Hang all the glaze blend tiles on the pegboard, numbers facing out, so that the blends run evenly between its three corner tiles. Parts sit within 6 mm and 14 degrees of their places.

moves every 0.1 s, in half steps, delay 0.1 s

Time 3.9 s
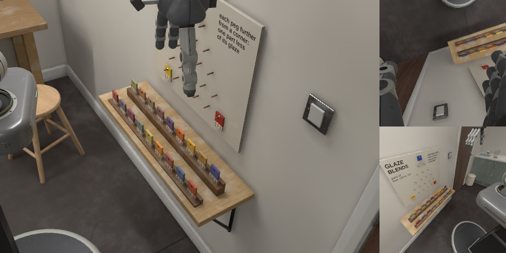C541 R504614437500600500479500598153t500408676i530590678m500590678r470590678e406543450

hold
R500504500
R500516500e500516500
R500530500e500532500
R500542500e500540500
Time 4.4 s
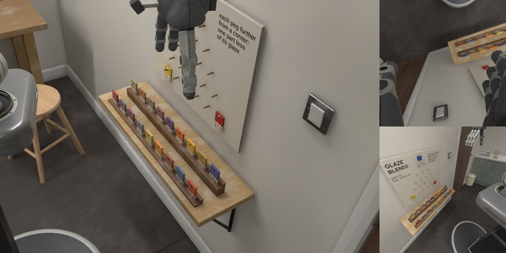C541 R504617437500600500479500598153t500408676i530590678m500590678r470590678e406544450

R500550500e500540500
R500550500e500540500
R500540500e500540500
R500538500e500540500
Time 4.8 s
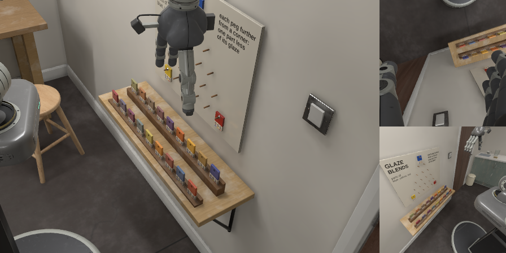C541 R504627437500600500479500598153t500408676i530590678m500590678r470590678e406553450

R500538500e500540500
R500538500e500540500
R500538500e500540500
R500538500e500540500
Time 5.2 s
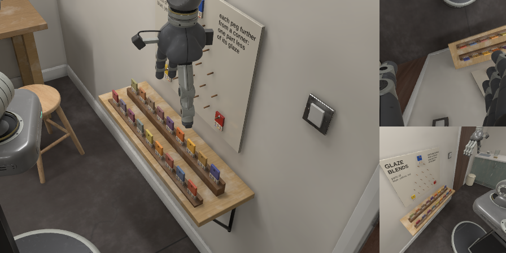C541 R504636437500600500479500598153t500408676i530590678m500590678r470590678e406562450

R500540500e500540500
R500534500e500540500
R500522500e500536500
hold
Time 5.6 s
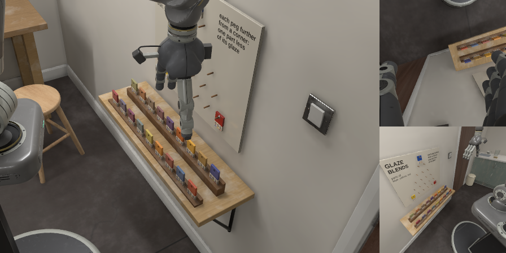C541 R504644437500600500479500598153t500408676i530590678m500590678r470590678e406570450

hold
hold
hold
hold
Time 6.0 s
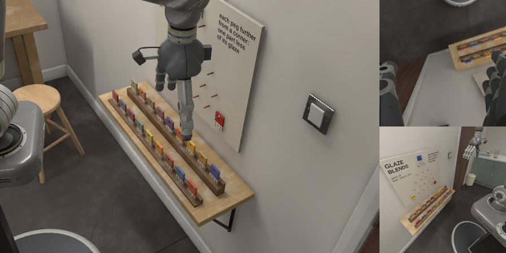C541 R504644437500600500479500598153t500408676i530590678m500590678r470590678e406573450

Ri500501500r500501500
Ri500508497r500508497
Ri500517491r500517491
Ri500528483r500528483
Ri500524484r500524484
Ri500518487r500518487
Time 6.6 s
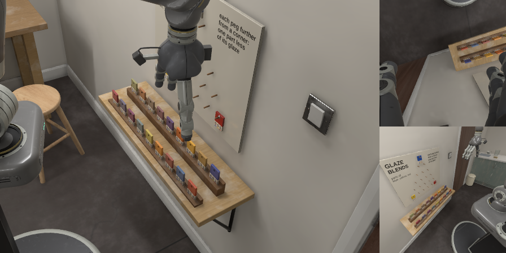C541 R504644437500600500479500598153t500408676i530601674m500590678r470601674e406573450

Ri500510492r500510492
hold
hold
R500500500500542500500t500506500m500494500
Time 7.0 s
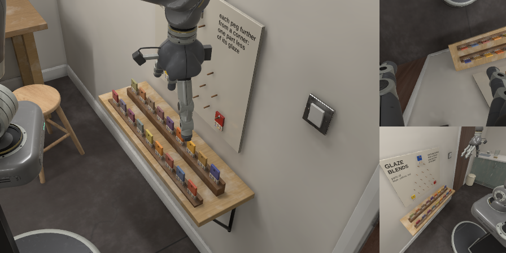C541 R504644437500600500479500598153t500407676i530624657m500590678r470624657e406573450

R500500500500582500500t500512500m500488500
R500500500500596500500
R499500499500598500500t500510499m500490499
R499500499500598500500t500508499m500489499
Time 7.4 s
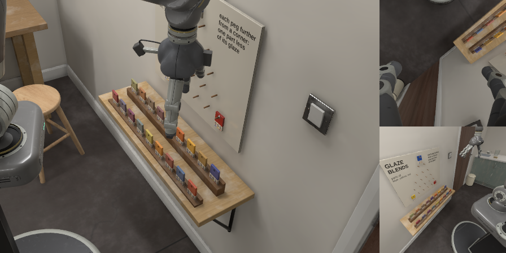C541 R504644437500600500528500596139t500417676i530625657m500580679r470625657e406573451

R500500500500596500500t500507500m500489500
R500500500500596500500t500507500m500488500
R500500500500596500500t500507500m500487500
R499500501500596500500t500507500m500488500
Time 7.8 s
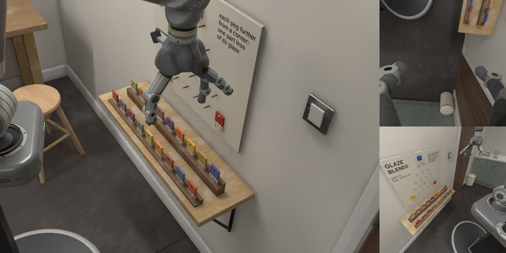C541 R504644437500600500586500551119t500425676i530625657m500567678r470625657e406573451

R499500501500596500500t500508500m500488500
R500500500501598499500t500508499m500488500
R500500500501596499500t500509500m500488500
R499502499500594500500t500509500m500488500
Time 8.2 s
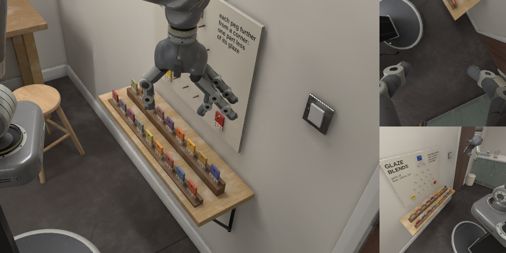C541 R504644437500600500598500479096t500433676i530625657m500553678r470625657e406573452

R503524497497564494500t500510500m500488500
R507552493490528488500t500510500m500490500
R508576488485510481500t500510500m500495500
R510592490485506475500t500509500m500496500
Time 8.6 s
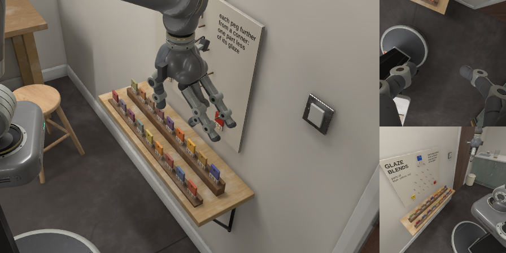C541 R504650436504600497577495436073t500443676i530625657m500539678r470625657e404572452

R510600493488508472500t500512500m500498500
R510604495489508471500t500512500
R510604501492508471500t500507500
R512604505496510469500t500504499i500498502m500491498r500498502
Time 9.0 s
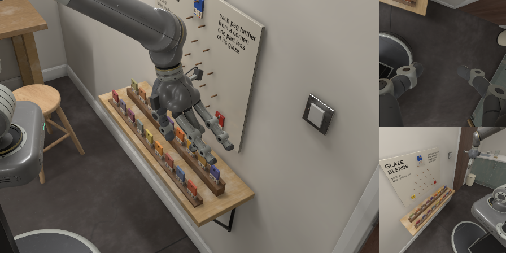C541 R507671434522597486569475432058t500455676i530625657m500536678r470625657e400571452

R510604510500510467500t500502500i500499500m500499500r500499500
R509604514504508469500t500504499i500499501m500496499r500499501
R506586517507506474500t500504500i500501499m500504501r500501499
R505564515509506478500t500503500
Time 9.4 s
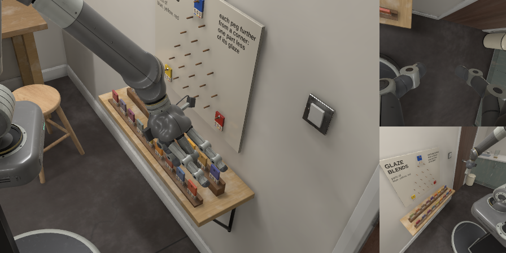C541 R510691435539591483558462428050t500459676i530623658m500532677r470623658e403572454

R503552514509504481500
R502552513508502483500
R504564520512504481500
R505574527518504478500
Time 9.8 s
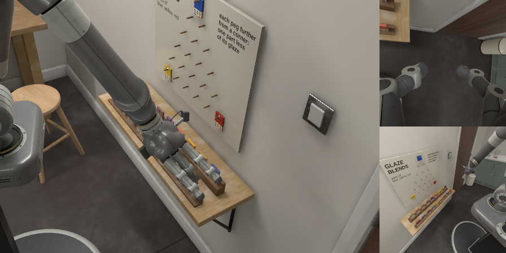C541 R511707438553584487548458423050t500462676i530625657m500535678r470625657e411574458

R505578527520504475500e584540539
R504578528522502474500e594546510
R504574531524500474500e601552482
R504570534527500473500e608564472
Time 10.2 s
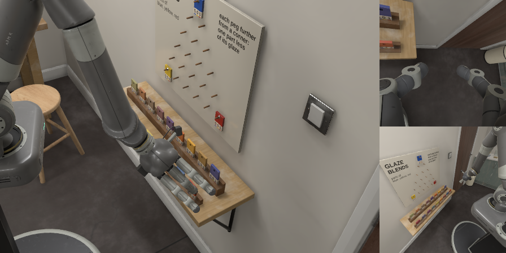C541 R513723445566575497538462416050t500462676i530625657m500535678r470625657e428582466

R503568535529498475500
R501564537529494475500
R499556537529492475500
R497550538529492478500
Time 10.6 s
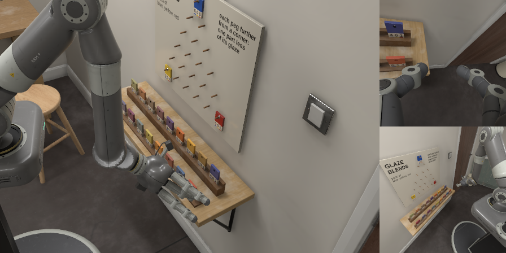C541 R514736452577563509534472410050t500462676i530625657m500535678r470625657e451598461

R496546537529490478500
R496544537529488475500
R491540536529486475500
R490534534527486476500e544616426
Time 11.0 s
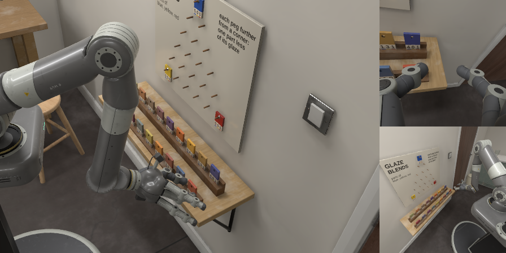C541 R513747462586542528537487408050t500462676i530625657m500535678r470625657e468620448

R487530534525484476500
R486528533525482476500
R486524527523484478500
R487518520516488482500
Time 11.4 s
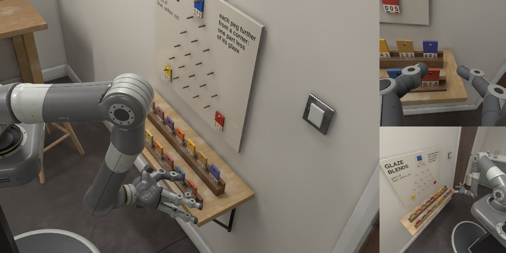C541 R510754470587520544546497411050t500462676i530625657m500535678r470625657e475644433

R491510513510492490500
R496504504504496496500
hold
hold
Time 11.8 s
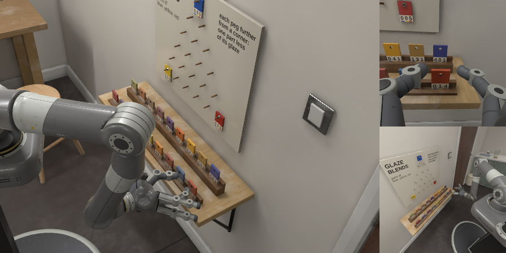C541 R508756474586509551551500414050t500462676i530625657m500535678r470625657e476656427

hold
R510512507
R520526513
R523532516e508526521
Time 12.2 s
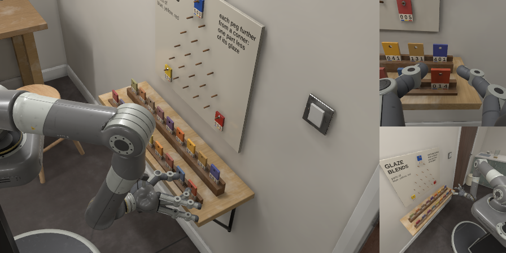C541 R509757474586509551551500414050t500462676i530625657m500535678r470625657e476656427

R525534515e508526524
R525534515e506526520
R523534516e505530518
R520528513e503524514
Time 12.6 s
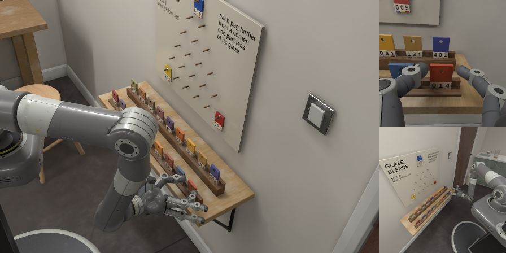C541 R515765478585508551551500414050t500462676i530625657m500535678r470625657e478663432

R516522509e503516514
R509512505
hold
hold
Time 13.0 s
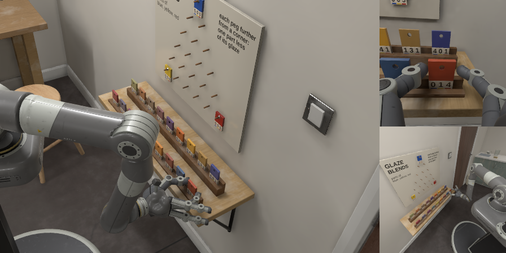C541 R518769480585509551551500414050t500462676i530625657m500535678r470625657e478667434

hold
Rt500503500i500501499m500490500r500501499
hold
hold
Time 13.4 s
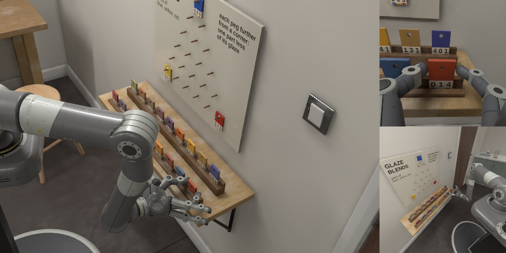C541 R518769480586509551551500414045t500463676i530625656m500531678r470625656e478667435

Rt500503500i500501499m500491499r500501499
Rt500505500m500488498
Rt500507500m500487498
Rt500510499m500487497
Rt500513498m500485495
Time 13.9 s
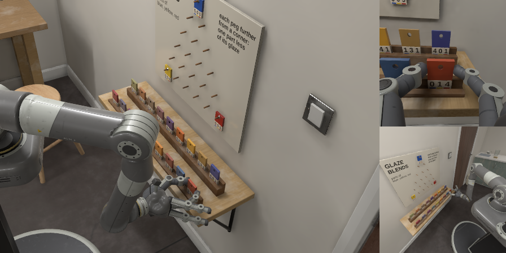C541 R518769480586509551551500414042t500463677i530626655m500527679r470626655e478667435

Rt500514497m500485495
hold
hold
R500486500
R500468500
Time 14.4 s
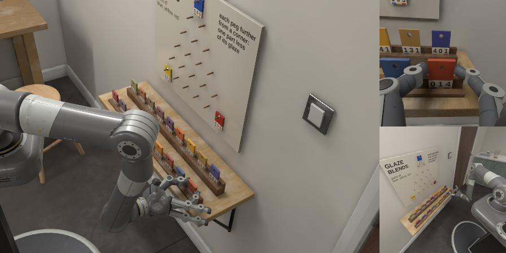C541 R518769480586509551551500414041t500464677i530626655m500528679r470626655e478667435

R500446500
R500426500e495426506
R500408503e489408512
R500400511e482400511
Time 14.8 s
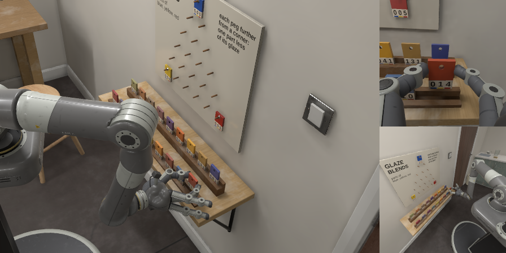C541 R518758479586509551551500414041t500465677i530626655m500528679r470626655e478655435

R501410534e481410521
R501428561e484432537
R502454586e493462548
R503476600e501486555
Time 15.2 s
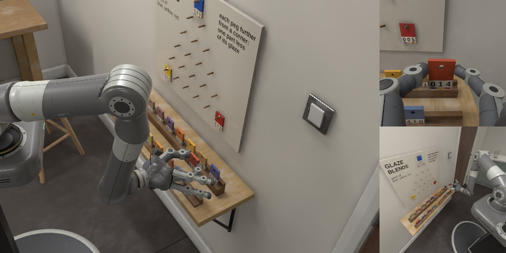C541 R518739487586509551551500414041t500465677i530626655m500528679r470626655e474636440

R504488605e502498559
R504490605e501500558
R503488606e499500559
R501488605e497500562
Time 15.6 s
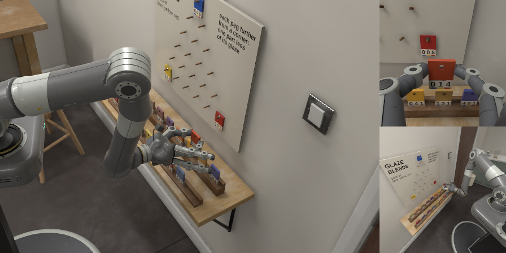C541 R519735510586509551551500414041t500465677i530626655m500528679r470626655e474634453

R503488600e494500560
R501490593e492500556
R500490574e492498547
R499492551
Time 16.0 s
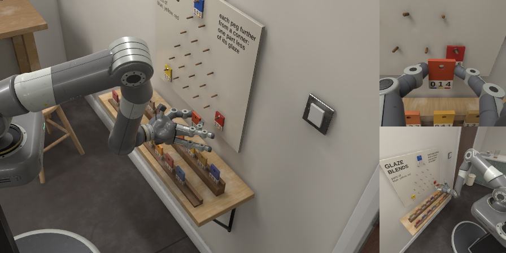C541 R519733532586509551551500414041t500465677i530626655m500528679r470626655e473634466

R501496525
hold
hold
hold
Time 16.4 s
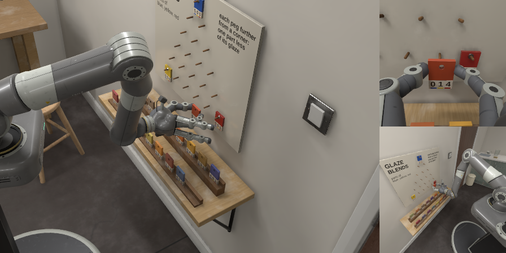C541 R519732539586509551551500414041t500465677i530626655m500528679r470626655e472633470

hold
R507504507
R516508515
R521508519
R523504516
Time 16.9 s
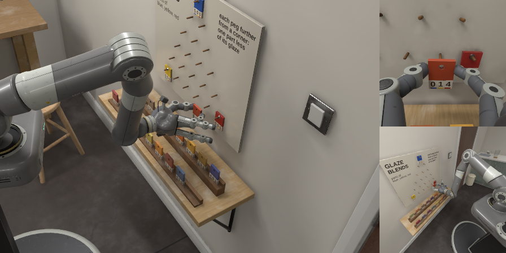C541 R521733540586509551551500414041t500465677i530626655m500528679r470626655e472634471

R522500515
R522498515
R520500513
R520500511
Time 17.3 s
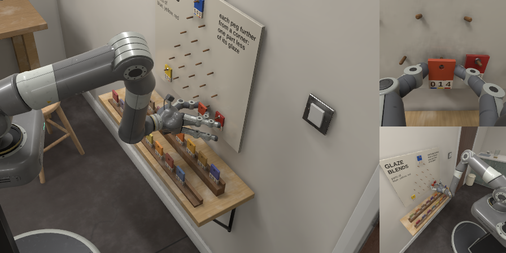C541 R526733544585509551551500414041t500465677i530626655m500528679r470626655e472635473

R512500505
R503498503
hold
hold
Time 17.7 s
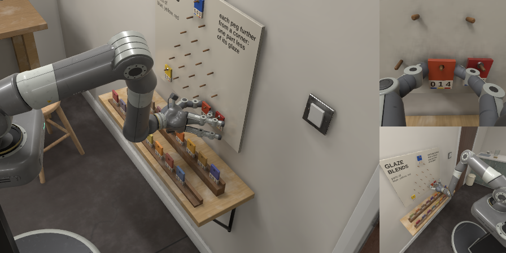C541 R529733546586509551551500414041t500465677i530626655m500528679r470626655e472635474

Rt500500499m500497499
Rt500500499m500499500
Rt500499500m500501500
Rt500499500m500502500
Rt500497500m500503499
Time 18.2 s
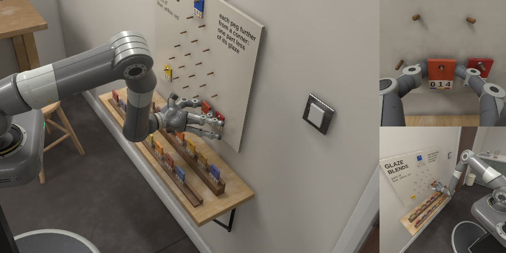C541 R529733546586509551551500414044t500463676i530626655m500530680r470626655e472635474

Rt500496500m500504500
Rt500496500i500499501m500506499r500499501
R499506499t500499499m500504499
R497516497t500502500
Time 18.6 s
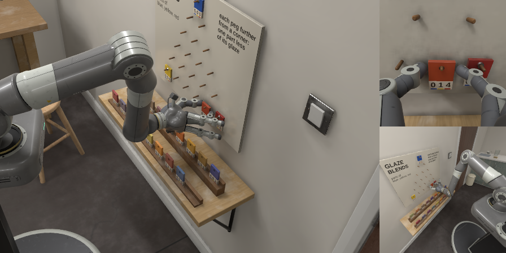C541 R529733546586509551551500414052t500460676i530626656m500535679r470626656e472635474

R490520493i500499501r500499501
R480518487
R465514473e507514490
R453512462t500501500e508514483
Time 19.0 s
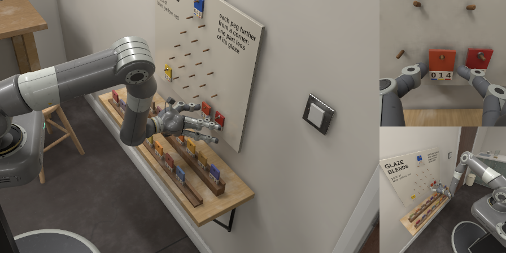C541 R525737543586509551551500414051t500462676i530625657m500536678r470625657e473638474

R450512443e511516464
R453514421e515516446
R461514404e513518436
R466514401e511518432
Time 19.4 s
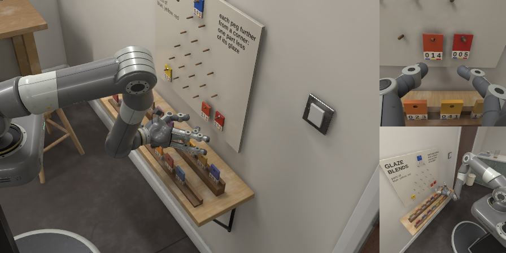C541 R515740529586509551551500414051t500462676i530625657m500536678r470625657e475641466

R469514401e509518432
R469514401m500499500e507518430
R468520402e506526432
R469528406e504536433
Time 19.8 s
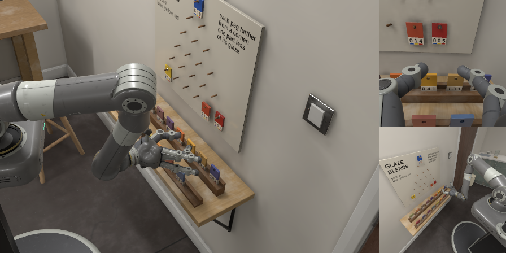C541 R508743507586509551551500414051t500462676i530625657m500536678r470625657e477644451

R476550426e506558446
R485574451e507586463
R492576476e506584481
R495558493e504560496
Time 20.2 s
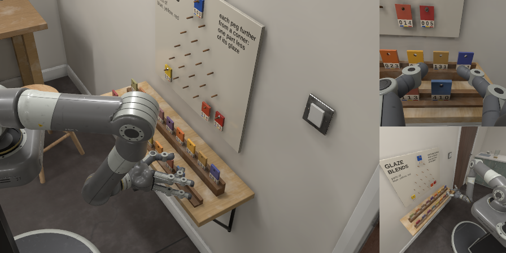C541 R503756493585509551551500414050t500462676i530625657m500535678r470625657e479657440

R499534499e501534501
hold
hold
hold
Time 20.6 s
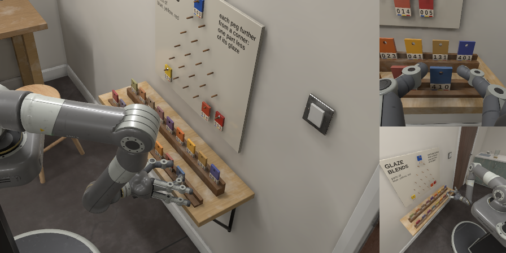C541 R502762493586508551551500414050t500462676i530625657m500535678r470625657e479666439

R507510504
R513522509
R516526512
R516526512
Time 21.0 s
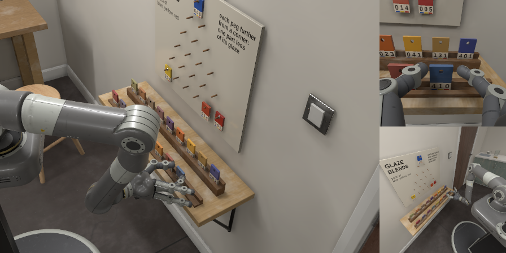C541 R504764493586509551551500414050t500462676i530625657m500535678r470625657e479667440

R513522509
R509516505
R506508503
hold
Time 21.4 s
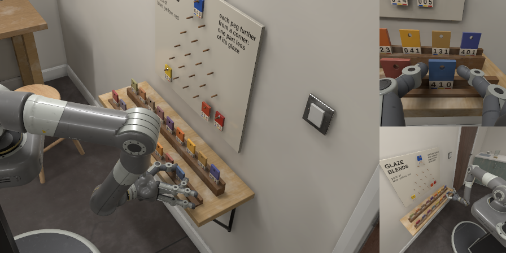C541 R507769496586509551551500414050t500462676i530625657m500535678r470625657e479671442

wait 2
Rt500503500i500501499m500490500r500501499
hold
Rm500491500
Rt500503499m500491499
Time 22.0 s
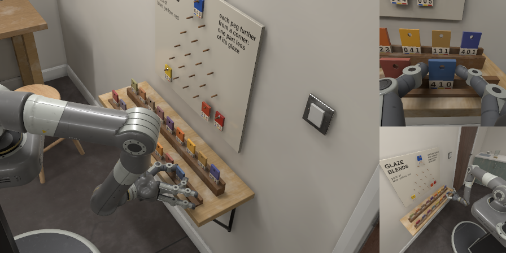C541 R507769496586509551551500414044t500463676i530625656m500530679r470625656e479671443

Rt500505499m500488498
Rt500507498m500487497
Rt500509498m500486497
Rt500511497m500484495
Rt500513497
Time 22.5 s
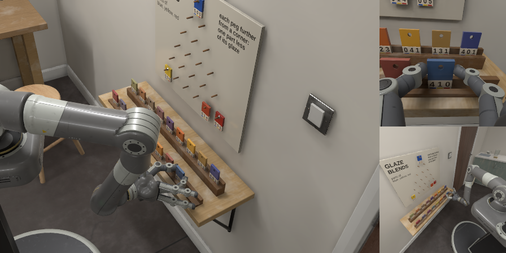C541 R507769496586509551551500414041t500463676i530626656m500527679r470626656e479671443

hold
hold
R500486500e500488506
R500466500e502468504
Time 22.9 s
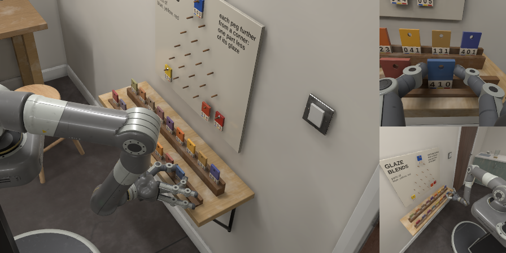C541 R507769496586509551551500414041t500464676i530626656m500528679r470626656e479671443

R500442500e500440500
R500422500e496424499
R500404503e490404499
R499396507e483396503
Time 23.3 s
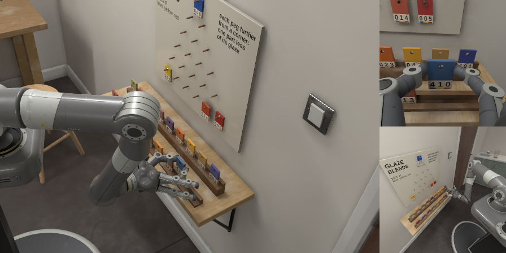C541 R507755496586509551551500414041t500464676i530626656m500528679r470626656e479659443

R497394521e478394512
R497398538e473398521
R495410555e470410532
R493416567e468420538
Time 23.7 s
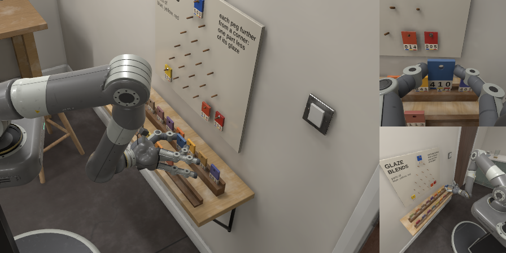C541 R507732502586509551551500414041t500464676i530626656m500528679r470626656e474635446

R493420572e463424542
R493420572501500499500e458424543
R490420575e451422544
R490420575
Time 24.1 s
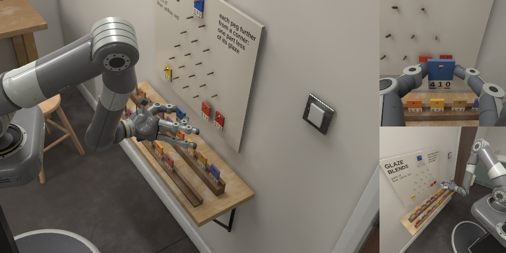C541 R505714518586509551551500414041t500464676i530626656m500528679r470626656e466617455

R492420574
R493420572
R492420574
R492420574
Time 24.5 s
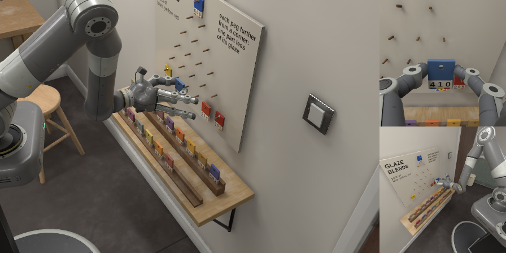C541 R503697534586509551551500414041t500464676i530626656m500528679r470626656e453601463

R493420572
R493420572
R492420574
R490420573
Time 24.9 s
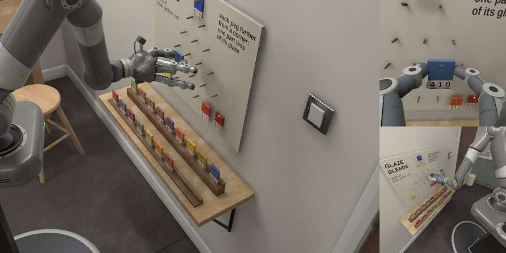C541 R501679550586508551551500414041t500464676i530626656m500528679r470626656e437588468

R491422571
R491426565
R494442551
R496458537
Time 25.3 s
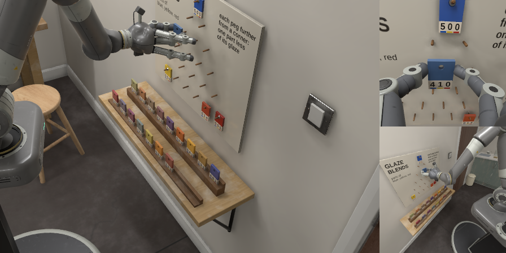C541 R499663565586508551551500414041t500464676i530626656m500528679r470626656e424581470

R499480518
hold
R500500497
hold
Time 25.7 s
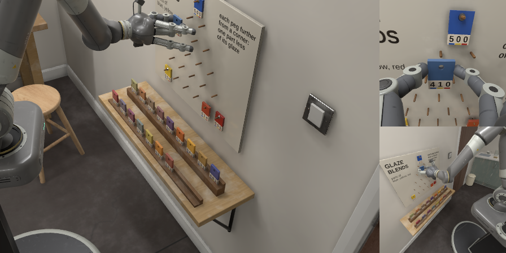C541 R499659569586509551551500414041t500464676i530626656m500528679r470626656e421580470

hold
hold
R513500507
R522500515
R528500517
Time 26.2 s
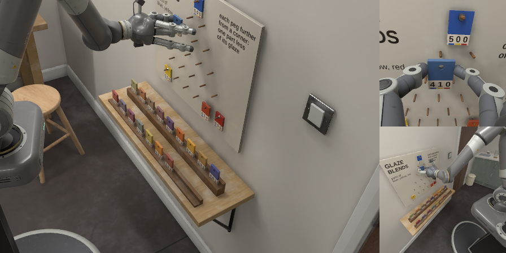C541 R500659569586508551551500414041t500464676i530626656m500528679r470626656e422580471

R528500517
R523498516
R522500515
R520500513
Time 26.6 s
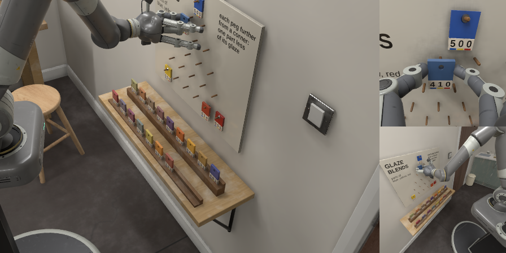C541 R506659573586508551551500414041t500464676i530626656m500528679r470626656e426583472

R516500509
R509500505
hold
Rt500501500m500496498
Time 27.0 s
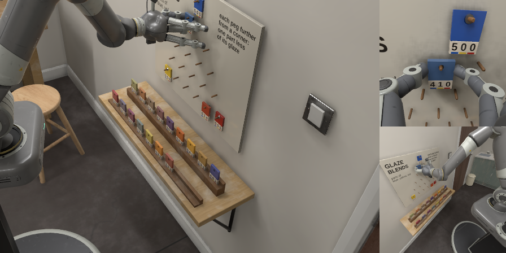C541 R509659576586508551551500414041t500464676i530626656m500528679r470626656e429584473

Rt500502500m500493497
hold
Rt500501500m500497500
Rt500500499m500500501
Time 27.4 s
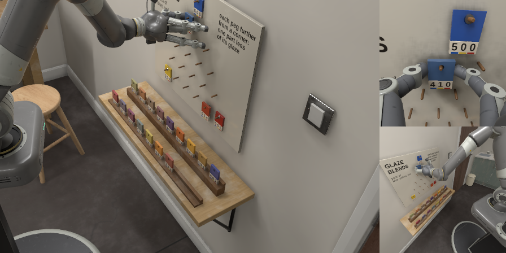C541 R509659575585508551551500414042t500463676i530626656m500528678r470626656e429584473

Rt500498500m500502501
Rt500497500m500502500
Rt500495500m500503499
Rt500494500m500507499
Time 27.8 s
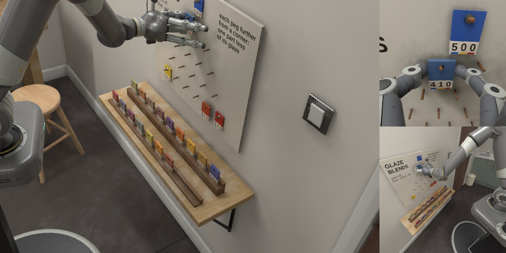C541 R509659576585508551551500414045t500463676i530626656m500531680r470626656e429584473

Rt500494500i500499501m500505499r500499501
R500502500t500495500
R499510499m500500499
R496518496t500498500
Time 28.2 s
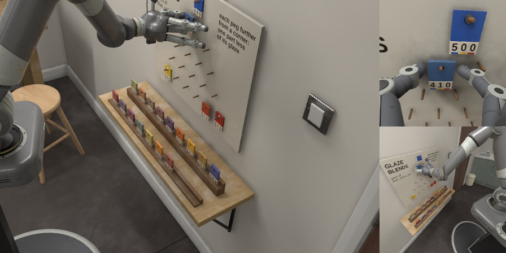C541 R509659576585508551551500414055t500458676i530626656m500536679r470626656e429584473

R485520489t500503500
R472518483t500506500
R458514472
R453522459
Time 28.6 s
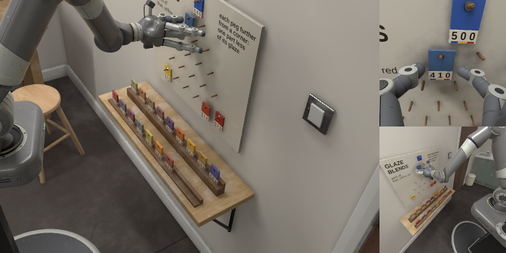C541 R506663573585508551551500414055t500458676i530625657m500535678r470625657e429585474

R463546446499500501500
R476566440497500503500
R489578438
R495582438500500503500
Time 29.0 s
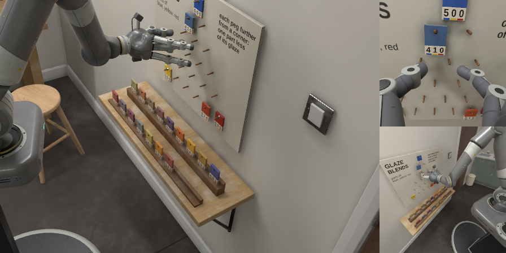C541 R498673562585510551552500414051t500462676i530625657m500535678r470625657e429584472

R496582439499500504500
R495582441
R495582438497502503500
R496582439
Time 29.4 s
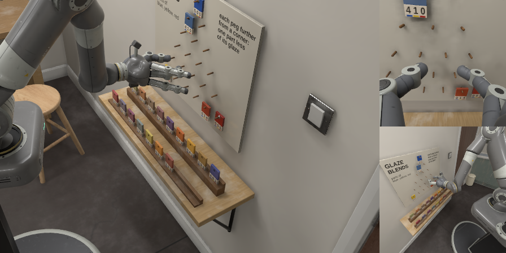C541 R496691549585512551552500414051t500462676i530625657m500535678r470625657e441592473

R496580439499500501500
R495582438497500503500
R493582439499500504500
R493582439
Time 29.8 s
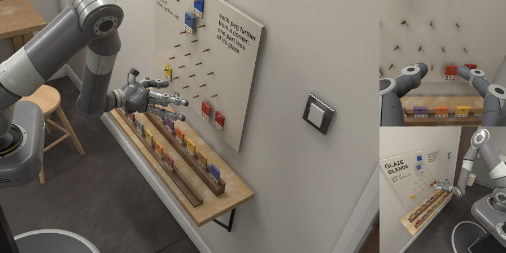C541 R495709535585515551551499414051t500462676i530625657m500535678r470625657e456606471

R495582438499500501500
R498582438497500503500
R496582439
R495584441497500503500
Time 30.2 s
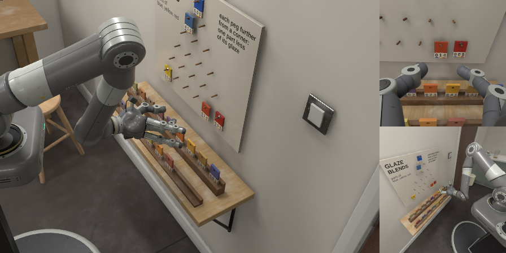C541 R494727522584517551552500414051t500462676i530625657m500535678r470625657e469625466

R495586446e534586477
R494588456499500504500e528588482
R496590472e522590491
R498584485497502503500e516580501
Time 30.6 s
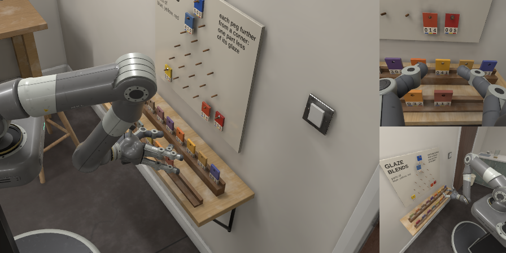C541 R493746511584520551552500414051t500462676i530625657m500535678r470625657e477645459

R497566494496500504500e507556507
R499544499e502536510
R499522499
hold
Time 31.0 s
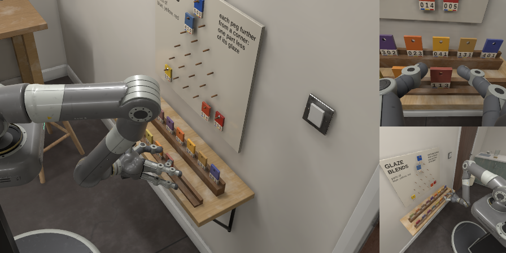C541 R492761508584522551552500414051t500462676i530625657m500535678r470625657e479659460

R500498500
hold
R504502501
R509514505503500494500
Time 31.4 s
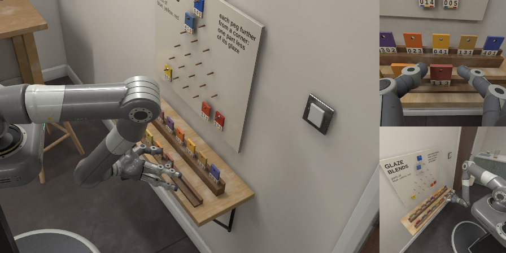C541 R492762508583522550552500414051t500462676i530625657m500535678r470625657e479659460

R512524508505500491500
R513528509507500490500
R515526511507500490500
R512522508507500490500
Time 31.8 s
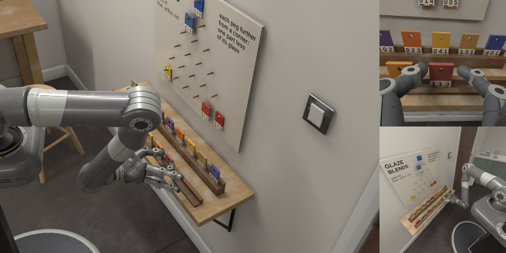C541 R495766510585516551552499414051t500462676i530625657m500535678r470625657e480668459

R509516505507500493500
R504508501504500496500
hold
R499500501
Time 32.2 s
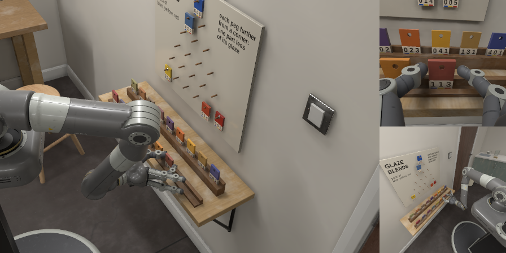C541 R497769511585509551551500414051t500462676i530625657m500535678r470625657e480676456

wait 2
Rt500504500i500501499m500497500r500501499
Rm500490500
Rt500503500
Ri500501499m500492500r500501499
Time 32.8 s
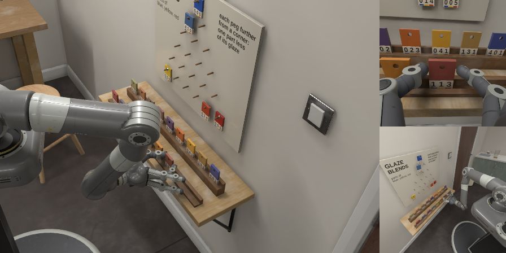C541 R497769511585509551552500414046t500464676i530625656m500533678r470625656e480676456

Rt500502500m500490500
Rt500504500m500490500
Rt500506500m500489499
Rt500508499m500486497
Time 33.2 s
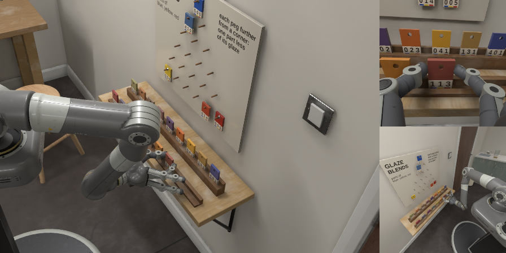C541 R497769511585509551552500414042t500463676i530626655m500529679r470626655e480676456

Rt500510498m500485496
Rt500512497
hold
hold
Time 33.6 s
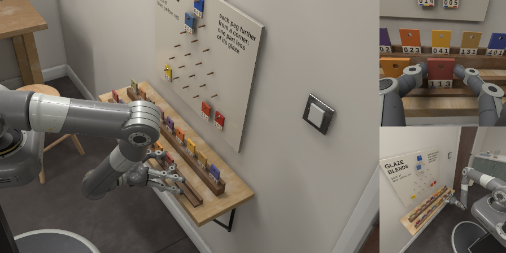C541 R497769511585509551551500414041t500464677i530626655m500528680r470626655e480676456

R500486500t500502499m500496497e500486508
R500470500t500503499e502470507
R500446500t500504498m500495497
R500426500t500506498m500491497
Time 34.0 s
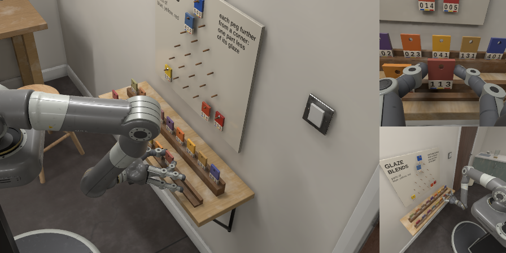C541 R496765512585509551552500414042t500463676i530626655m500529679r470626655e480673457

R501408501t500508498m500487496
R503400506t500509498m500485496e492396500
R511402521e484392518
R520408537e476396529
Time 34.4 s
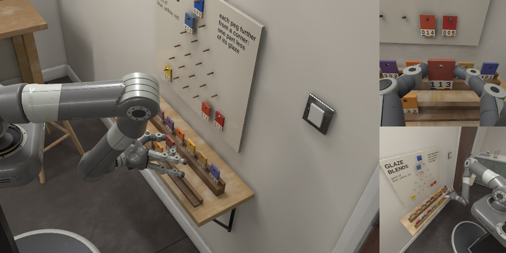C541 R497744512585509551552500414041t500464676i530626655m500528678r470626655e479653456

R529424557e471408544
R535436571t500502501m500494500
R539442582t500503500m500491499
R540444581t500505501m500489499
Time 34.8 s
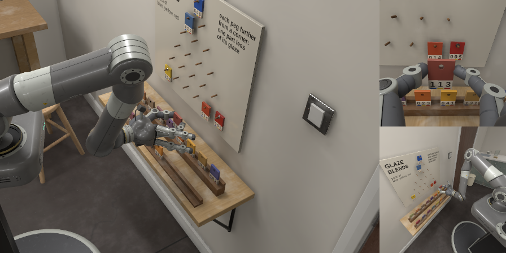C541 R504728526585509552552500414042t500463676i530626655m500528679r470626655e473632465

R538448576t500508499m500487497e461440545
R534452572t500510499m500485496e462448541
R526460557t500512497e470462529
R519472539
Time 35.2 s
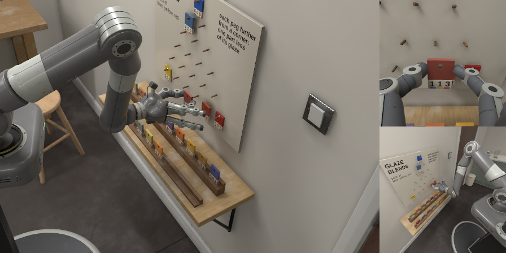C541 R512718543585508551552500414041t500463677i530626655m500527680r470626655e465620474

R511486518
Rt500502499m500496498
Rt500503498m500495497
Rt500505497m500494497
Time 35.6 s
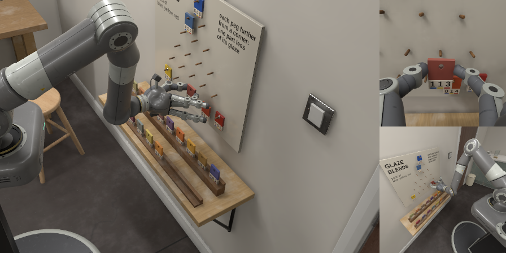C541 R514715546585509551552500414042t500463677i530626655m500528679r470626655e462616477

Rt500507497m500491497
Rt500509497m500487496
R506500503t500510498m500485496
R516498509
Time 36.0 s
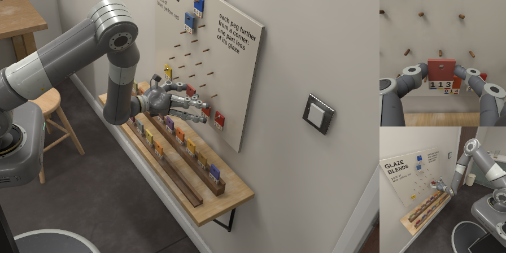C541 R514715546585509551552500414041t500464675i530626655m500529678r470626655e462616477

R523498516
R526500519
R525500517
R523500516
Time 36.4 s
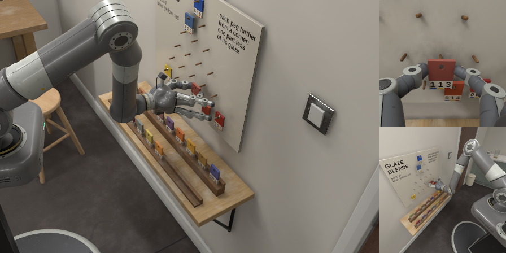C541 R518715549585509551552500414041t500464675i530626655m500528678r470626655e462617478

R520498513
R519498512
R513498509
hold
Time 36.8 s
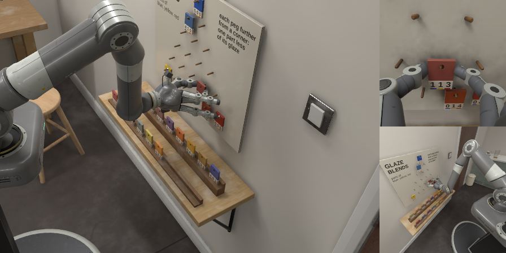C541 R524715553585509551552500414041t500464675i530626655m500528678r470626655e462617479

R500500500
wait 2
Rt500500501m500498500
Rt500499500m500499500
Rt500499500m500501500
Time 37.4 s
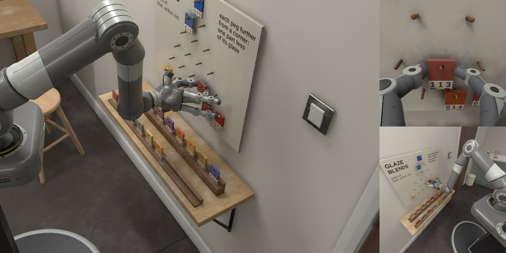C541 R524715553585509551552500414042t500464675i530626655m500529679r470626655e462618479

Rt500498499m500503499
Rt500497500m500503500
hold
Rt500499500m500505500
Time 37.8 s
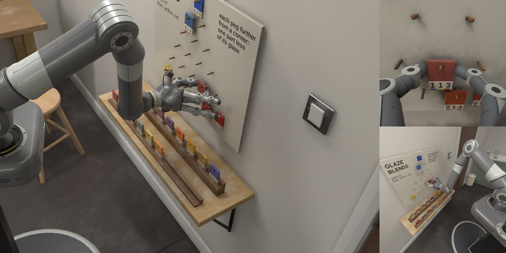C541 R524715553585509551552500414047t500461675i530626655m500531678r470626655e462618479

R499506499t500501500i500499501r500499501
R497514497t500502500
R490520493
R480520487i500499501r500499501
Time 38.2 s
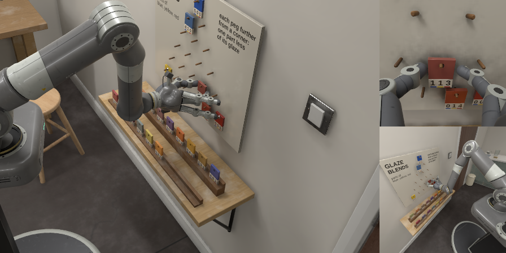C541 R524716553585509551552500414052t500461676i530626656m500536678r470626656e463619479

R465516476
R451514468e507510493
R438524459e514518491
R430540452497500503500
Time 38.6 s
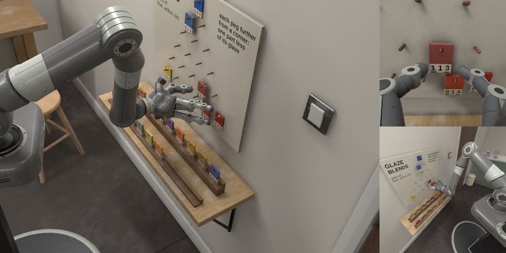C541 R516720548585509551552500414051t500462676i530625657m500536678r470625657e464621478

R429550450497500506500
R427554452497500506500
R429556450497500503500
R429558450497500503500e534582477
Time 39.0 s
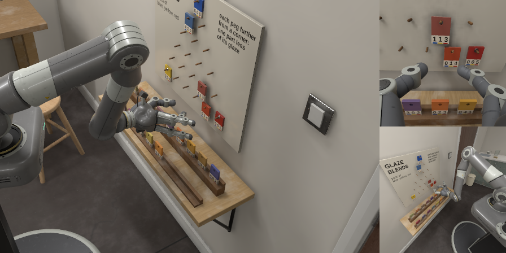C541 R500730537585513551552500414051t500462676i530625657m500536678r470625657e470630474

R434564453497500506500
R439570460497500506500
R455578469499500504500
R472586480499500504500e513594498
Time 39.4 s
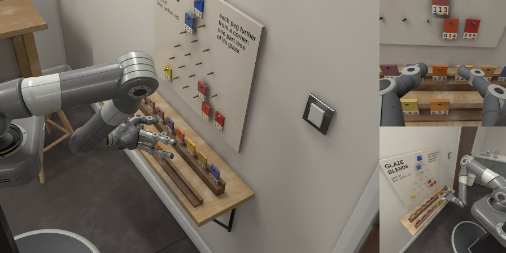C541 R486744527584518551551500414051t500462676i530625657m500536678r470625657e477650469

R487576491496498504500e503564511
R494558497496498504500e499536518
R500532497496500504500
R500512500
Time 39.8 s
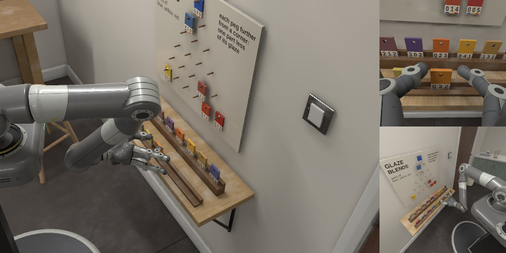C541 R482760524584521551552499415051t500462676i530625657m500536678r470625657e479666469

hold
hold
R506510503504500496500
R512522508507500493500
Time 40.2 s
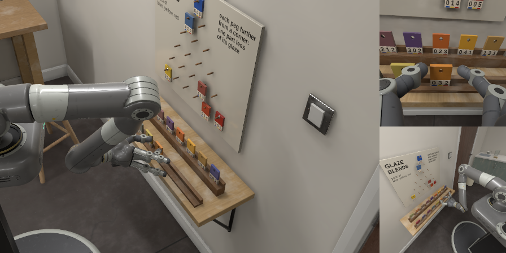C541 R482762524583522550552499415051t500462676i530625657m500536678r470625657e478666470

R515528511507500490500
R515528511507500490500
R513524509507500490500
R512516505505500491500
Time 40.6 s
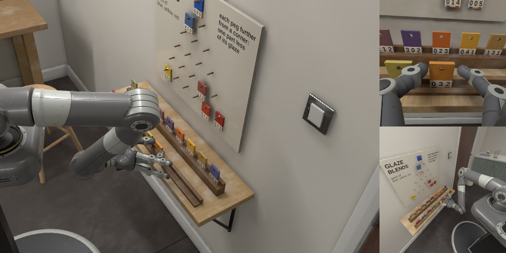C541 R485767526585514551552500414051t500462676i530625657m500536678r470625657e478676469

R506510503504500496500
hold
hold
hold
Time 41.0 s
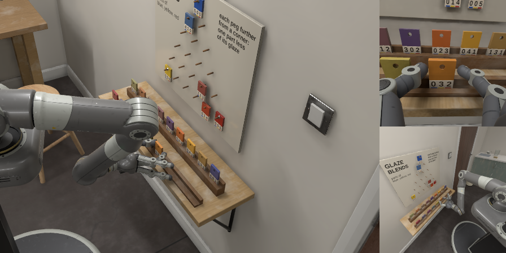C541 R486769527585509552552500414051t500462676i530625657m500536678r470625657e478682468

Rt500503501i500501499m500489500r500501499
hold
Rt500503500
Rt500503500m500492499
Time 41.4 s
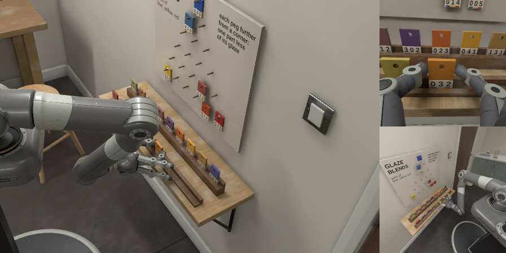C541 R486769527585509552552500414043t500463676i530626656m500529679r470626656e478682468

Rt500505499m500488498
Rt500507498m500485496
Rt500509497m500484495
Rt500510497
Rt500512497m500484495
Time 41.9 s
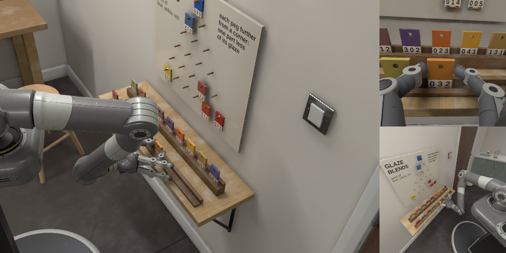C541 R486769527585509552552500414041t500463676i530626656m500527679r470626656e478682468

hold
hold
R500486500
R500470500e504474498
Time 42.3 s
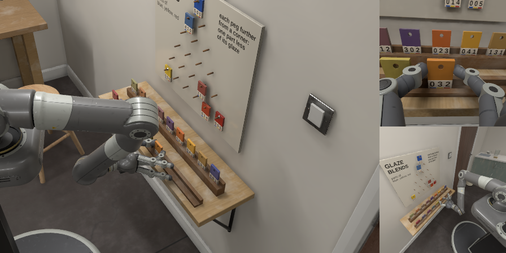C541 R486769527585509552552500414041t500463676i530626656m500527679r470626656e478682468

R500450500e507454495
R500430500e507438490
R500414500e507424487
R502406504e501412490
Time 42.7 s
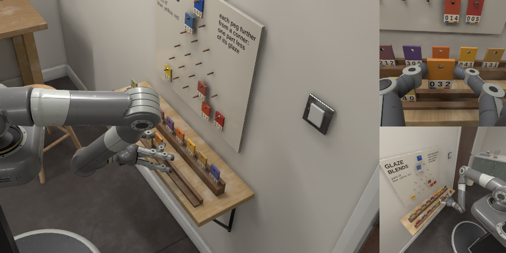C541 R486756527585509552552500414041t500463676i530626656m500527679r470626656e479672467

R509410525e493410507
R516422547e486416527
R523448573e481434550
R526472590e478460562
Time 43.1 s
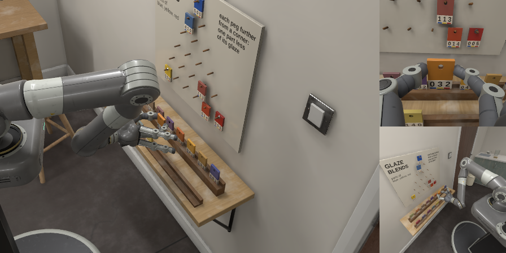C541 R488738535585509552552500415041t500463676i530626656m500527679r470626656e477652469

R529484598e476470567
R529488595
R528490591
R527490585
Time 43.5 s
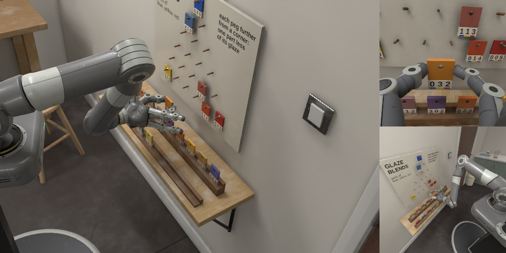C541 R495735555585508552552500414041t500463676i530626656m500527679r470626656e472645483

R521492566
R514494543
R508498521
hold
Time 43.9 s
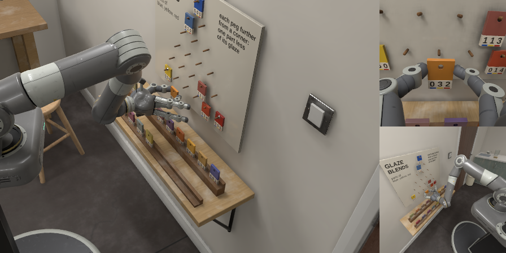C541 R499733568585509551552500414041t500463676i530626656m500527679r470626656e469643491

R500500500
hold
R501500501
R510500507
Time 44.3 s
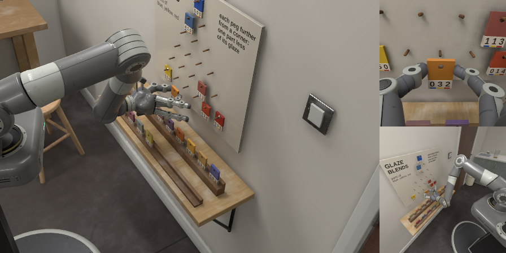C541 R499733569585509552552500414041t500463676i530626656m500527679r470626656e468642491

R520500513
R525498517
R525498517
R525500515
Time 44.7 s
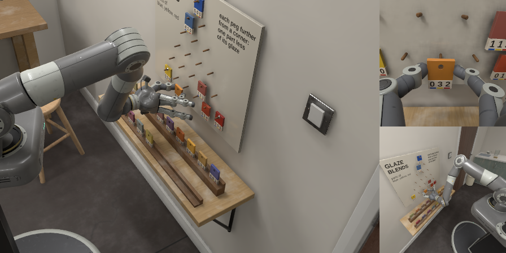C541 R504733572585509552552500414041t500463676i530626656m500527679r470626656e468642492

R523500513
R520500513
R515498511
R509498505
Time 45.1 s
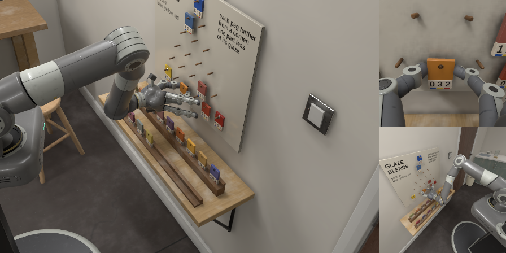C541 R509734575585509552552500414041t500463676i530626656m500527679r470626656e467642493

hold
Rt500502500m500497499
Rt500504500m500494498
Rm500495498
Rt500502500m500497499
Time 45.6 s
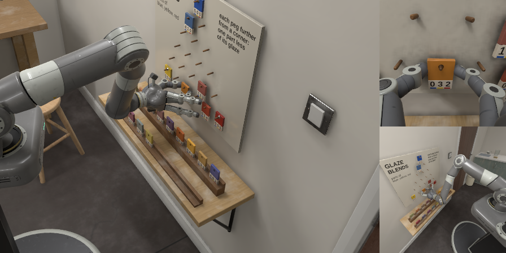C541 R509733575585509552552500415042t500463676i530626656m500528679r470626656e467641493

Rt500499500m500499500
Rt500498499m500501500
Rt500496500m500502500
Rt500495500m500504500
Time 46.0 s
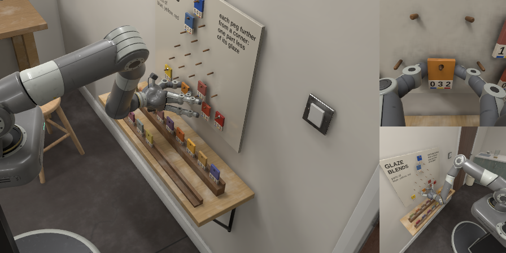C541 R509733575585509552552500415044t500463676i530626656m500529679r470626656e467641493

hold
Rt500496500m500502500
R500506500t500497500e496506510
R499516499t500497500
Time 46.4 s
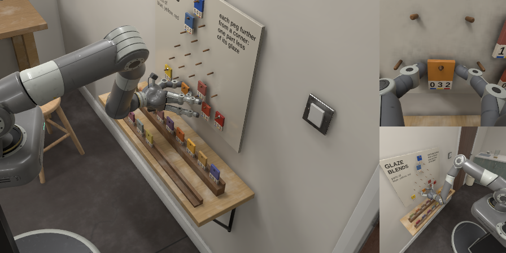C541 R509733575585509552552500415051t500459676i530626656m500533679r470626656e467641493

R490520493t500499500m500502500
R481518485t500502500i500499501m500504499r500499501
R465516476t500505500m500503499
R449514464t500505500
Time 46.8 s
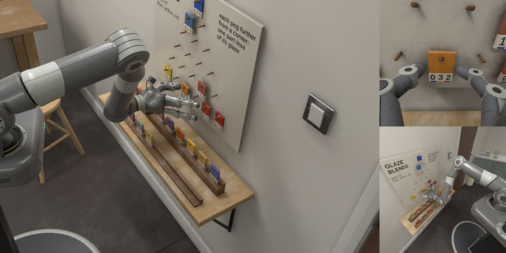C541 R507737574585509552552500414054t500457676i530626656m500534679r470626656e467644494

R436512449t500504500
R427512435497500503500
R425514425496500504500e519522468
R425516422496500504500
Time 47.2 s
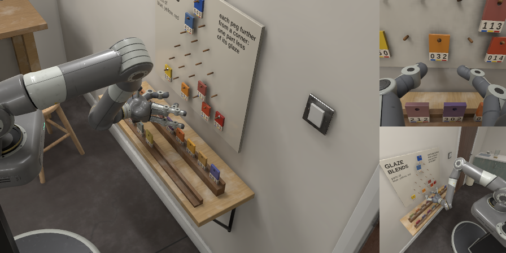C541 R493740563585511552552500415052t500461676i530625657m500536678r470625657e471649489

R425522422497500506500
R429528424497500506500
R441546437497500506500e517582461
R459572456496502504500
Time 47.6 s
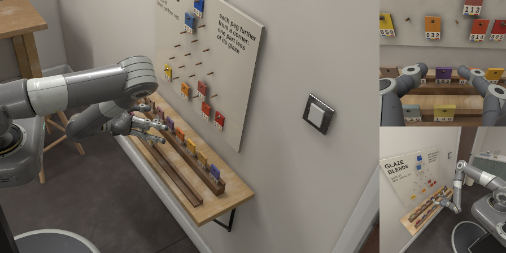C541 R477745546584517551552500415051t500462676i530625657m500536678r470625657e476658480

R478578477496502504500
R491564492497500506500e494542516
R497540497e494510524
R500516500e498500511
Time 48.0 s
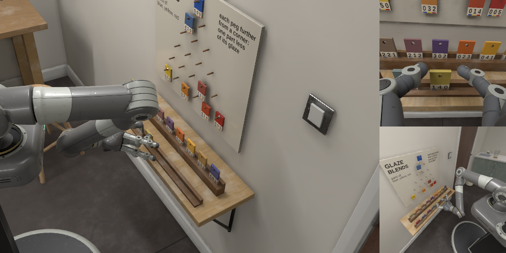C541 R471760540584521550552500414051t500462676i530625657m500536678r470625657e476674479

R500502500499500501500e500498500
hold
hold
R503508503501500499500
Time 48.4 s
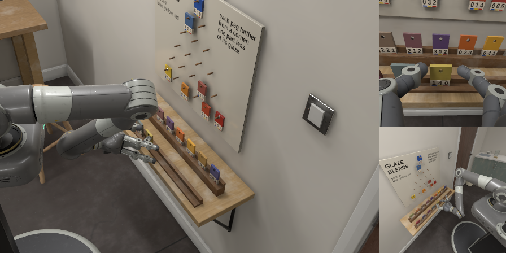C541 R471762540583522550552500414051t500462676i530625657m500536678r470625657e476674480

R510518507504500493500
R516524509507500490500
R516528509507500490500
R513526509507500490500
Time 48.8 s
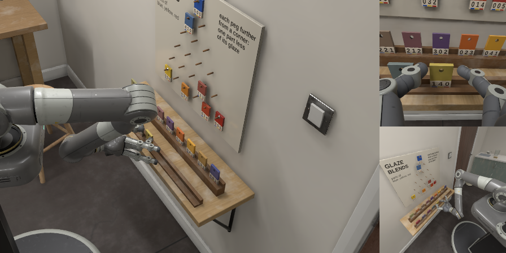C541 R473765541584517551552500414051t500462676i530625657m500536678r470625657e475679480

R510520507507500490500
R507512504504500493500
hold
hold
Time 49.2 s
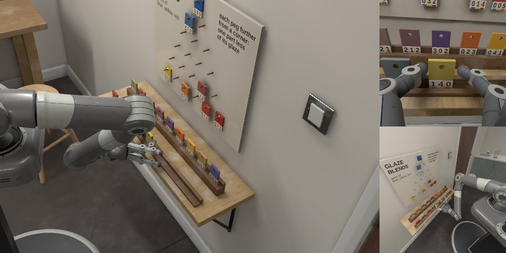C541 R475769543585509551551500414051t500462676i530625657m500536678r470625657e474688479

Rt500502500i500501499m500499500r500501499
Rt500504500m500490500
hold
Ri500501499m500490500
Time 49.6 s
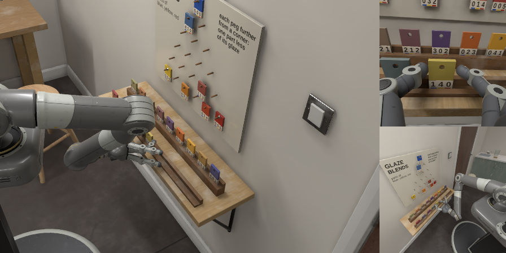C541 R476769543585509551552500414045t500463676i530626656m500532678r470626656e474688479

Rm500491499
Rt500504499m500488498
Rt500506499m500487497
Rt500508499m500486497
Rt500510498m500485496
Rt500512497m500484495
hold
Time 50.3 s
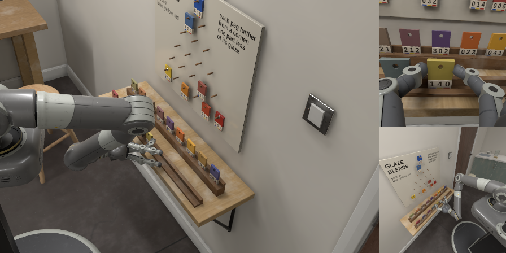C541 R476769543585509551552500414041t500463676i530626655m500527679r470626656e474688479

hold
R500488500
R500470500e506478497
R500448500e510458495
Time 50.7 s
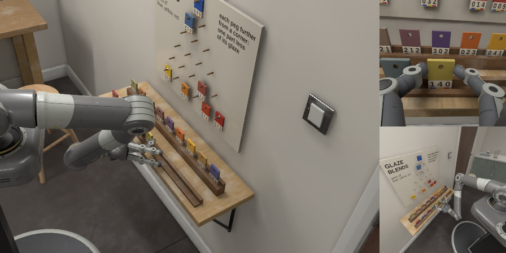C541 R476769543585509551552500414041t500464676i530626655m500527679r470626656e474687479

R500430500e512446487
R500412500e513434480
R502404504e511424483
R505404521
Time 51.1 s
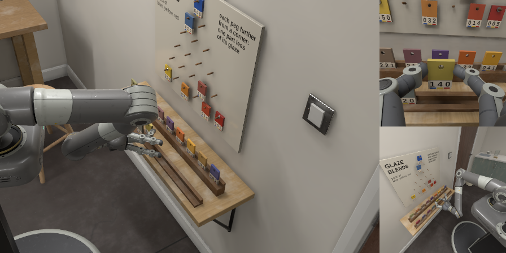C541 R475753543585509551552500414041t500464676i530626655m500527679r470626656e477675476

R507412542501500499500
R511428565e484424537
R513444580e475428556
R513452589
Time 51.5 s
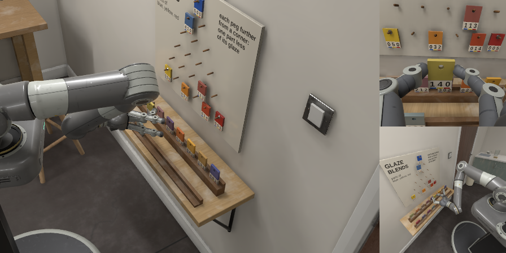C541 R477735551585509551552500414041t500464676i530626655m500527679r470626656e476657479

R516454589
R516454589
R515456590
R515458587
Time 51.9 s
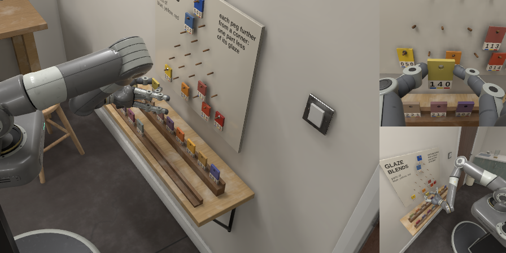C541 R480726569585508551551500414041t500464676i530626655m500527679r470626656e469645490

R513460580
R511468562
R507478542
R504488520
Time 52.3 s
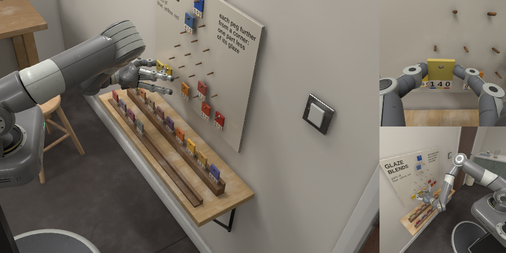C541 R484716588586508551551500414041t500464676i530626655m500527679r470626656e464639498

R502496504
hold
R501500499
R501500501
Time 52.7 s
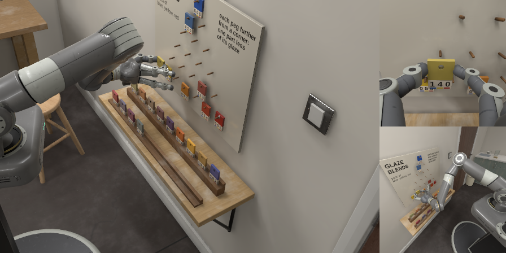C541 R484715591585509551552500414041t500464676i530626655m500527679r470626656e463638499

R510500507
R520500513
R528500517
R528500517
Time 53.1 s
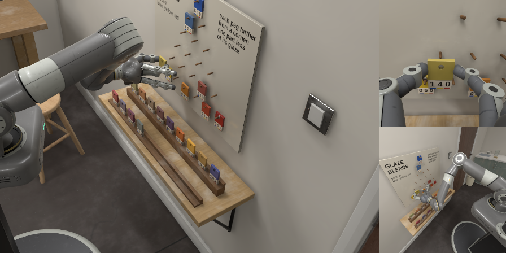C541 R486715593585509551552500414041t500464676i530626655m500527679r470626656e463638499

R525498515
R523498513
R519500512
R515500511
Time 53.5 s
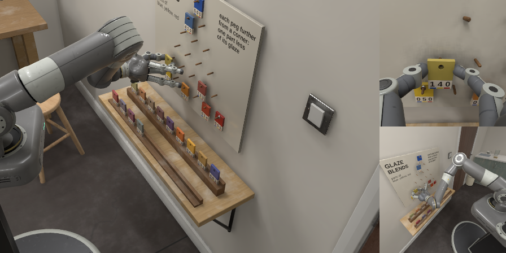C541 R492715596585509551551500414041t500464676i530626655m500527679r470626656e463637499

R509500505
hold
hold
Rt500503500m500495498
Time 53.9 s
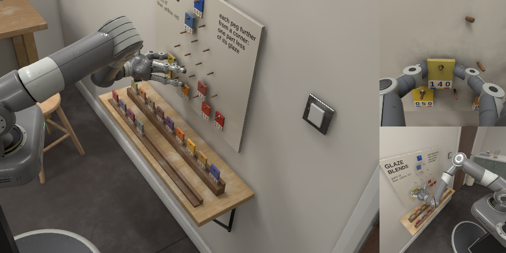C541 R494715598585509551552500414041t500464676i530626655m500527679r470626656e462637500

hold
Rt500501500m500498500
Rt500499500m500499500
Rt500498499m500501500
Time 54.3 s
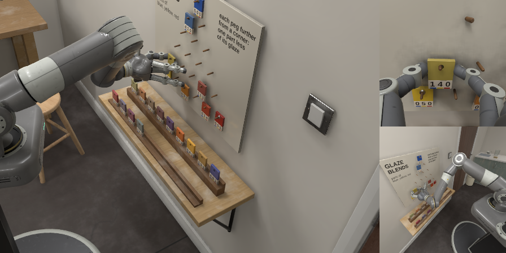C541 R494715598585509552552500414043t500463676i530626655m500529679r470626656e462637499

Rt500497500m500502500
Rt500496500m500504500
Rt500495500i500499501m500508499
Rm500506499r500499501
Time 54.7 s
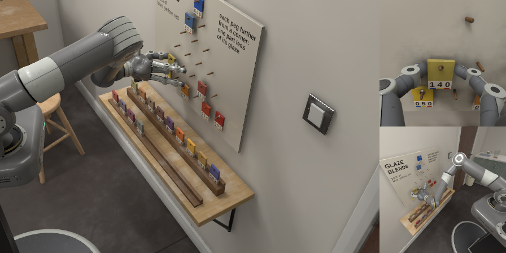C541 R494715598585509551552500414048t500460676i530626655m500531679r470626656e462637499

R500506500m500503499
R496514499t500499500i500499501
R490520493t500501500
R480518487t500503500
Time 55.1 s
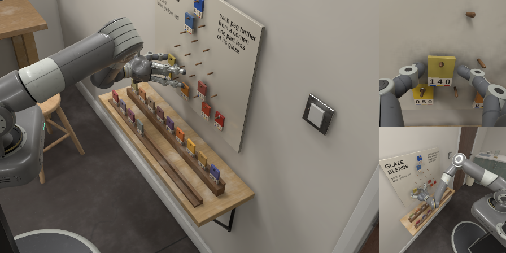C541 R494717598585509551552500414056t500457676i530625656m500536678r470625657e463639500

R464518475t500505500
R450516462
R444524448499500501500
R442538433499500504500
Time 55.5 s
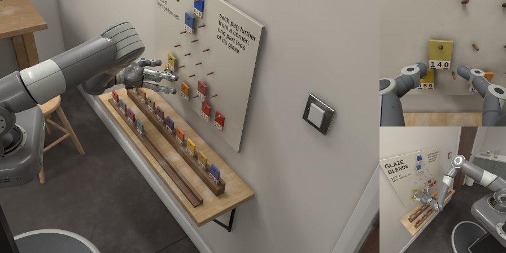C541 R487720592585509552552500415053t500460676i530625657m500536678r470625657e464642500

R445548424499500504500
R449552423497500503500
R449556423496502504500
R452556423497502506500
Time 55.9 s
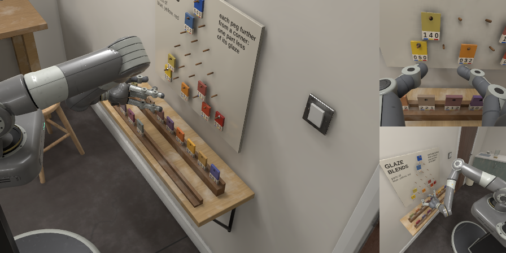C541 R473731575584513552552500415051t500462676i530625657m500536678r470625657e468650496

R455560425499500504500
R456568430497500503500
R465578446496502504500e508590483
R476588467496502504500
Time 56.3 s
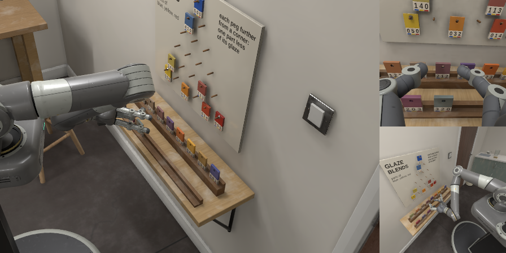C541 R463746559584518551552500415051t500462676i530625657m500536678r470625657e472667490

R488580483496500504500
R495560493497500506500
R499532499499500504500
R500512500
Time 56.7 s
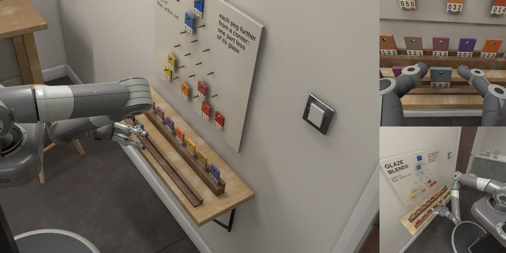C541 R460761556584522550552500414051t500462676i530625657m500536678r470625657e471680491

hold
hold
R506512503501500496500
R512524508505500491500
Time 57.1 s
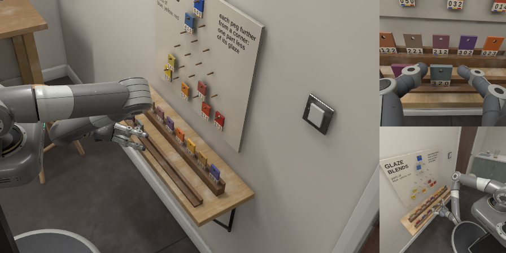C541 R461761556583522551552500415051t500462676i530625657m500536678r470625657e471680492

R516528512507500490500e489530512
R516528509507500490500e488528513
R513524507507500490500e490532505
R510518507505500491500
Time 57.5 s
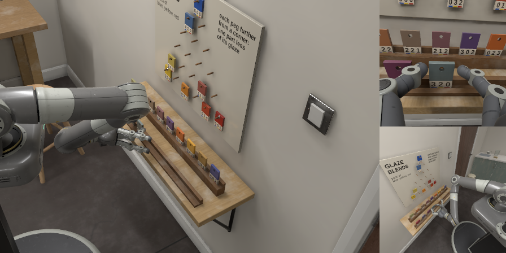C541 R464768558585513551552500414051t500462676i530625657m500536678r470625657e468687494

R504510504504500496500
hold
hold
hold
Rt500504500i500501499m500489500r500501499
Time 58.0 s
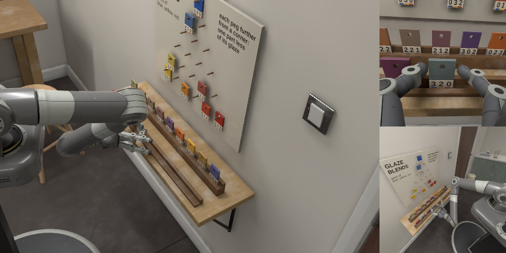C541 R465769559585509551552500414051t500462676i530625657m500536678r470625657e467692493

hold
hold
Rt500503500m500491499
Rt500505499m500488498
Rt500507499m500486497
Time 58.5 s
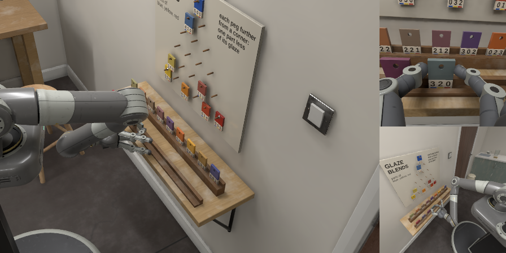C541 R465769559585509551552500414042t500463676i530626656m500528679r470626656e467692493

Rt500509498m500485496
Rt500511497m500485495
Rt500513496
hold
hold
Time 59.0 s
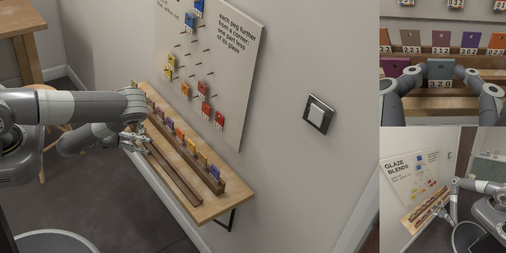C541 R465769559585509551552500414041t500464676i530626656m500528679r470626656e467692494

R501486499
R501468499
R500444500
R500422500e520450481
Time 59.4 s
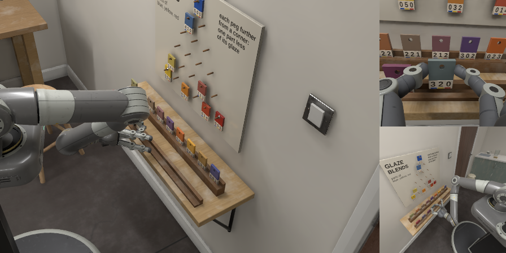C541 R465765559585509552552500414041t500465675i530626656m500529679r470626656e468690492

R501406501e520436481
R504398501e520430475
R512396505e513418482
R522396512
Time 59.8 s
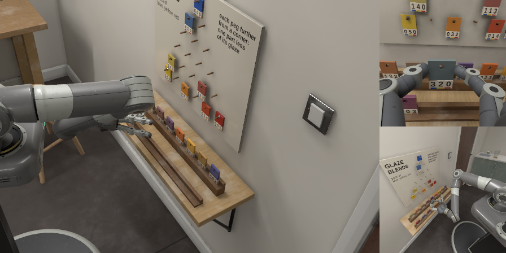C541 R466744559585510552552500414041t500465675i530626656m500529679r470626656e473676488

R531400520
R538404524
R544404527e477370492
R546406526e470372486
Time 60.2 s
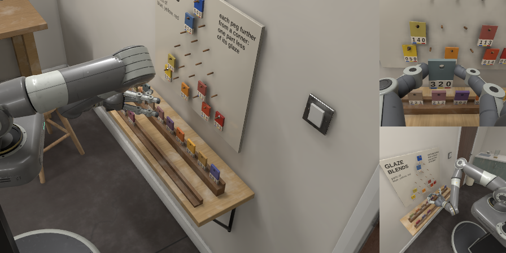C541 R473722564585509552552500414041t500465675i530626656m500529679r470626656e472651486

R545408525e467384477
R544406527
R544406527
R545406525
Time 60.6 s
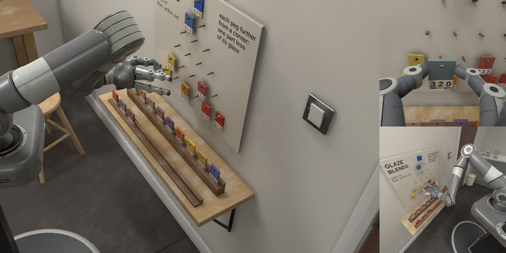C541 R482704569585509551552500414041t500465675i530626656m500529679r470626656e465625482

R543408524
R539416523
R531434520
R523452513
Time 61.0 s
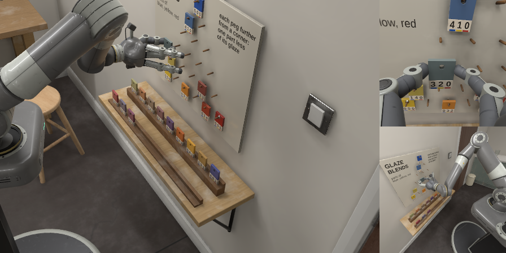C541 R492682575585509551551500414041t500465675i530626656m500529679r470626656e456607474

R512474505
hold
hold
hold
R510502510
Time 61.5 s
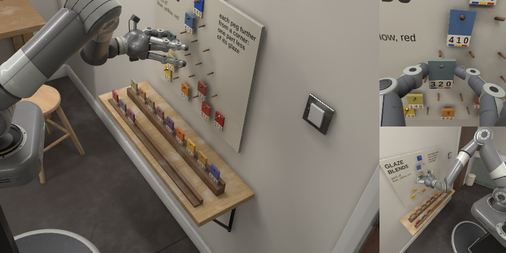C541 R494678576585509551552500414041t500465675i530626656m500529679r470626656e453603472

R522502518
R525502520
R525500517
R525498515
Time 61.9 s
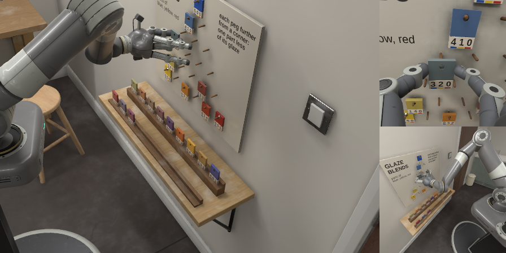C541 R498678579585509551552500414041t500465675i530626656m500529679r470626656e454605473

R523498516e511512500
R520500513
R517500511
hold
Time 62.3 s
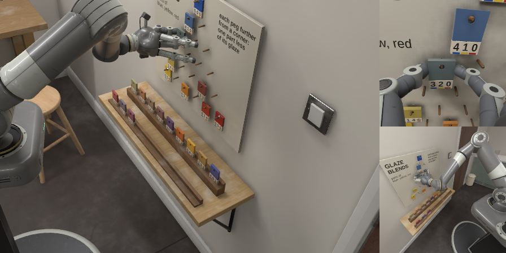C541 R503678583585509551551500414041t500465675i530626656m500529679r470626656e456607474

hold
hold
Rt500500501m500496499
R500500500t500500501m500499500
Rt500499500m500501500
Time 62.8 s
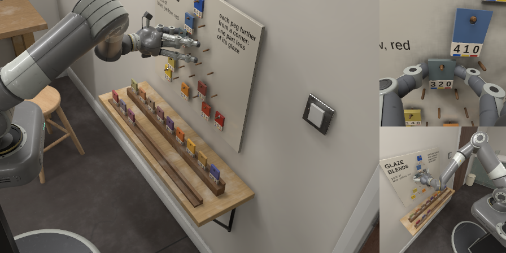C541 R504678583585509551552500414041t500465675i530626656m500529679r470626656e456607474

Rt500499499m500502500
Rt500497499m500503499
Rt500496500m500504500
Rt500496500m500503500
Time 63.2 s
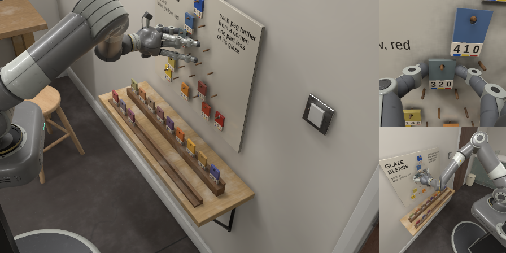C541 R504678583585509552552500414046t500463675i530626656m500532679r470626656e456607474

R500504500
R499514499
R490520493m500504499
R480520487t500502500i500499501m500502499r500499501
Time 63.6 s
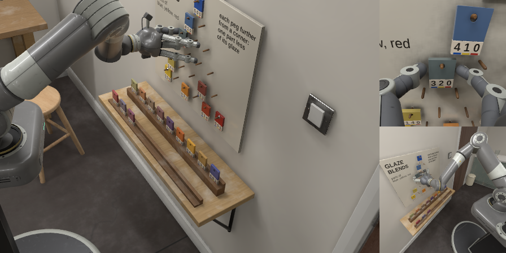C541 R504679583585509551552500414052t500460675i530626656m500534679r470626656e457608474

R467516477t500503500
R454516471
R444530472m500499500
R438552478499500501500
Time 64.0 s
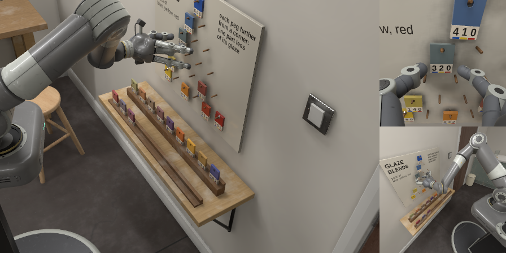C541 R497683579585509552552500414052t500461675i530625657m500536678r470625656e457609474

R439570487497500503500
R440580491497500503500e529566546
R442582492497500503500
R445582495497502503500
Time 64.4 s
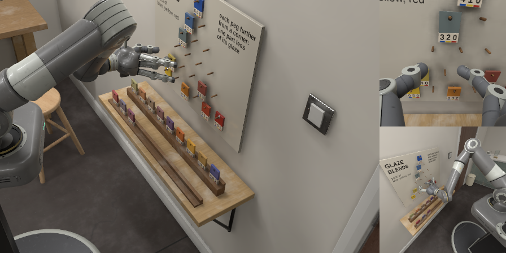C541 R485695575585511552552500415050t500462675i530625657m500536678r470625657e461618482

R443582497499500504500
R442582495499500504500
R443582494
R443582494497500503500
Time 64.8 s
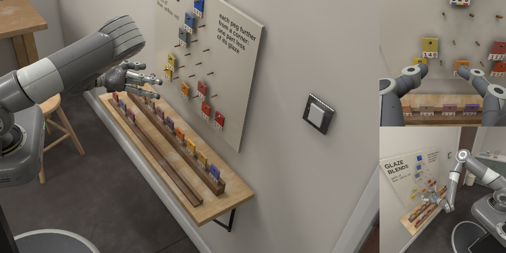C541 R471715574585514551552500415050t500462675i530625657m500535678r470625657e465635493

R445582495497500503500e502596540
R445582495497500503500
R447584495499500504500
R455586496499500504500
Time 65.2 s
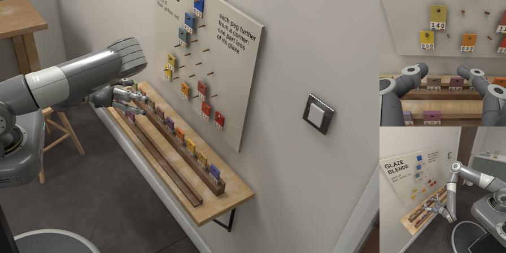C541 R458734573584517551552499415050t500462675i530625657m500535678r470625657e465656503

R466590496497500503500
R480588495497500503500
R490576496497500506500
R496556499
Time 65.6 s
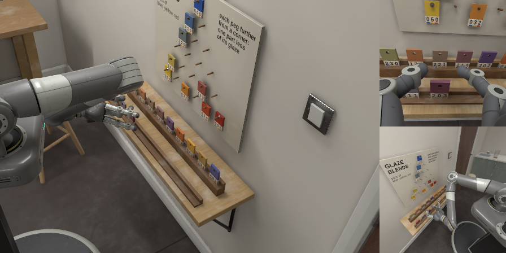C541 R451753572584520550552499414050t500462675i530625657m500535678r470625657e462675509

R499532499497498503500
R499512499
hold
hold
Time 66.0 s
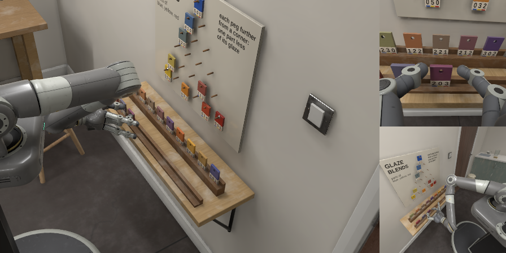C541 R450762572583522551552499415050t500462675i530625657m500535678r470625657e460679510

R501500501
R507510504503500497500
R512522508505500491500
R515528511507500490500
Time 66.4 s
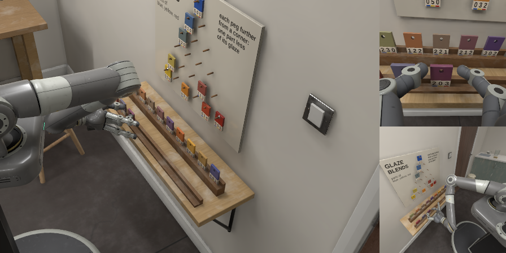C541 R451763572584521551552499415050t500462675i530625657m500535678r470625657e459680511

R516528509507500490500
R513522507507500490500
R509518505507500490500
hold
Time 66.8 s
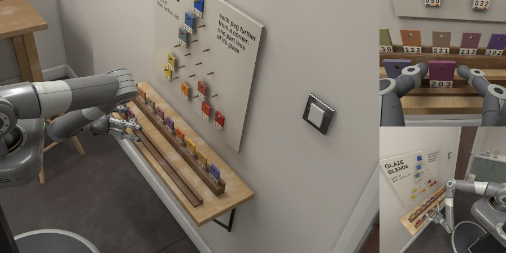C541 R454768574585512551552500414050t500462675i530625657m500535678r470625657e457688512

hold
R500498500
hold
Rt500503501i500501499m500489500r500501499
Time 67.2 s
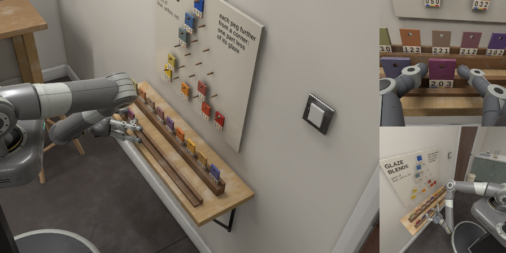C541 R454769575585509552552500414050t500462675i530625657m500535678r470625657e456691511

R500500500
Rt500503500
Rt500503500m500491499
Rt500505499m500487497
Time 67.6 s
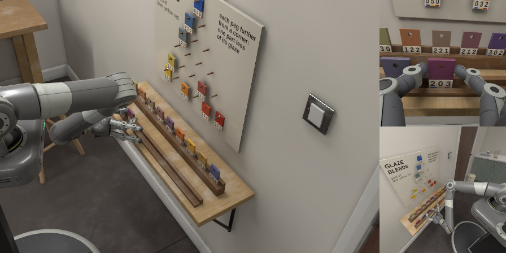C541 R454769575585509552552500415043t500463676i530626656m500529679r470626656e456690511

Rt500506499m500484496
Rt500508498m500484495
Rt500510497
Rt500513497
hold
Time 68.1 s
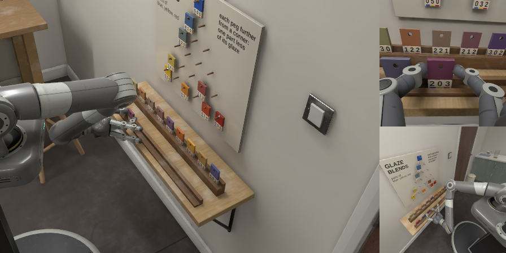C541 R454769575585509552552500414041t500463676i530626656m500527679r470626656e456690511

hold
R500486500
R500468500
R501442499e519462488
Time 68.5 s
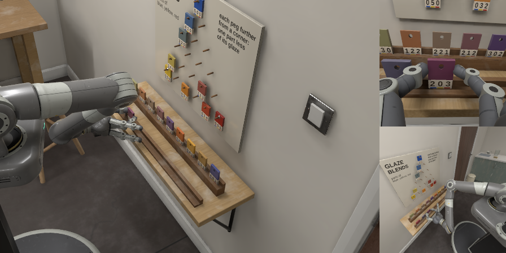C541 R454767575585509552552500415041t500464676i530626656m500528679r470626656e457690511

R501420499e525452482
R503404500e530444473
R510398495e530434471
R526400486
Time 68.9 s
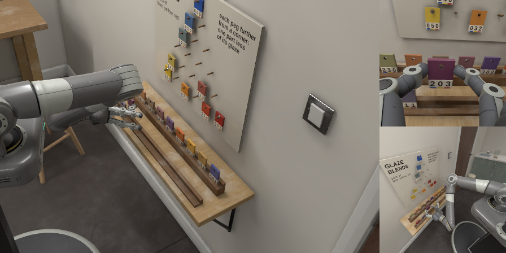C541 R455749574585510552552500415041t500464676i530626656m500528679r470626656e462680507

R544408476
R565424465
R578440457
R583446454
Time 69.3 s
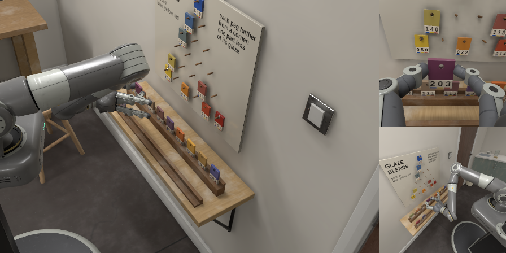C541 R464732570585509552552500415041t500464676i530626656m500528679r470626656e467657499

R583446454
R583446454
R582446453e480398448
R582446453
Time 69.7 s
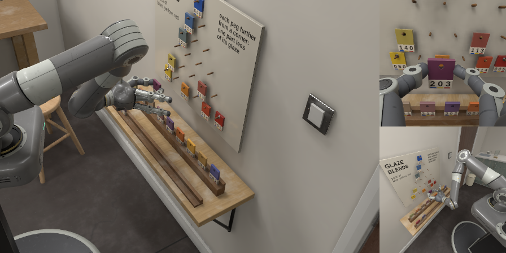C541 R484719558585509552552500415041t500464676i530626656m500528679r470626656e467634487

R583444454
R583446451
R582446453
R580448454
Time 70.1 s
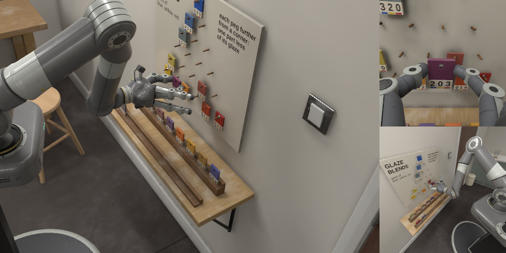C541 R503707548585509552552500415041t500464676i530626656m500528679r470626656e461614475

R575450457
R559460465
R542472476
R521486489
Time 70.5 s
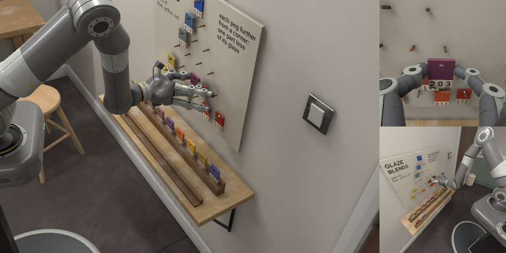C541 R517698539585509552552500415041t500464676i530626656m500528679r470626656e453602465

hold
R500498500
hold
R501500501
R510500507
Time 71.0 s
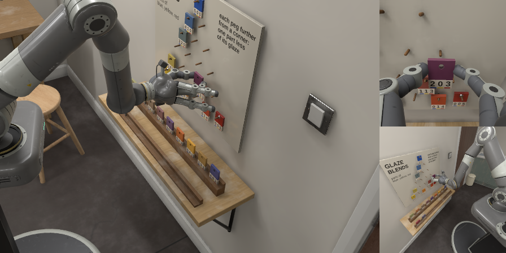C541 R519696539585509552552500414041t500464676i530626656m500528679r470626656e452600464

R520498513
R525498517
R526500519
R525500517
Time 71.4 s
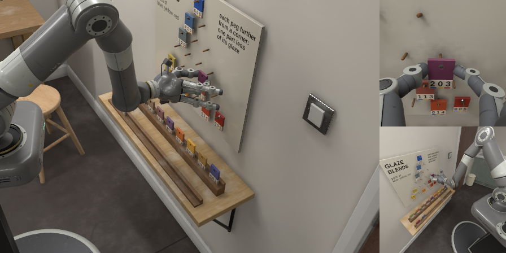C541 R523696542585509552552500414041t500464676i530626656m500528679r470626656e453601465

R522500515
R519500512
R516498509
R509498505
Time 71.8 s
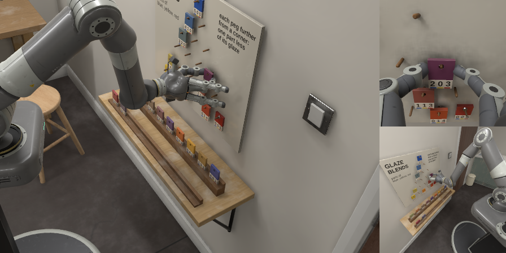C541 R528696545585509552552500414041t500464676i530626656m500528679r470626656e454602466

hold
R500500500
hold
Rt500501500m500497499
Rm500499500
Rt500499500m500501500
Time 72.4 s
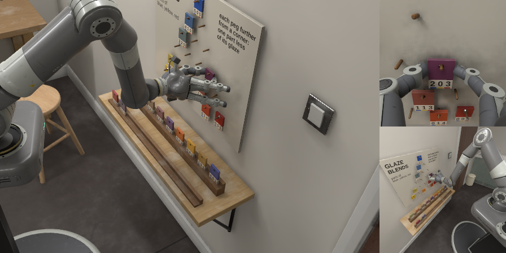C541 R529696546585509552552500414041t500464676i530626656m500528679r470626656e454603467

Rt500498500m500501500
Rt500497500m500502500
Rt500495500m500503500
Rt500495500m500507499
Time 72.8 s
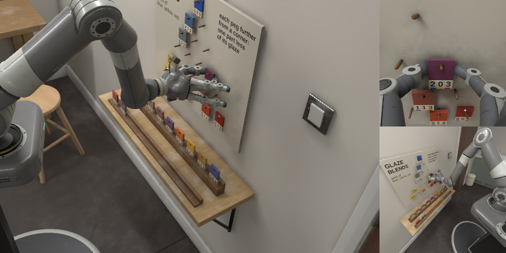C541 R529696546585509552552500414046t500462676i530626656m500531680r470626656e454603467

Rt500497500i500499501m500505499r500499501
R499506499m500503499
R497514497
R491518492t500501500e507510504
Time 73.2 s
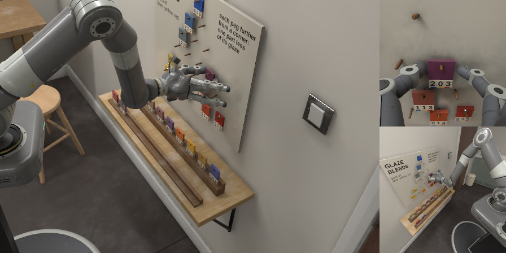C541 R529697546585509552552500414054t500458676i530625656m500536679r470625656e455603467

R482520487t500503500e506508503
R465516482t500504500
R449514475
R436518487
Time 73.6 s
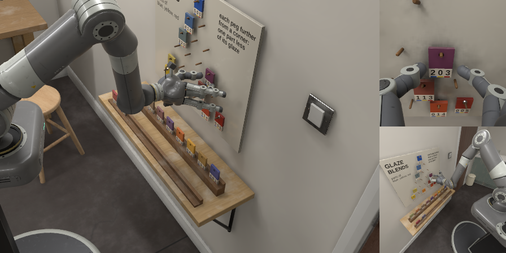C541 R525701543585509552552500414053t500460676i530625657m500536679r470625657e456605467

R423530510499500501500
R416540534
R418544547499500501500
R421544550500500503500
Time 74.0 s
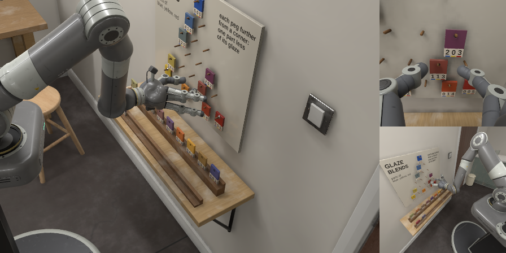C541 R508707544585510552552500415051t500462676i530625657m500536679r470625657e459609470

R421544550499500504500e521558557
R421544550e517560562
R421544553499500501500
R423544551497500503500
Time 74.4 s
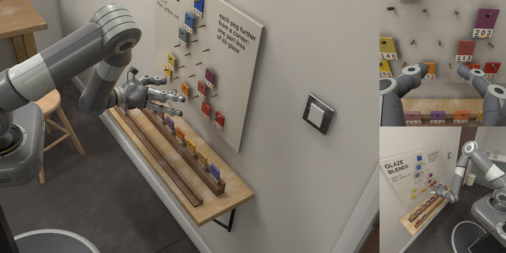C541 R491716555585513551552500414051t500462676i530625657m500536679r470625657e464622482

R421542550
R421542550500498503500
R421542550499498504500
R421542550
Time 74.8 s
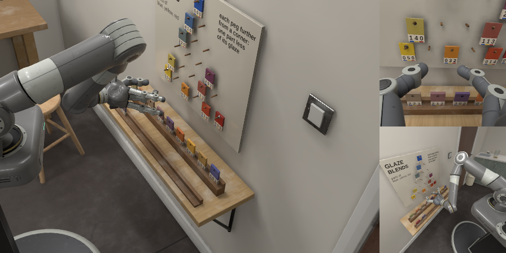C541 R474726566585515551552500415051t500462676i530625657m500536679r470625657e465638495

R421542550499500501500
R421544550497500503500
R421542550
R424548547499500504500
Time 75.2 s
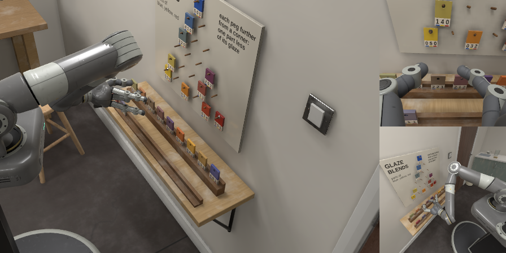C541 R456736577584518551552499414051t500462676i530625657m500536679r470625657e460654510

R430558544
R446570532497498503500e439540563
R467580518
R483572506499498504500
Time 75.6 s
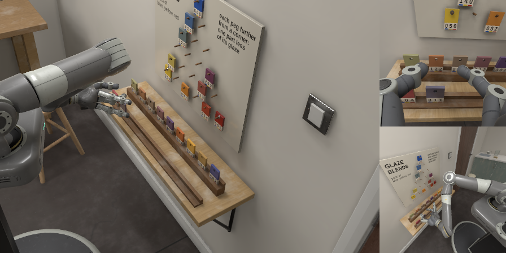C541 R442749587584520550551499414051t500462676i530625657m500536679r470625657e449666524

R496558499
R499534499
R499514499497500503500
hold
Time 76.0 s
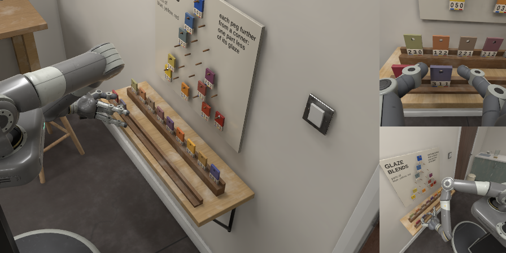C541 R439761588584521551552500415051t500462676i530625657m500536679r470625657e444675527

hold
R501500501500500500500
R507510504504500496500
R513522507505500491500
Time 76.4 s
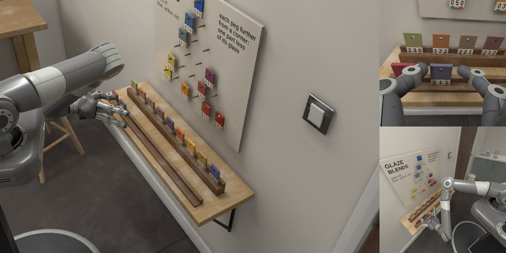C541 R439762588583522550552499414051t500462676i530625657m500536679r470625657e444674527

R516526509507500490500
R516526509507498490500
R514522508507498490500
R510516507507500490500
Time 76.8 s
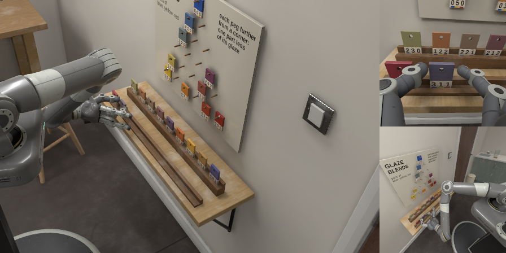C541 R443767590585514551552499415051t500462676i530625657m500536679r470625657e442681528

R506510503
hold
hold
hold
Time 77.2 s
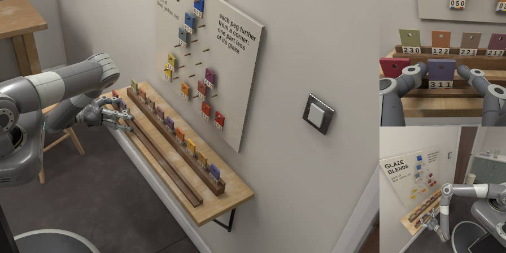C541 R444769590585508552552500415051t500462676i530625657m500536679r470625657e440685529

Rt500503500i500501499m500497500r500501499
Rm500489500
hold
Ri500501499
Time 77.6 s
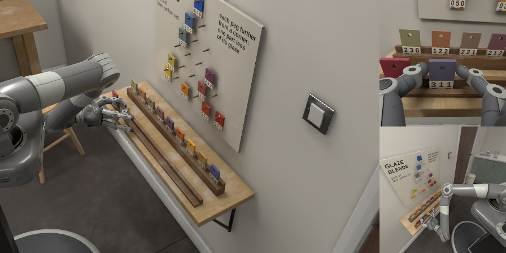C541 R444769590585509552552500415044t500464676i530626656m500531679r470626656e440685529

Rt500503499m500489498
Rt500504499m500486497
Rt500506498m500485496
Rt500509497m500484495
Rt500512496
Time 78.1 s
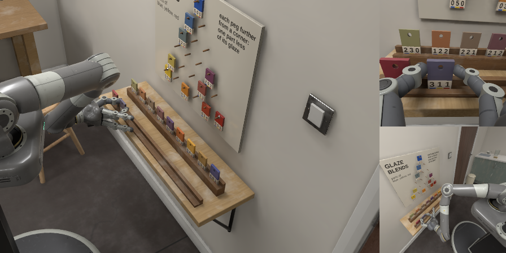C541 R444769590585509552552500415042t500462676i530626655m500527679r470626656e440685529

Rt500514496
hold
hold
R500486500
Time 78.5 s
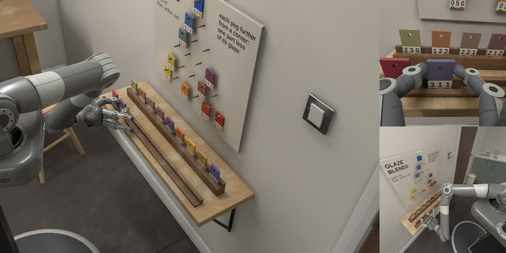C541 R444769590585509552552500415041t500464675i530626655m500527679r470626656e440685529

R500468500
R500446500
R500428500
R501410499e502412507
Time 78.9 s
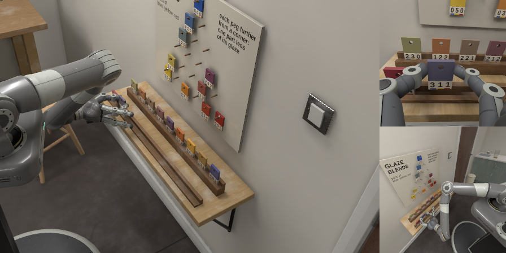C541 R444763590585509552552500415041t500464675i530626655m500528679r470626656e442680528

R504400498
R515398492
R533404485
R551414477
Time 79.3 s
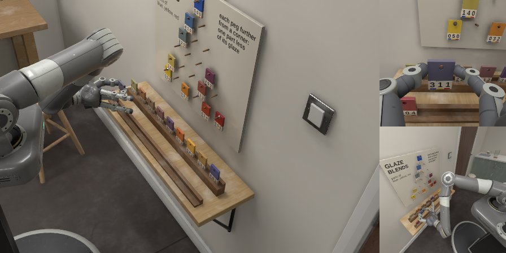C541 R445744590585509552552500415041t500464675i530626655m500528679r470626656e445660527

R561422472e540424442
R567428469
R569430466
R569430466
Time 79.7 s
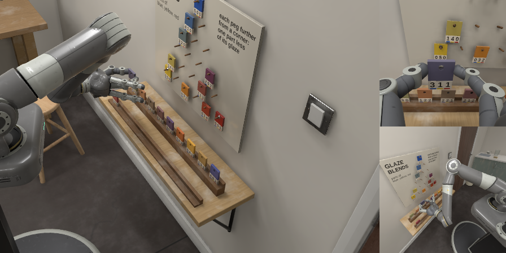C541 R458724584585509552552500415041t500464675i530626655m500528679r470626656e453642515

R569430466
R571430468
R569430466
R569428466
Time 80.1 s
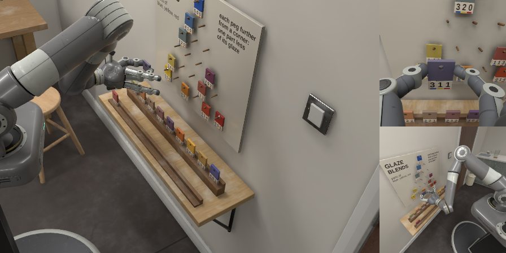C541 R474709576585509552552500415041t500464675i530626655m500528679r470626656e456623499

R569428466
R569430466e477428422
R568430468
R567432466
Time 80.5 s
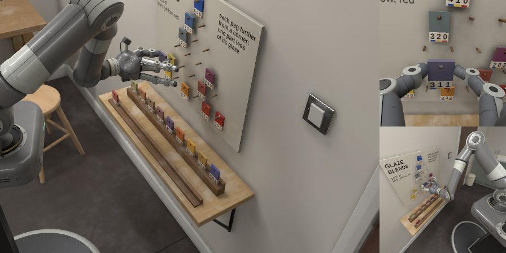C541 R487695570585509552552500415041t500464675i530626655m500528679r470626656e452606482

R561436469
R549450477
R535466483
R517482491
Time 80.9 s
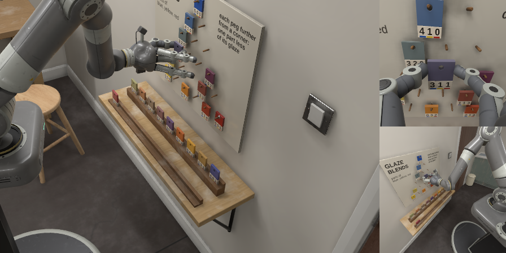C541 R502680563585509552552500415041t500464675i530626655m500528679r470626656e444593470

hold
R500500500
hold
R501500501
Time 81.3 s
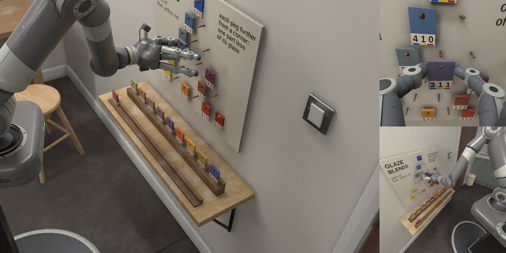C541 R504678561585509552552500415041t500464675i530626655m500528679r470626656e442592468

R510500507
R520500513
R528500517
R526498519
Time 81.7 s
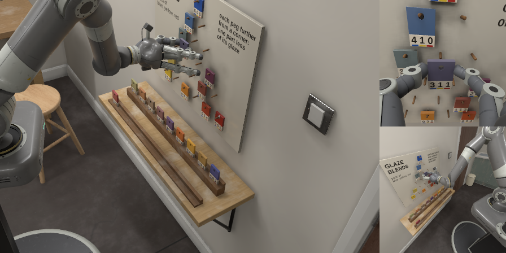C541 R507678563585509552552500414041t500464675i530626655m500528679r470626656e443593468

R523500516
R523500513
R522500512
R516498509
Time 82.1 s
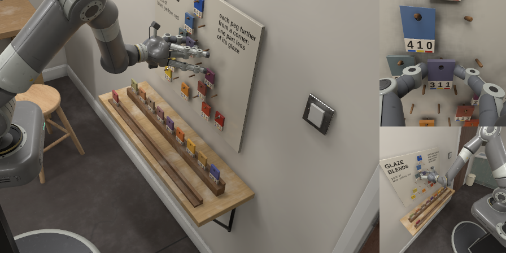C541 R512678567585509552552500414041t500464675i530626655m500528679r470626656e445595470

R509498505
hold
Rt500502501m500494498
Rt500503502m500491497
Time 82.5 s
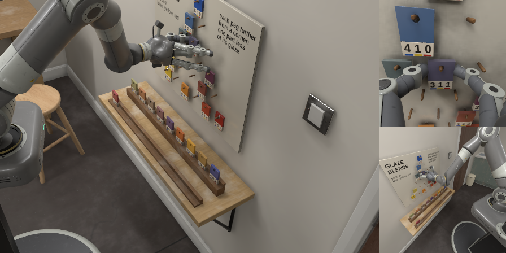C541 R514678568585509552552500415041t500464675i530626655m500528679r470626656e446596470

Rm500492498
Rt500501500m500497499
Rt500500498m500501500
Rt500498498m500502500
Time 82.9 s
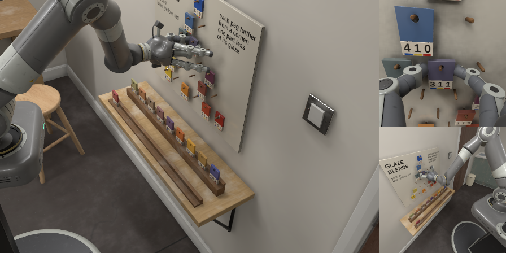C541 R514678568585509552552500415042t500464677i530626655m500529679r470626656e446596470

Rt500496499m500503500
R501500501t500496500m500503500
Rt500496500
Rt500496500
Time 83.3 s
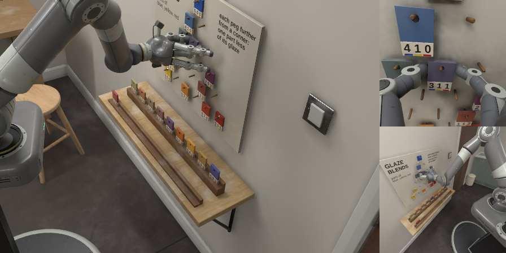C541 R514678568585509552552500415047t500462675i530626655m500532679r470626656e446596470

R500506500t500496500
R497514500t500496500
R490520496
R480518487t500499500
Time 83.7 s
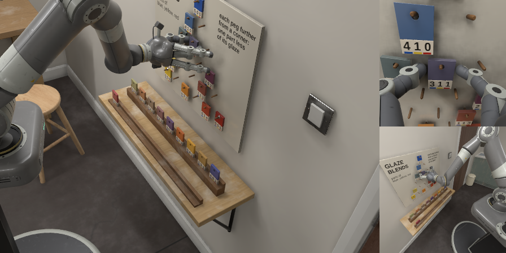C541 R514679568585509552552500415052t500459675i530626655m500533679r470626656e447597470

R465516479t500501501m500501500
R449514472t500502500i500499501m500504499
R436524484t500504500m500503499r500499501
R425542507t500504500
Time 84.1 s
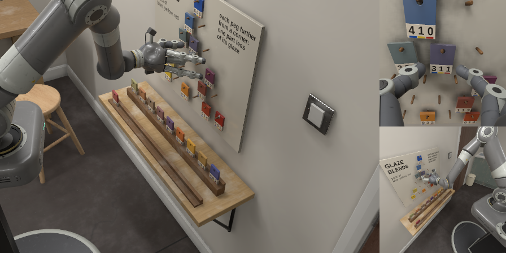C541 R507683564585509552552500415053t500458675i530626655m500534679r470626656e447597470

R422558529i500499501
R424564541t500502501
R425562543m500499500
R427562544
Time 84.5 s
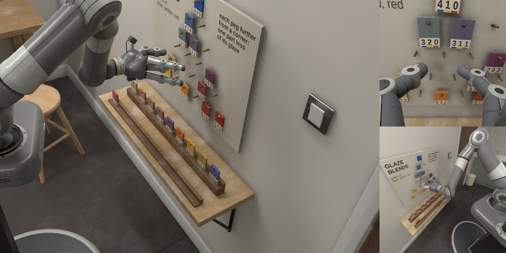C541 R490694568585509552552500415051t500462675i530625656m500536678r470625657e453606481

R427562544e519584577
R425562543
R425562543
R425562543
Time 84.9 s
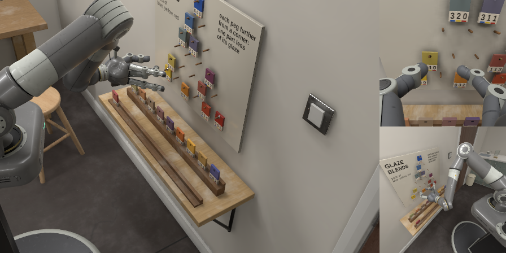C541 R474708578585509551552500414050t500462676i530625657m500535678r470625657e456624498

R427562544
R427562544
R427562541e467578568
R425562543e460574564
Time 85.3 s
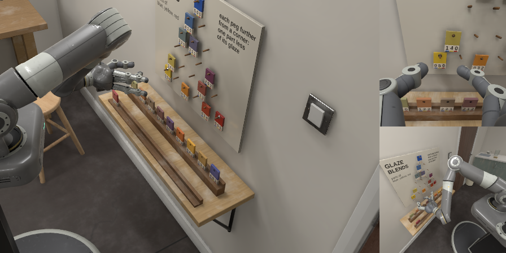C541 R458722588585509551552500414050t500462676i530625657m500535678r470625657e452641516

R425560543e446566564
R425560543e421544571
R428566540e402532573
R433570537e408542562
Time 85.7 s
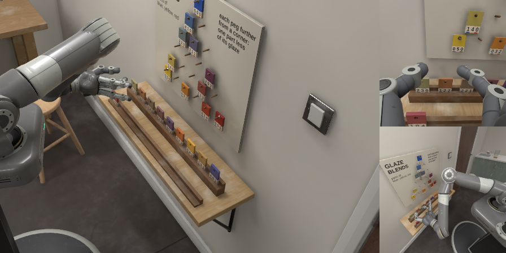C541 R441735597585508551552500414050t500462676i530625657m500535678r470625657e439655531

R450578527e436558539
R468588514
R485580505e476570511
R493560502e490556502
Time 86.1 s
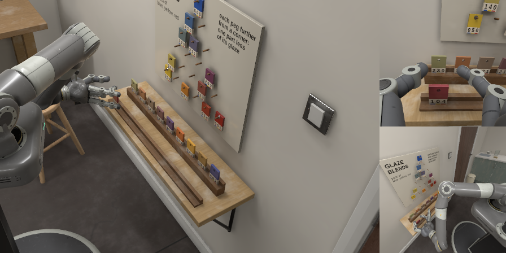C541 R430753603586508551551500414050t500462676i530625657m500535678r470625657e423668541

R499536499
hold
hold
hold
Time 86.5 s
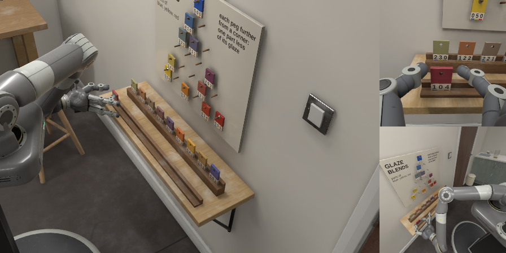C541 R429762604585508551552500414050t500462676i530625657m500535678r470625657e421676541

hold
R507510504
R514522508
R519528509
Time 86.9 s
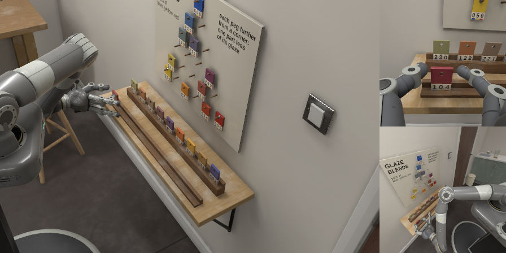C541 R429762604585509552552500415050t500462676i530625657m500535678r470625657e421676541

R516526509
R512520508
R509516505
R506510503
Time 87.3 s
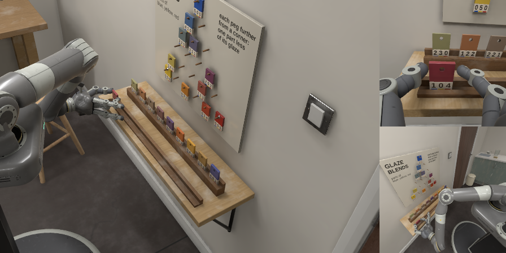C541 R433768606585508552552500414050t500462676i530625657m500535678r470625657e421680541

hold
hold
hold
Rt500503500i500501499m500490500r500501499
hold
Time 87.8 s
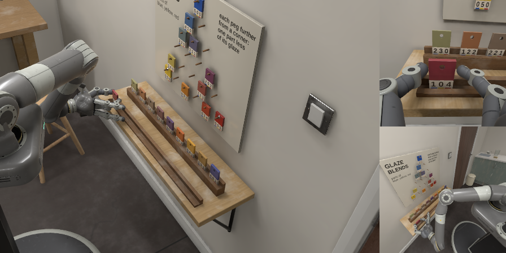C541 R434769606585509552552500415050t500462676i530625657m500535678r470625657e421681541

Rm500491500
Rt500503500m500491499
Rt500505499m500488498
Rt500507499m500487498
Rt500509498m500486496
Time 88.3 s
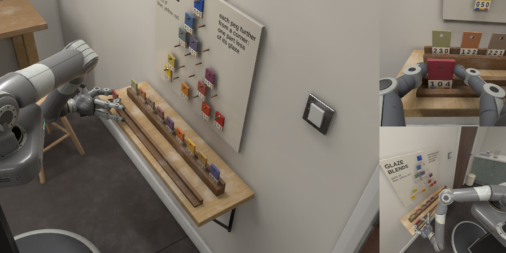C541 R434769606585509552552500415042t500463676i530626656m500528679r470626656e421681541

Rt500511497m500484495
Rt500513496m500485495
hold
hold
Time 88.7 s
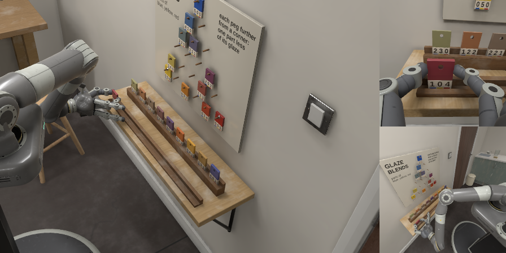C541 R434769606585509552552500415041t500463676i530626656m500527679r470626656e421681541

R500484500
R500466500
R500444500
R501424499e520438496
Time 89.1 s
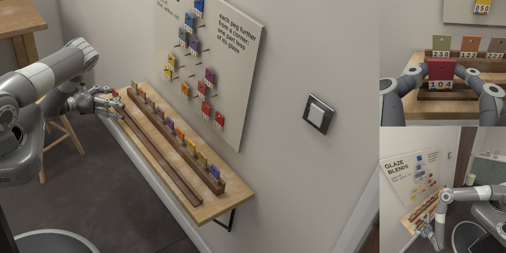C541 R434766607585509552552500415041t500465675i530626656m500528679r470626656e422678541

R501406499
R508400494e526420486
R526408478e536420476
R549424461e545426466
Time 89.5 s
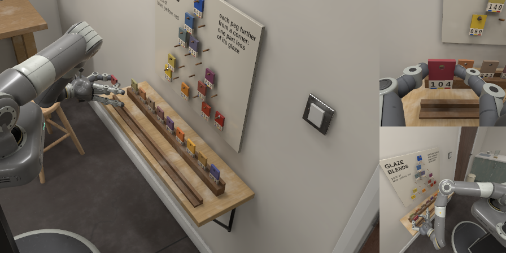C541 R434747606585509552552500415041t500465675i530626656m500528679r470626656e427662539

R567448445e552438458
R578468436e552452456
R581478433e552460453
R582480434e550460448
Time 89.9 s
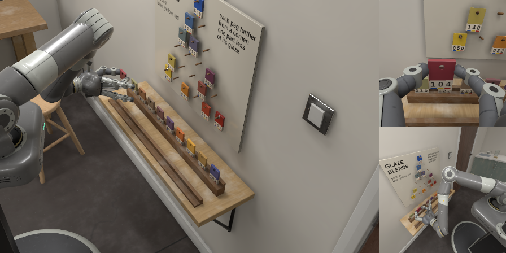C541 R448734595585509552552500415041t500465675i530626656m500528679r470626656e438647530

R581478433e547460446
R582478432
R582478432
R581480433
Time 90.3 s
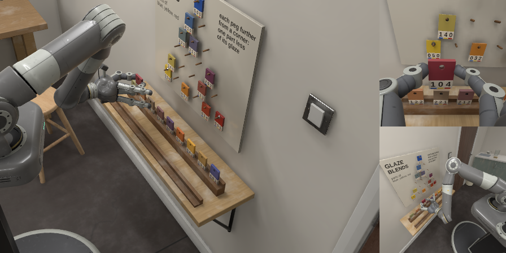C541 R466730580585509552552500415041t500465675i530626656m500528679r470626656e449638518

R581480433
R581478433
R581478433
R581478433
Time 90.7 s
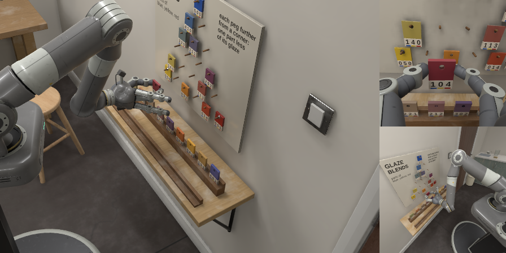C541 R481726567585509552552500415041t500465675i530626656m500529679r470626656e455628505

R581478433
R579478432
R579478432
R580478435
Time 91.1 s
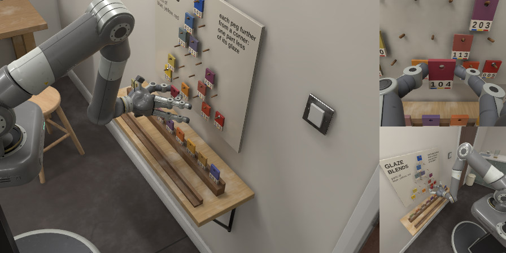C541 R499721552585509552552500415041t500465675i530626656m500529679r470626656e458620492

R578480436e497470459
R573480439e496474463
R558484452e497482470
R540490466e499488480
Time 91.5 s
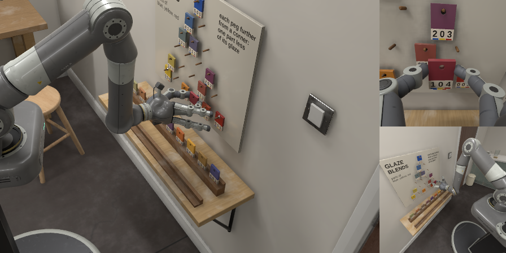C541 R519716536585509552552500415041t500465675i530626656m500529679r470626656e458613482

R520494481e500494492
hold
hold
hold
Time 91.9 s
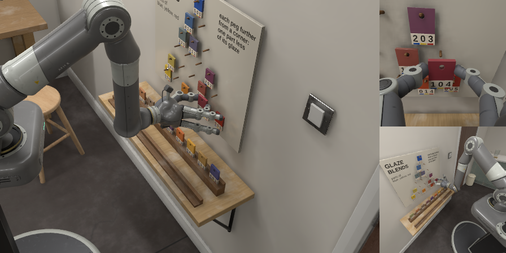C541 R524715531585509552552500415041t500465675i530626656m500529679r470626656e458611479

R510500510
R520500516
R526500519
R528500517
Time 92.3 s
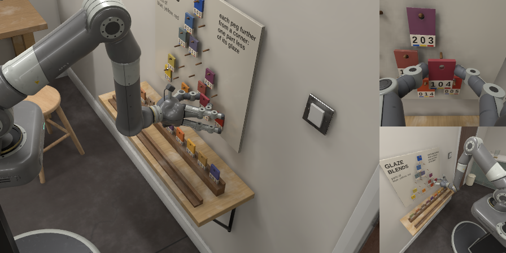C541 R526715533585509552552500415041t500465675i530626656m500529679r470626656e458612480

R525498515
R522498515
R520500513
R517500511
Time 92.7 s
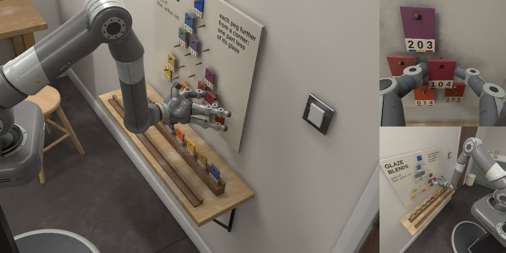C541 R532715537585509552552500414041t500465675i530626656m500529679r470626656e458613482

hold
R501498501
Rt500500501m500493497
Rt500500502m500489496
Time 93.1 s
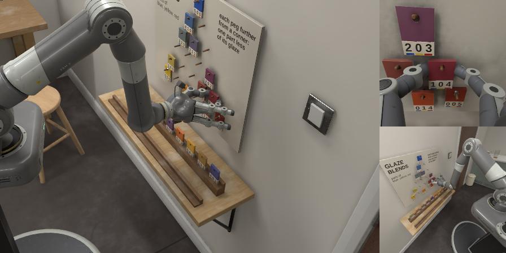C541 R534715538585509552552500415041t500465675i530626656m500529679r470626656e458614482

Rm500491497
Rt500501500m500497500
Rt500501498m500502501
Rt500500498m500503501
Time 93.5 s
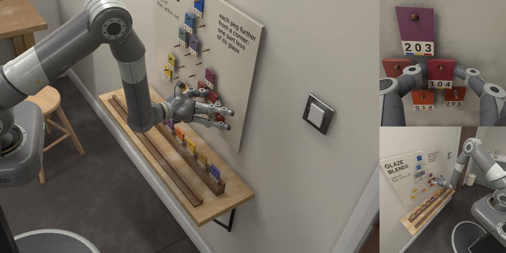C541 R534715538585509552552500415042t500463677i530626656m500528678r470626656e458613482

Rt500498499m500503500
Rt500496500m500504500
hold
Rt500495500
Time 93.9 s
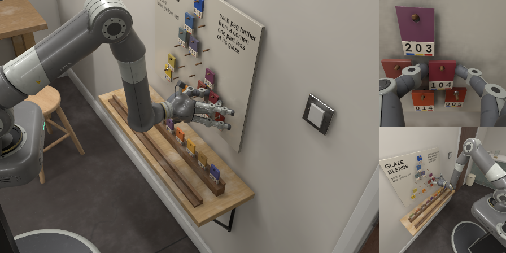C541 R534715538585509552552500415046t500463675i530626656m500532679r470626656e458613482

R500506500
R499514499t500495500
R488520495
R480520487
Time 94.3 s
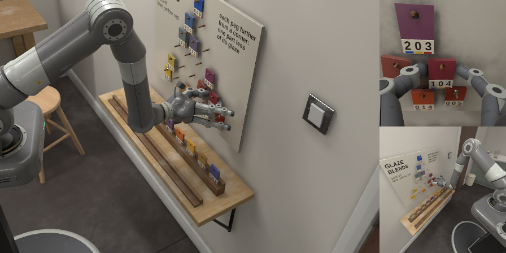C541 R534716538585509552552500415052t500459675i530626656m500534679r470626656e459615482

R468516476t500501500e506508497
R458514466t500502500m500503499e505506491
R464520450t500504501i500499501m500502499r500499501e516514480
R484532428t500504501e528528466
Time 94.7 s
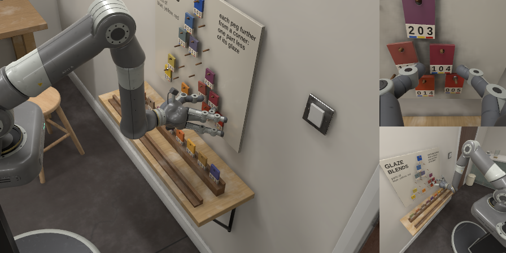C541 R527720534585509552552500414054t500458675i530626656m500535679r470626656e461617481

R504544416e537538458
R516548414m500500499e536544455
R522546414e534546455
R524548416m500499500e531546455
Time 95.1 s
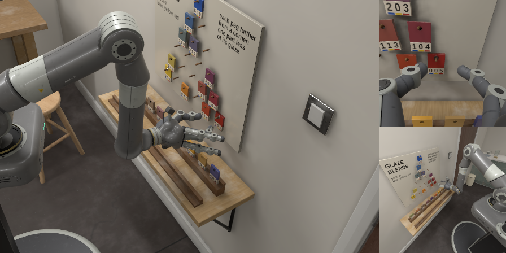C541 R527728517585509552552500414051t500462676i530625657m500536678r470625657e467624473

R522550417e528548455
R521552419e526554454
R518558430e525560461
R513568447e524570468
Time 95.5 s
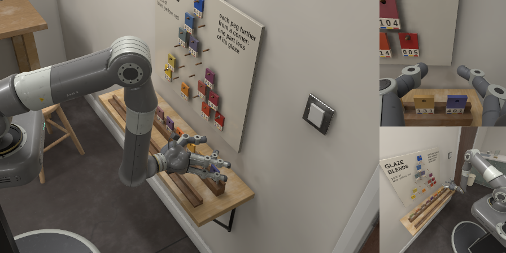C541 R532739498585509552552500415050t500462676i530625657m500536678r470625657e474635463

R506568467e519566479
R501554484
R500530494
R500512500
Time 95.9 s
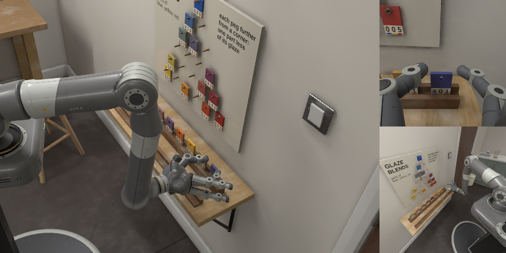C541 R533753490585508552552500415050t500462676i530625657m500535678r470625657e478649457

hold
hold
R500500500
R504510504
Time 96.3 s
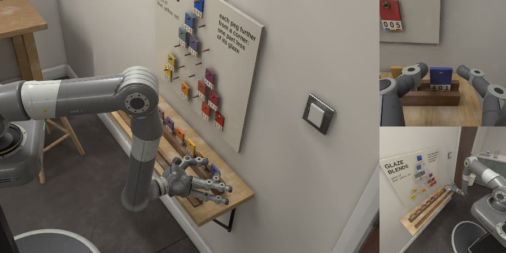C541 R533755490585509552552500415050t500462676i530625657m500535678r470625657e478650457

R512520508
R515528511
R515528511
R510522510
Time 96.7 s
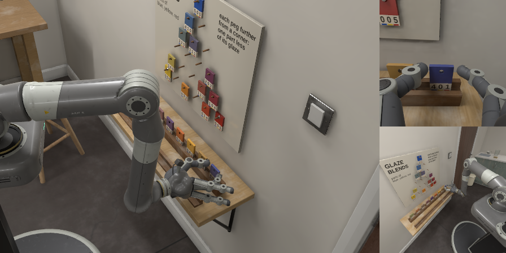C541 R535759492585509552552500415050t500462676i530625657m500535678r470625657e479654458

R507516507
R506508503e500508508
Re499500510
hold
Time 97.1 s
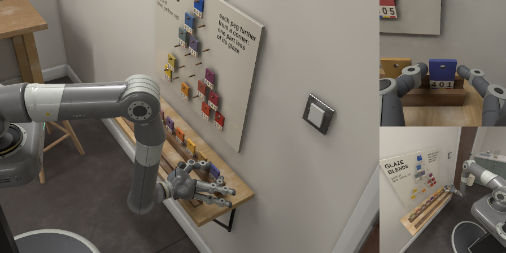C541 R537762493585509552552500415050t500462676i530625657m500535678r470625657e479658459

hold
Rt500503500i500501499m500489500r500501499
hold
hold
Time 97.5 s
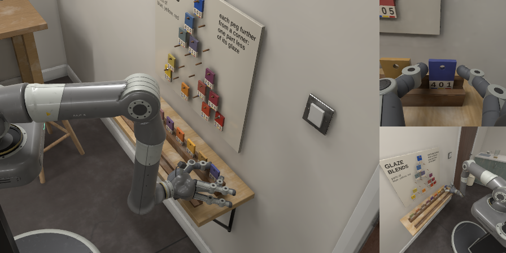C541 R538762493585509552552500414048t500462676i530625657m500534678r470625657e479657460

Rt500503500m500491499
Rt500505500m500488498
Rt500508499m500486496
Rt500510498m500484495
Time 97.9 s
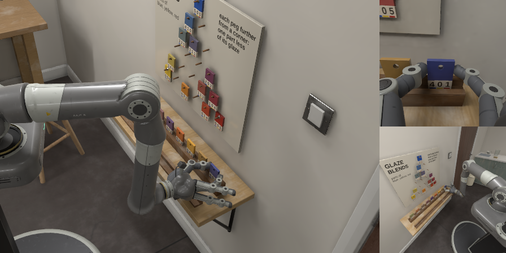C541 R537762493585509552552500414042t500463676i530626656m500528679r470626656e479657460

Rt500513497
Rt500515496
hold
hold
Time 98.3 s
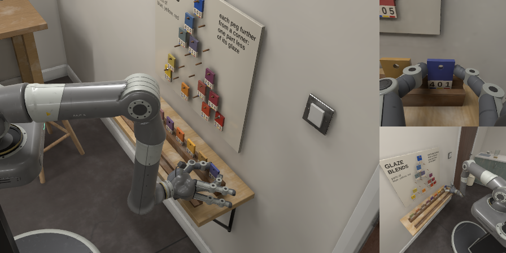C541 R537762493585509552552500414041t500464676i530626656m500527679r470626656e479657460

R500486500
R500468500
R499442501
R497420503e485422508
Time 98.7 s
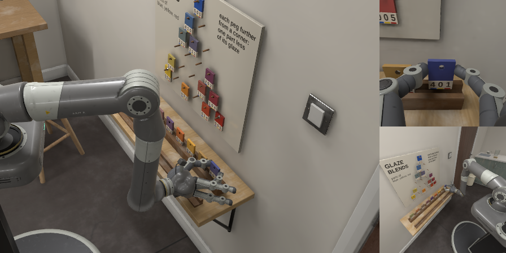C541 R537759493585509552552500414041t500465676i530626656m500528679r470626656e479654460

R493406513e477408516
R488400527e470402521
R483402542e463406526
R477408555e457412531
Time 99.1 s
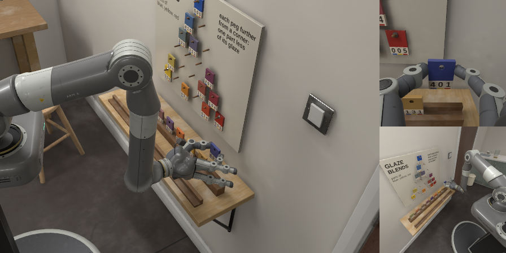C541 R535737497585509551552500414041t500465676i530626656m500528679r470626656e474635463

R471414561e453418533
R471416563e449420532
R471416563e443422529
R471416563e436424528
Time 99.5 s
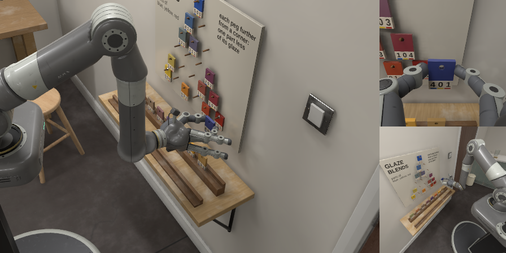C541 R529718511585509552552500414041t500465676i530626656m500528679r470626656e463615470

R470416562e432426524
R470414562e426428518
R473414562e421432514
R471416563e420438510
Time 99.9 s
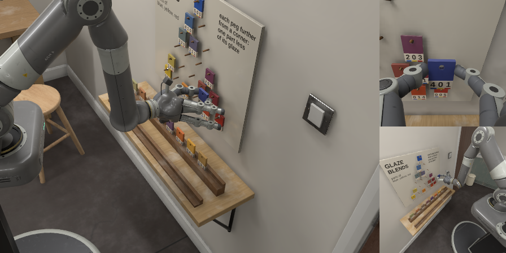C541 R523699524585509551552500414041t500465676i530626656m500528679r470626656e448599475

R471416563e418442503
R471414561e418446498
R471414561e418452495
R470416562
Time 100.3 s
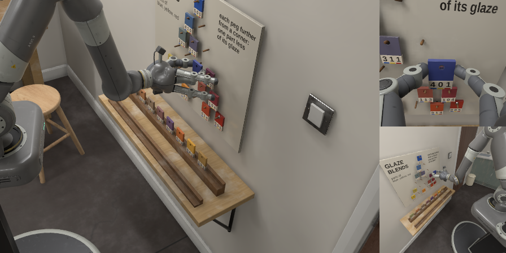C541 R516681538585509552552500414041t500465676i530626656m500528679r470626656e430585476

R471418561
R475422556
R479438546
R484458532
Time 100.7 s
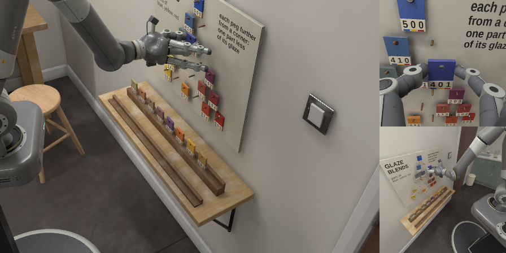C541 R510663551585509552552500414041t500465676i530626656m500528679r470626656e414577474

R494478516
hold
hold
hold
R510500507
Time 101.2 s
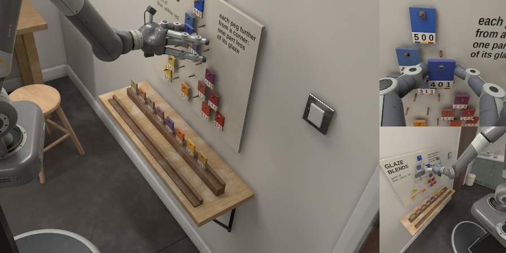C541 R509659554585509552552500414041t500465676i530626656m500528679r470626656e409576472

R522498515
R529500519
R528500517
R525498515
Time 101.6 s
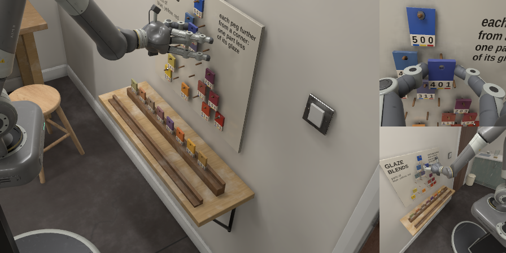C541 R513659557585509552552500414041t500465676i530626656m500528679r470626656e412577474

R522500515
R520500513
R517498511
R509500505
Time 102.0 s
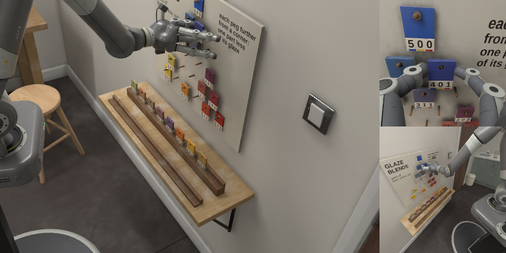C541 R518659560585509552552500414041t500465676i530626656m500528679r470626656e416579476

hold
Rt500501501m500493498
Rm500490497
Rm500491497
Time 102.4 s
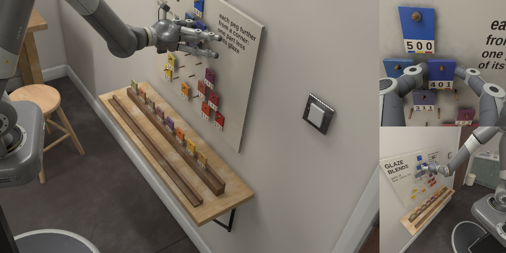C541 R519659561585509552552500415041t500465676i530626656m500529679r470626656e416579477

Rt500501499m500497499
Rt500501499m500501500
Rt500499499m500503500
Rt500497499m500503500
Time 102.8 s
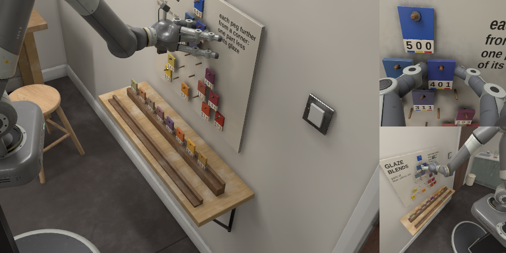C541 R519659561585509552552500415043t500463676i530626656m500529679r470626656e416579477

Rt500495500m500504500
Rt500494500i500499501m500506499r500499501
Rt500494501m500504500
R500506500t500495501m500502499
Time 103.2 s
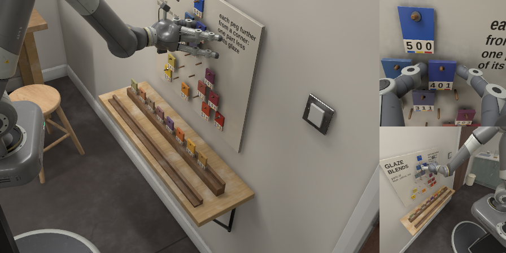C541 R519659561585509552552500415050t500461675i530626656m500534679r470626656e416579477

R497514500t500495501
R490518496
R481518488t500497500
R468518476t500499500
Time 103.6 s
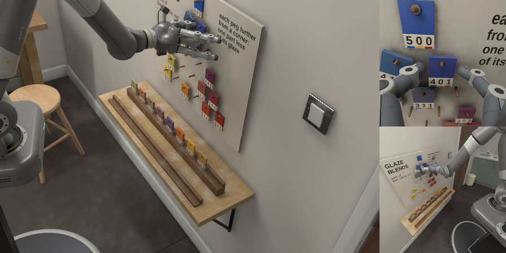C541 R518662560585509552552500415056t500457676i530625657m500536678r470625657e417580477

R455516466t500502500
R461532456t500505500
R480558448t500506500
R502578445
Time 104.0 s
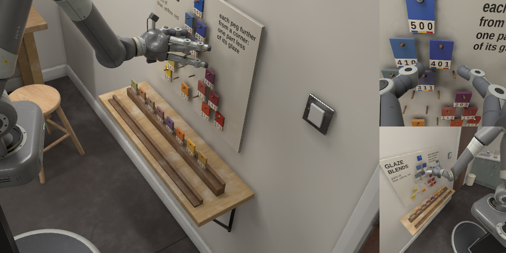C541 R510666553585509552552500415055t500457676i530625657m500536678r470625657e416579476

R514584447
R516586447
R516588447
R516588447e578558515
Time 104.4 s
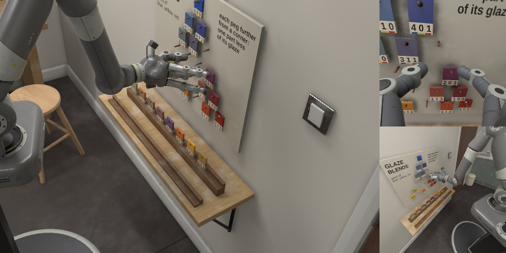C541 R512684542585509552552500415051t500462676i530625657m500536678r470625657e429586479

R516586447e578564513
R518584448e578570504
R519586447e578574496
R516586447e575578490
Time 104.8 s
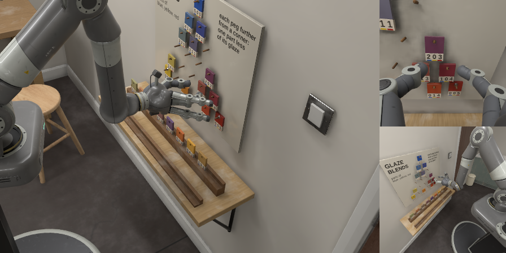C541 R515703530585509552552500415051t500462676i530625657m500536678r470625657e447600481

R515584448e570582486
R515586448e566584482
R518586448e560586476
R516586450e554588474
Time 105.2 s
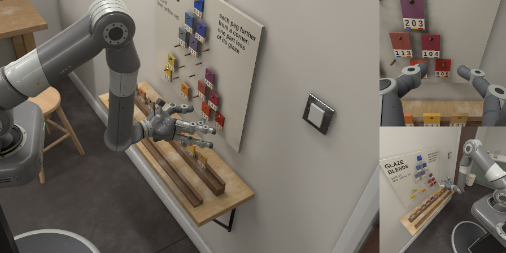C541 R518720520585509552552500415051t500462676i530625657m500536678r470625657e462618478

R514588450e547588473
R511588459e540590474
R507588469e533590479
R505574480e522576491
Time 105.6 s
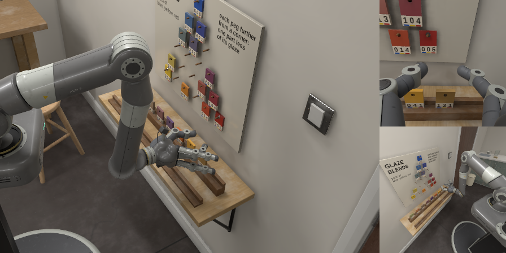C541 R522742508585508552552500415051t500462676i530625657m500536678r470625657e473638472

R500556492
R498534496
hold
hold
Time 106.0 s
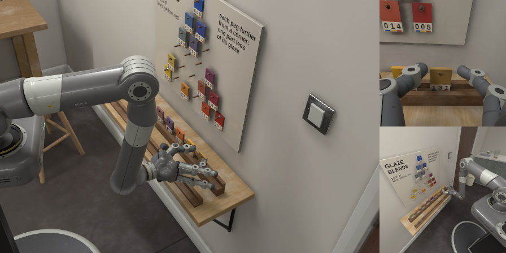C541 R523755505585508552552500415051t500462676i530625657m500536678r470625657e477651470

hold
R500502503
R506510505
R512520508
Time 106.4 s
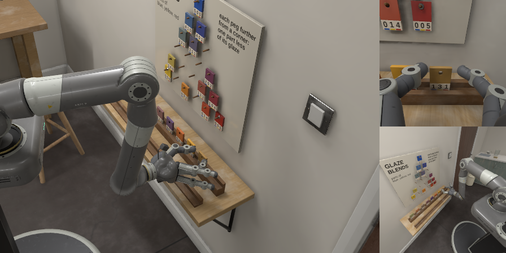C541 R523755506585509552552500414051t500462676i530625657m500536678r470625657e477651470

R515524511
R516524512
R513520509
R509514508
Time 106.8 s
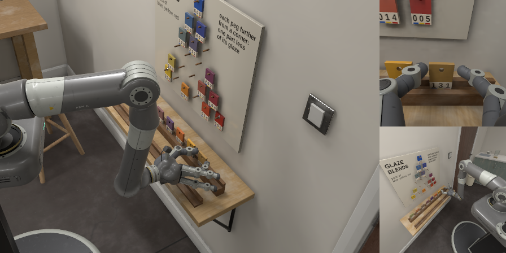C541 R526760508585509552552500415051t500462676i530625657m500536678r470625657e477656472

R503508503
hold
R500500500
hold
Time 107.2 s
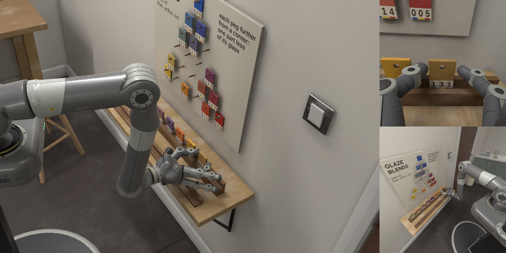C541 R527762509585509552552500415051t500462676i530625657m500536678r470625657e477658473

Rt500503500i500501499m500490500r500501499
hold
Rt500503500m500490500
Rt500503500m500491500
Rt500505499m500489499
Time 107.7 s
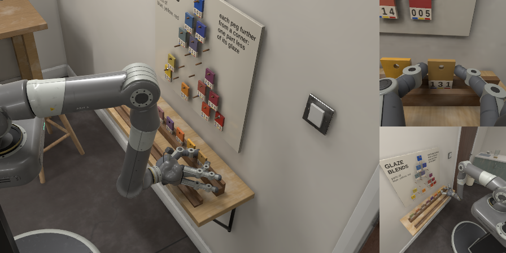C541 R527762509585509552552500414043t500463676i530626656m500529679r470626656e477658473

Rt500507498m500488498
Rt500509498m500486497
Rt500512497m500485495
Rt500513497
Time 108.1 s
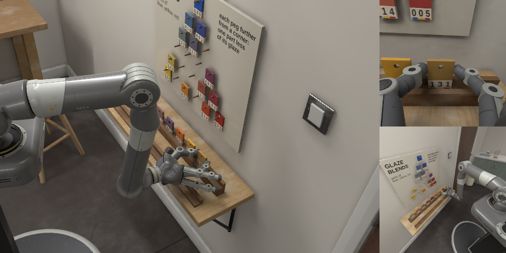C541 R527762509585509552552500414041t500463676i530626656m500527680r470626656e477658473

hold
hold
R500486500e496488510
R500470500
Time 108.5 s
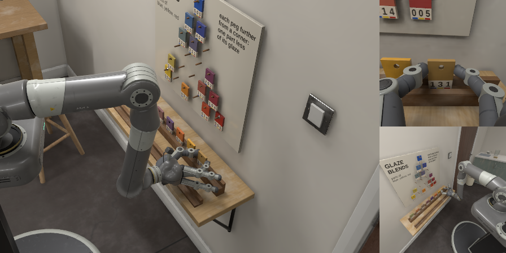C541 R527762509585509552552500414041t500464676i530626656m500528679r470626656e477658473

R500446500
R497426503
R489414520e476416514
R480416542e470416527
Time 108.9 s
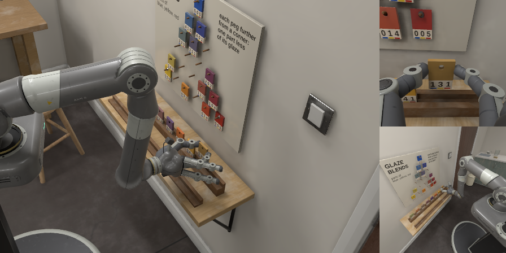C541 R526749509585509551552500414041t500464676i530626656m500528679r470626656e475646474

R470432565e469434534
R462450579e472456536
R458462589e472468542
R457464591e471472544
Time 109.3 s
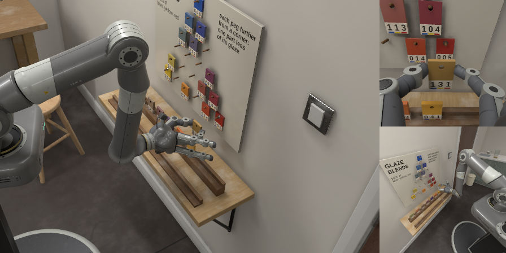C541 R519735524585509552552500414041t500464676i530626656m500528679r470626656e469631481

R455464589e469474545
R458464589e468474544
R458466589e466476542
R457464591e463478542
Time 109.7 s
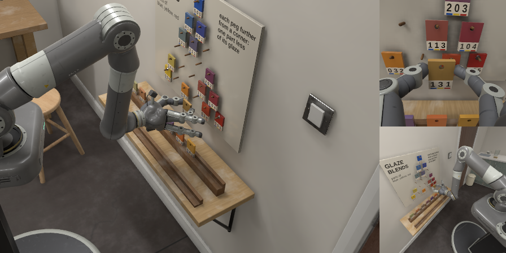C541 R511728542585509551552500414041t500464676i530626656m500528679r470626656e462625491

R455464589e463478540
R457464588e463480537
R459466585e465482535
R461468581e466484531
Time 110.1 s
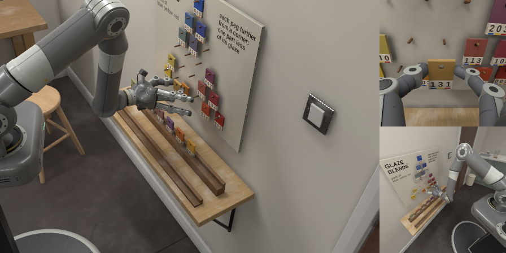C541 R500720564585509551552500414041t500464676i530626656m500528679r470626656e454620499

R469476564e474492525
R478482542e482492516
R489488520
R497496506
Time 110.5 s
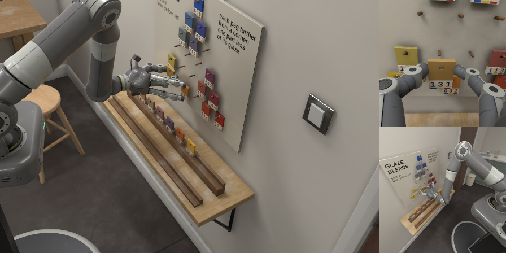C541 R494715576585509551552500414041t500464676i530626656m500528679r470626656e448618505

hold
hold
R510500507
R522500515
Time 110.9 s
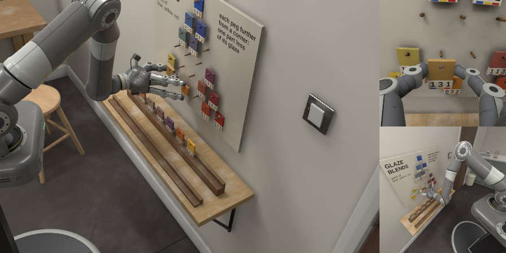C541 R494715577585509552552500414041t500464676i530626656m500528679r470626656e447617505

R528500517
R527500514
R525498515
R523498513
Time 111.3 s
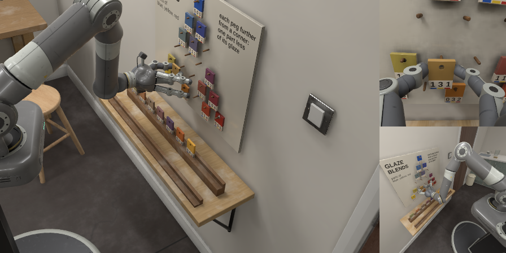C541 R500715581585508552552500414041t500464676i530626656m500528679r470626656e448618505

R520500513
R516500509
R509500505
hold
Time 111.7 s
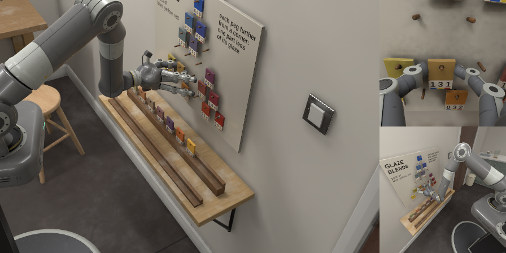C541 R504715583585509552552500414041t500465676i530626656m500528679r470626656e449619506

Rt500501500m500495498
Rm500492497
Rm500493498
Rt500501500m500497500
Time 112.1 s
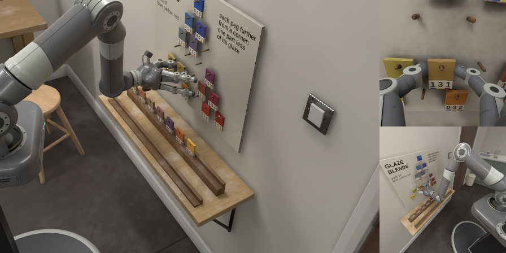C541 R504715583585509552552500415042t500463676i530626656m500528679r470626656e449619506

Rt500501500m500501501
Rt500499500m500502501
Rt500497500m500503500
Rt500496500m500504500
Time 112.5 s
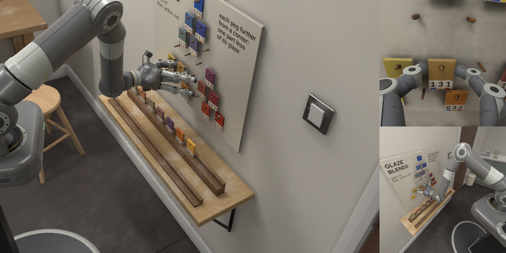C541 R504715583585509552552500415045t500463676i530626656m500531680r470626656e449619505

Rt500494500i500499501m500507499r500499501
Rm500505499
R500504500t500495499m500502498
R499514499t500495500m500500499
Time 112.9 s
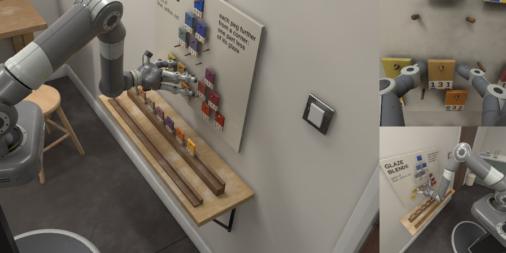C541 R504715583585509552552500415054t500460676i530625656m500536679r470625656e449619505

R490520496
R480518487t500499500
R468516476t500502500
R458514463t500504500
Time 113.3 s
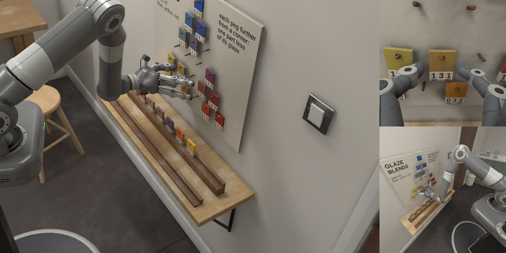C541 R501719581585509552552500415057t500456676i530625657m500536678r470625657e450622506

R470520445t500506500
R494528424
R515536410
R526538410
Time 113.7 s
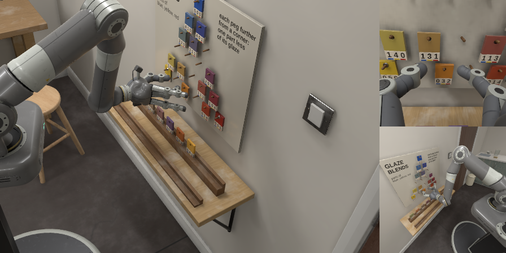C541 R497724567585509552552500415052t500461676i530625657m500536678r470625657e452623504

R530538411
R532538412e534528466
R532538410e534530463
R530536411e534532463
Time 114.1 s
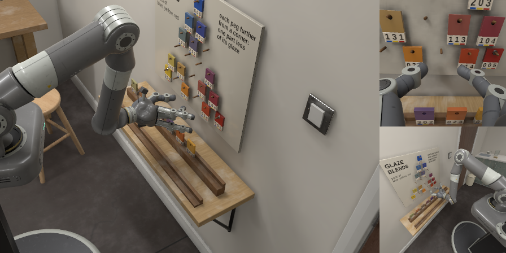C541 R503732548585509552552500415051t500462676i530625657m500536678r470625657e460629497

R530538411
R532542412
R527552424
R517566440e530566473
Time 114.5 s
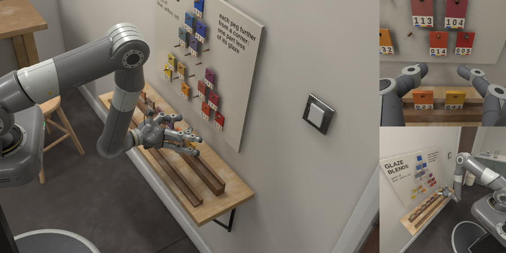C541 R510741528585509552552500415051t500462676i530625657m500536678r470625657e468637488

R511564461e522568485
R505552483e514554494
R501532493
R499514499
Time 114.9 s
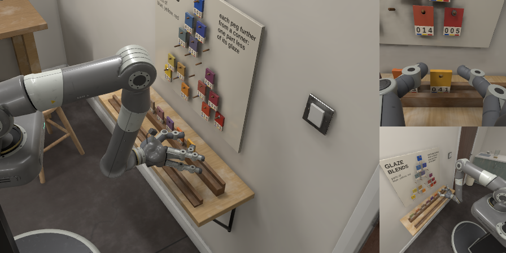C541 R512754521585508552552500415051t500462676i530625657m500536678r470625657e473650483

hold
hold
R501500501
R507510504
R512520508
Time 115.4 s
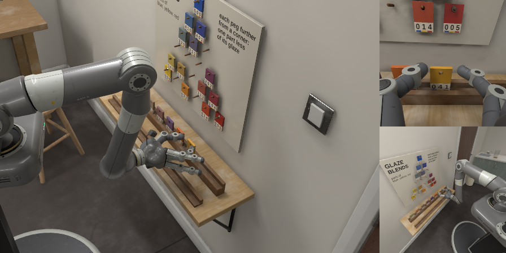C541 R512755521585509552552500415051t500462676i530625657m500536678r470625657e474652483

R515526511
R516526512
R513522509
R509518505
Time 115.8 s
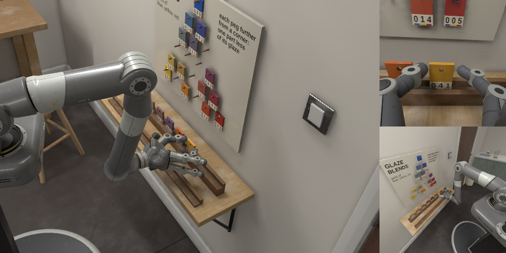C541 R515759523585508552552500414051t500462676i530625657m500536678r470625657e474657485

R504508504
hold
hold
hold
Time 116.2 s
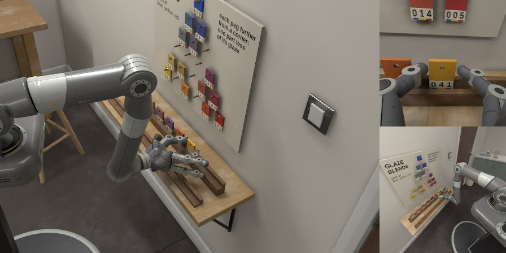C541 R516762525585509552552500415051t500462676i530625657m500536678r470625657e474659486

Rt500503500i500501499m500490500r500501499
hold
Rm500490500
Rt500503500m500491499
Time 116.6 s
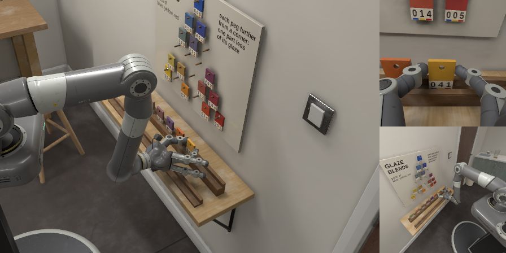C541 R516762525585509552552500415043t500463676i530626656m500530679r470626656e474659486

Rt500504500m500488499
Rt500507499m500487497
Rt500509499m500486497
Rt500512498m500485495
Rt500514497
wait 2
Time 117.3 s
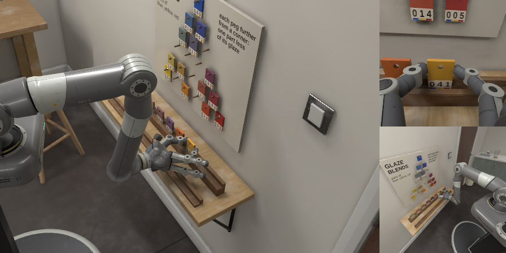C541 R516762525585509552552500415041t500463677i530626656m500527679r470626656e474659486

R500488500
R500472500e495470506
R500450500e492448503
R497432503e487432502
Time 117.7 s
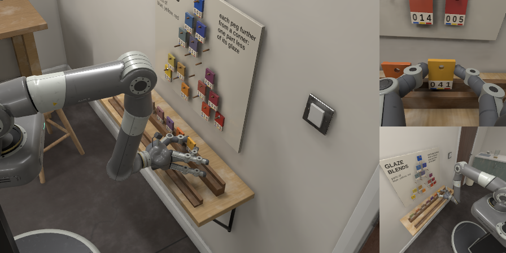C541 R516759525585509552552500414041t500464676i530626656m500528679r470626656e473656486

R489420520e478422509
R480422542e471424520
R470444568e470448532
R462468585e473476541
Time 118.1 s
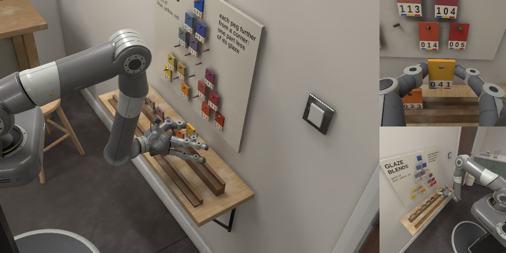C541 R514743529585509552552500415041t500465676i530626656m500528679r470626656e469639488

R458484592e475492545
R458486592e474498546
R457486591e472498545
R457488591e471500546
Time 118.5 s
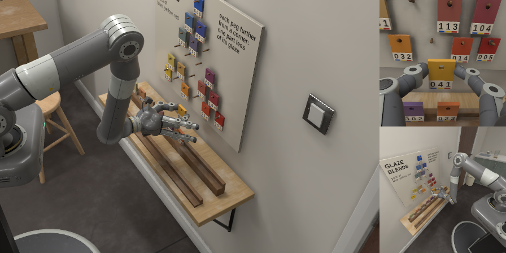C541 R506738548585509551552500414041t500465676i530626656m500528679r470626656e463635498

R458488592e469500545
R458488592e469504545
R458488587e469502542
R462488579
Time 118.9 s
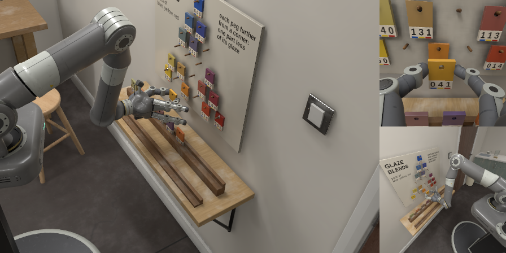C541 R496735569585509551552500414041t500465676i530626656m500528679r470626656e456636508

R471490563
R481492545
R488496522
hold
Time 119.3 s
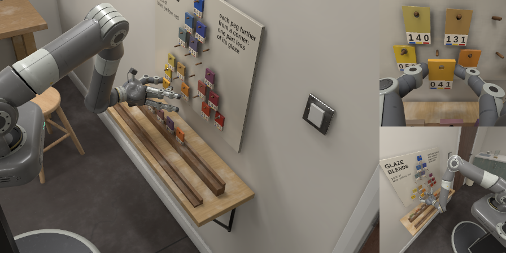C541 R490733583585509551552500414041t500465676i530626656m500528679r470626656e451636515

hold
hold
R512498508
R522498515
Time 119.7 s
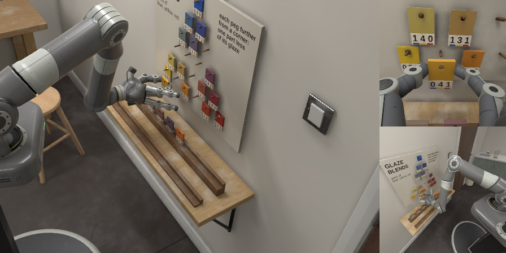C541 R489733584585509552552500414041t500465676i530626656m500528679r470626656e450636515

R526500516
R526500516
R525498515
R522498515
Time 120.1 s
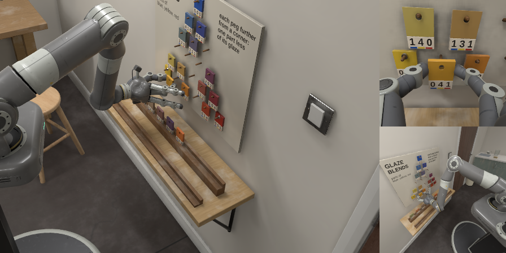C541 R494733587585509552552500414041t500465676i530626656m500528679r470626656e451637515

R520500513
R517500511
R509500505
hold
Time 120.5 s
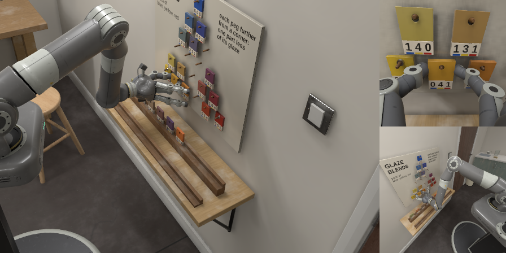C541 R499733590585509552552500414041t500465676i530626656m500528679r470626656e451637515

hold
Rt500501500m500497499
Rt500501500m500499500
Rt500499500m500501500
Rt500498500m500501500
Rt500496500m500502500
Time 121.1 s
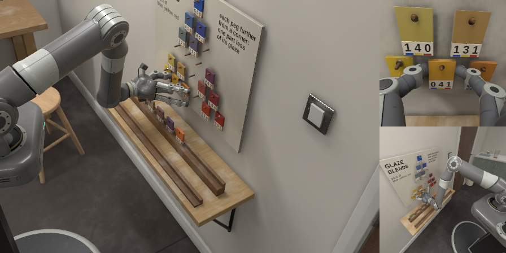C541 R499733591585509552552500415044t500464676i530626656m500531680r470626656e451637515

Rt500495500m500503500
Rt500494500i500499501m500507499r500499501
R500504500t500495499m500505498
R499514499t500498499
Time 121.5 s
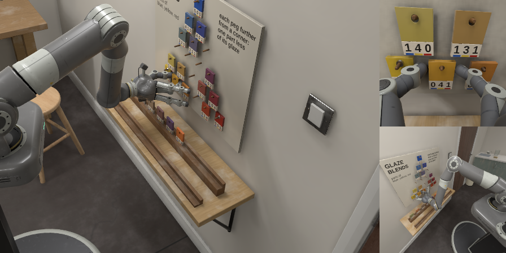C541 R499733591585509552552500415051t500459676i530626656m500533679r470626656e451637515

R491520492m500503499
R480520487m500501500
R469514477t500503500
R459510468t500504500m500499500
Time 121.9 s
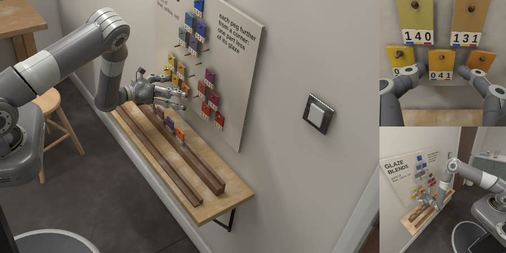C541 R496737588585509552552500415056t500458676i530625657m500537678r470625657e451640516

R468510446
R489512424
R511510409
R522510406
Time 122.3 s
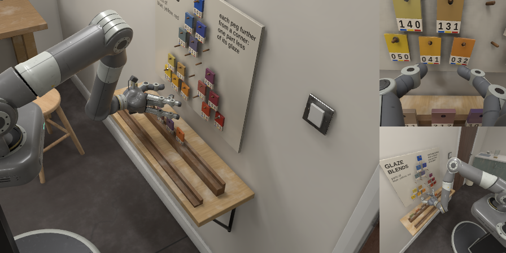C541 R491739575585509552552500415052t500461676i530625657m500536678r470625657e454641513

R528510408e528500461
R529510407e527502462
R528510408
R528512408
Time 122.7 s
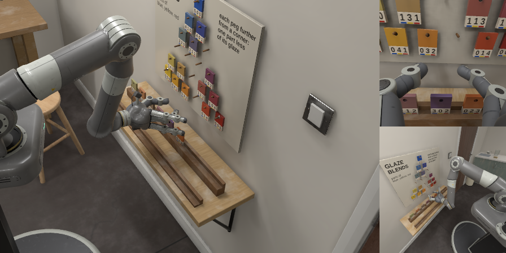C541 R497741555585509552552500415051t500462676i530625657m500536678r470625657e460640505

R525528420
R517550437e530550471
R510556460e522558485
R504548481e514550494
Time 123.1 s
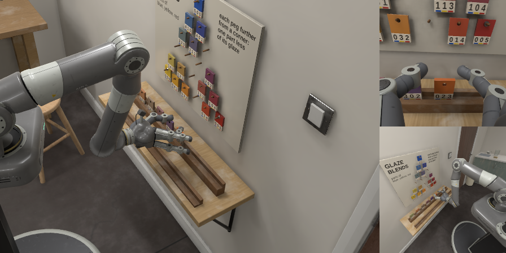C541 R501749539585509552552500415051t500462676i530625657m500536678r470625657e467646496

R501530493e506534500
hold
hold
R500500500
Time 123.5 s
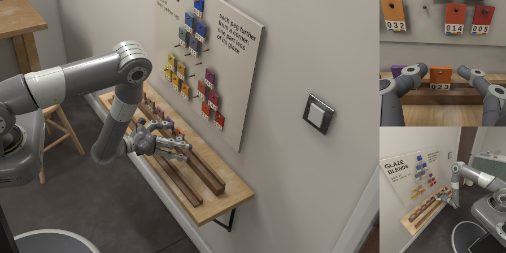C541 R502755537585508552552500415051t500462676i530625657m500536678r470625657e469654495

R507510504
R513522509
R515528511
R515528511
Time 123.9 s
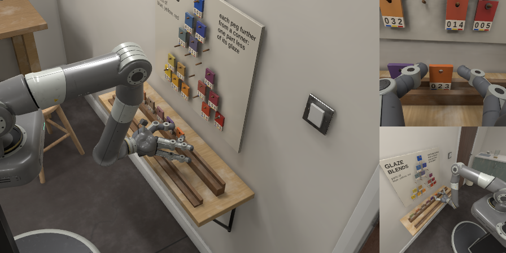C541 R503758538585509552552500414051t500462676i530625657m500536678r470625657e469656496

R513522509
R510516507
hold
R500502500
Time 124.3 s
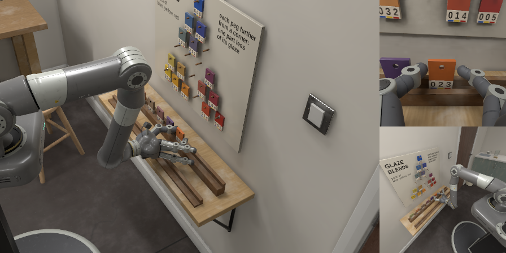C541 R506762540585508552552500415051t500462676i530625657m500536678r470625657e469660498

hold
hold
R500500500t500504500i500501499m500490500r500501499
hold
Rm500490500
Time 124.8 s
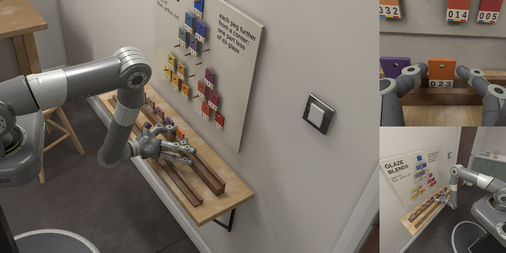C541 R506762540585509552552500415046t500463676i530625656m500532678r470625656e468660498

Rm500492500
Rt500504500m500489499
Rt500506500m500488498
Rt500508500m500486497
Rt500511499m500485495
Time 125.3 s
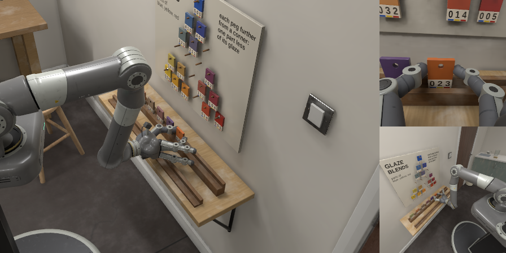C541 R506762540585509552552500415042t500463676i530626656m500527679r470626656e468660498

Rt500513498
hold
hold
R500488500
R500474500e495472506
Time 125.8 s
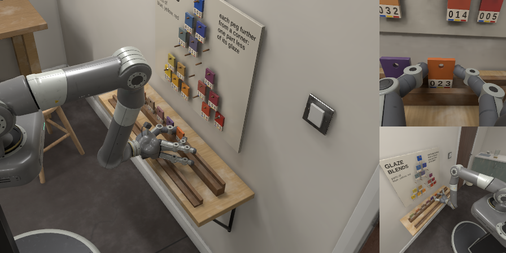C541 R506762540585509552552500415041t500464677i530626656m500528679r470626656e468660498

R500454500
R500436503
R503422511
R505416524e472414507
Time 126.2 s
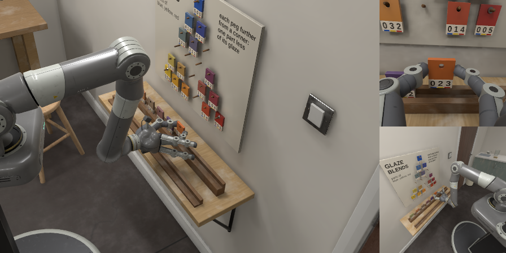C541 R506755540585509552552500415041t500464677i530626656m500528679r470626656e467650498

R507424542e463422520
R511440553
R512458549
R507474537
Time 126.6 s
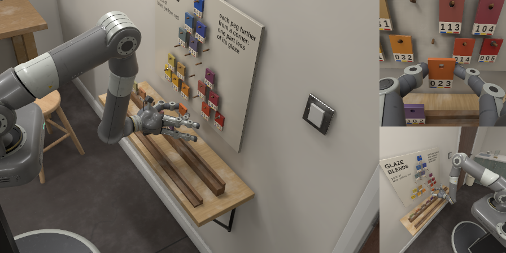C541 R508737549585509552552500415041t500464677i530626656m500528679r470626656e460634500

R504488520
hold
R500500500
hold
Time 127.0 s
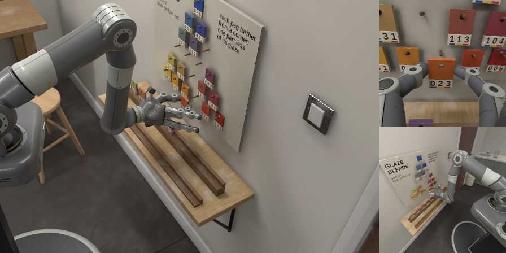C541 R509734554585509552552500414041t500464677i530626656m500528679r470626656e458630502

R501500501
R513500509
R528498517
R535498521
R535498521
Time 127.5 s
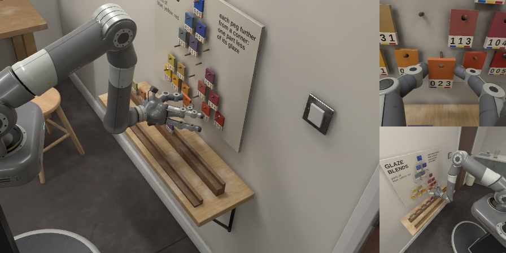C541 R512734556585509552552500415041t500464677i530626656m500528679r470626656e458631502

R529500519
R522500515
R512498508
hold
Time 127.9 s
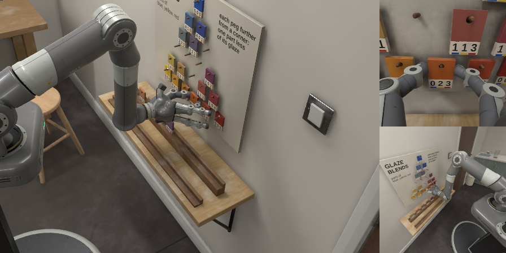C541 R518734560585508552552500414041t500464677i530626656m500528679r470626656e458631503

hold
R500500500
Rt500501499m500497499
Rt500500499m500499500
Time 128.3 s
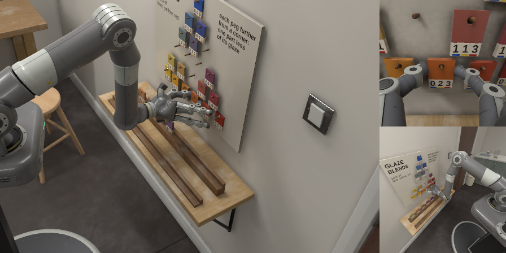C541 R519734561585509552552500414041t500464677i530626656m500528679r470626656e457631503

Rt500499500m500501500
Rt500498500m500501500
Rt500497500m500503499
Rt500496500m500504500
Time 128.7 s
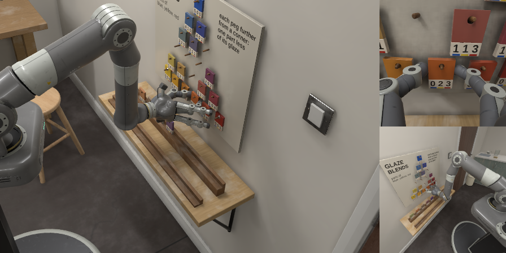C541 R519734561585509552552500415045t500462677i530626656m500530680r470626656e457631503

Rt500495499i500499501m500507499r500499501
Rt500497499m500505499
R499504499m500503499
R497514497
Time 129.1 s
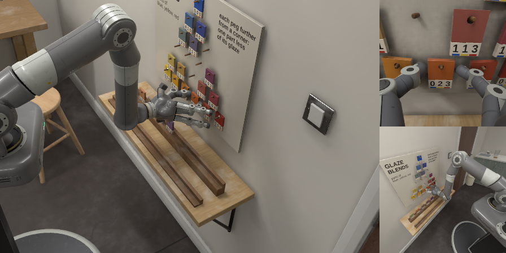C541 R519734560585509552552500414051t500460676i530625656m500534678r470625656e457631503

R490520493t500499500
R481520488t500501500e503516506
R465516479e503512503
R449512472t500503500e507510495
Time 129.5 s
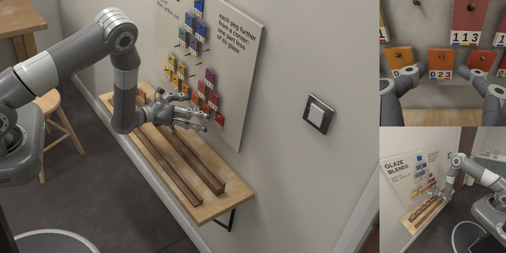C541 R516738558585509552552500415054t500459676i530625657m500536678r470625657e458634504

R431516472t500503500e510520498
R414522481e510534504
R415540492e514558508
R429560497e516584512
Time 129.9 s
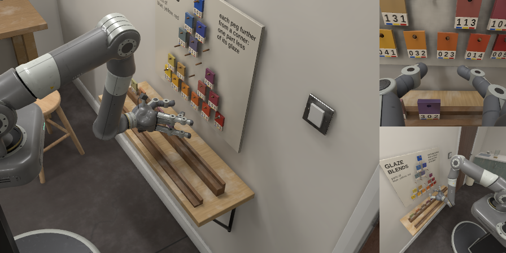C541 R502741554585509552552500415052t500461676i530625657m500536678r470625657e460638504

R455566499e515584511
R479556499e509568508
R493534499e504540504
R499514499e500516503
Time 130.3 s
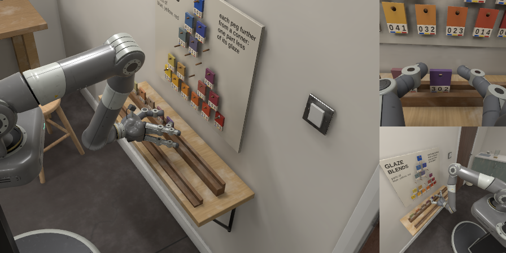C541 R491754553585509551552500414051t500462676i530625657m500536678r470625657e463654506

Re500502500
hold
hold
R503506503
R510516507
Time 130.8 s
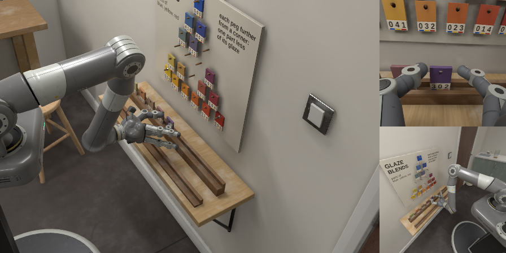C541 R491755553585509552552500414051t500462676i530625657m500536678r470625657e463656506

R515522511
R515524511
R513522509
R510518507
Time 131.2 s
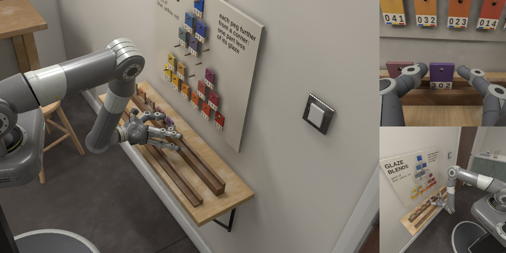C541 R494759555585508552552500415051t500462676i530625657m500536678r470625657e462660507

R507510504
R503504503
hold
hold
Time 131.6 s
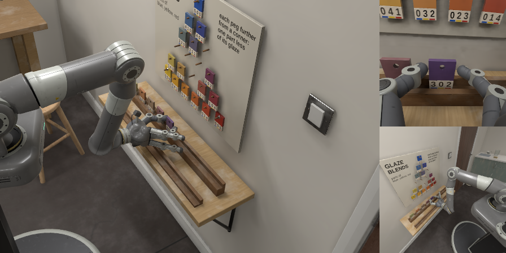C541 R495762556585509552552500415051t500462676i530625657m500536678r470625657e462662508

Rt500502500i500501499m500499500r500501499
Rt500504500m500490500
hold
Rm500490500
Rm500490499
Rt500504499m500488498
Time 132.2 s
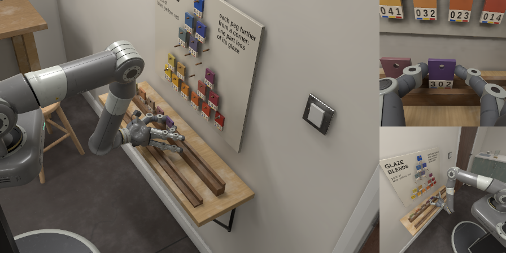C541 R495762556585509552552500415043t500464676i530626656m500530679r470626656e462662508

Rt500506499m500487498
Rt500508499m500486497
Rt500510498m500485495
Rt500513497m500485495
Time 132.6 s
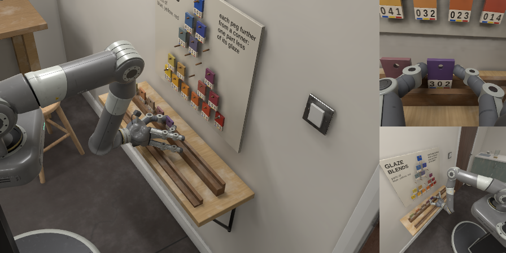C541 R495762556585509552552500415041t500463676i530626656m500527679r470626656e462662508

hold
hold
R500486500e496482504
R500468500
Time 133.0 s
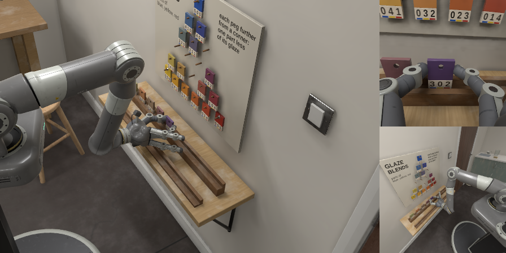C541 R495762556585509552552500415041t500464676i530626656m500527679r470626656e462662508

R499444499
R501424496
R507408495e487406488
R513398495
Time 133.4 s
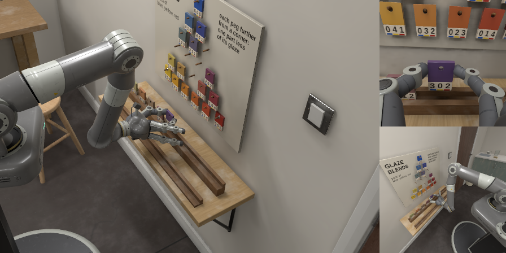C541 R495751556585509552552500415041t500464676i530626656m500528679r470626656e461650507

R518396492
R524396486
R528398485
R528398485e455398461
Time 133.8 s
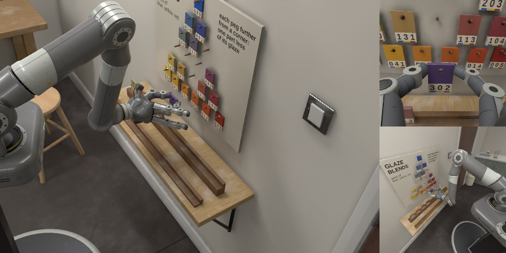C541 R498731555585509552552500415041t500464676i530626656m500528679r470626656e456626501

R531398485e447400460
R531398485e444406454
R530398482e440412450
R529400483
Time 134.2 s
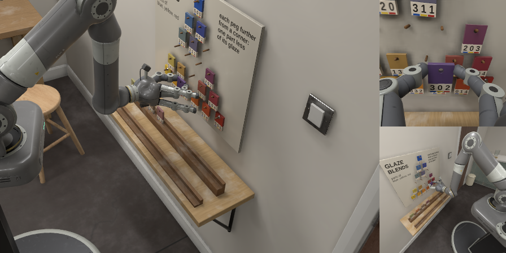C541 R505709551585509552552500415041t500464676i530626656m500528679r470626656e445604492

R528402485
R526408486
R522426488
R514448491
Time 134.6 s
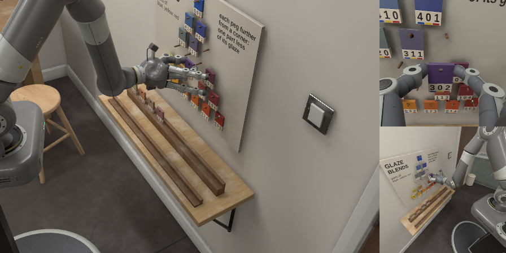C541 R512685547585509552552500414041t500464676i530626656m500528679r470626656e431587480

R507474495
hold
hold
hold
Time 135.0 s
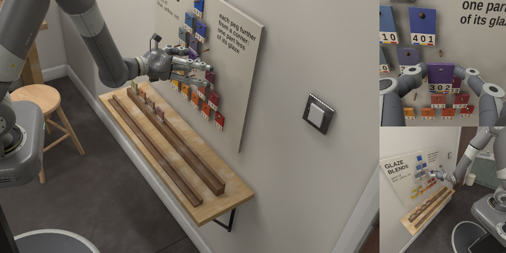C541 R514678546585509552552500415041t500464676i530626656m500528679r470626656e426583476

R510494507
R519488512
R525490515
R525494515
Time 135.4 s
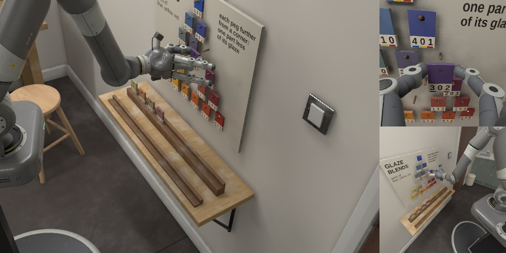C541 R516677548585509552552500414041t500464676i530626656m500528679r470626656e426583477

R526498516
R525500517
R523500516
R520498513
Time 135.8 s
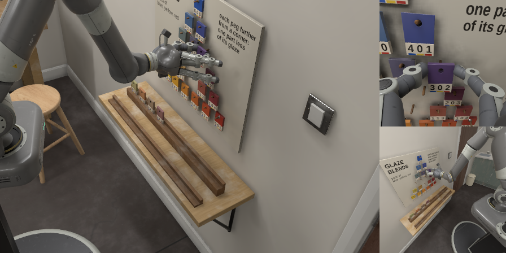C541 R521676551585509552552500414041t500464676i530626656m500528679r470626656e428585478

hold
R504500501
Rt500502500m500496499
Rt500503500m500493497
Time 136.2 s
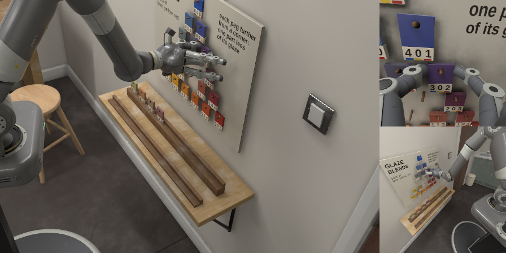C541 R524676553585509552552500415041t500464676i530626656m500528679r470626656e430586479

R500500500t500504500m500490497
Rt500505499m500488496
Rt500503500m500494499
Rt500501500m500501501
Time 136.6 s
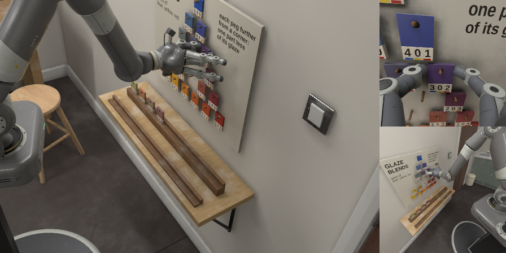C541 R524676553585509552552500415042t500463676i530626656m500528679r470626656e430586478

Rt500499500m500502501
Rt500497500m500503500
Rt500495500m500504500
Rt500495500
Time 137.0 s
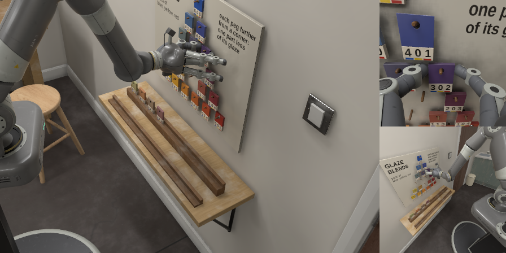C541 R524676553585509552552500415045t500463676i530626656m500531680r470626656e430586478

Rt500495500m500503500
R500502500t500495500
R499510499
R494518497
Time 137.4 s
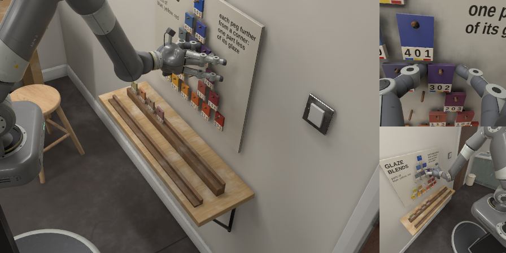C541 R524676553585509552552500415052t500459676i530626656m500534680r470626656e430586478

R486520492t500496500
R474518484
R458516475t500500499
R447522475t500503500m500503499
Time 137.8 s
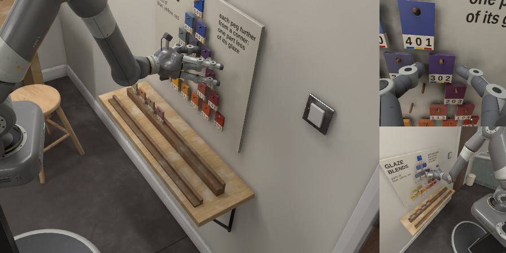C541 R522679552585509552552500415055t500456676i530626656m500534680r470626656e431587479

R442546492t500506500i500499501m500502499r500499501
R444572514t500506500e537542545
R451586526m500500499e548560560
R453590533
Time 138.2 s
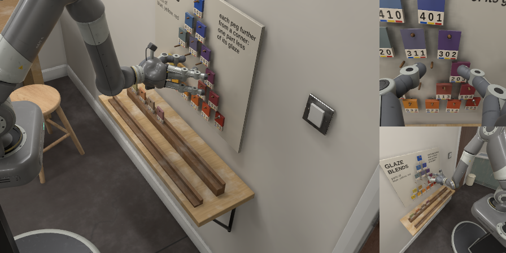C541 R509690549585509552552500415053t500460676i530626656m500536679r470626656e434591483

R453588533
R455588531
R455588534
R455588534
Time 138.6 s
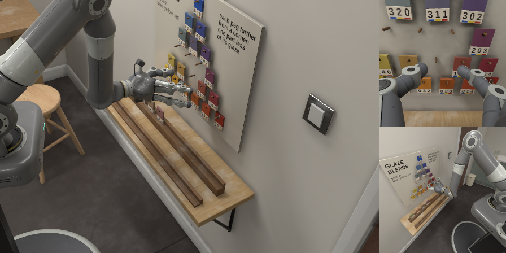C541 R499709556585509551552500414051t500462676i530625657m500536678r470625657e445607497

R455588532
R455588532
R455588532
R459588530e502596551
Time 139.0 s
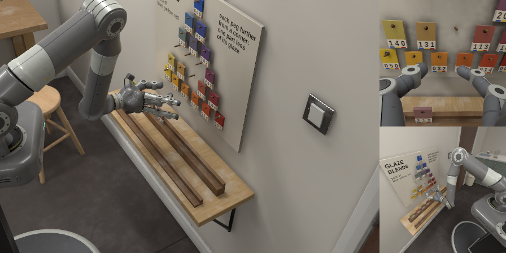C541 R490726563585509551552500414051t500462676i530625657m500536678r470625657e451628509

R468590522
R476586514
R487570505
R494548500
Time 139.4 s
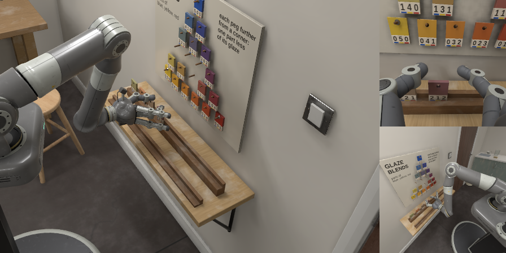C541 R481748569585508551552500414051t500462676i530625657m500536678r470625657e452649519

R497522500
R499506499
hold
hold
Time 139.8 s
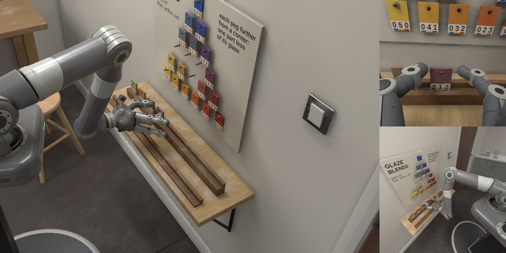C541 R480755569585508552552500414051t500462676i530625657m500536678r470625657e452656520

R506510505
R513520509
R517526511
R516526509
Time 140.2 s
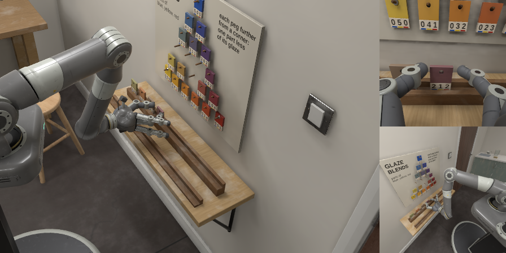C541 R482757570585508552552500415051t500462676i530625657m500536678r470625657e452658520

R512522508
R509518505
R506508503
hold
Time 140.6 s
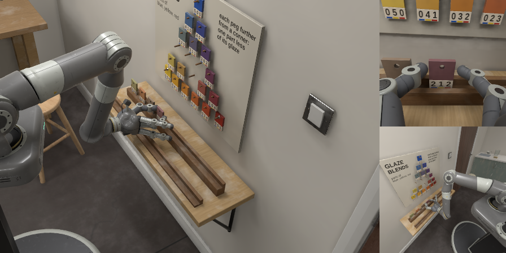C541 R485762572585508552552500414051t500462676i530625657m500536678r470625657e451662521

hold
Rt500503500i500501499m500490500r500501499
hold
Rt500503500m500490500
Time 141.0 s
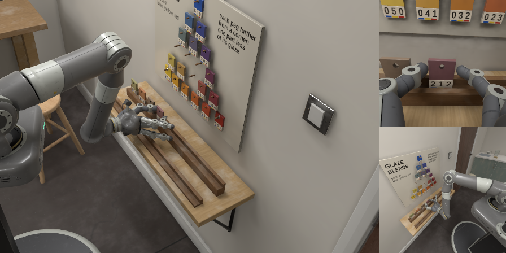C541 R485762572585509552552500415050t500462676i530625657m500535678r470625656e451662521

Rt500503500m500492500
Rt500505500m500489499
Rt500507499m500488498
Rt500510499m500486497
Rt500512497m500485495
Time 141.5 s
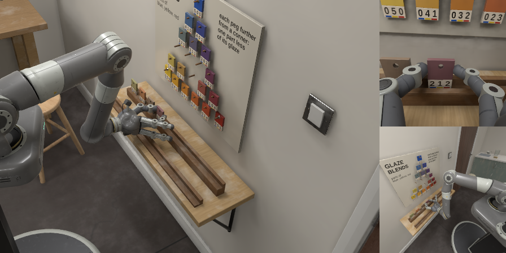C541 R485762572585509552552500415042t500463677i530626656m500527679r470626656e451662521

Rt500514497
R500500500
hold
hold
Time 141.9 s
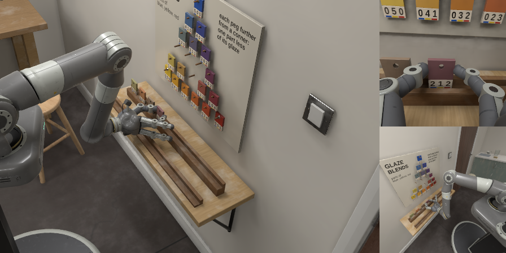C541 R485762572585509552552500415041t500464676i530626656m500528679r470626656e451662521

R500486500
R500470500
R500446500
R501426499
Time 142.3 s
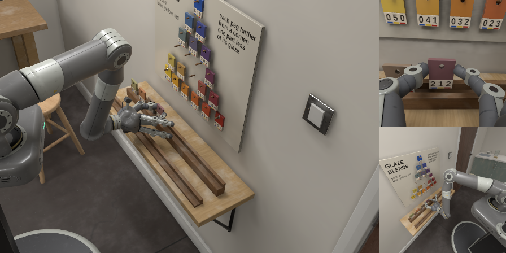C541 R485759572585509552552500415041t500465676i530626656m500529679r470626656e451659521

R508410494e494410483
R517402488
R530402479
R540406472
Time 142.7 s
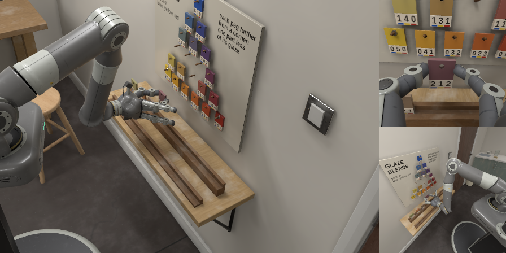C541 R487738570585509552552500415041t500465676i530626656m500529679r470626656e451640516

R544410467
R545412466
R547414464
R547414464
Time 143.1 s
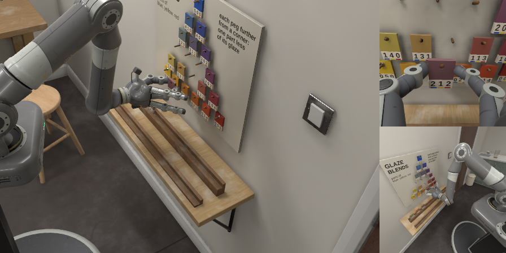C541 R497718563585509552552500415041t500465676i530626656m500529679r470626656e449619505

R545414466
R541420467
R532438475
R522456482
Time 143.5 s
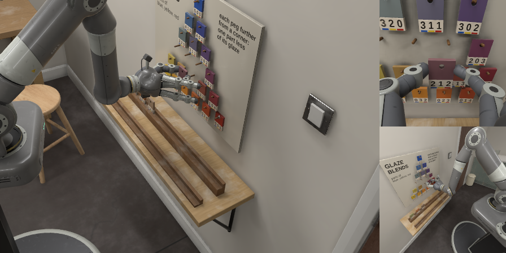C541 R506702556585509552552500415041t500465676i530626656m500529679r470626656e442601492

R512478492
hold
hold
hold
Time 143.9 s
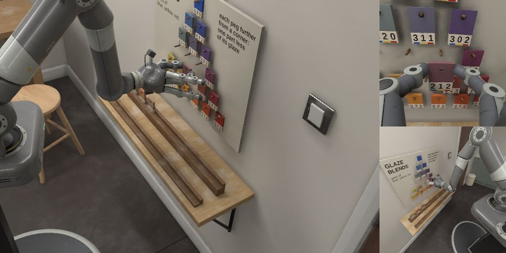C541 R509697554585509552552500415041t500465676i530626656m500529679r470626656e439597488

R509494505
R519490512
R523492516e495500506
R523496516
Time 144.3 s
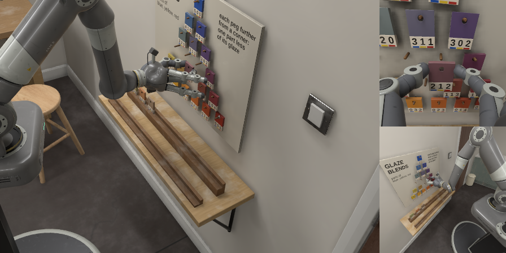C541 R511695556585509552552500414041t500465676i530626656m500529679r470626656e439597488

R525498515
R525500515
R522500515
R519500515
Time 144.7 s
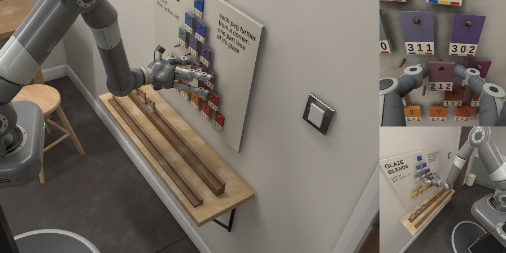C541 R517695559585509552552500414041t500465676i530626656m500529679r470626656e440598490

R512500508
hold
hold
hold
Rt500500499m500496499
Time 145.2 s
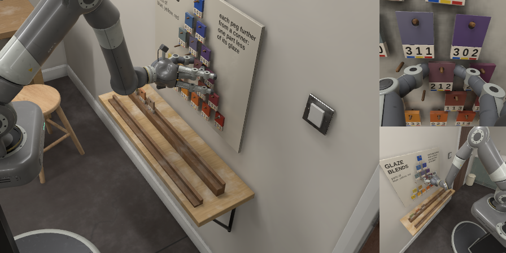C541 R519695561585509552552500414041t500465676i530626656m500529679r470626656e440599490

Rt500500499m500499500
Rt500499500m500501500
Rt500499500m500502500
Rt500498500m500503499
Rt500496500m500504499
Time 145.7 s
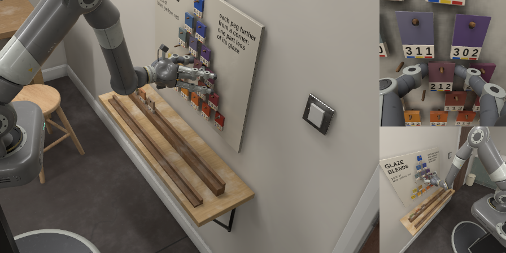C541 R519695561585509552552500414044t500463676i530626656m500530680r470626656e440599490

Rt500496500i500499501m500506499r500499501
R499506499t500499500m500504499
R497514497t500502500
R490518493
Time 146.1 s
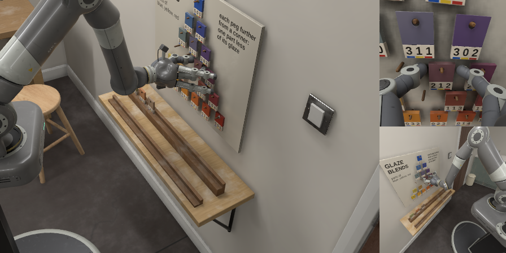C541 R519695561585509552552500414053t500460676i530625656m500536679r470625656e441599490

R481518488
R465518479m500499500
R448518474
R437532488
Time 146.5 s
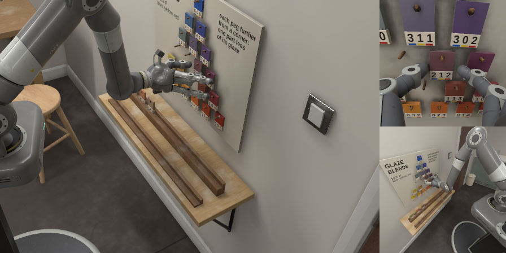C541 R514699558585509552552500415051t500462676i530625657m500536678r470625657e442600491

R433552517
R434566542
R437570551
R437570551e510574569
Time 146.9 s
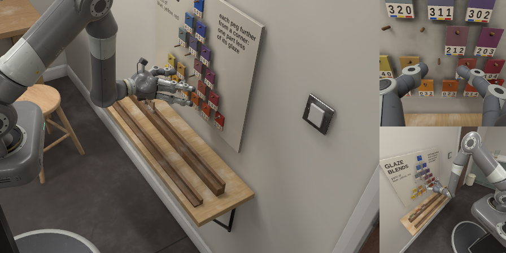C541 R500710560585509552552500415050t500462676i530625657m500535678r470625657e445608498

R437570551
R437570553
R440570550
R438570549
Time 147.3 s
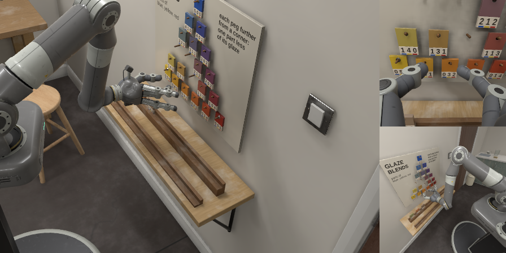C541 R486725572585509551552500414050t500462676i530625657m500535678r470625657e446625513

R438572549
R448576542
R460582531
R475576518
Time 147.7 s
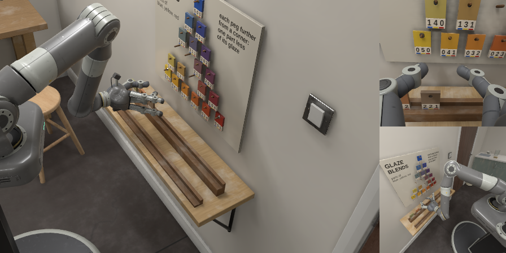C541 R473741582585508551552499414050t500462676i530625657m500535678r470625657e443643525

R486560506
R494536500
R499514499
hold
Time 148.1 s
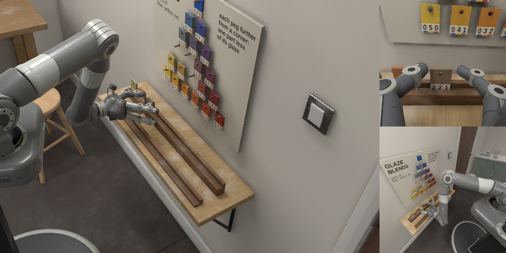C541 R470755585585508551552500414050t500462676i530625657m500535678r470625657e441657530

hold
R507510504
R514522508
R516526512
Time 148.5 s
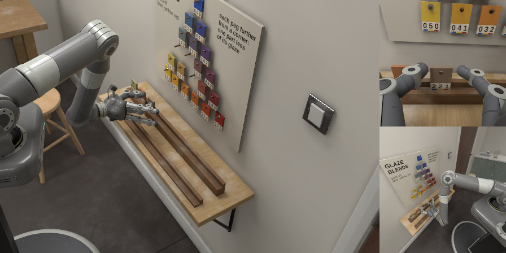C541 R470756585585509552552500414050t500462676i530625657m500535678r470625657e441657530

R516526512
R513522509
R510516507
hold
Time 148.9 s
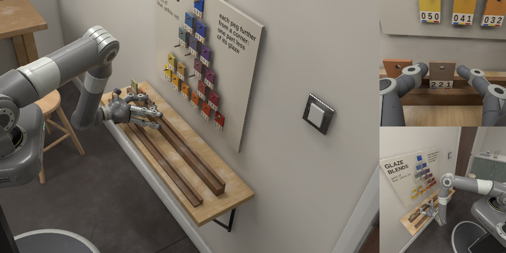C541 R474761587585508552552500414050t500462676i530625657m500535678r470625657e441663530

R500502500
hold
hold
Rt500503500i500501499m500490500r500501499
hold
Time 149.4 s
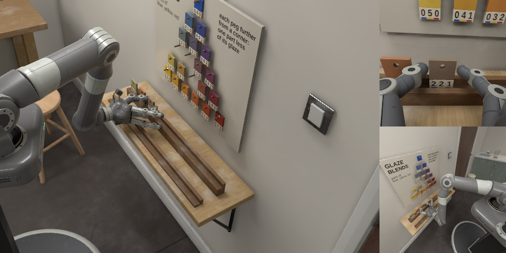C541 R474762588585509552552500415050t500462676i530625657m500535678r470625657e441663530

Rm500491500
Rt500503499m500490499
Rt500505499m500488498
Rt500507499m500487498
Rt500509498m500486496
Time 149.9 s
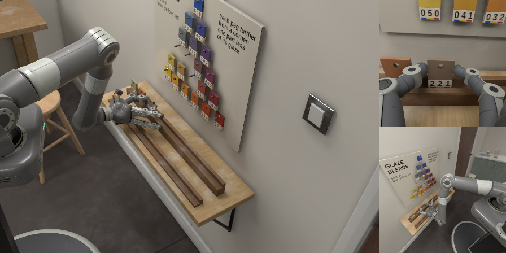C541 R474762588585509552552500415042t500463676i530626656m500528679r470626656e441663530

Rt500511498m500485496
Rt500513497m500485495
hold
hold
R500486500
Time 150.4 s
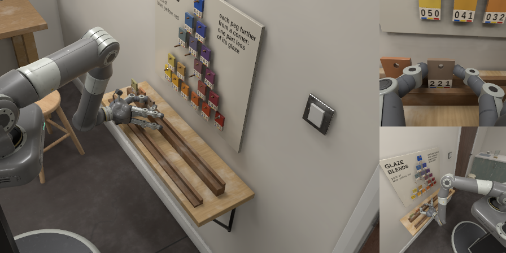C541 R474762588585509552552500415041t500463676i530626656m500527679r470626656e441663530

R500468500
R501444499
R503426497
R510410493
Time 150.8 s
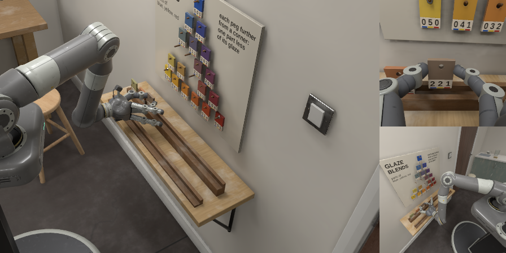C541 R474756588585509552552500415041t500464676i530626656m500528679r470626656e441657529

R518402487
R530402476
R540408469
R545410466
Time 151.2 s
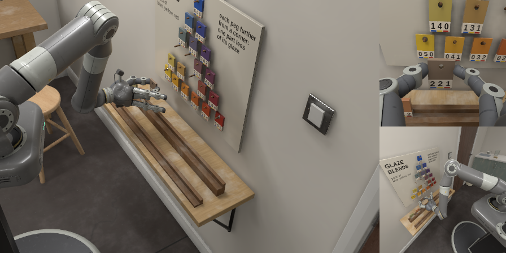C541 R478735585585509552552500415041t500464676i530626656m500528679r470626656e443637523

R548412466
R550412464
R548414463
R547416464
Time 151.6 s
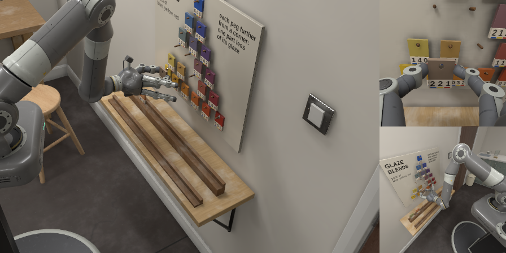C541 R488716577585509552552500415041t500464676i530626656m500528679r470626656e443617510

R543422466
R533438473
R525456482
R514478491
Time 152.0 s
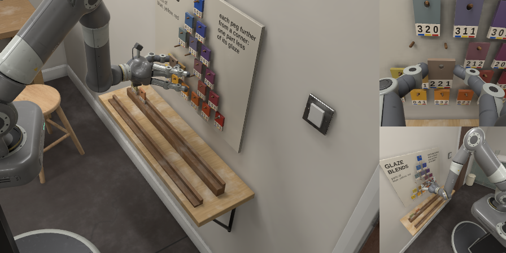C541 R497701570585509552552500415041t500464676i530626656m500528679r470626656e439601497

hold
hold
hold
R510500507
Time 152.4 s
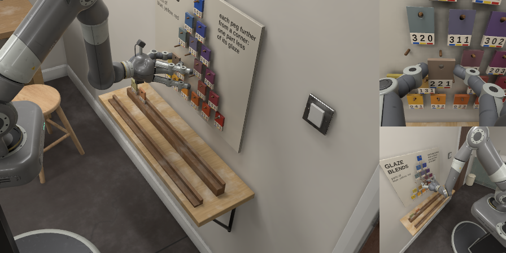C541 R499696569585509552552500415041t500464676i530626656m500528679r470626656e437599495

R522500515
R528500517
R526500516
R522498515
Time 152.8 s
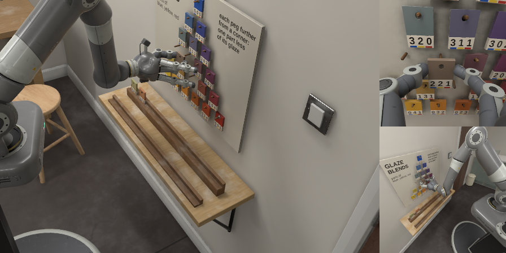C541 R504697572585509552552500414041t500464676i530626656m500528679r470626656e439600496

R522498515
R520500513
R517500511
R509500505
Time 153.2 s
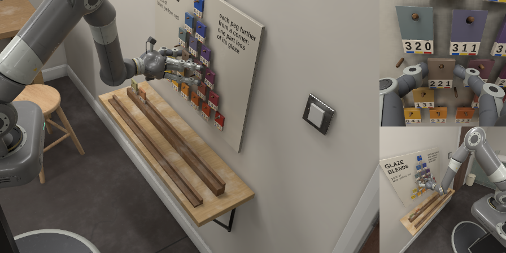C541 R508696575585509552552500414041t500464676i530626656m500528679r470626656e440602496

hold
Rt500501500m500495498
Rt500502500m500492497
Rm500493498
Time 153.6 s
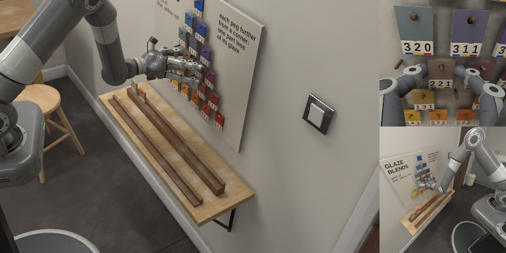C541 R509697576585509552552500415042t500464676i530626656m500529679r470626656e440602496

Rt500502500m500497500
Rt500501500m500501501
Rt500499499m500502500
Rt500497500m500503500
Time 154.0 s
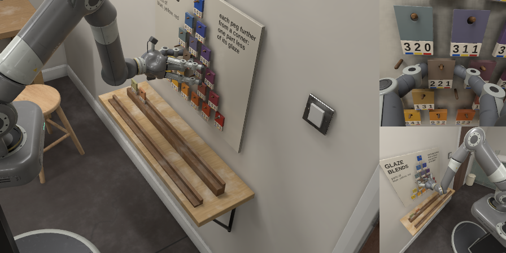C541 R509697576585509552552500415043t500463676i530626656m500529680r470626656e440602496

Rt500496500m500504500
Rt500496500i500499501m500507499r500499501
Rt500498500m500505499
R499506499m500503499
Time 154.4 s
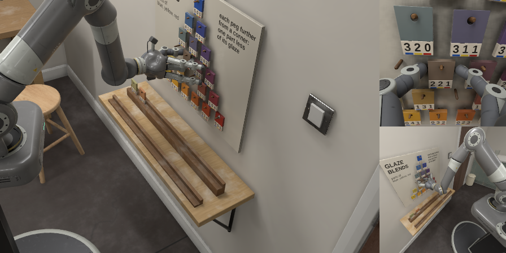C541 R509696576585509552552500415052t500459676i530626656m500534679r470626656e440602496

R497514497t500502499
R491520492t500503500
R480520487
R462518479t500502500
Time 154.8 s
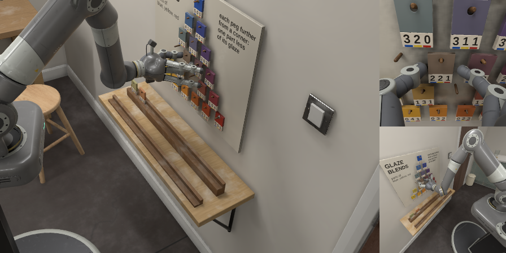C541 R508700574585509552552500414052t500461676i530625657m500536678r470625657e441604497

R447518475
R436532493
R430552523m500499500
R432564544
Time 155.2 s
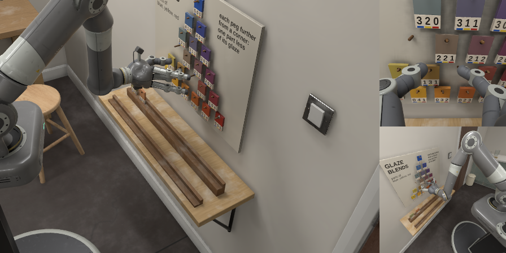C541 R495706572585509552552500415051t500462676i530625657m500536678r470625657e441606500

R436566552
R436568552
R436568552
R437568553
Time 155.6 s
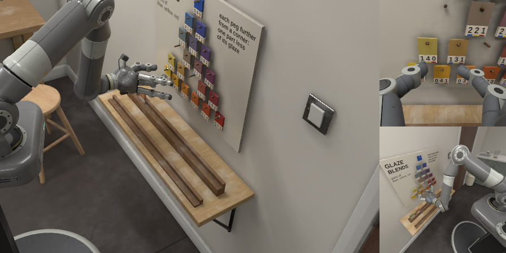C541 R481721583585509551552500414050t500462676i530625657m500535678r470625657e442621514

R437568553
R437568551
R438570549
R448576542
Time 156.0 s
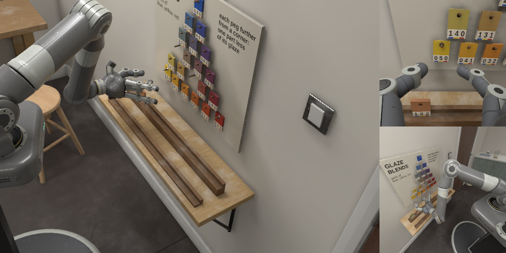C541 R467736594585508551552500414050t500462676i530625657m500535678r470625657e437638527

R460582531
R475572518
R489556506
R496532499
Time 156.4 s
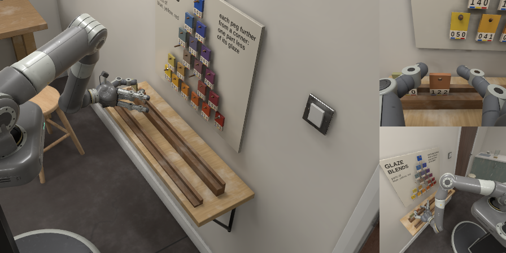C541 R460752601585508551551500414050t500462676i530625657m500535678r470625657e431655536

R500512497
R500500500
hold
R500500500
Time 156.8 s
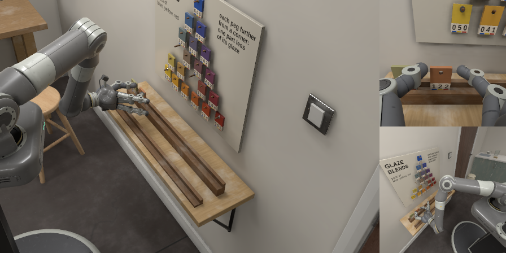C541 R459755601585508552552500414050t500462676i530625657m500535678r470625657e430659537

R506508503
R512518508
R515524511
R516524512
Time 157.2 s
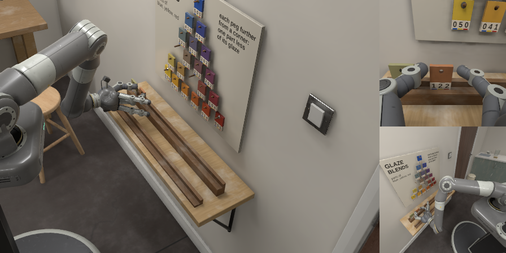C541 R461758602585509552552500414050t500462676i530625657m500535678r470625657e430661537

R514522508
R512518505
R507510504
hold
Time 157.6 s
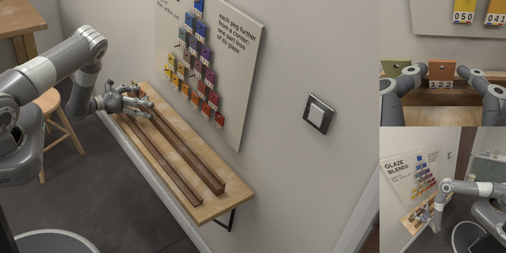C541 R464762603585508552552500414050t500462676i530625657m500535678r470625657e430666537

hold
Rt500503500i500501499m500497500r500501499
Rm500489500
Rt500503500
hold
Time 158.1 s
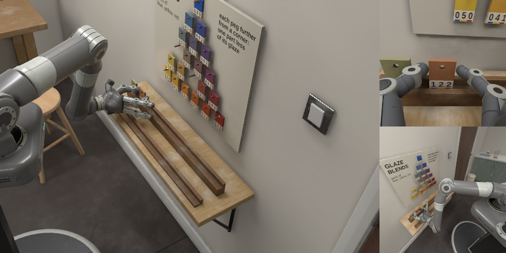C541 R464762604585509552552500415048t500463676i530625656m500534678r470625656e430666537

Rt500503500m500490499
Rt500505500m500487497
Rt500508499m500484495
Rt500510498
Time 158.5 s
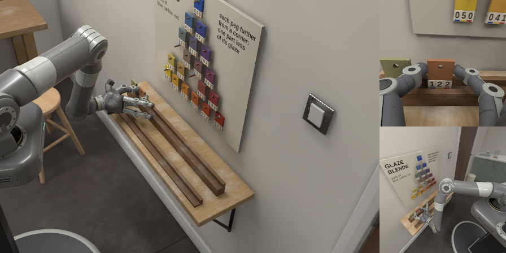C541 R464762604585509552552500415042t500462677i530626656m500527679r470626656e430666537

Rt500513497m500485495
Rt500516495
hold
hold
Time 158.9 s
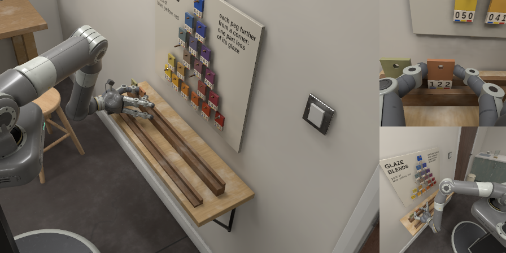C541 R464762604585509552552500415041t500464676i530626656m500528679r470626656e430666537

R500486500
R500470500
R501450499
R503430497e516442485
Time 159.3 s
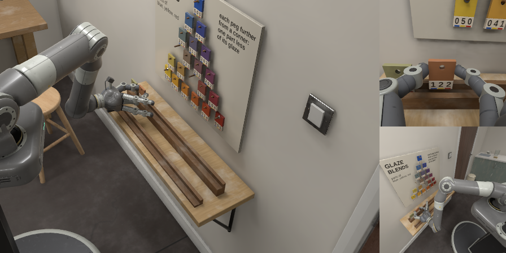C541 R464758604585509552552500415041t500465675i530626656m500529679r470626656e431663537

R512416487e522426477
R524414474
R544426456
R556440443
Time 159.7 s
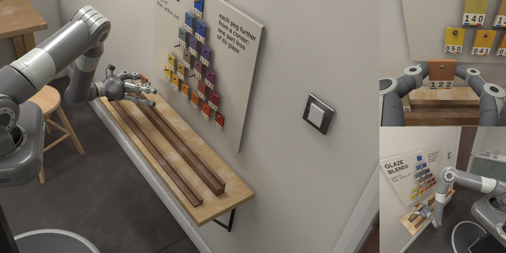C541 R468740600585509552552500415041t500465675i530626656m500529679r470626656e435647532

R563452435
R564456434
R564458434
R564458434
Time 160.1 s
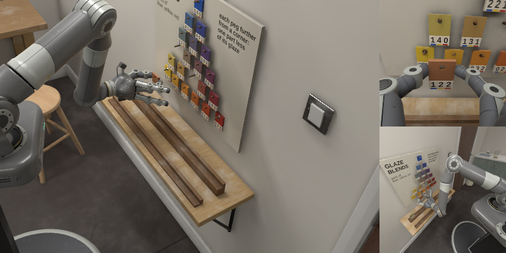C541 R481730585585509552552500415040t500465675i530626656m500529679r470626656e442633522

R564458434
R564458434
R560460435
R556462440
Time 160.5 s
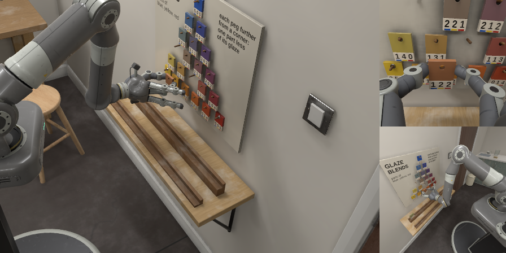C541 R495721571585509552552500415040t500465675i530626656m500529679r470626656e446621510

R545470454
R531480469
R516490482
hold
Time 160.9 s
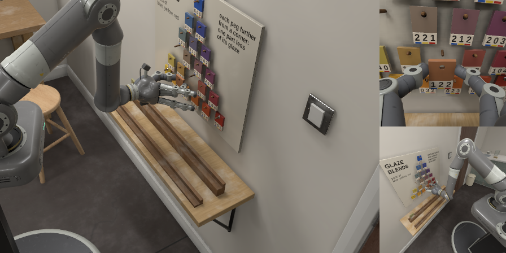C541 R504715562585509552552500415041t500466675i530626656m500529679r470626656e448614501

hold
hold
R510498510
R520498516
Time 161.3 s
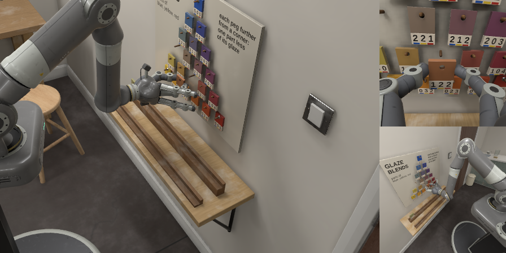C541 R504715562585509552552500415040t500466675i530626656m500529679r470626656e448613501

R526500519
R528500517
R525500515
R523500513
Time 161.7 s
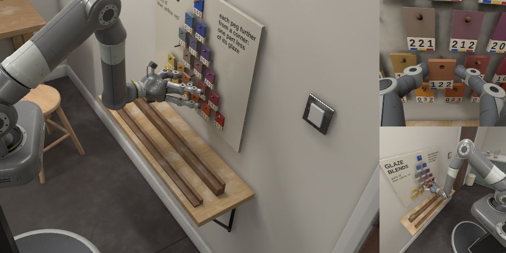C541 R510715566585508552552500414040t500466675i530626656m500529679r470626656e448614501

R520498513
R516498512
R509498505
R503500500
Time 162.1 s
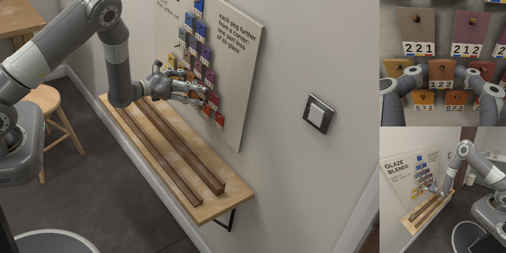C541 R514715569585509552552500415040t500466675i530626656m500529679r470626656e449615501

Rt500499502m500492498
Rm500488496
Rt500499503m500485496
Rm500484496
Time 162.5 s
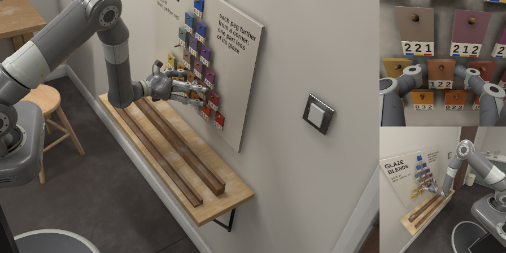C541 R514715568585509552552500415042t500464676i530626656m500529679r470626656e449615501

Rt500502500m500492498
Rt500502499m500501500
Rt500501498m500504500
Rt500499499m500505500
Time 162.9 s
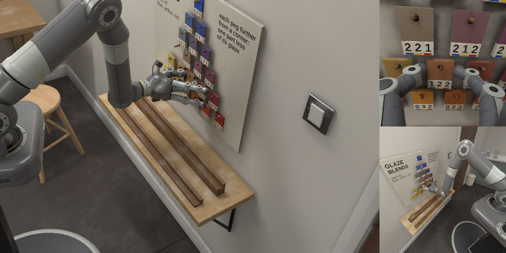C541 R514715568585509552552500415043t500462677i530626656m500528679r470626656e449615501

Rt500496499m500504500
Rt500495500m500504500
Rt500495500
R501500501t500495500
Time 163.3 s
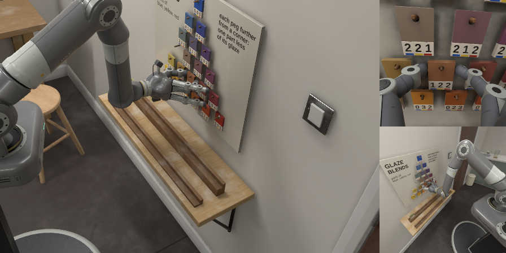C541 R514715568585509552552500415049t500461676i530626656m500533679r470626656e449615501

R499508501t500495500
R496516499t500495501
R487520493t500495501
R475520485t500497501
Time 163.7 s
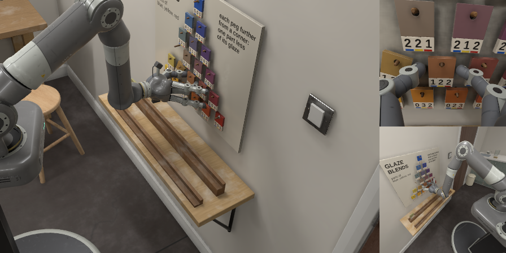C541 R514716568585509552552500415053t500458676i530626656m500534679r470626656e450617502

R457516476t500501500
R440514480t500504500m500503500
R427520509t500506499i500499501r500499501e491520530
R421528544t500506499m500502499e484534550
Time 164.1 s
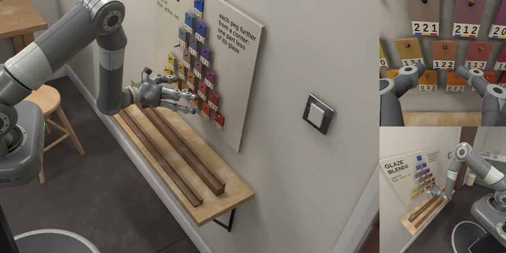C541 R503721564585509552552500414055t500457677i530626656m500535679r470626656e450619503

R422532570m500500499
R425532575
R426530574
R427530576
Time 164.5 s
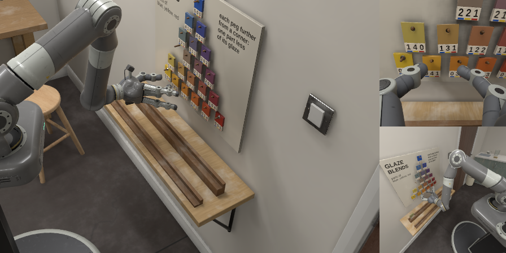C541 R486728579585509551552500414051t500462676i530625657m500536678r470625656e446627514

R427530576
R426530574
R428530572
R428532575
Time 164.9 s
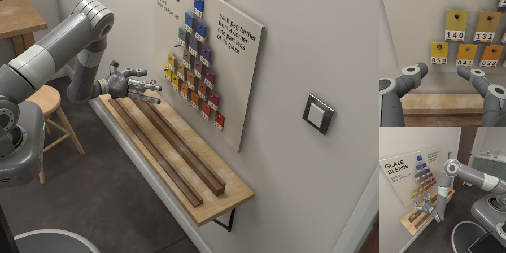C541 R470734595585508551552500414051t500462676i530625657m500536678r470625657e439638526

R428532575
R429534571
R439550560
R451564547
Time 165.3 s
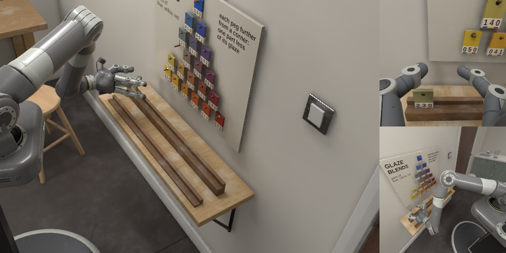C541 R454742611585508551551500414051t500462676i530625657m500536678r470625657e428649536

R471562525
R488548508
R499528499
Re508510497
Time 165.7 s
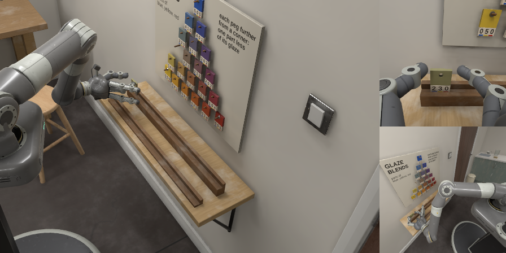C541 R449754616586508551551500414051t500462676i530625657m500536678r470625657e422663541

hold
hold
hold
hold
R507510504
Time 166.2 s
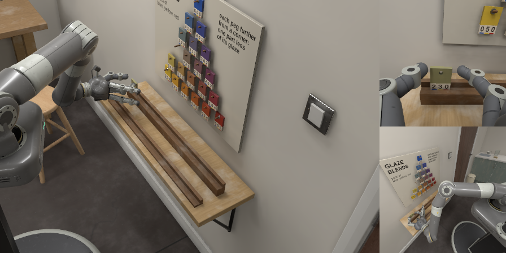C541 R449755616585509552552500415051t500462676i530625657m500536678r470625657e422664541

R513520509
R516526512
R516526512
R513522507
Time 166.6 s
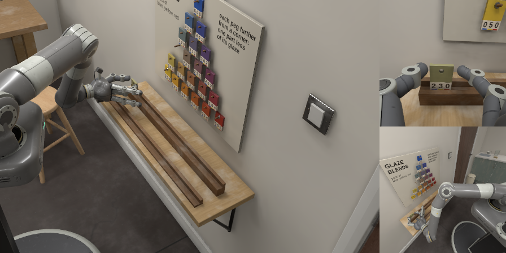C541 R451758618585508552552500414051t500462676i530625657m500536678r470625657e422668541

R509516505
R504508504
hold
R501500499
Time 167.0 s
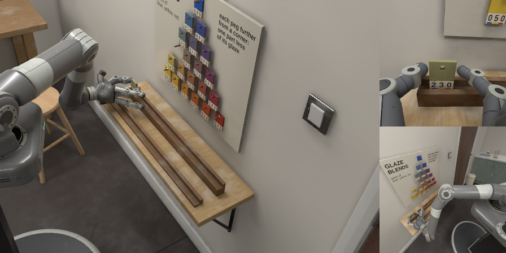C541 R453762620585508552552500414051t500462676i530625657m500536678r470625657e422672541

hold
hold
hold
Rt500503500i500501499m500490500r500501499
hold
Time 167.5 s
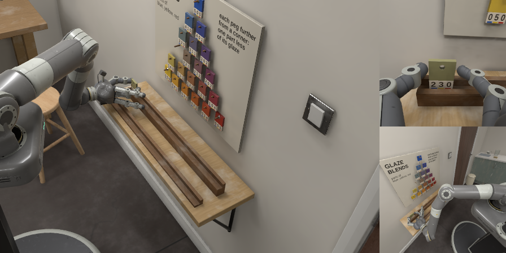C541 R454762620585509552552500415051t500462676i530625657m500536678r470625657e422671541

Rt500503500m500490500
Rt500503500m500492500
Rt500505500m500490499
Rt500507500m500489499
Rt500510499m500487497
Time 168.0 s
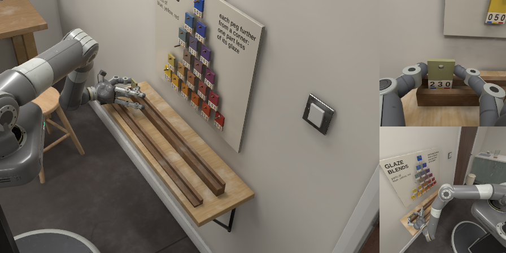C541 R454762620585509552552500415042t500463676i530626656m500528679r470626656e422671541

Rt500512498m500485496
Rt500513497
hold
hold
R500486500
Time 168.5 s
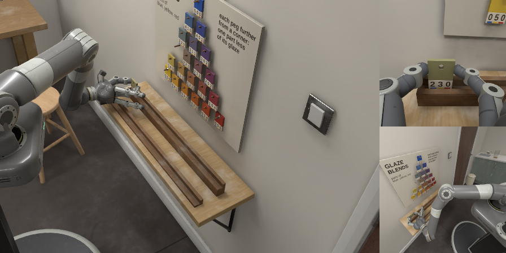C541 R454762620585509552552500415041t500464677i530626656m500528680r470626656e422671541

R500468500
R500444500
R503424497
R511410488
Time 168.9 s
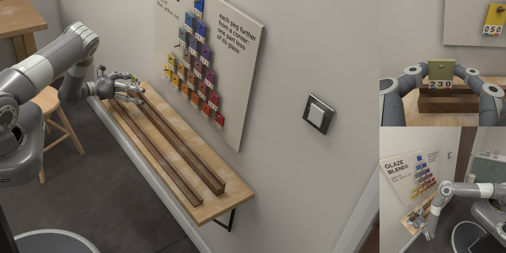C541 R454753620585509552552500415041t500464676i530626656m500528680r470626656e423665541

R523404478
R538410465
R549420453
R555426447e536420452
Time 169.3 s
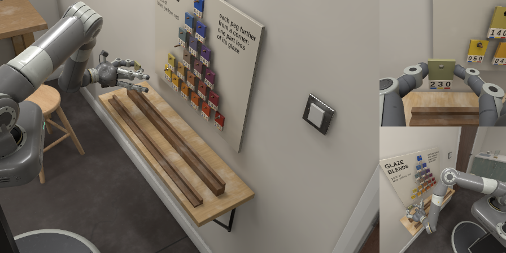C541 R460734613585509552552500415041t500464676i530626656m500528680r470626656e429646535

R554428444e536424446
R556428443
R557428444
R556428445
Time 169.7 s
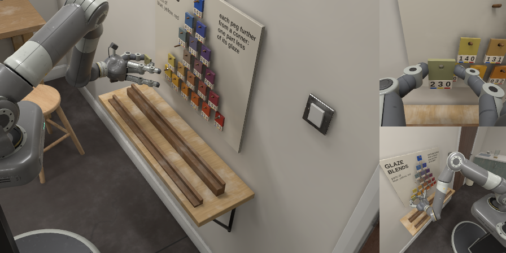C541 R472718601585509552552500415041t500464676i530626656m500528680r470626656e436628524

R556430445
R555432447
R550436448
R541448459
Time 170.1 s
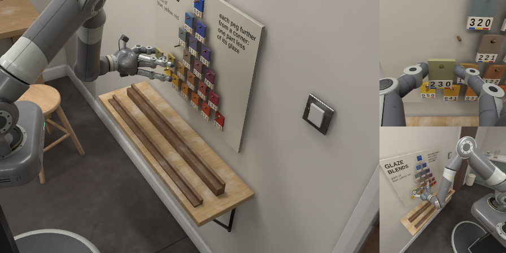C541 R482704591585509552552500415041t500464676i530626656m500528680r470626656e438612510

R529464472
R515482487
hold
hold
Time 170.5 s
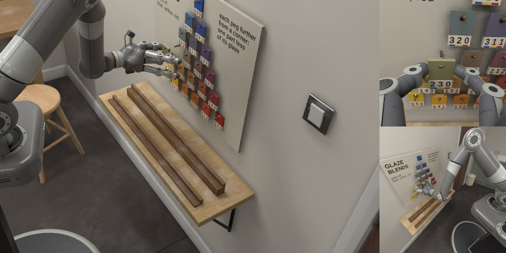C541 R489696584585509552552500415041t500464676i530626656m500528680r470626656e437603501

hold
R512500505
R522500512
R529502516
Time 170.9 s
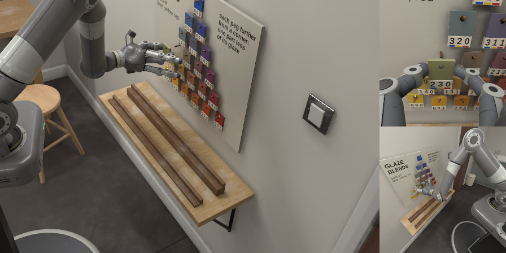C541 R491696585585509552552500414041t500464676i530626656m500528680r470626656e438604501

R528500517
R523498516
R522498515
R519500512
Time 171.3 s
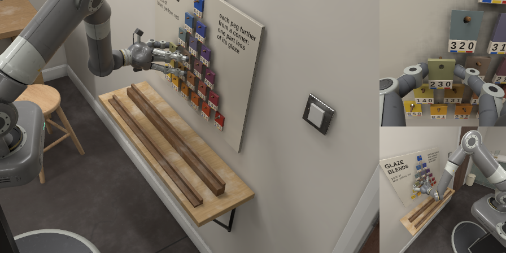C541 R496696589585509552552500414041t500464676i530626656m500528680r470626656e439606502

R517500511
R509500505
hold
Rt500501499m500495497
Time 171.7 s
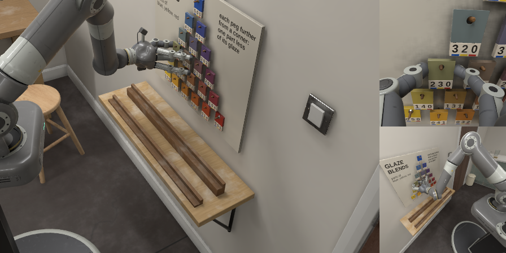C541 R499696590585509552552500414041t500465676i530626656m500528680r470626656e440607502

Rt500502499m500493497
Rm500494498
Rt500502500m500498500
Rt500501500m500501501
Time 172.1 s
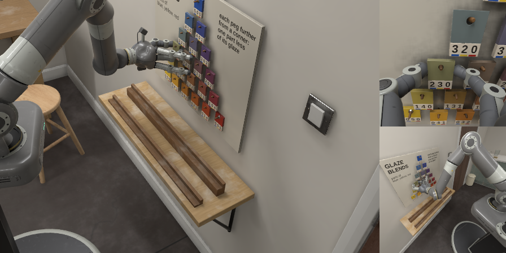C541 R499696590585509552552500414042t500463676i530626656m500528679r470626656e440607502

Rt500499500m500502501
Rt500497500m500503500
Rt500496500m500504500
Rt500495500i500499501m500508499r500499501
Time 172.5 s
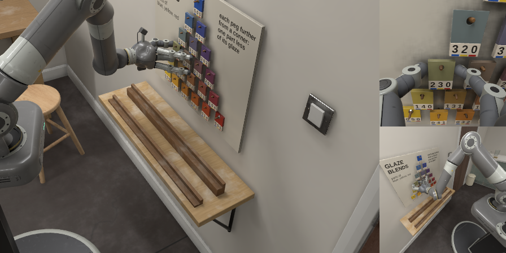C541 R499696590585509552552500415047t500462676i530626656m500531680r470626656e440607502

Rt500499500m500505499
R500506500t500502500
R499514499m500502499
R491520492
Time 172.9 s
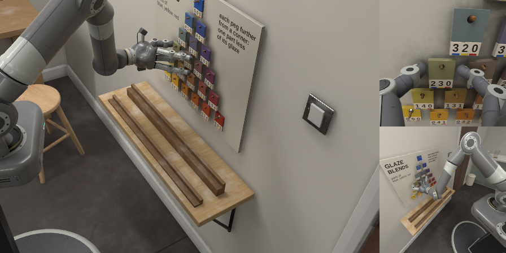C541 R499697590585509552552500414053t500460676i530625656m500536679r470625656e440607502

R478520485
R465516476m500499500
R453514468m500499500
R442520463
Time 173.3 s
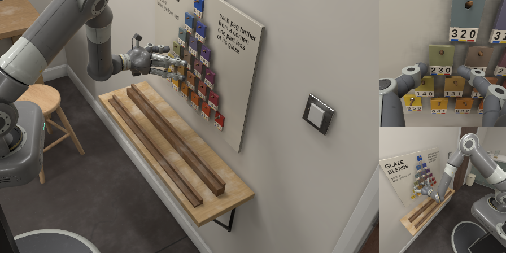C541 R493701586585509552552500415052t500461676i530625657m500536678r470625657e441608504

R432532456
R426542453
R427548455
R432548456e506544535
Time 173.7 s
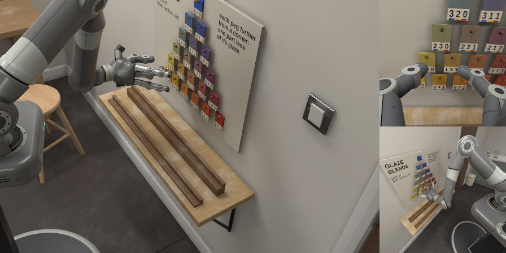C541 R478708577585509552552500415051t500461676i530625657m500536678r470625657e440610507

R433546457
R445538465
R459528476
R478516485
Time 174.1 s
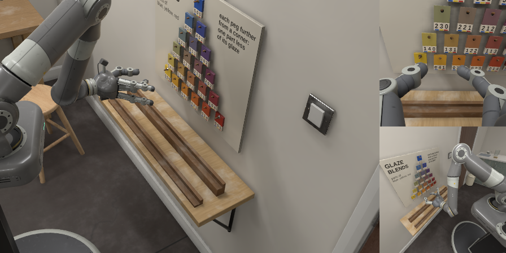C541 R466717569585509552552500415051t500461676i530625657m500536678r470625657e440619514

R493506493
hold
hold
hold
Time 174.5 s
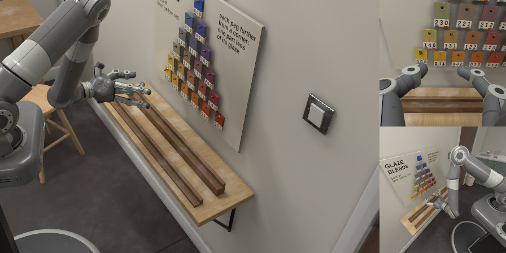C541 R463719567585509552552500415051t500461676i530625657m500535678r470625657e439621517

hold
hold
hold
hold
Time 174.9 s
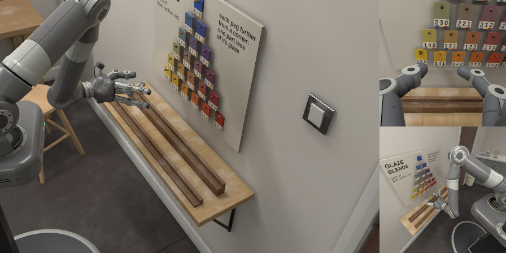C541 R463719567585509552552500415051t500461676i530625657m500535678r470625657e439621517

hold
hold
hold
hold
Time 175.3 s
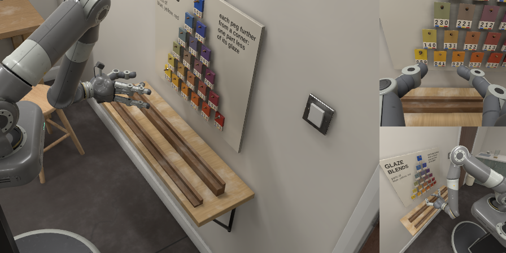C541 R463719567585509552552500415051t500461676i530625657m500535678r470625657e439621517

done
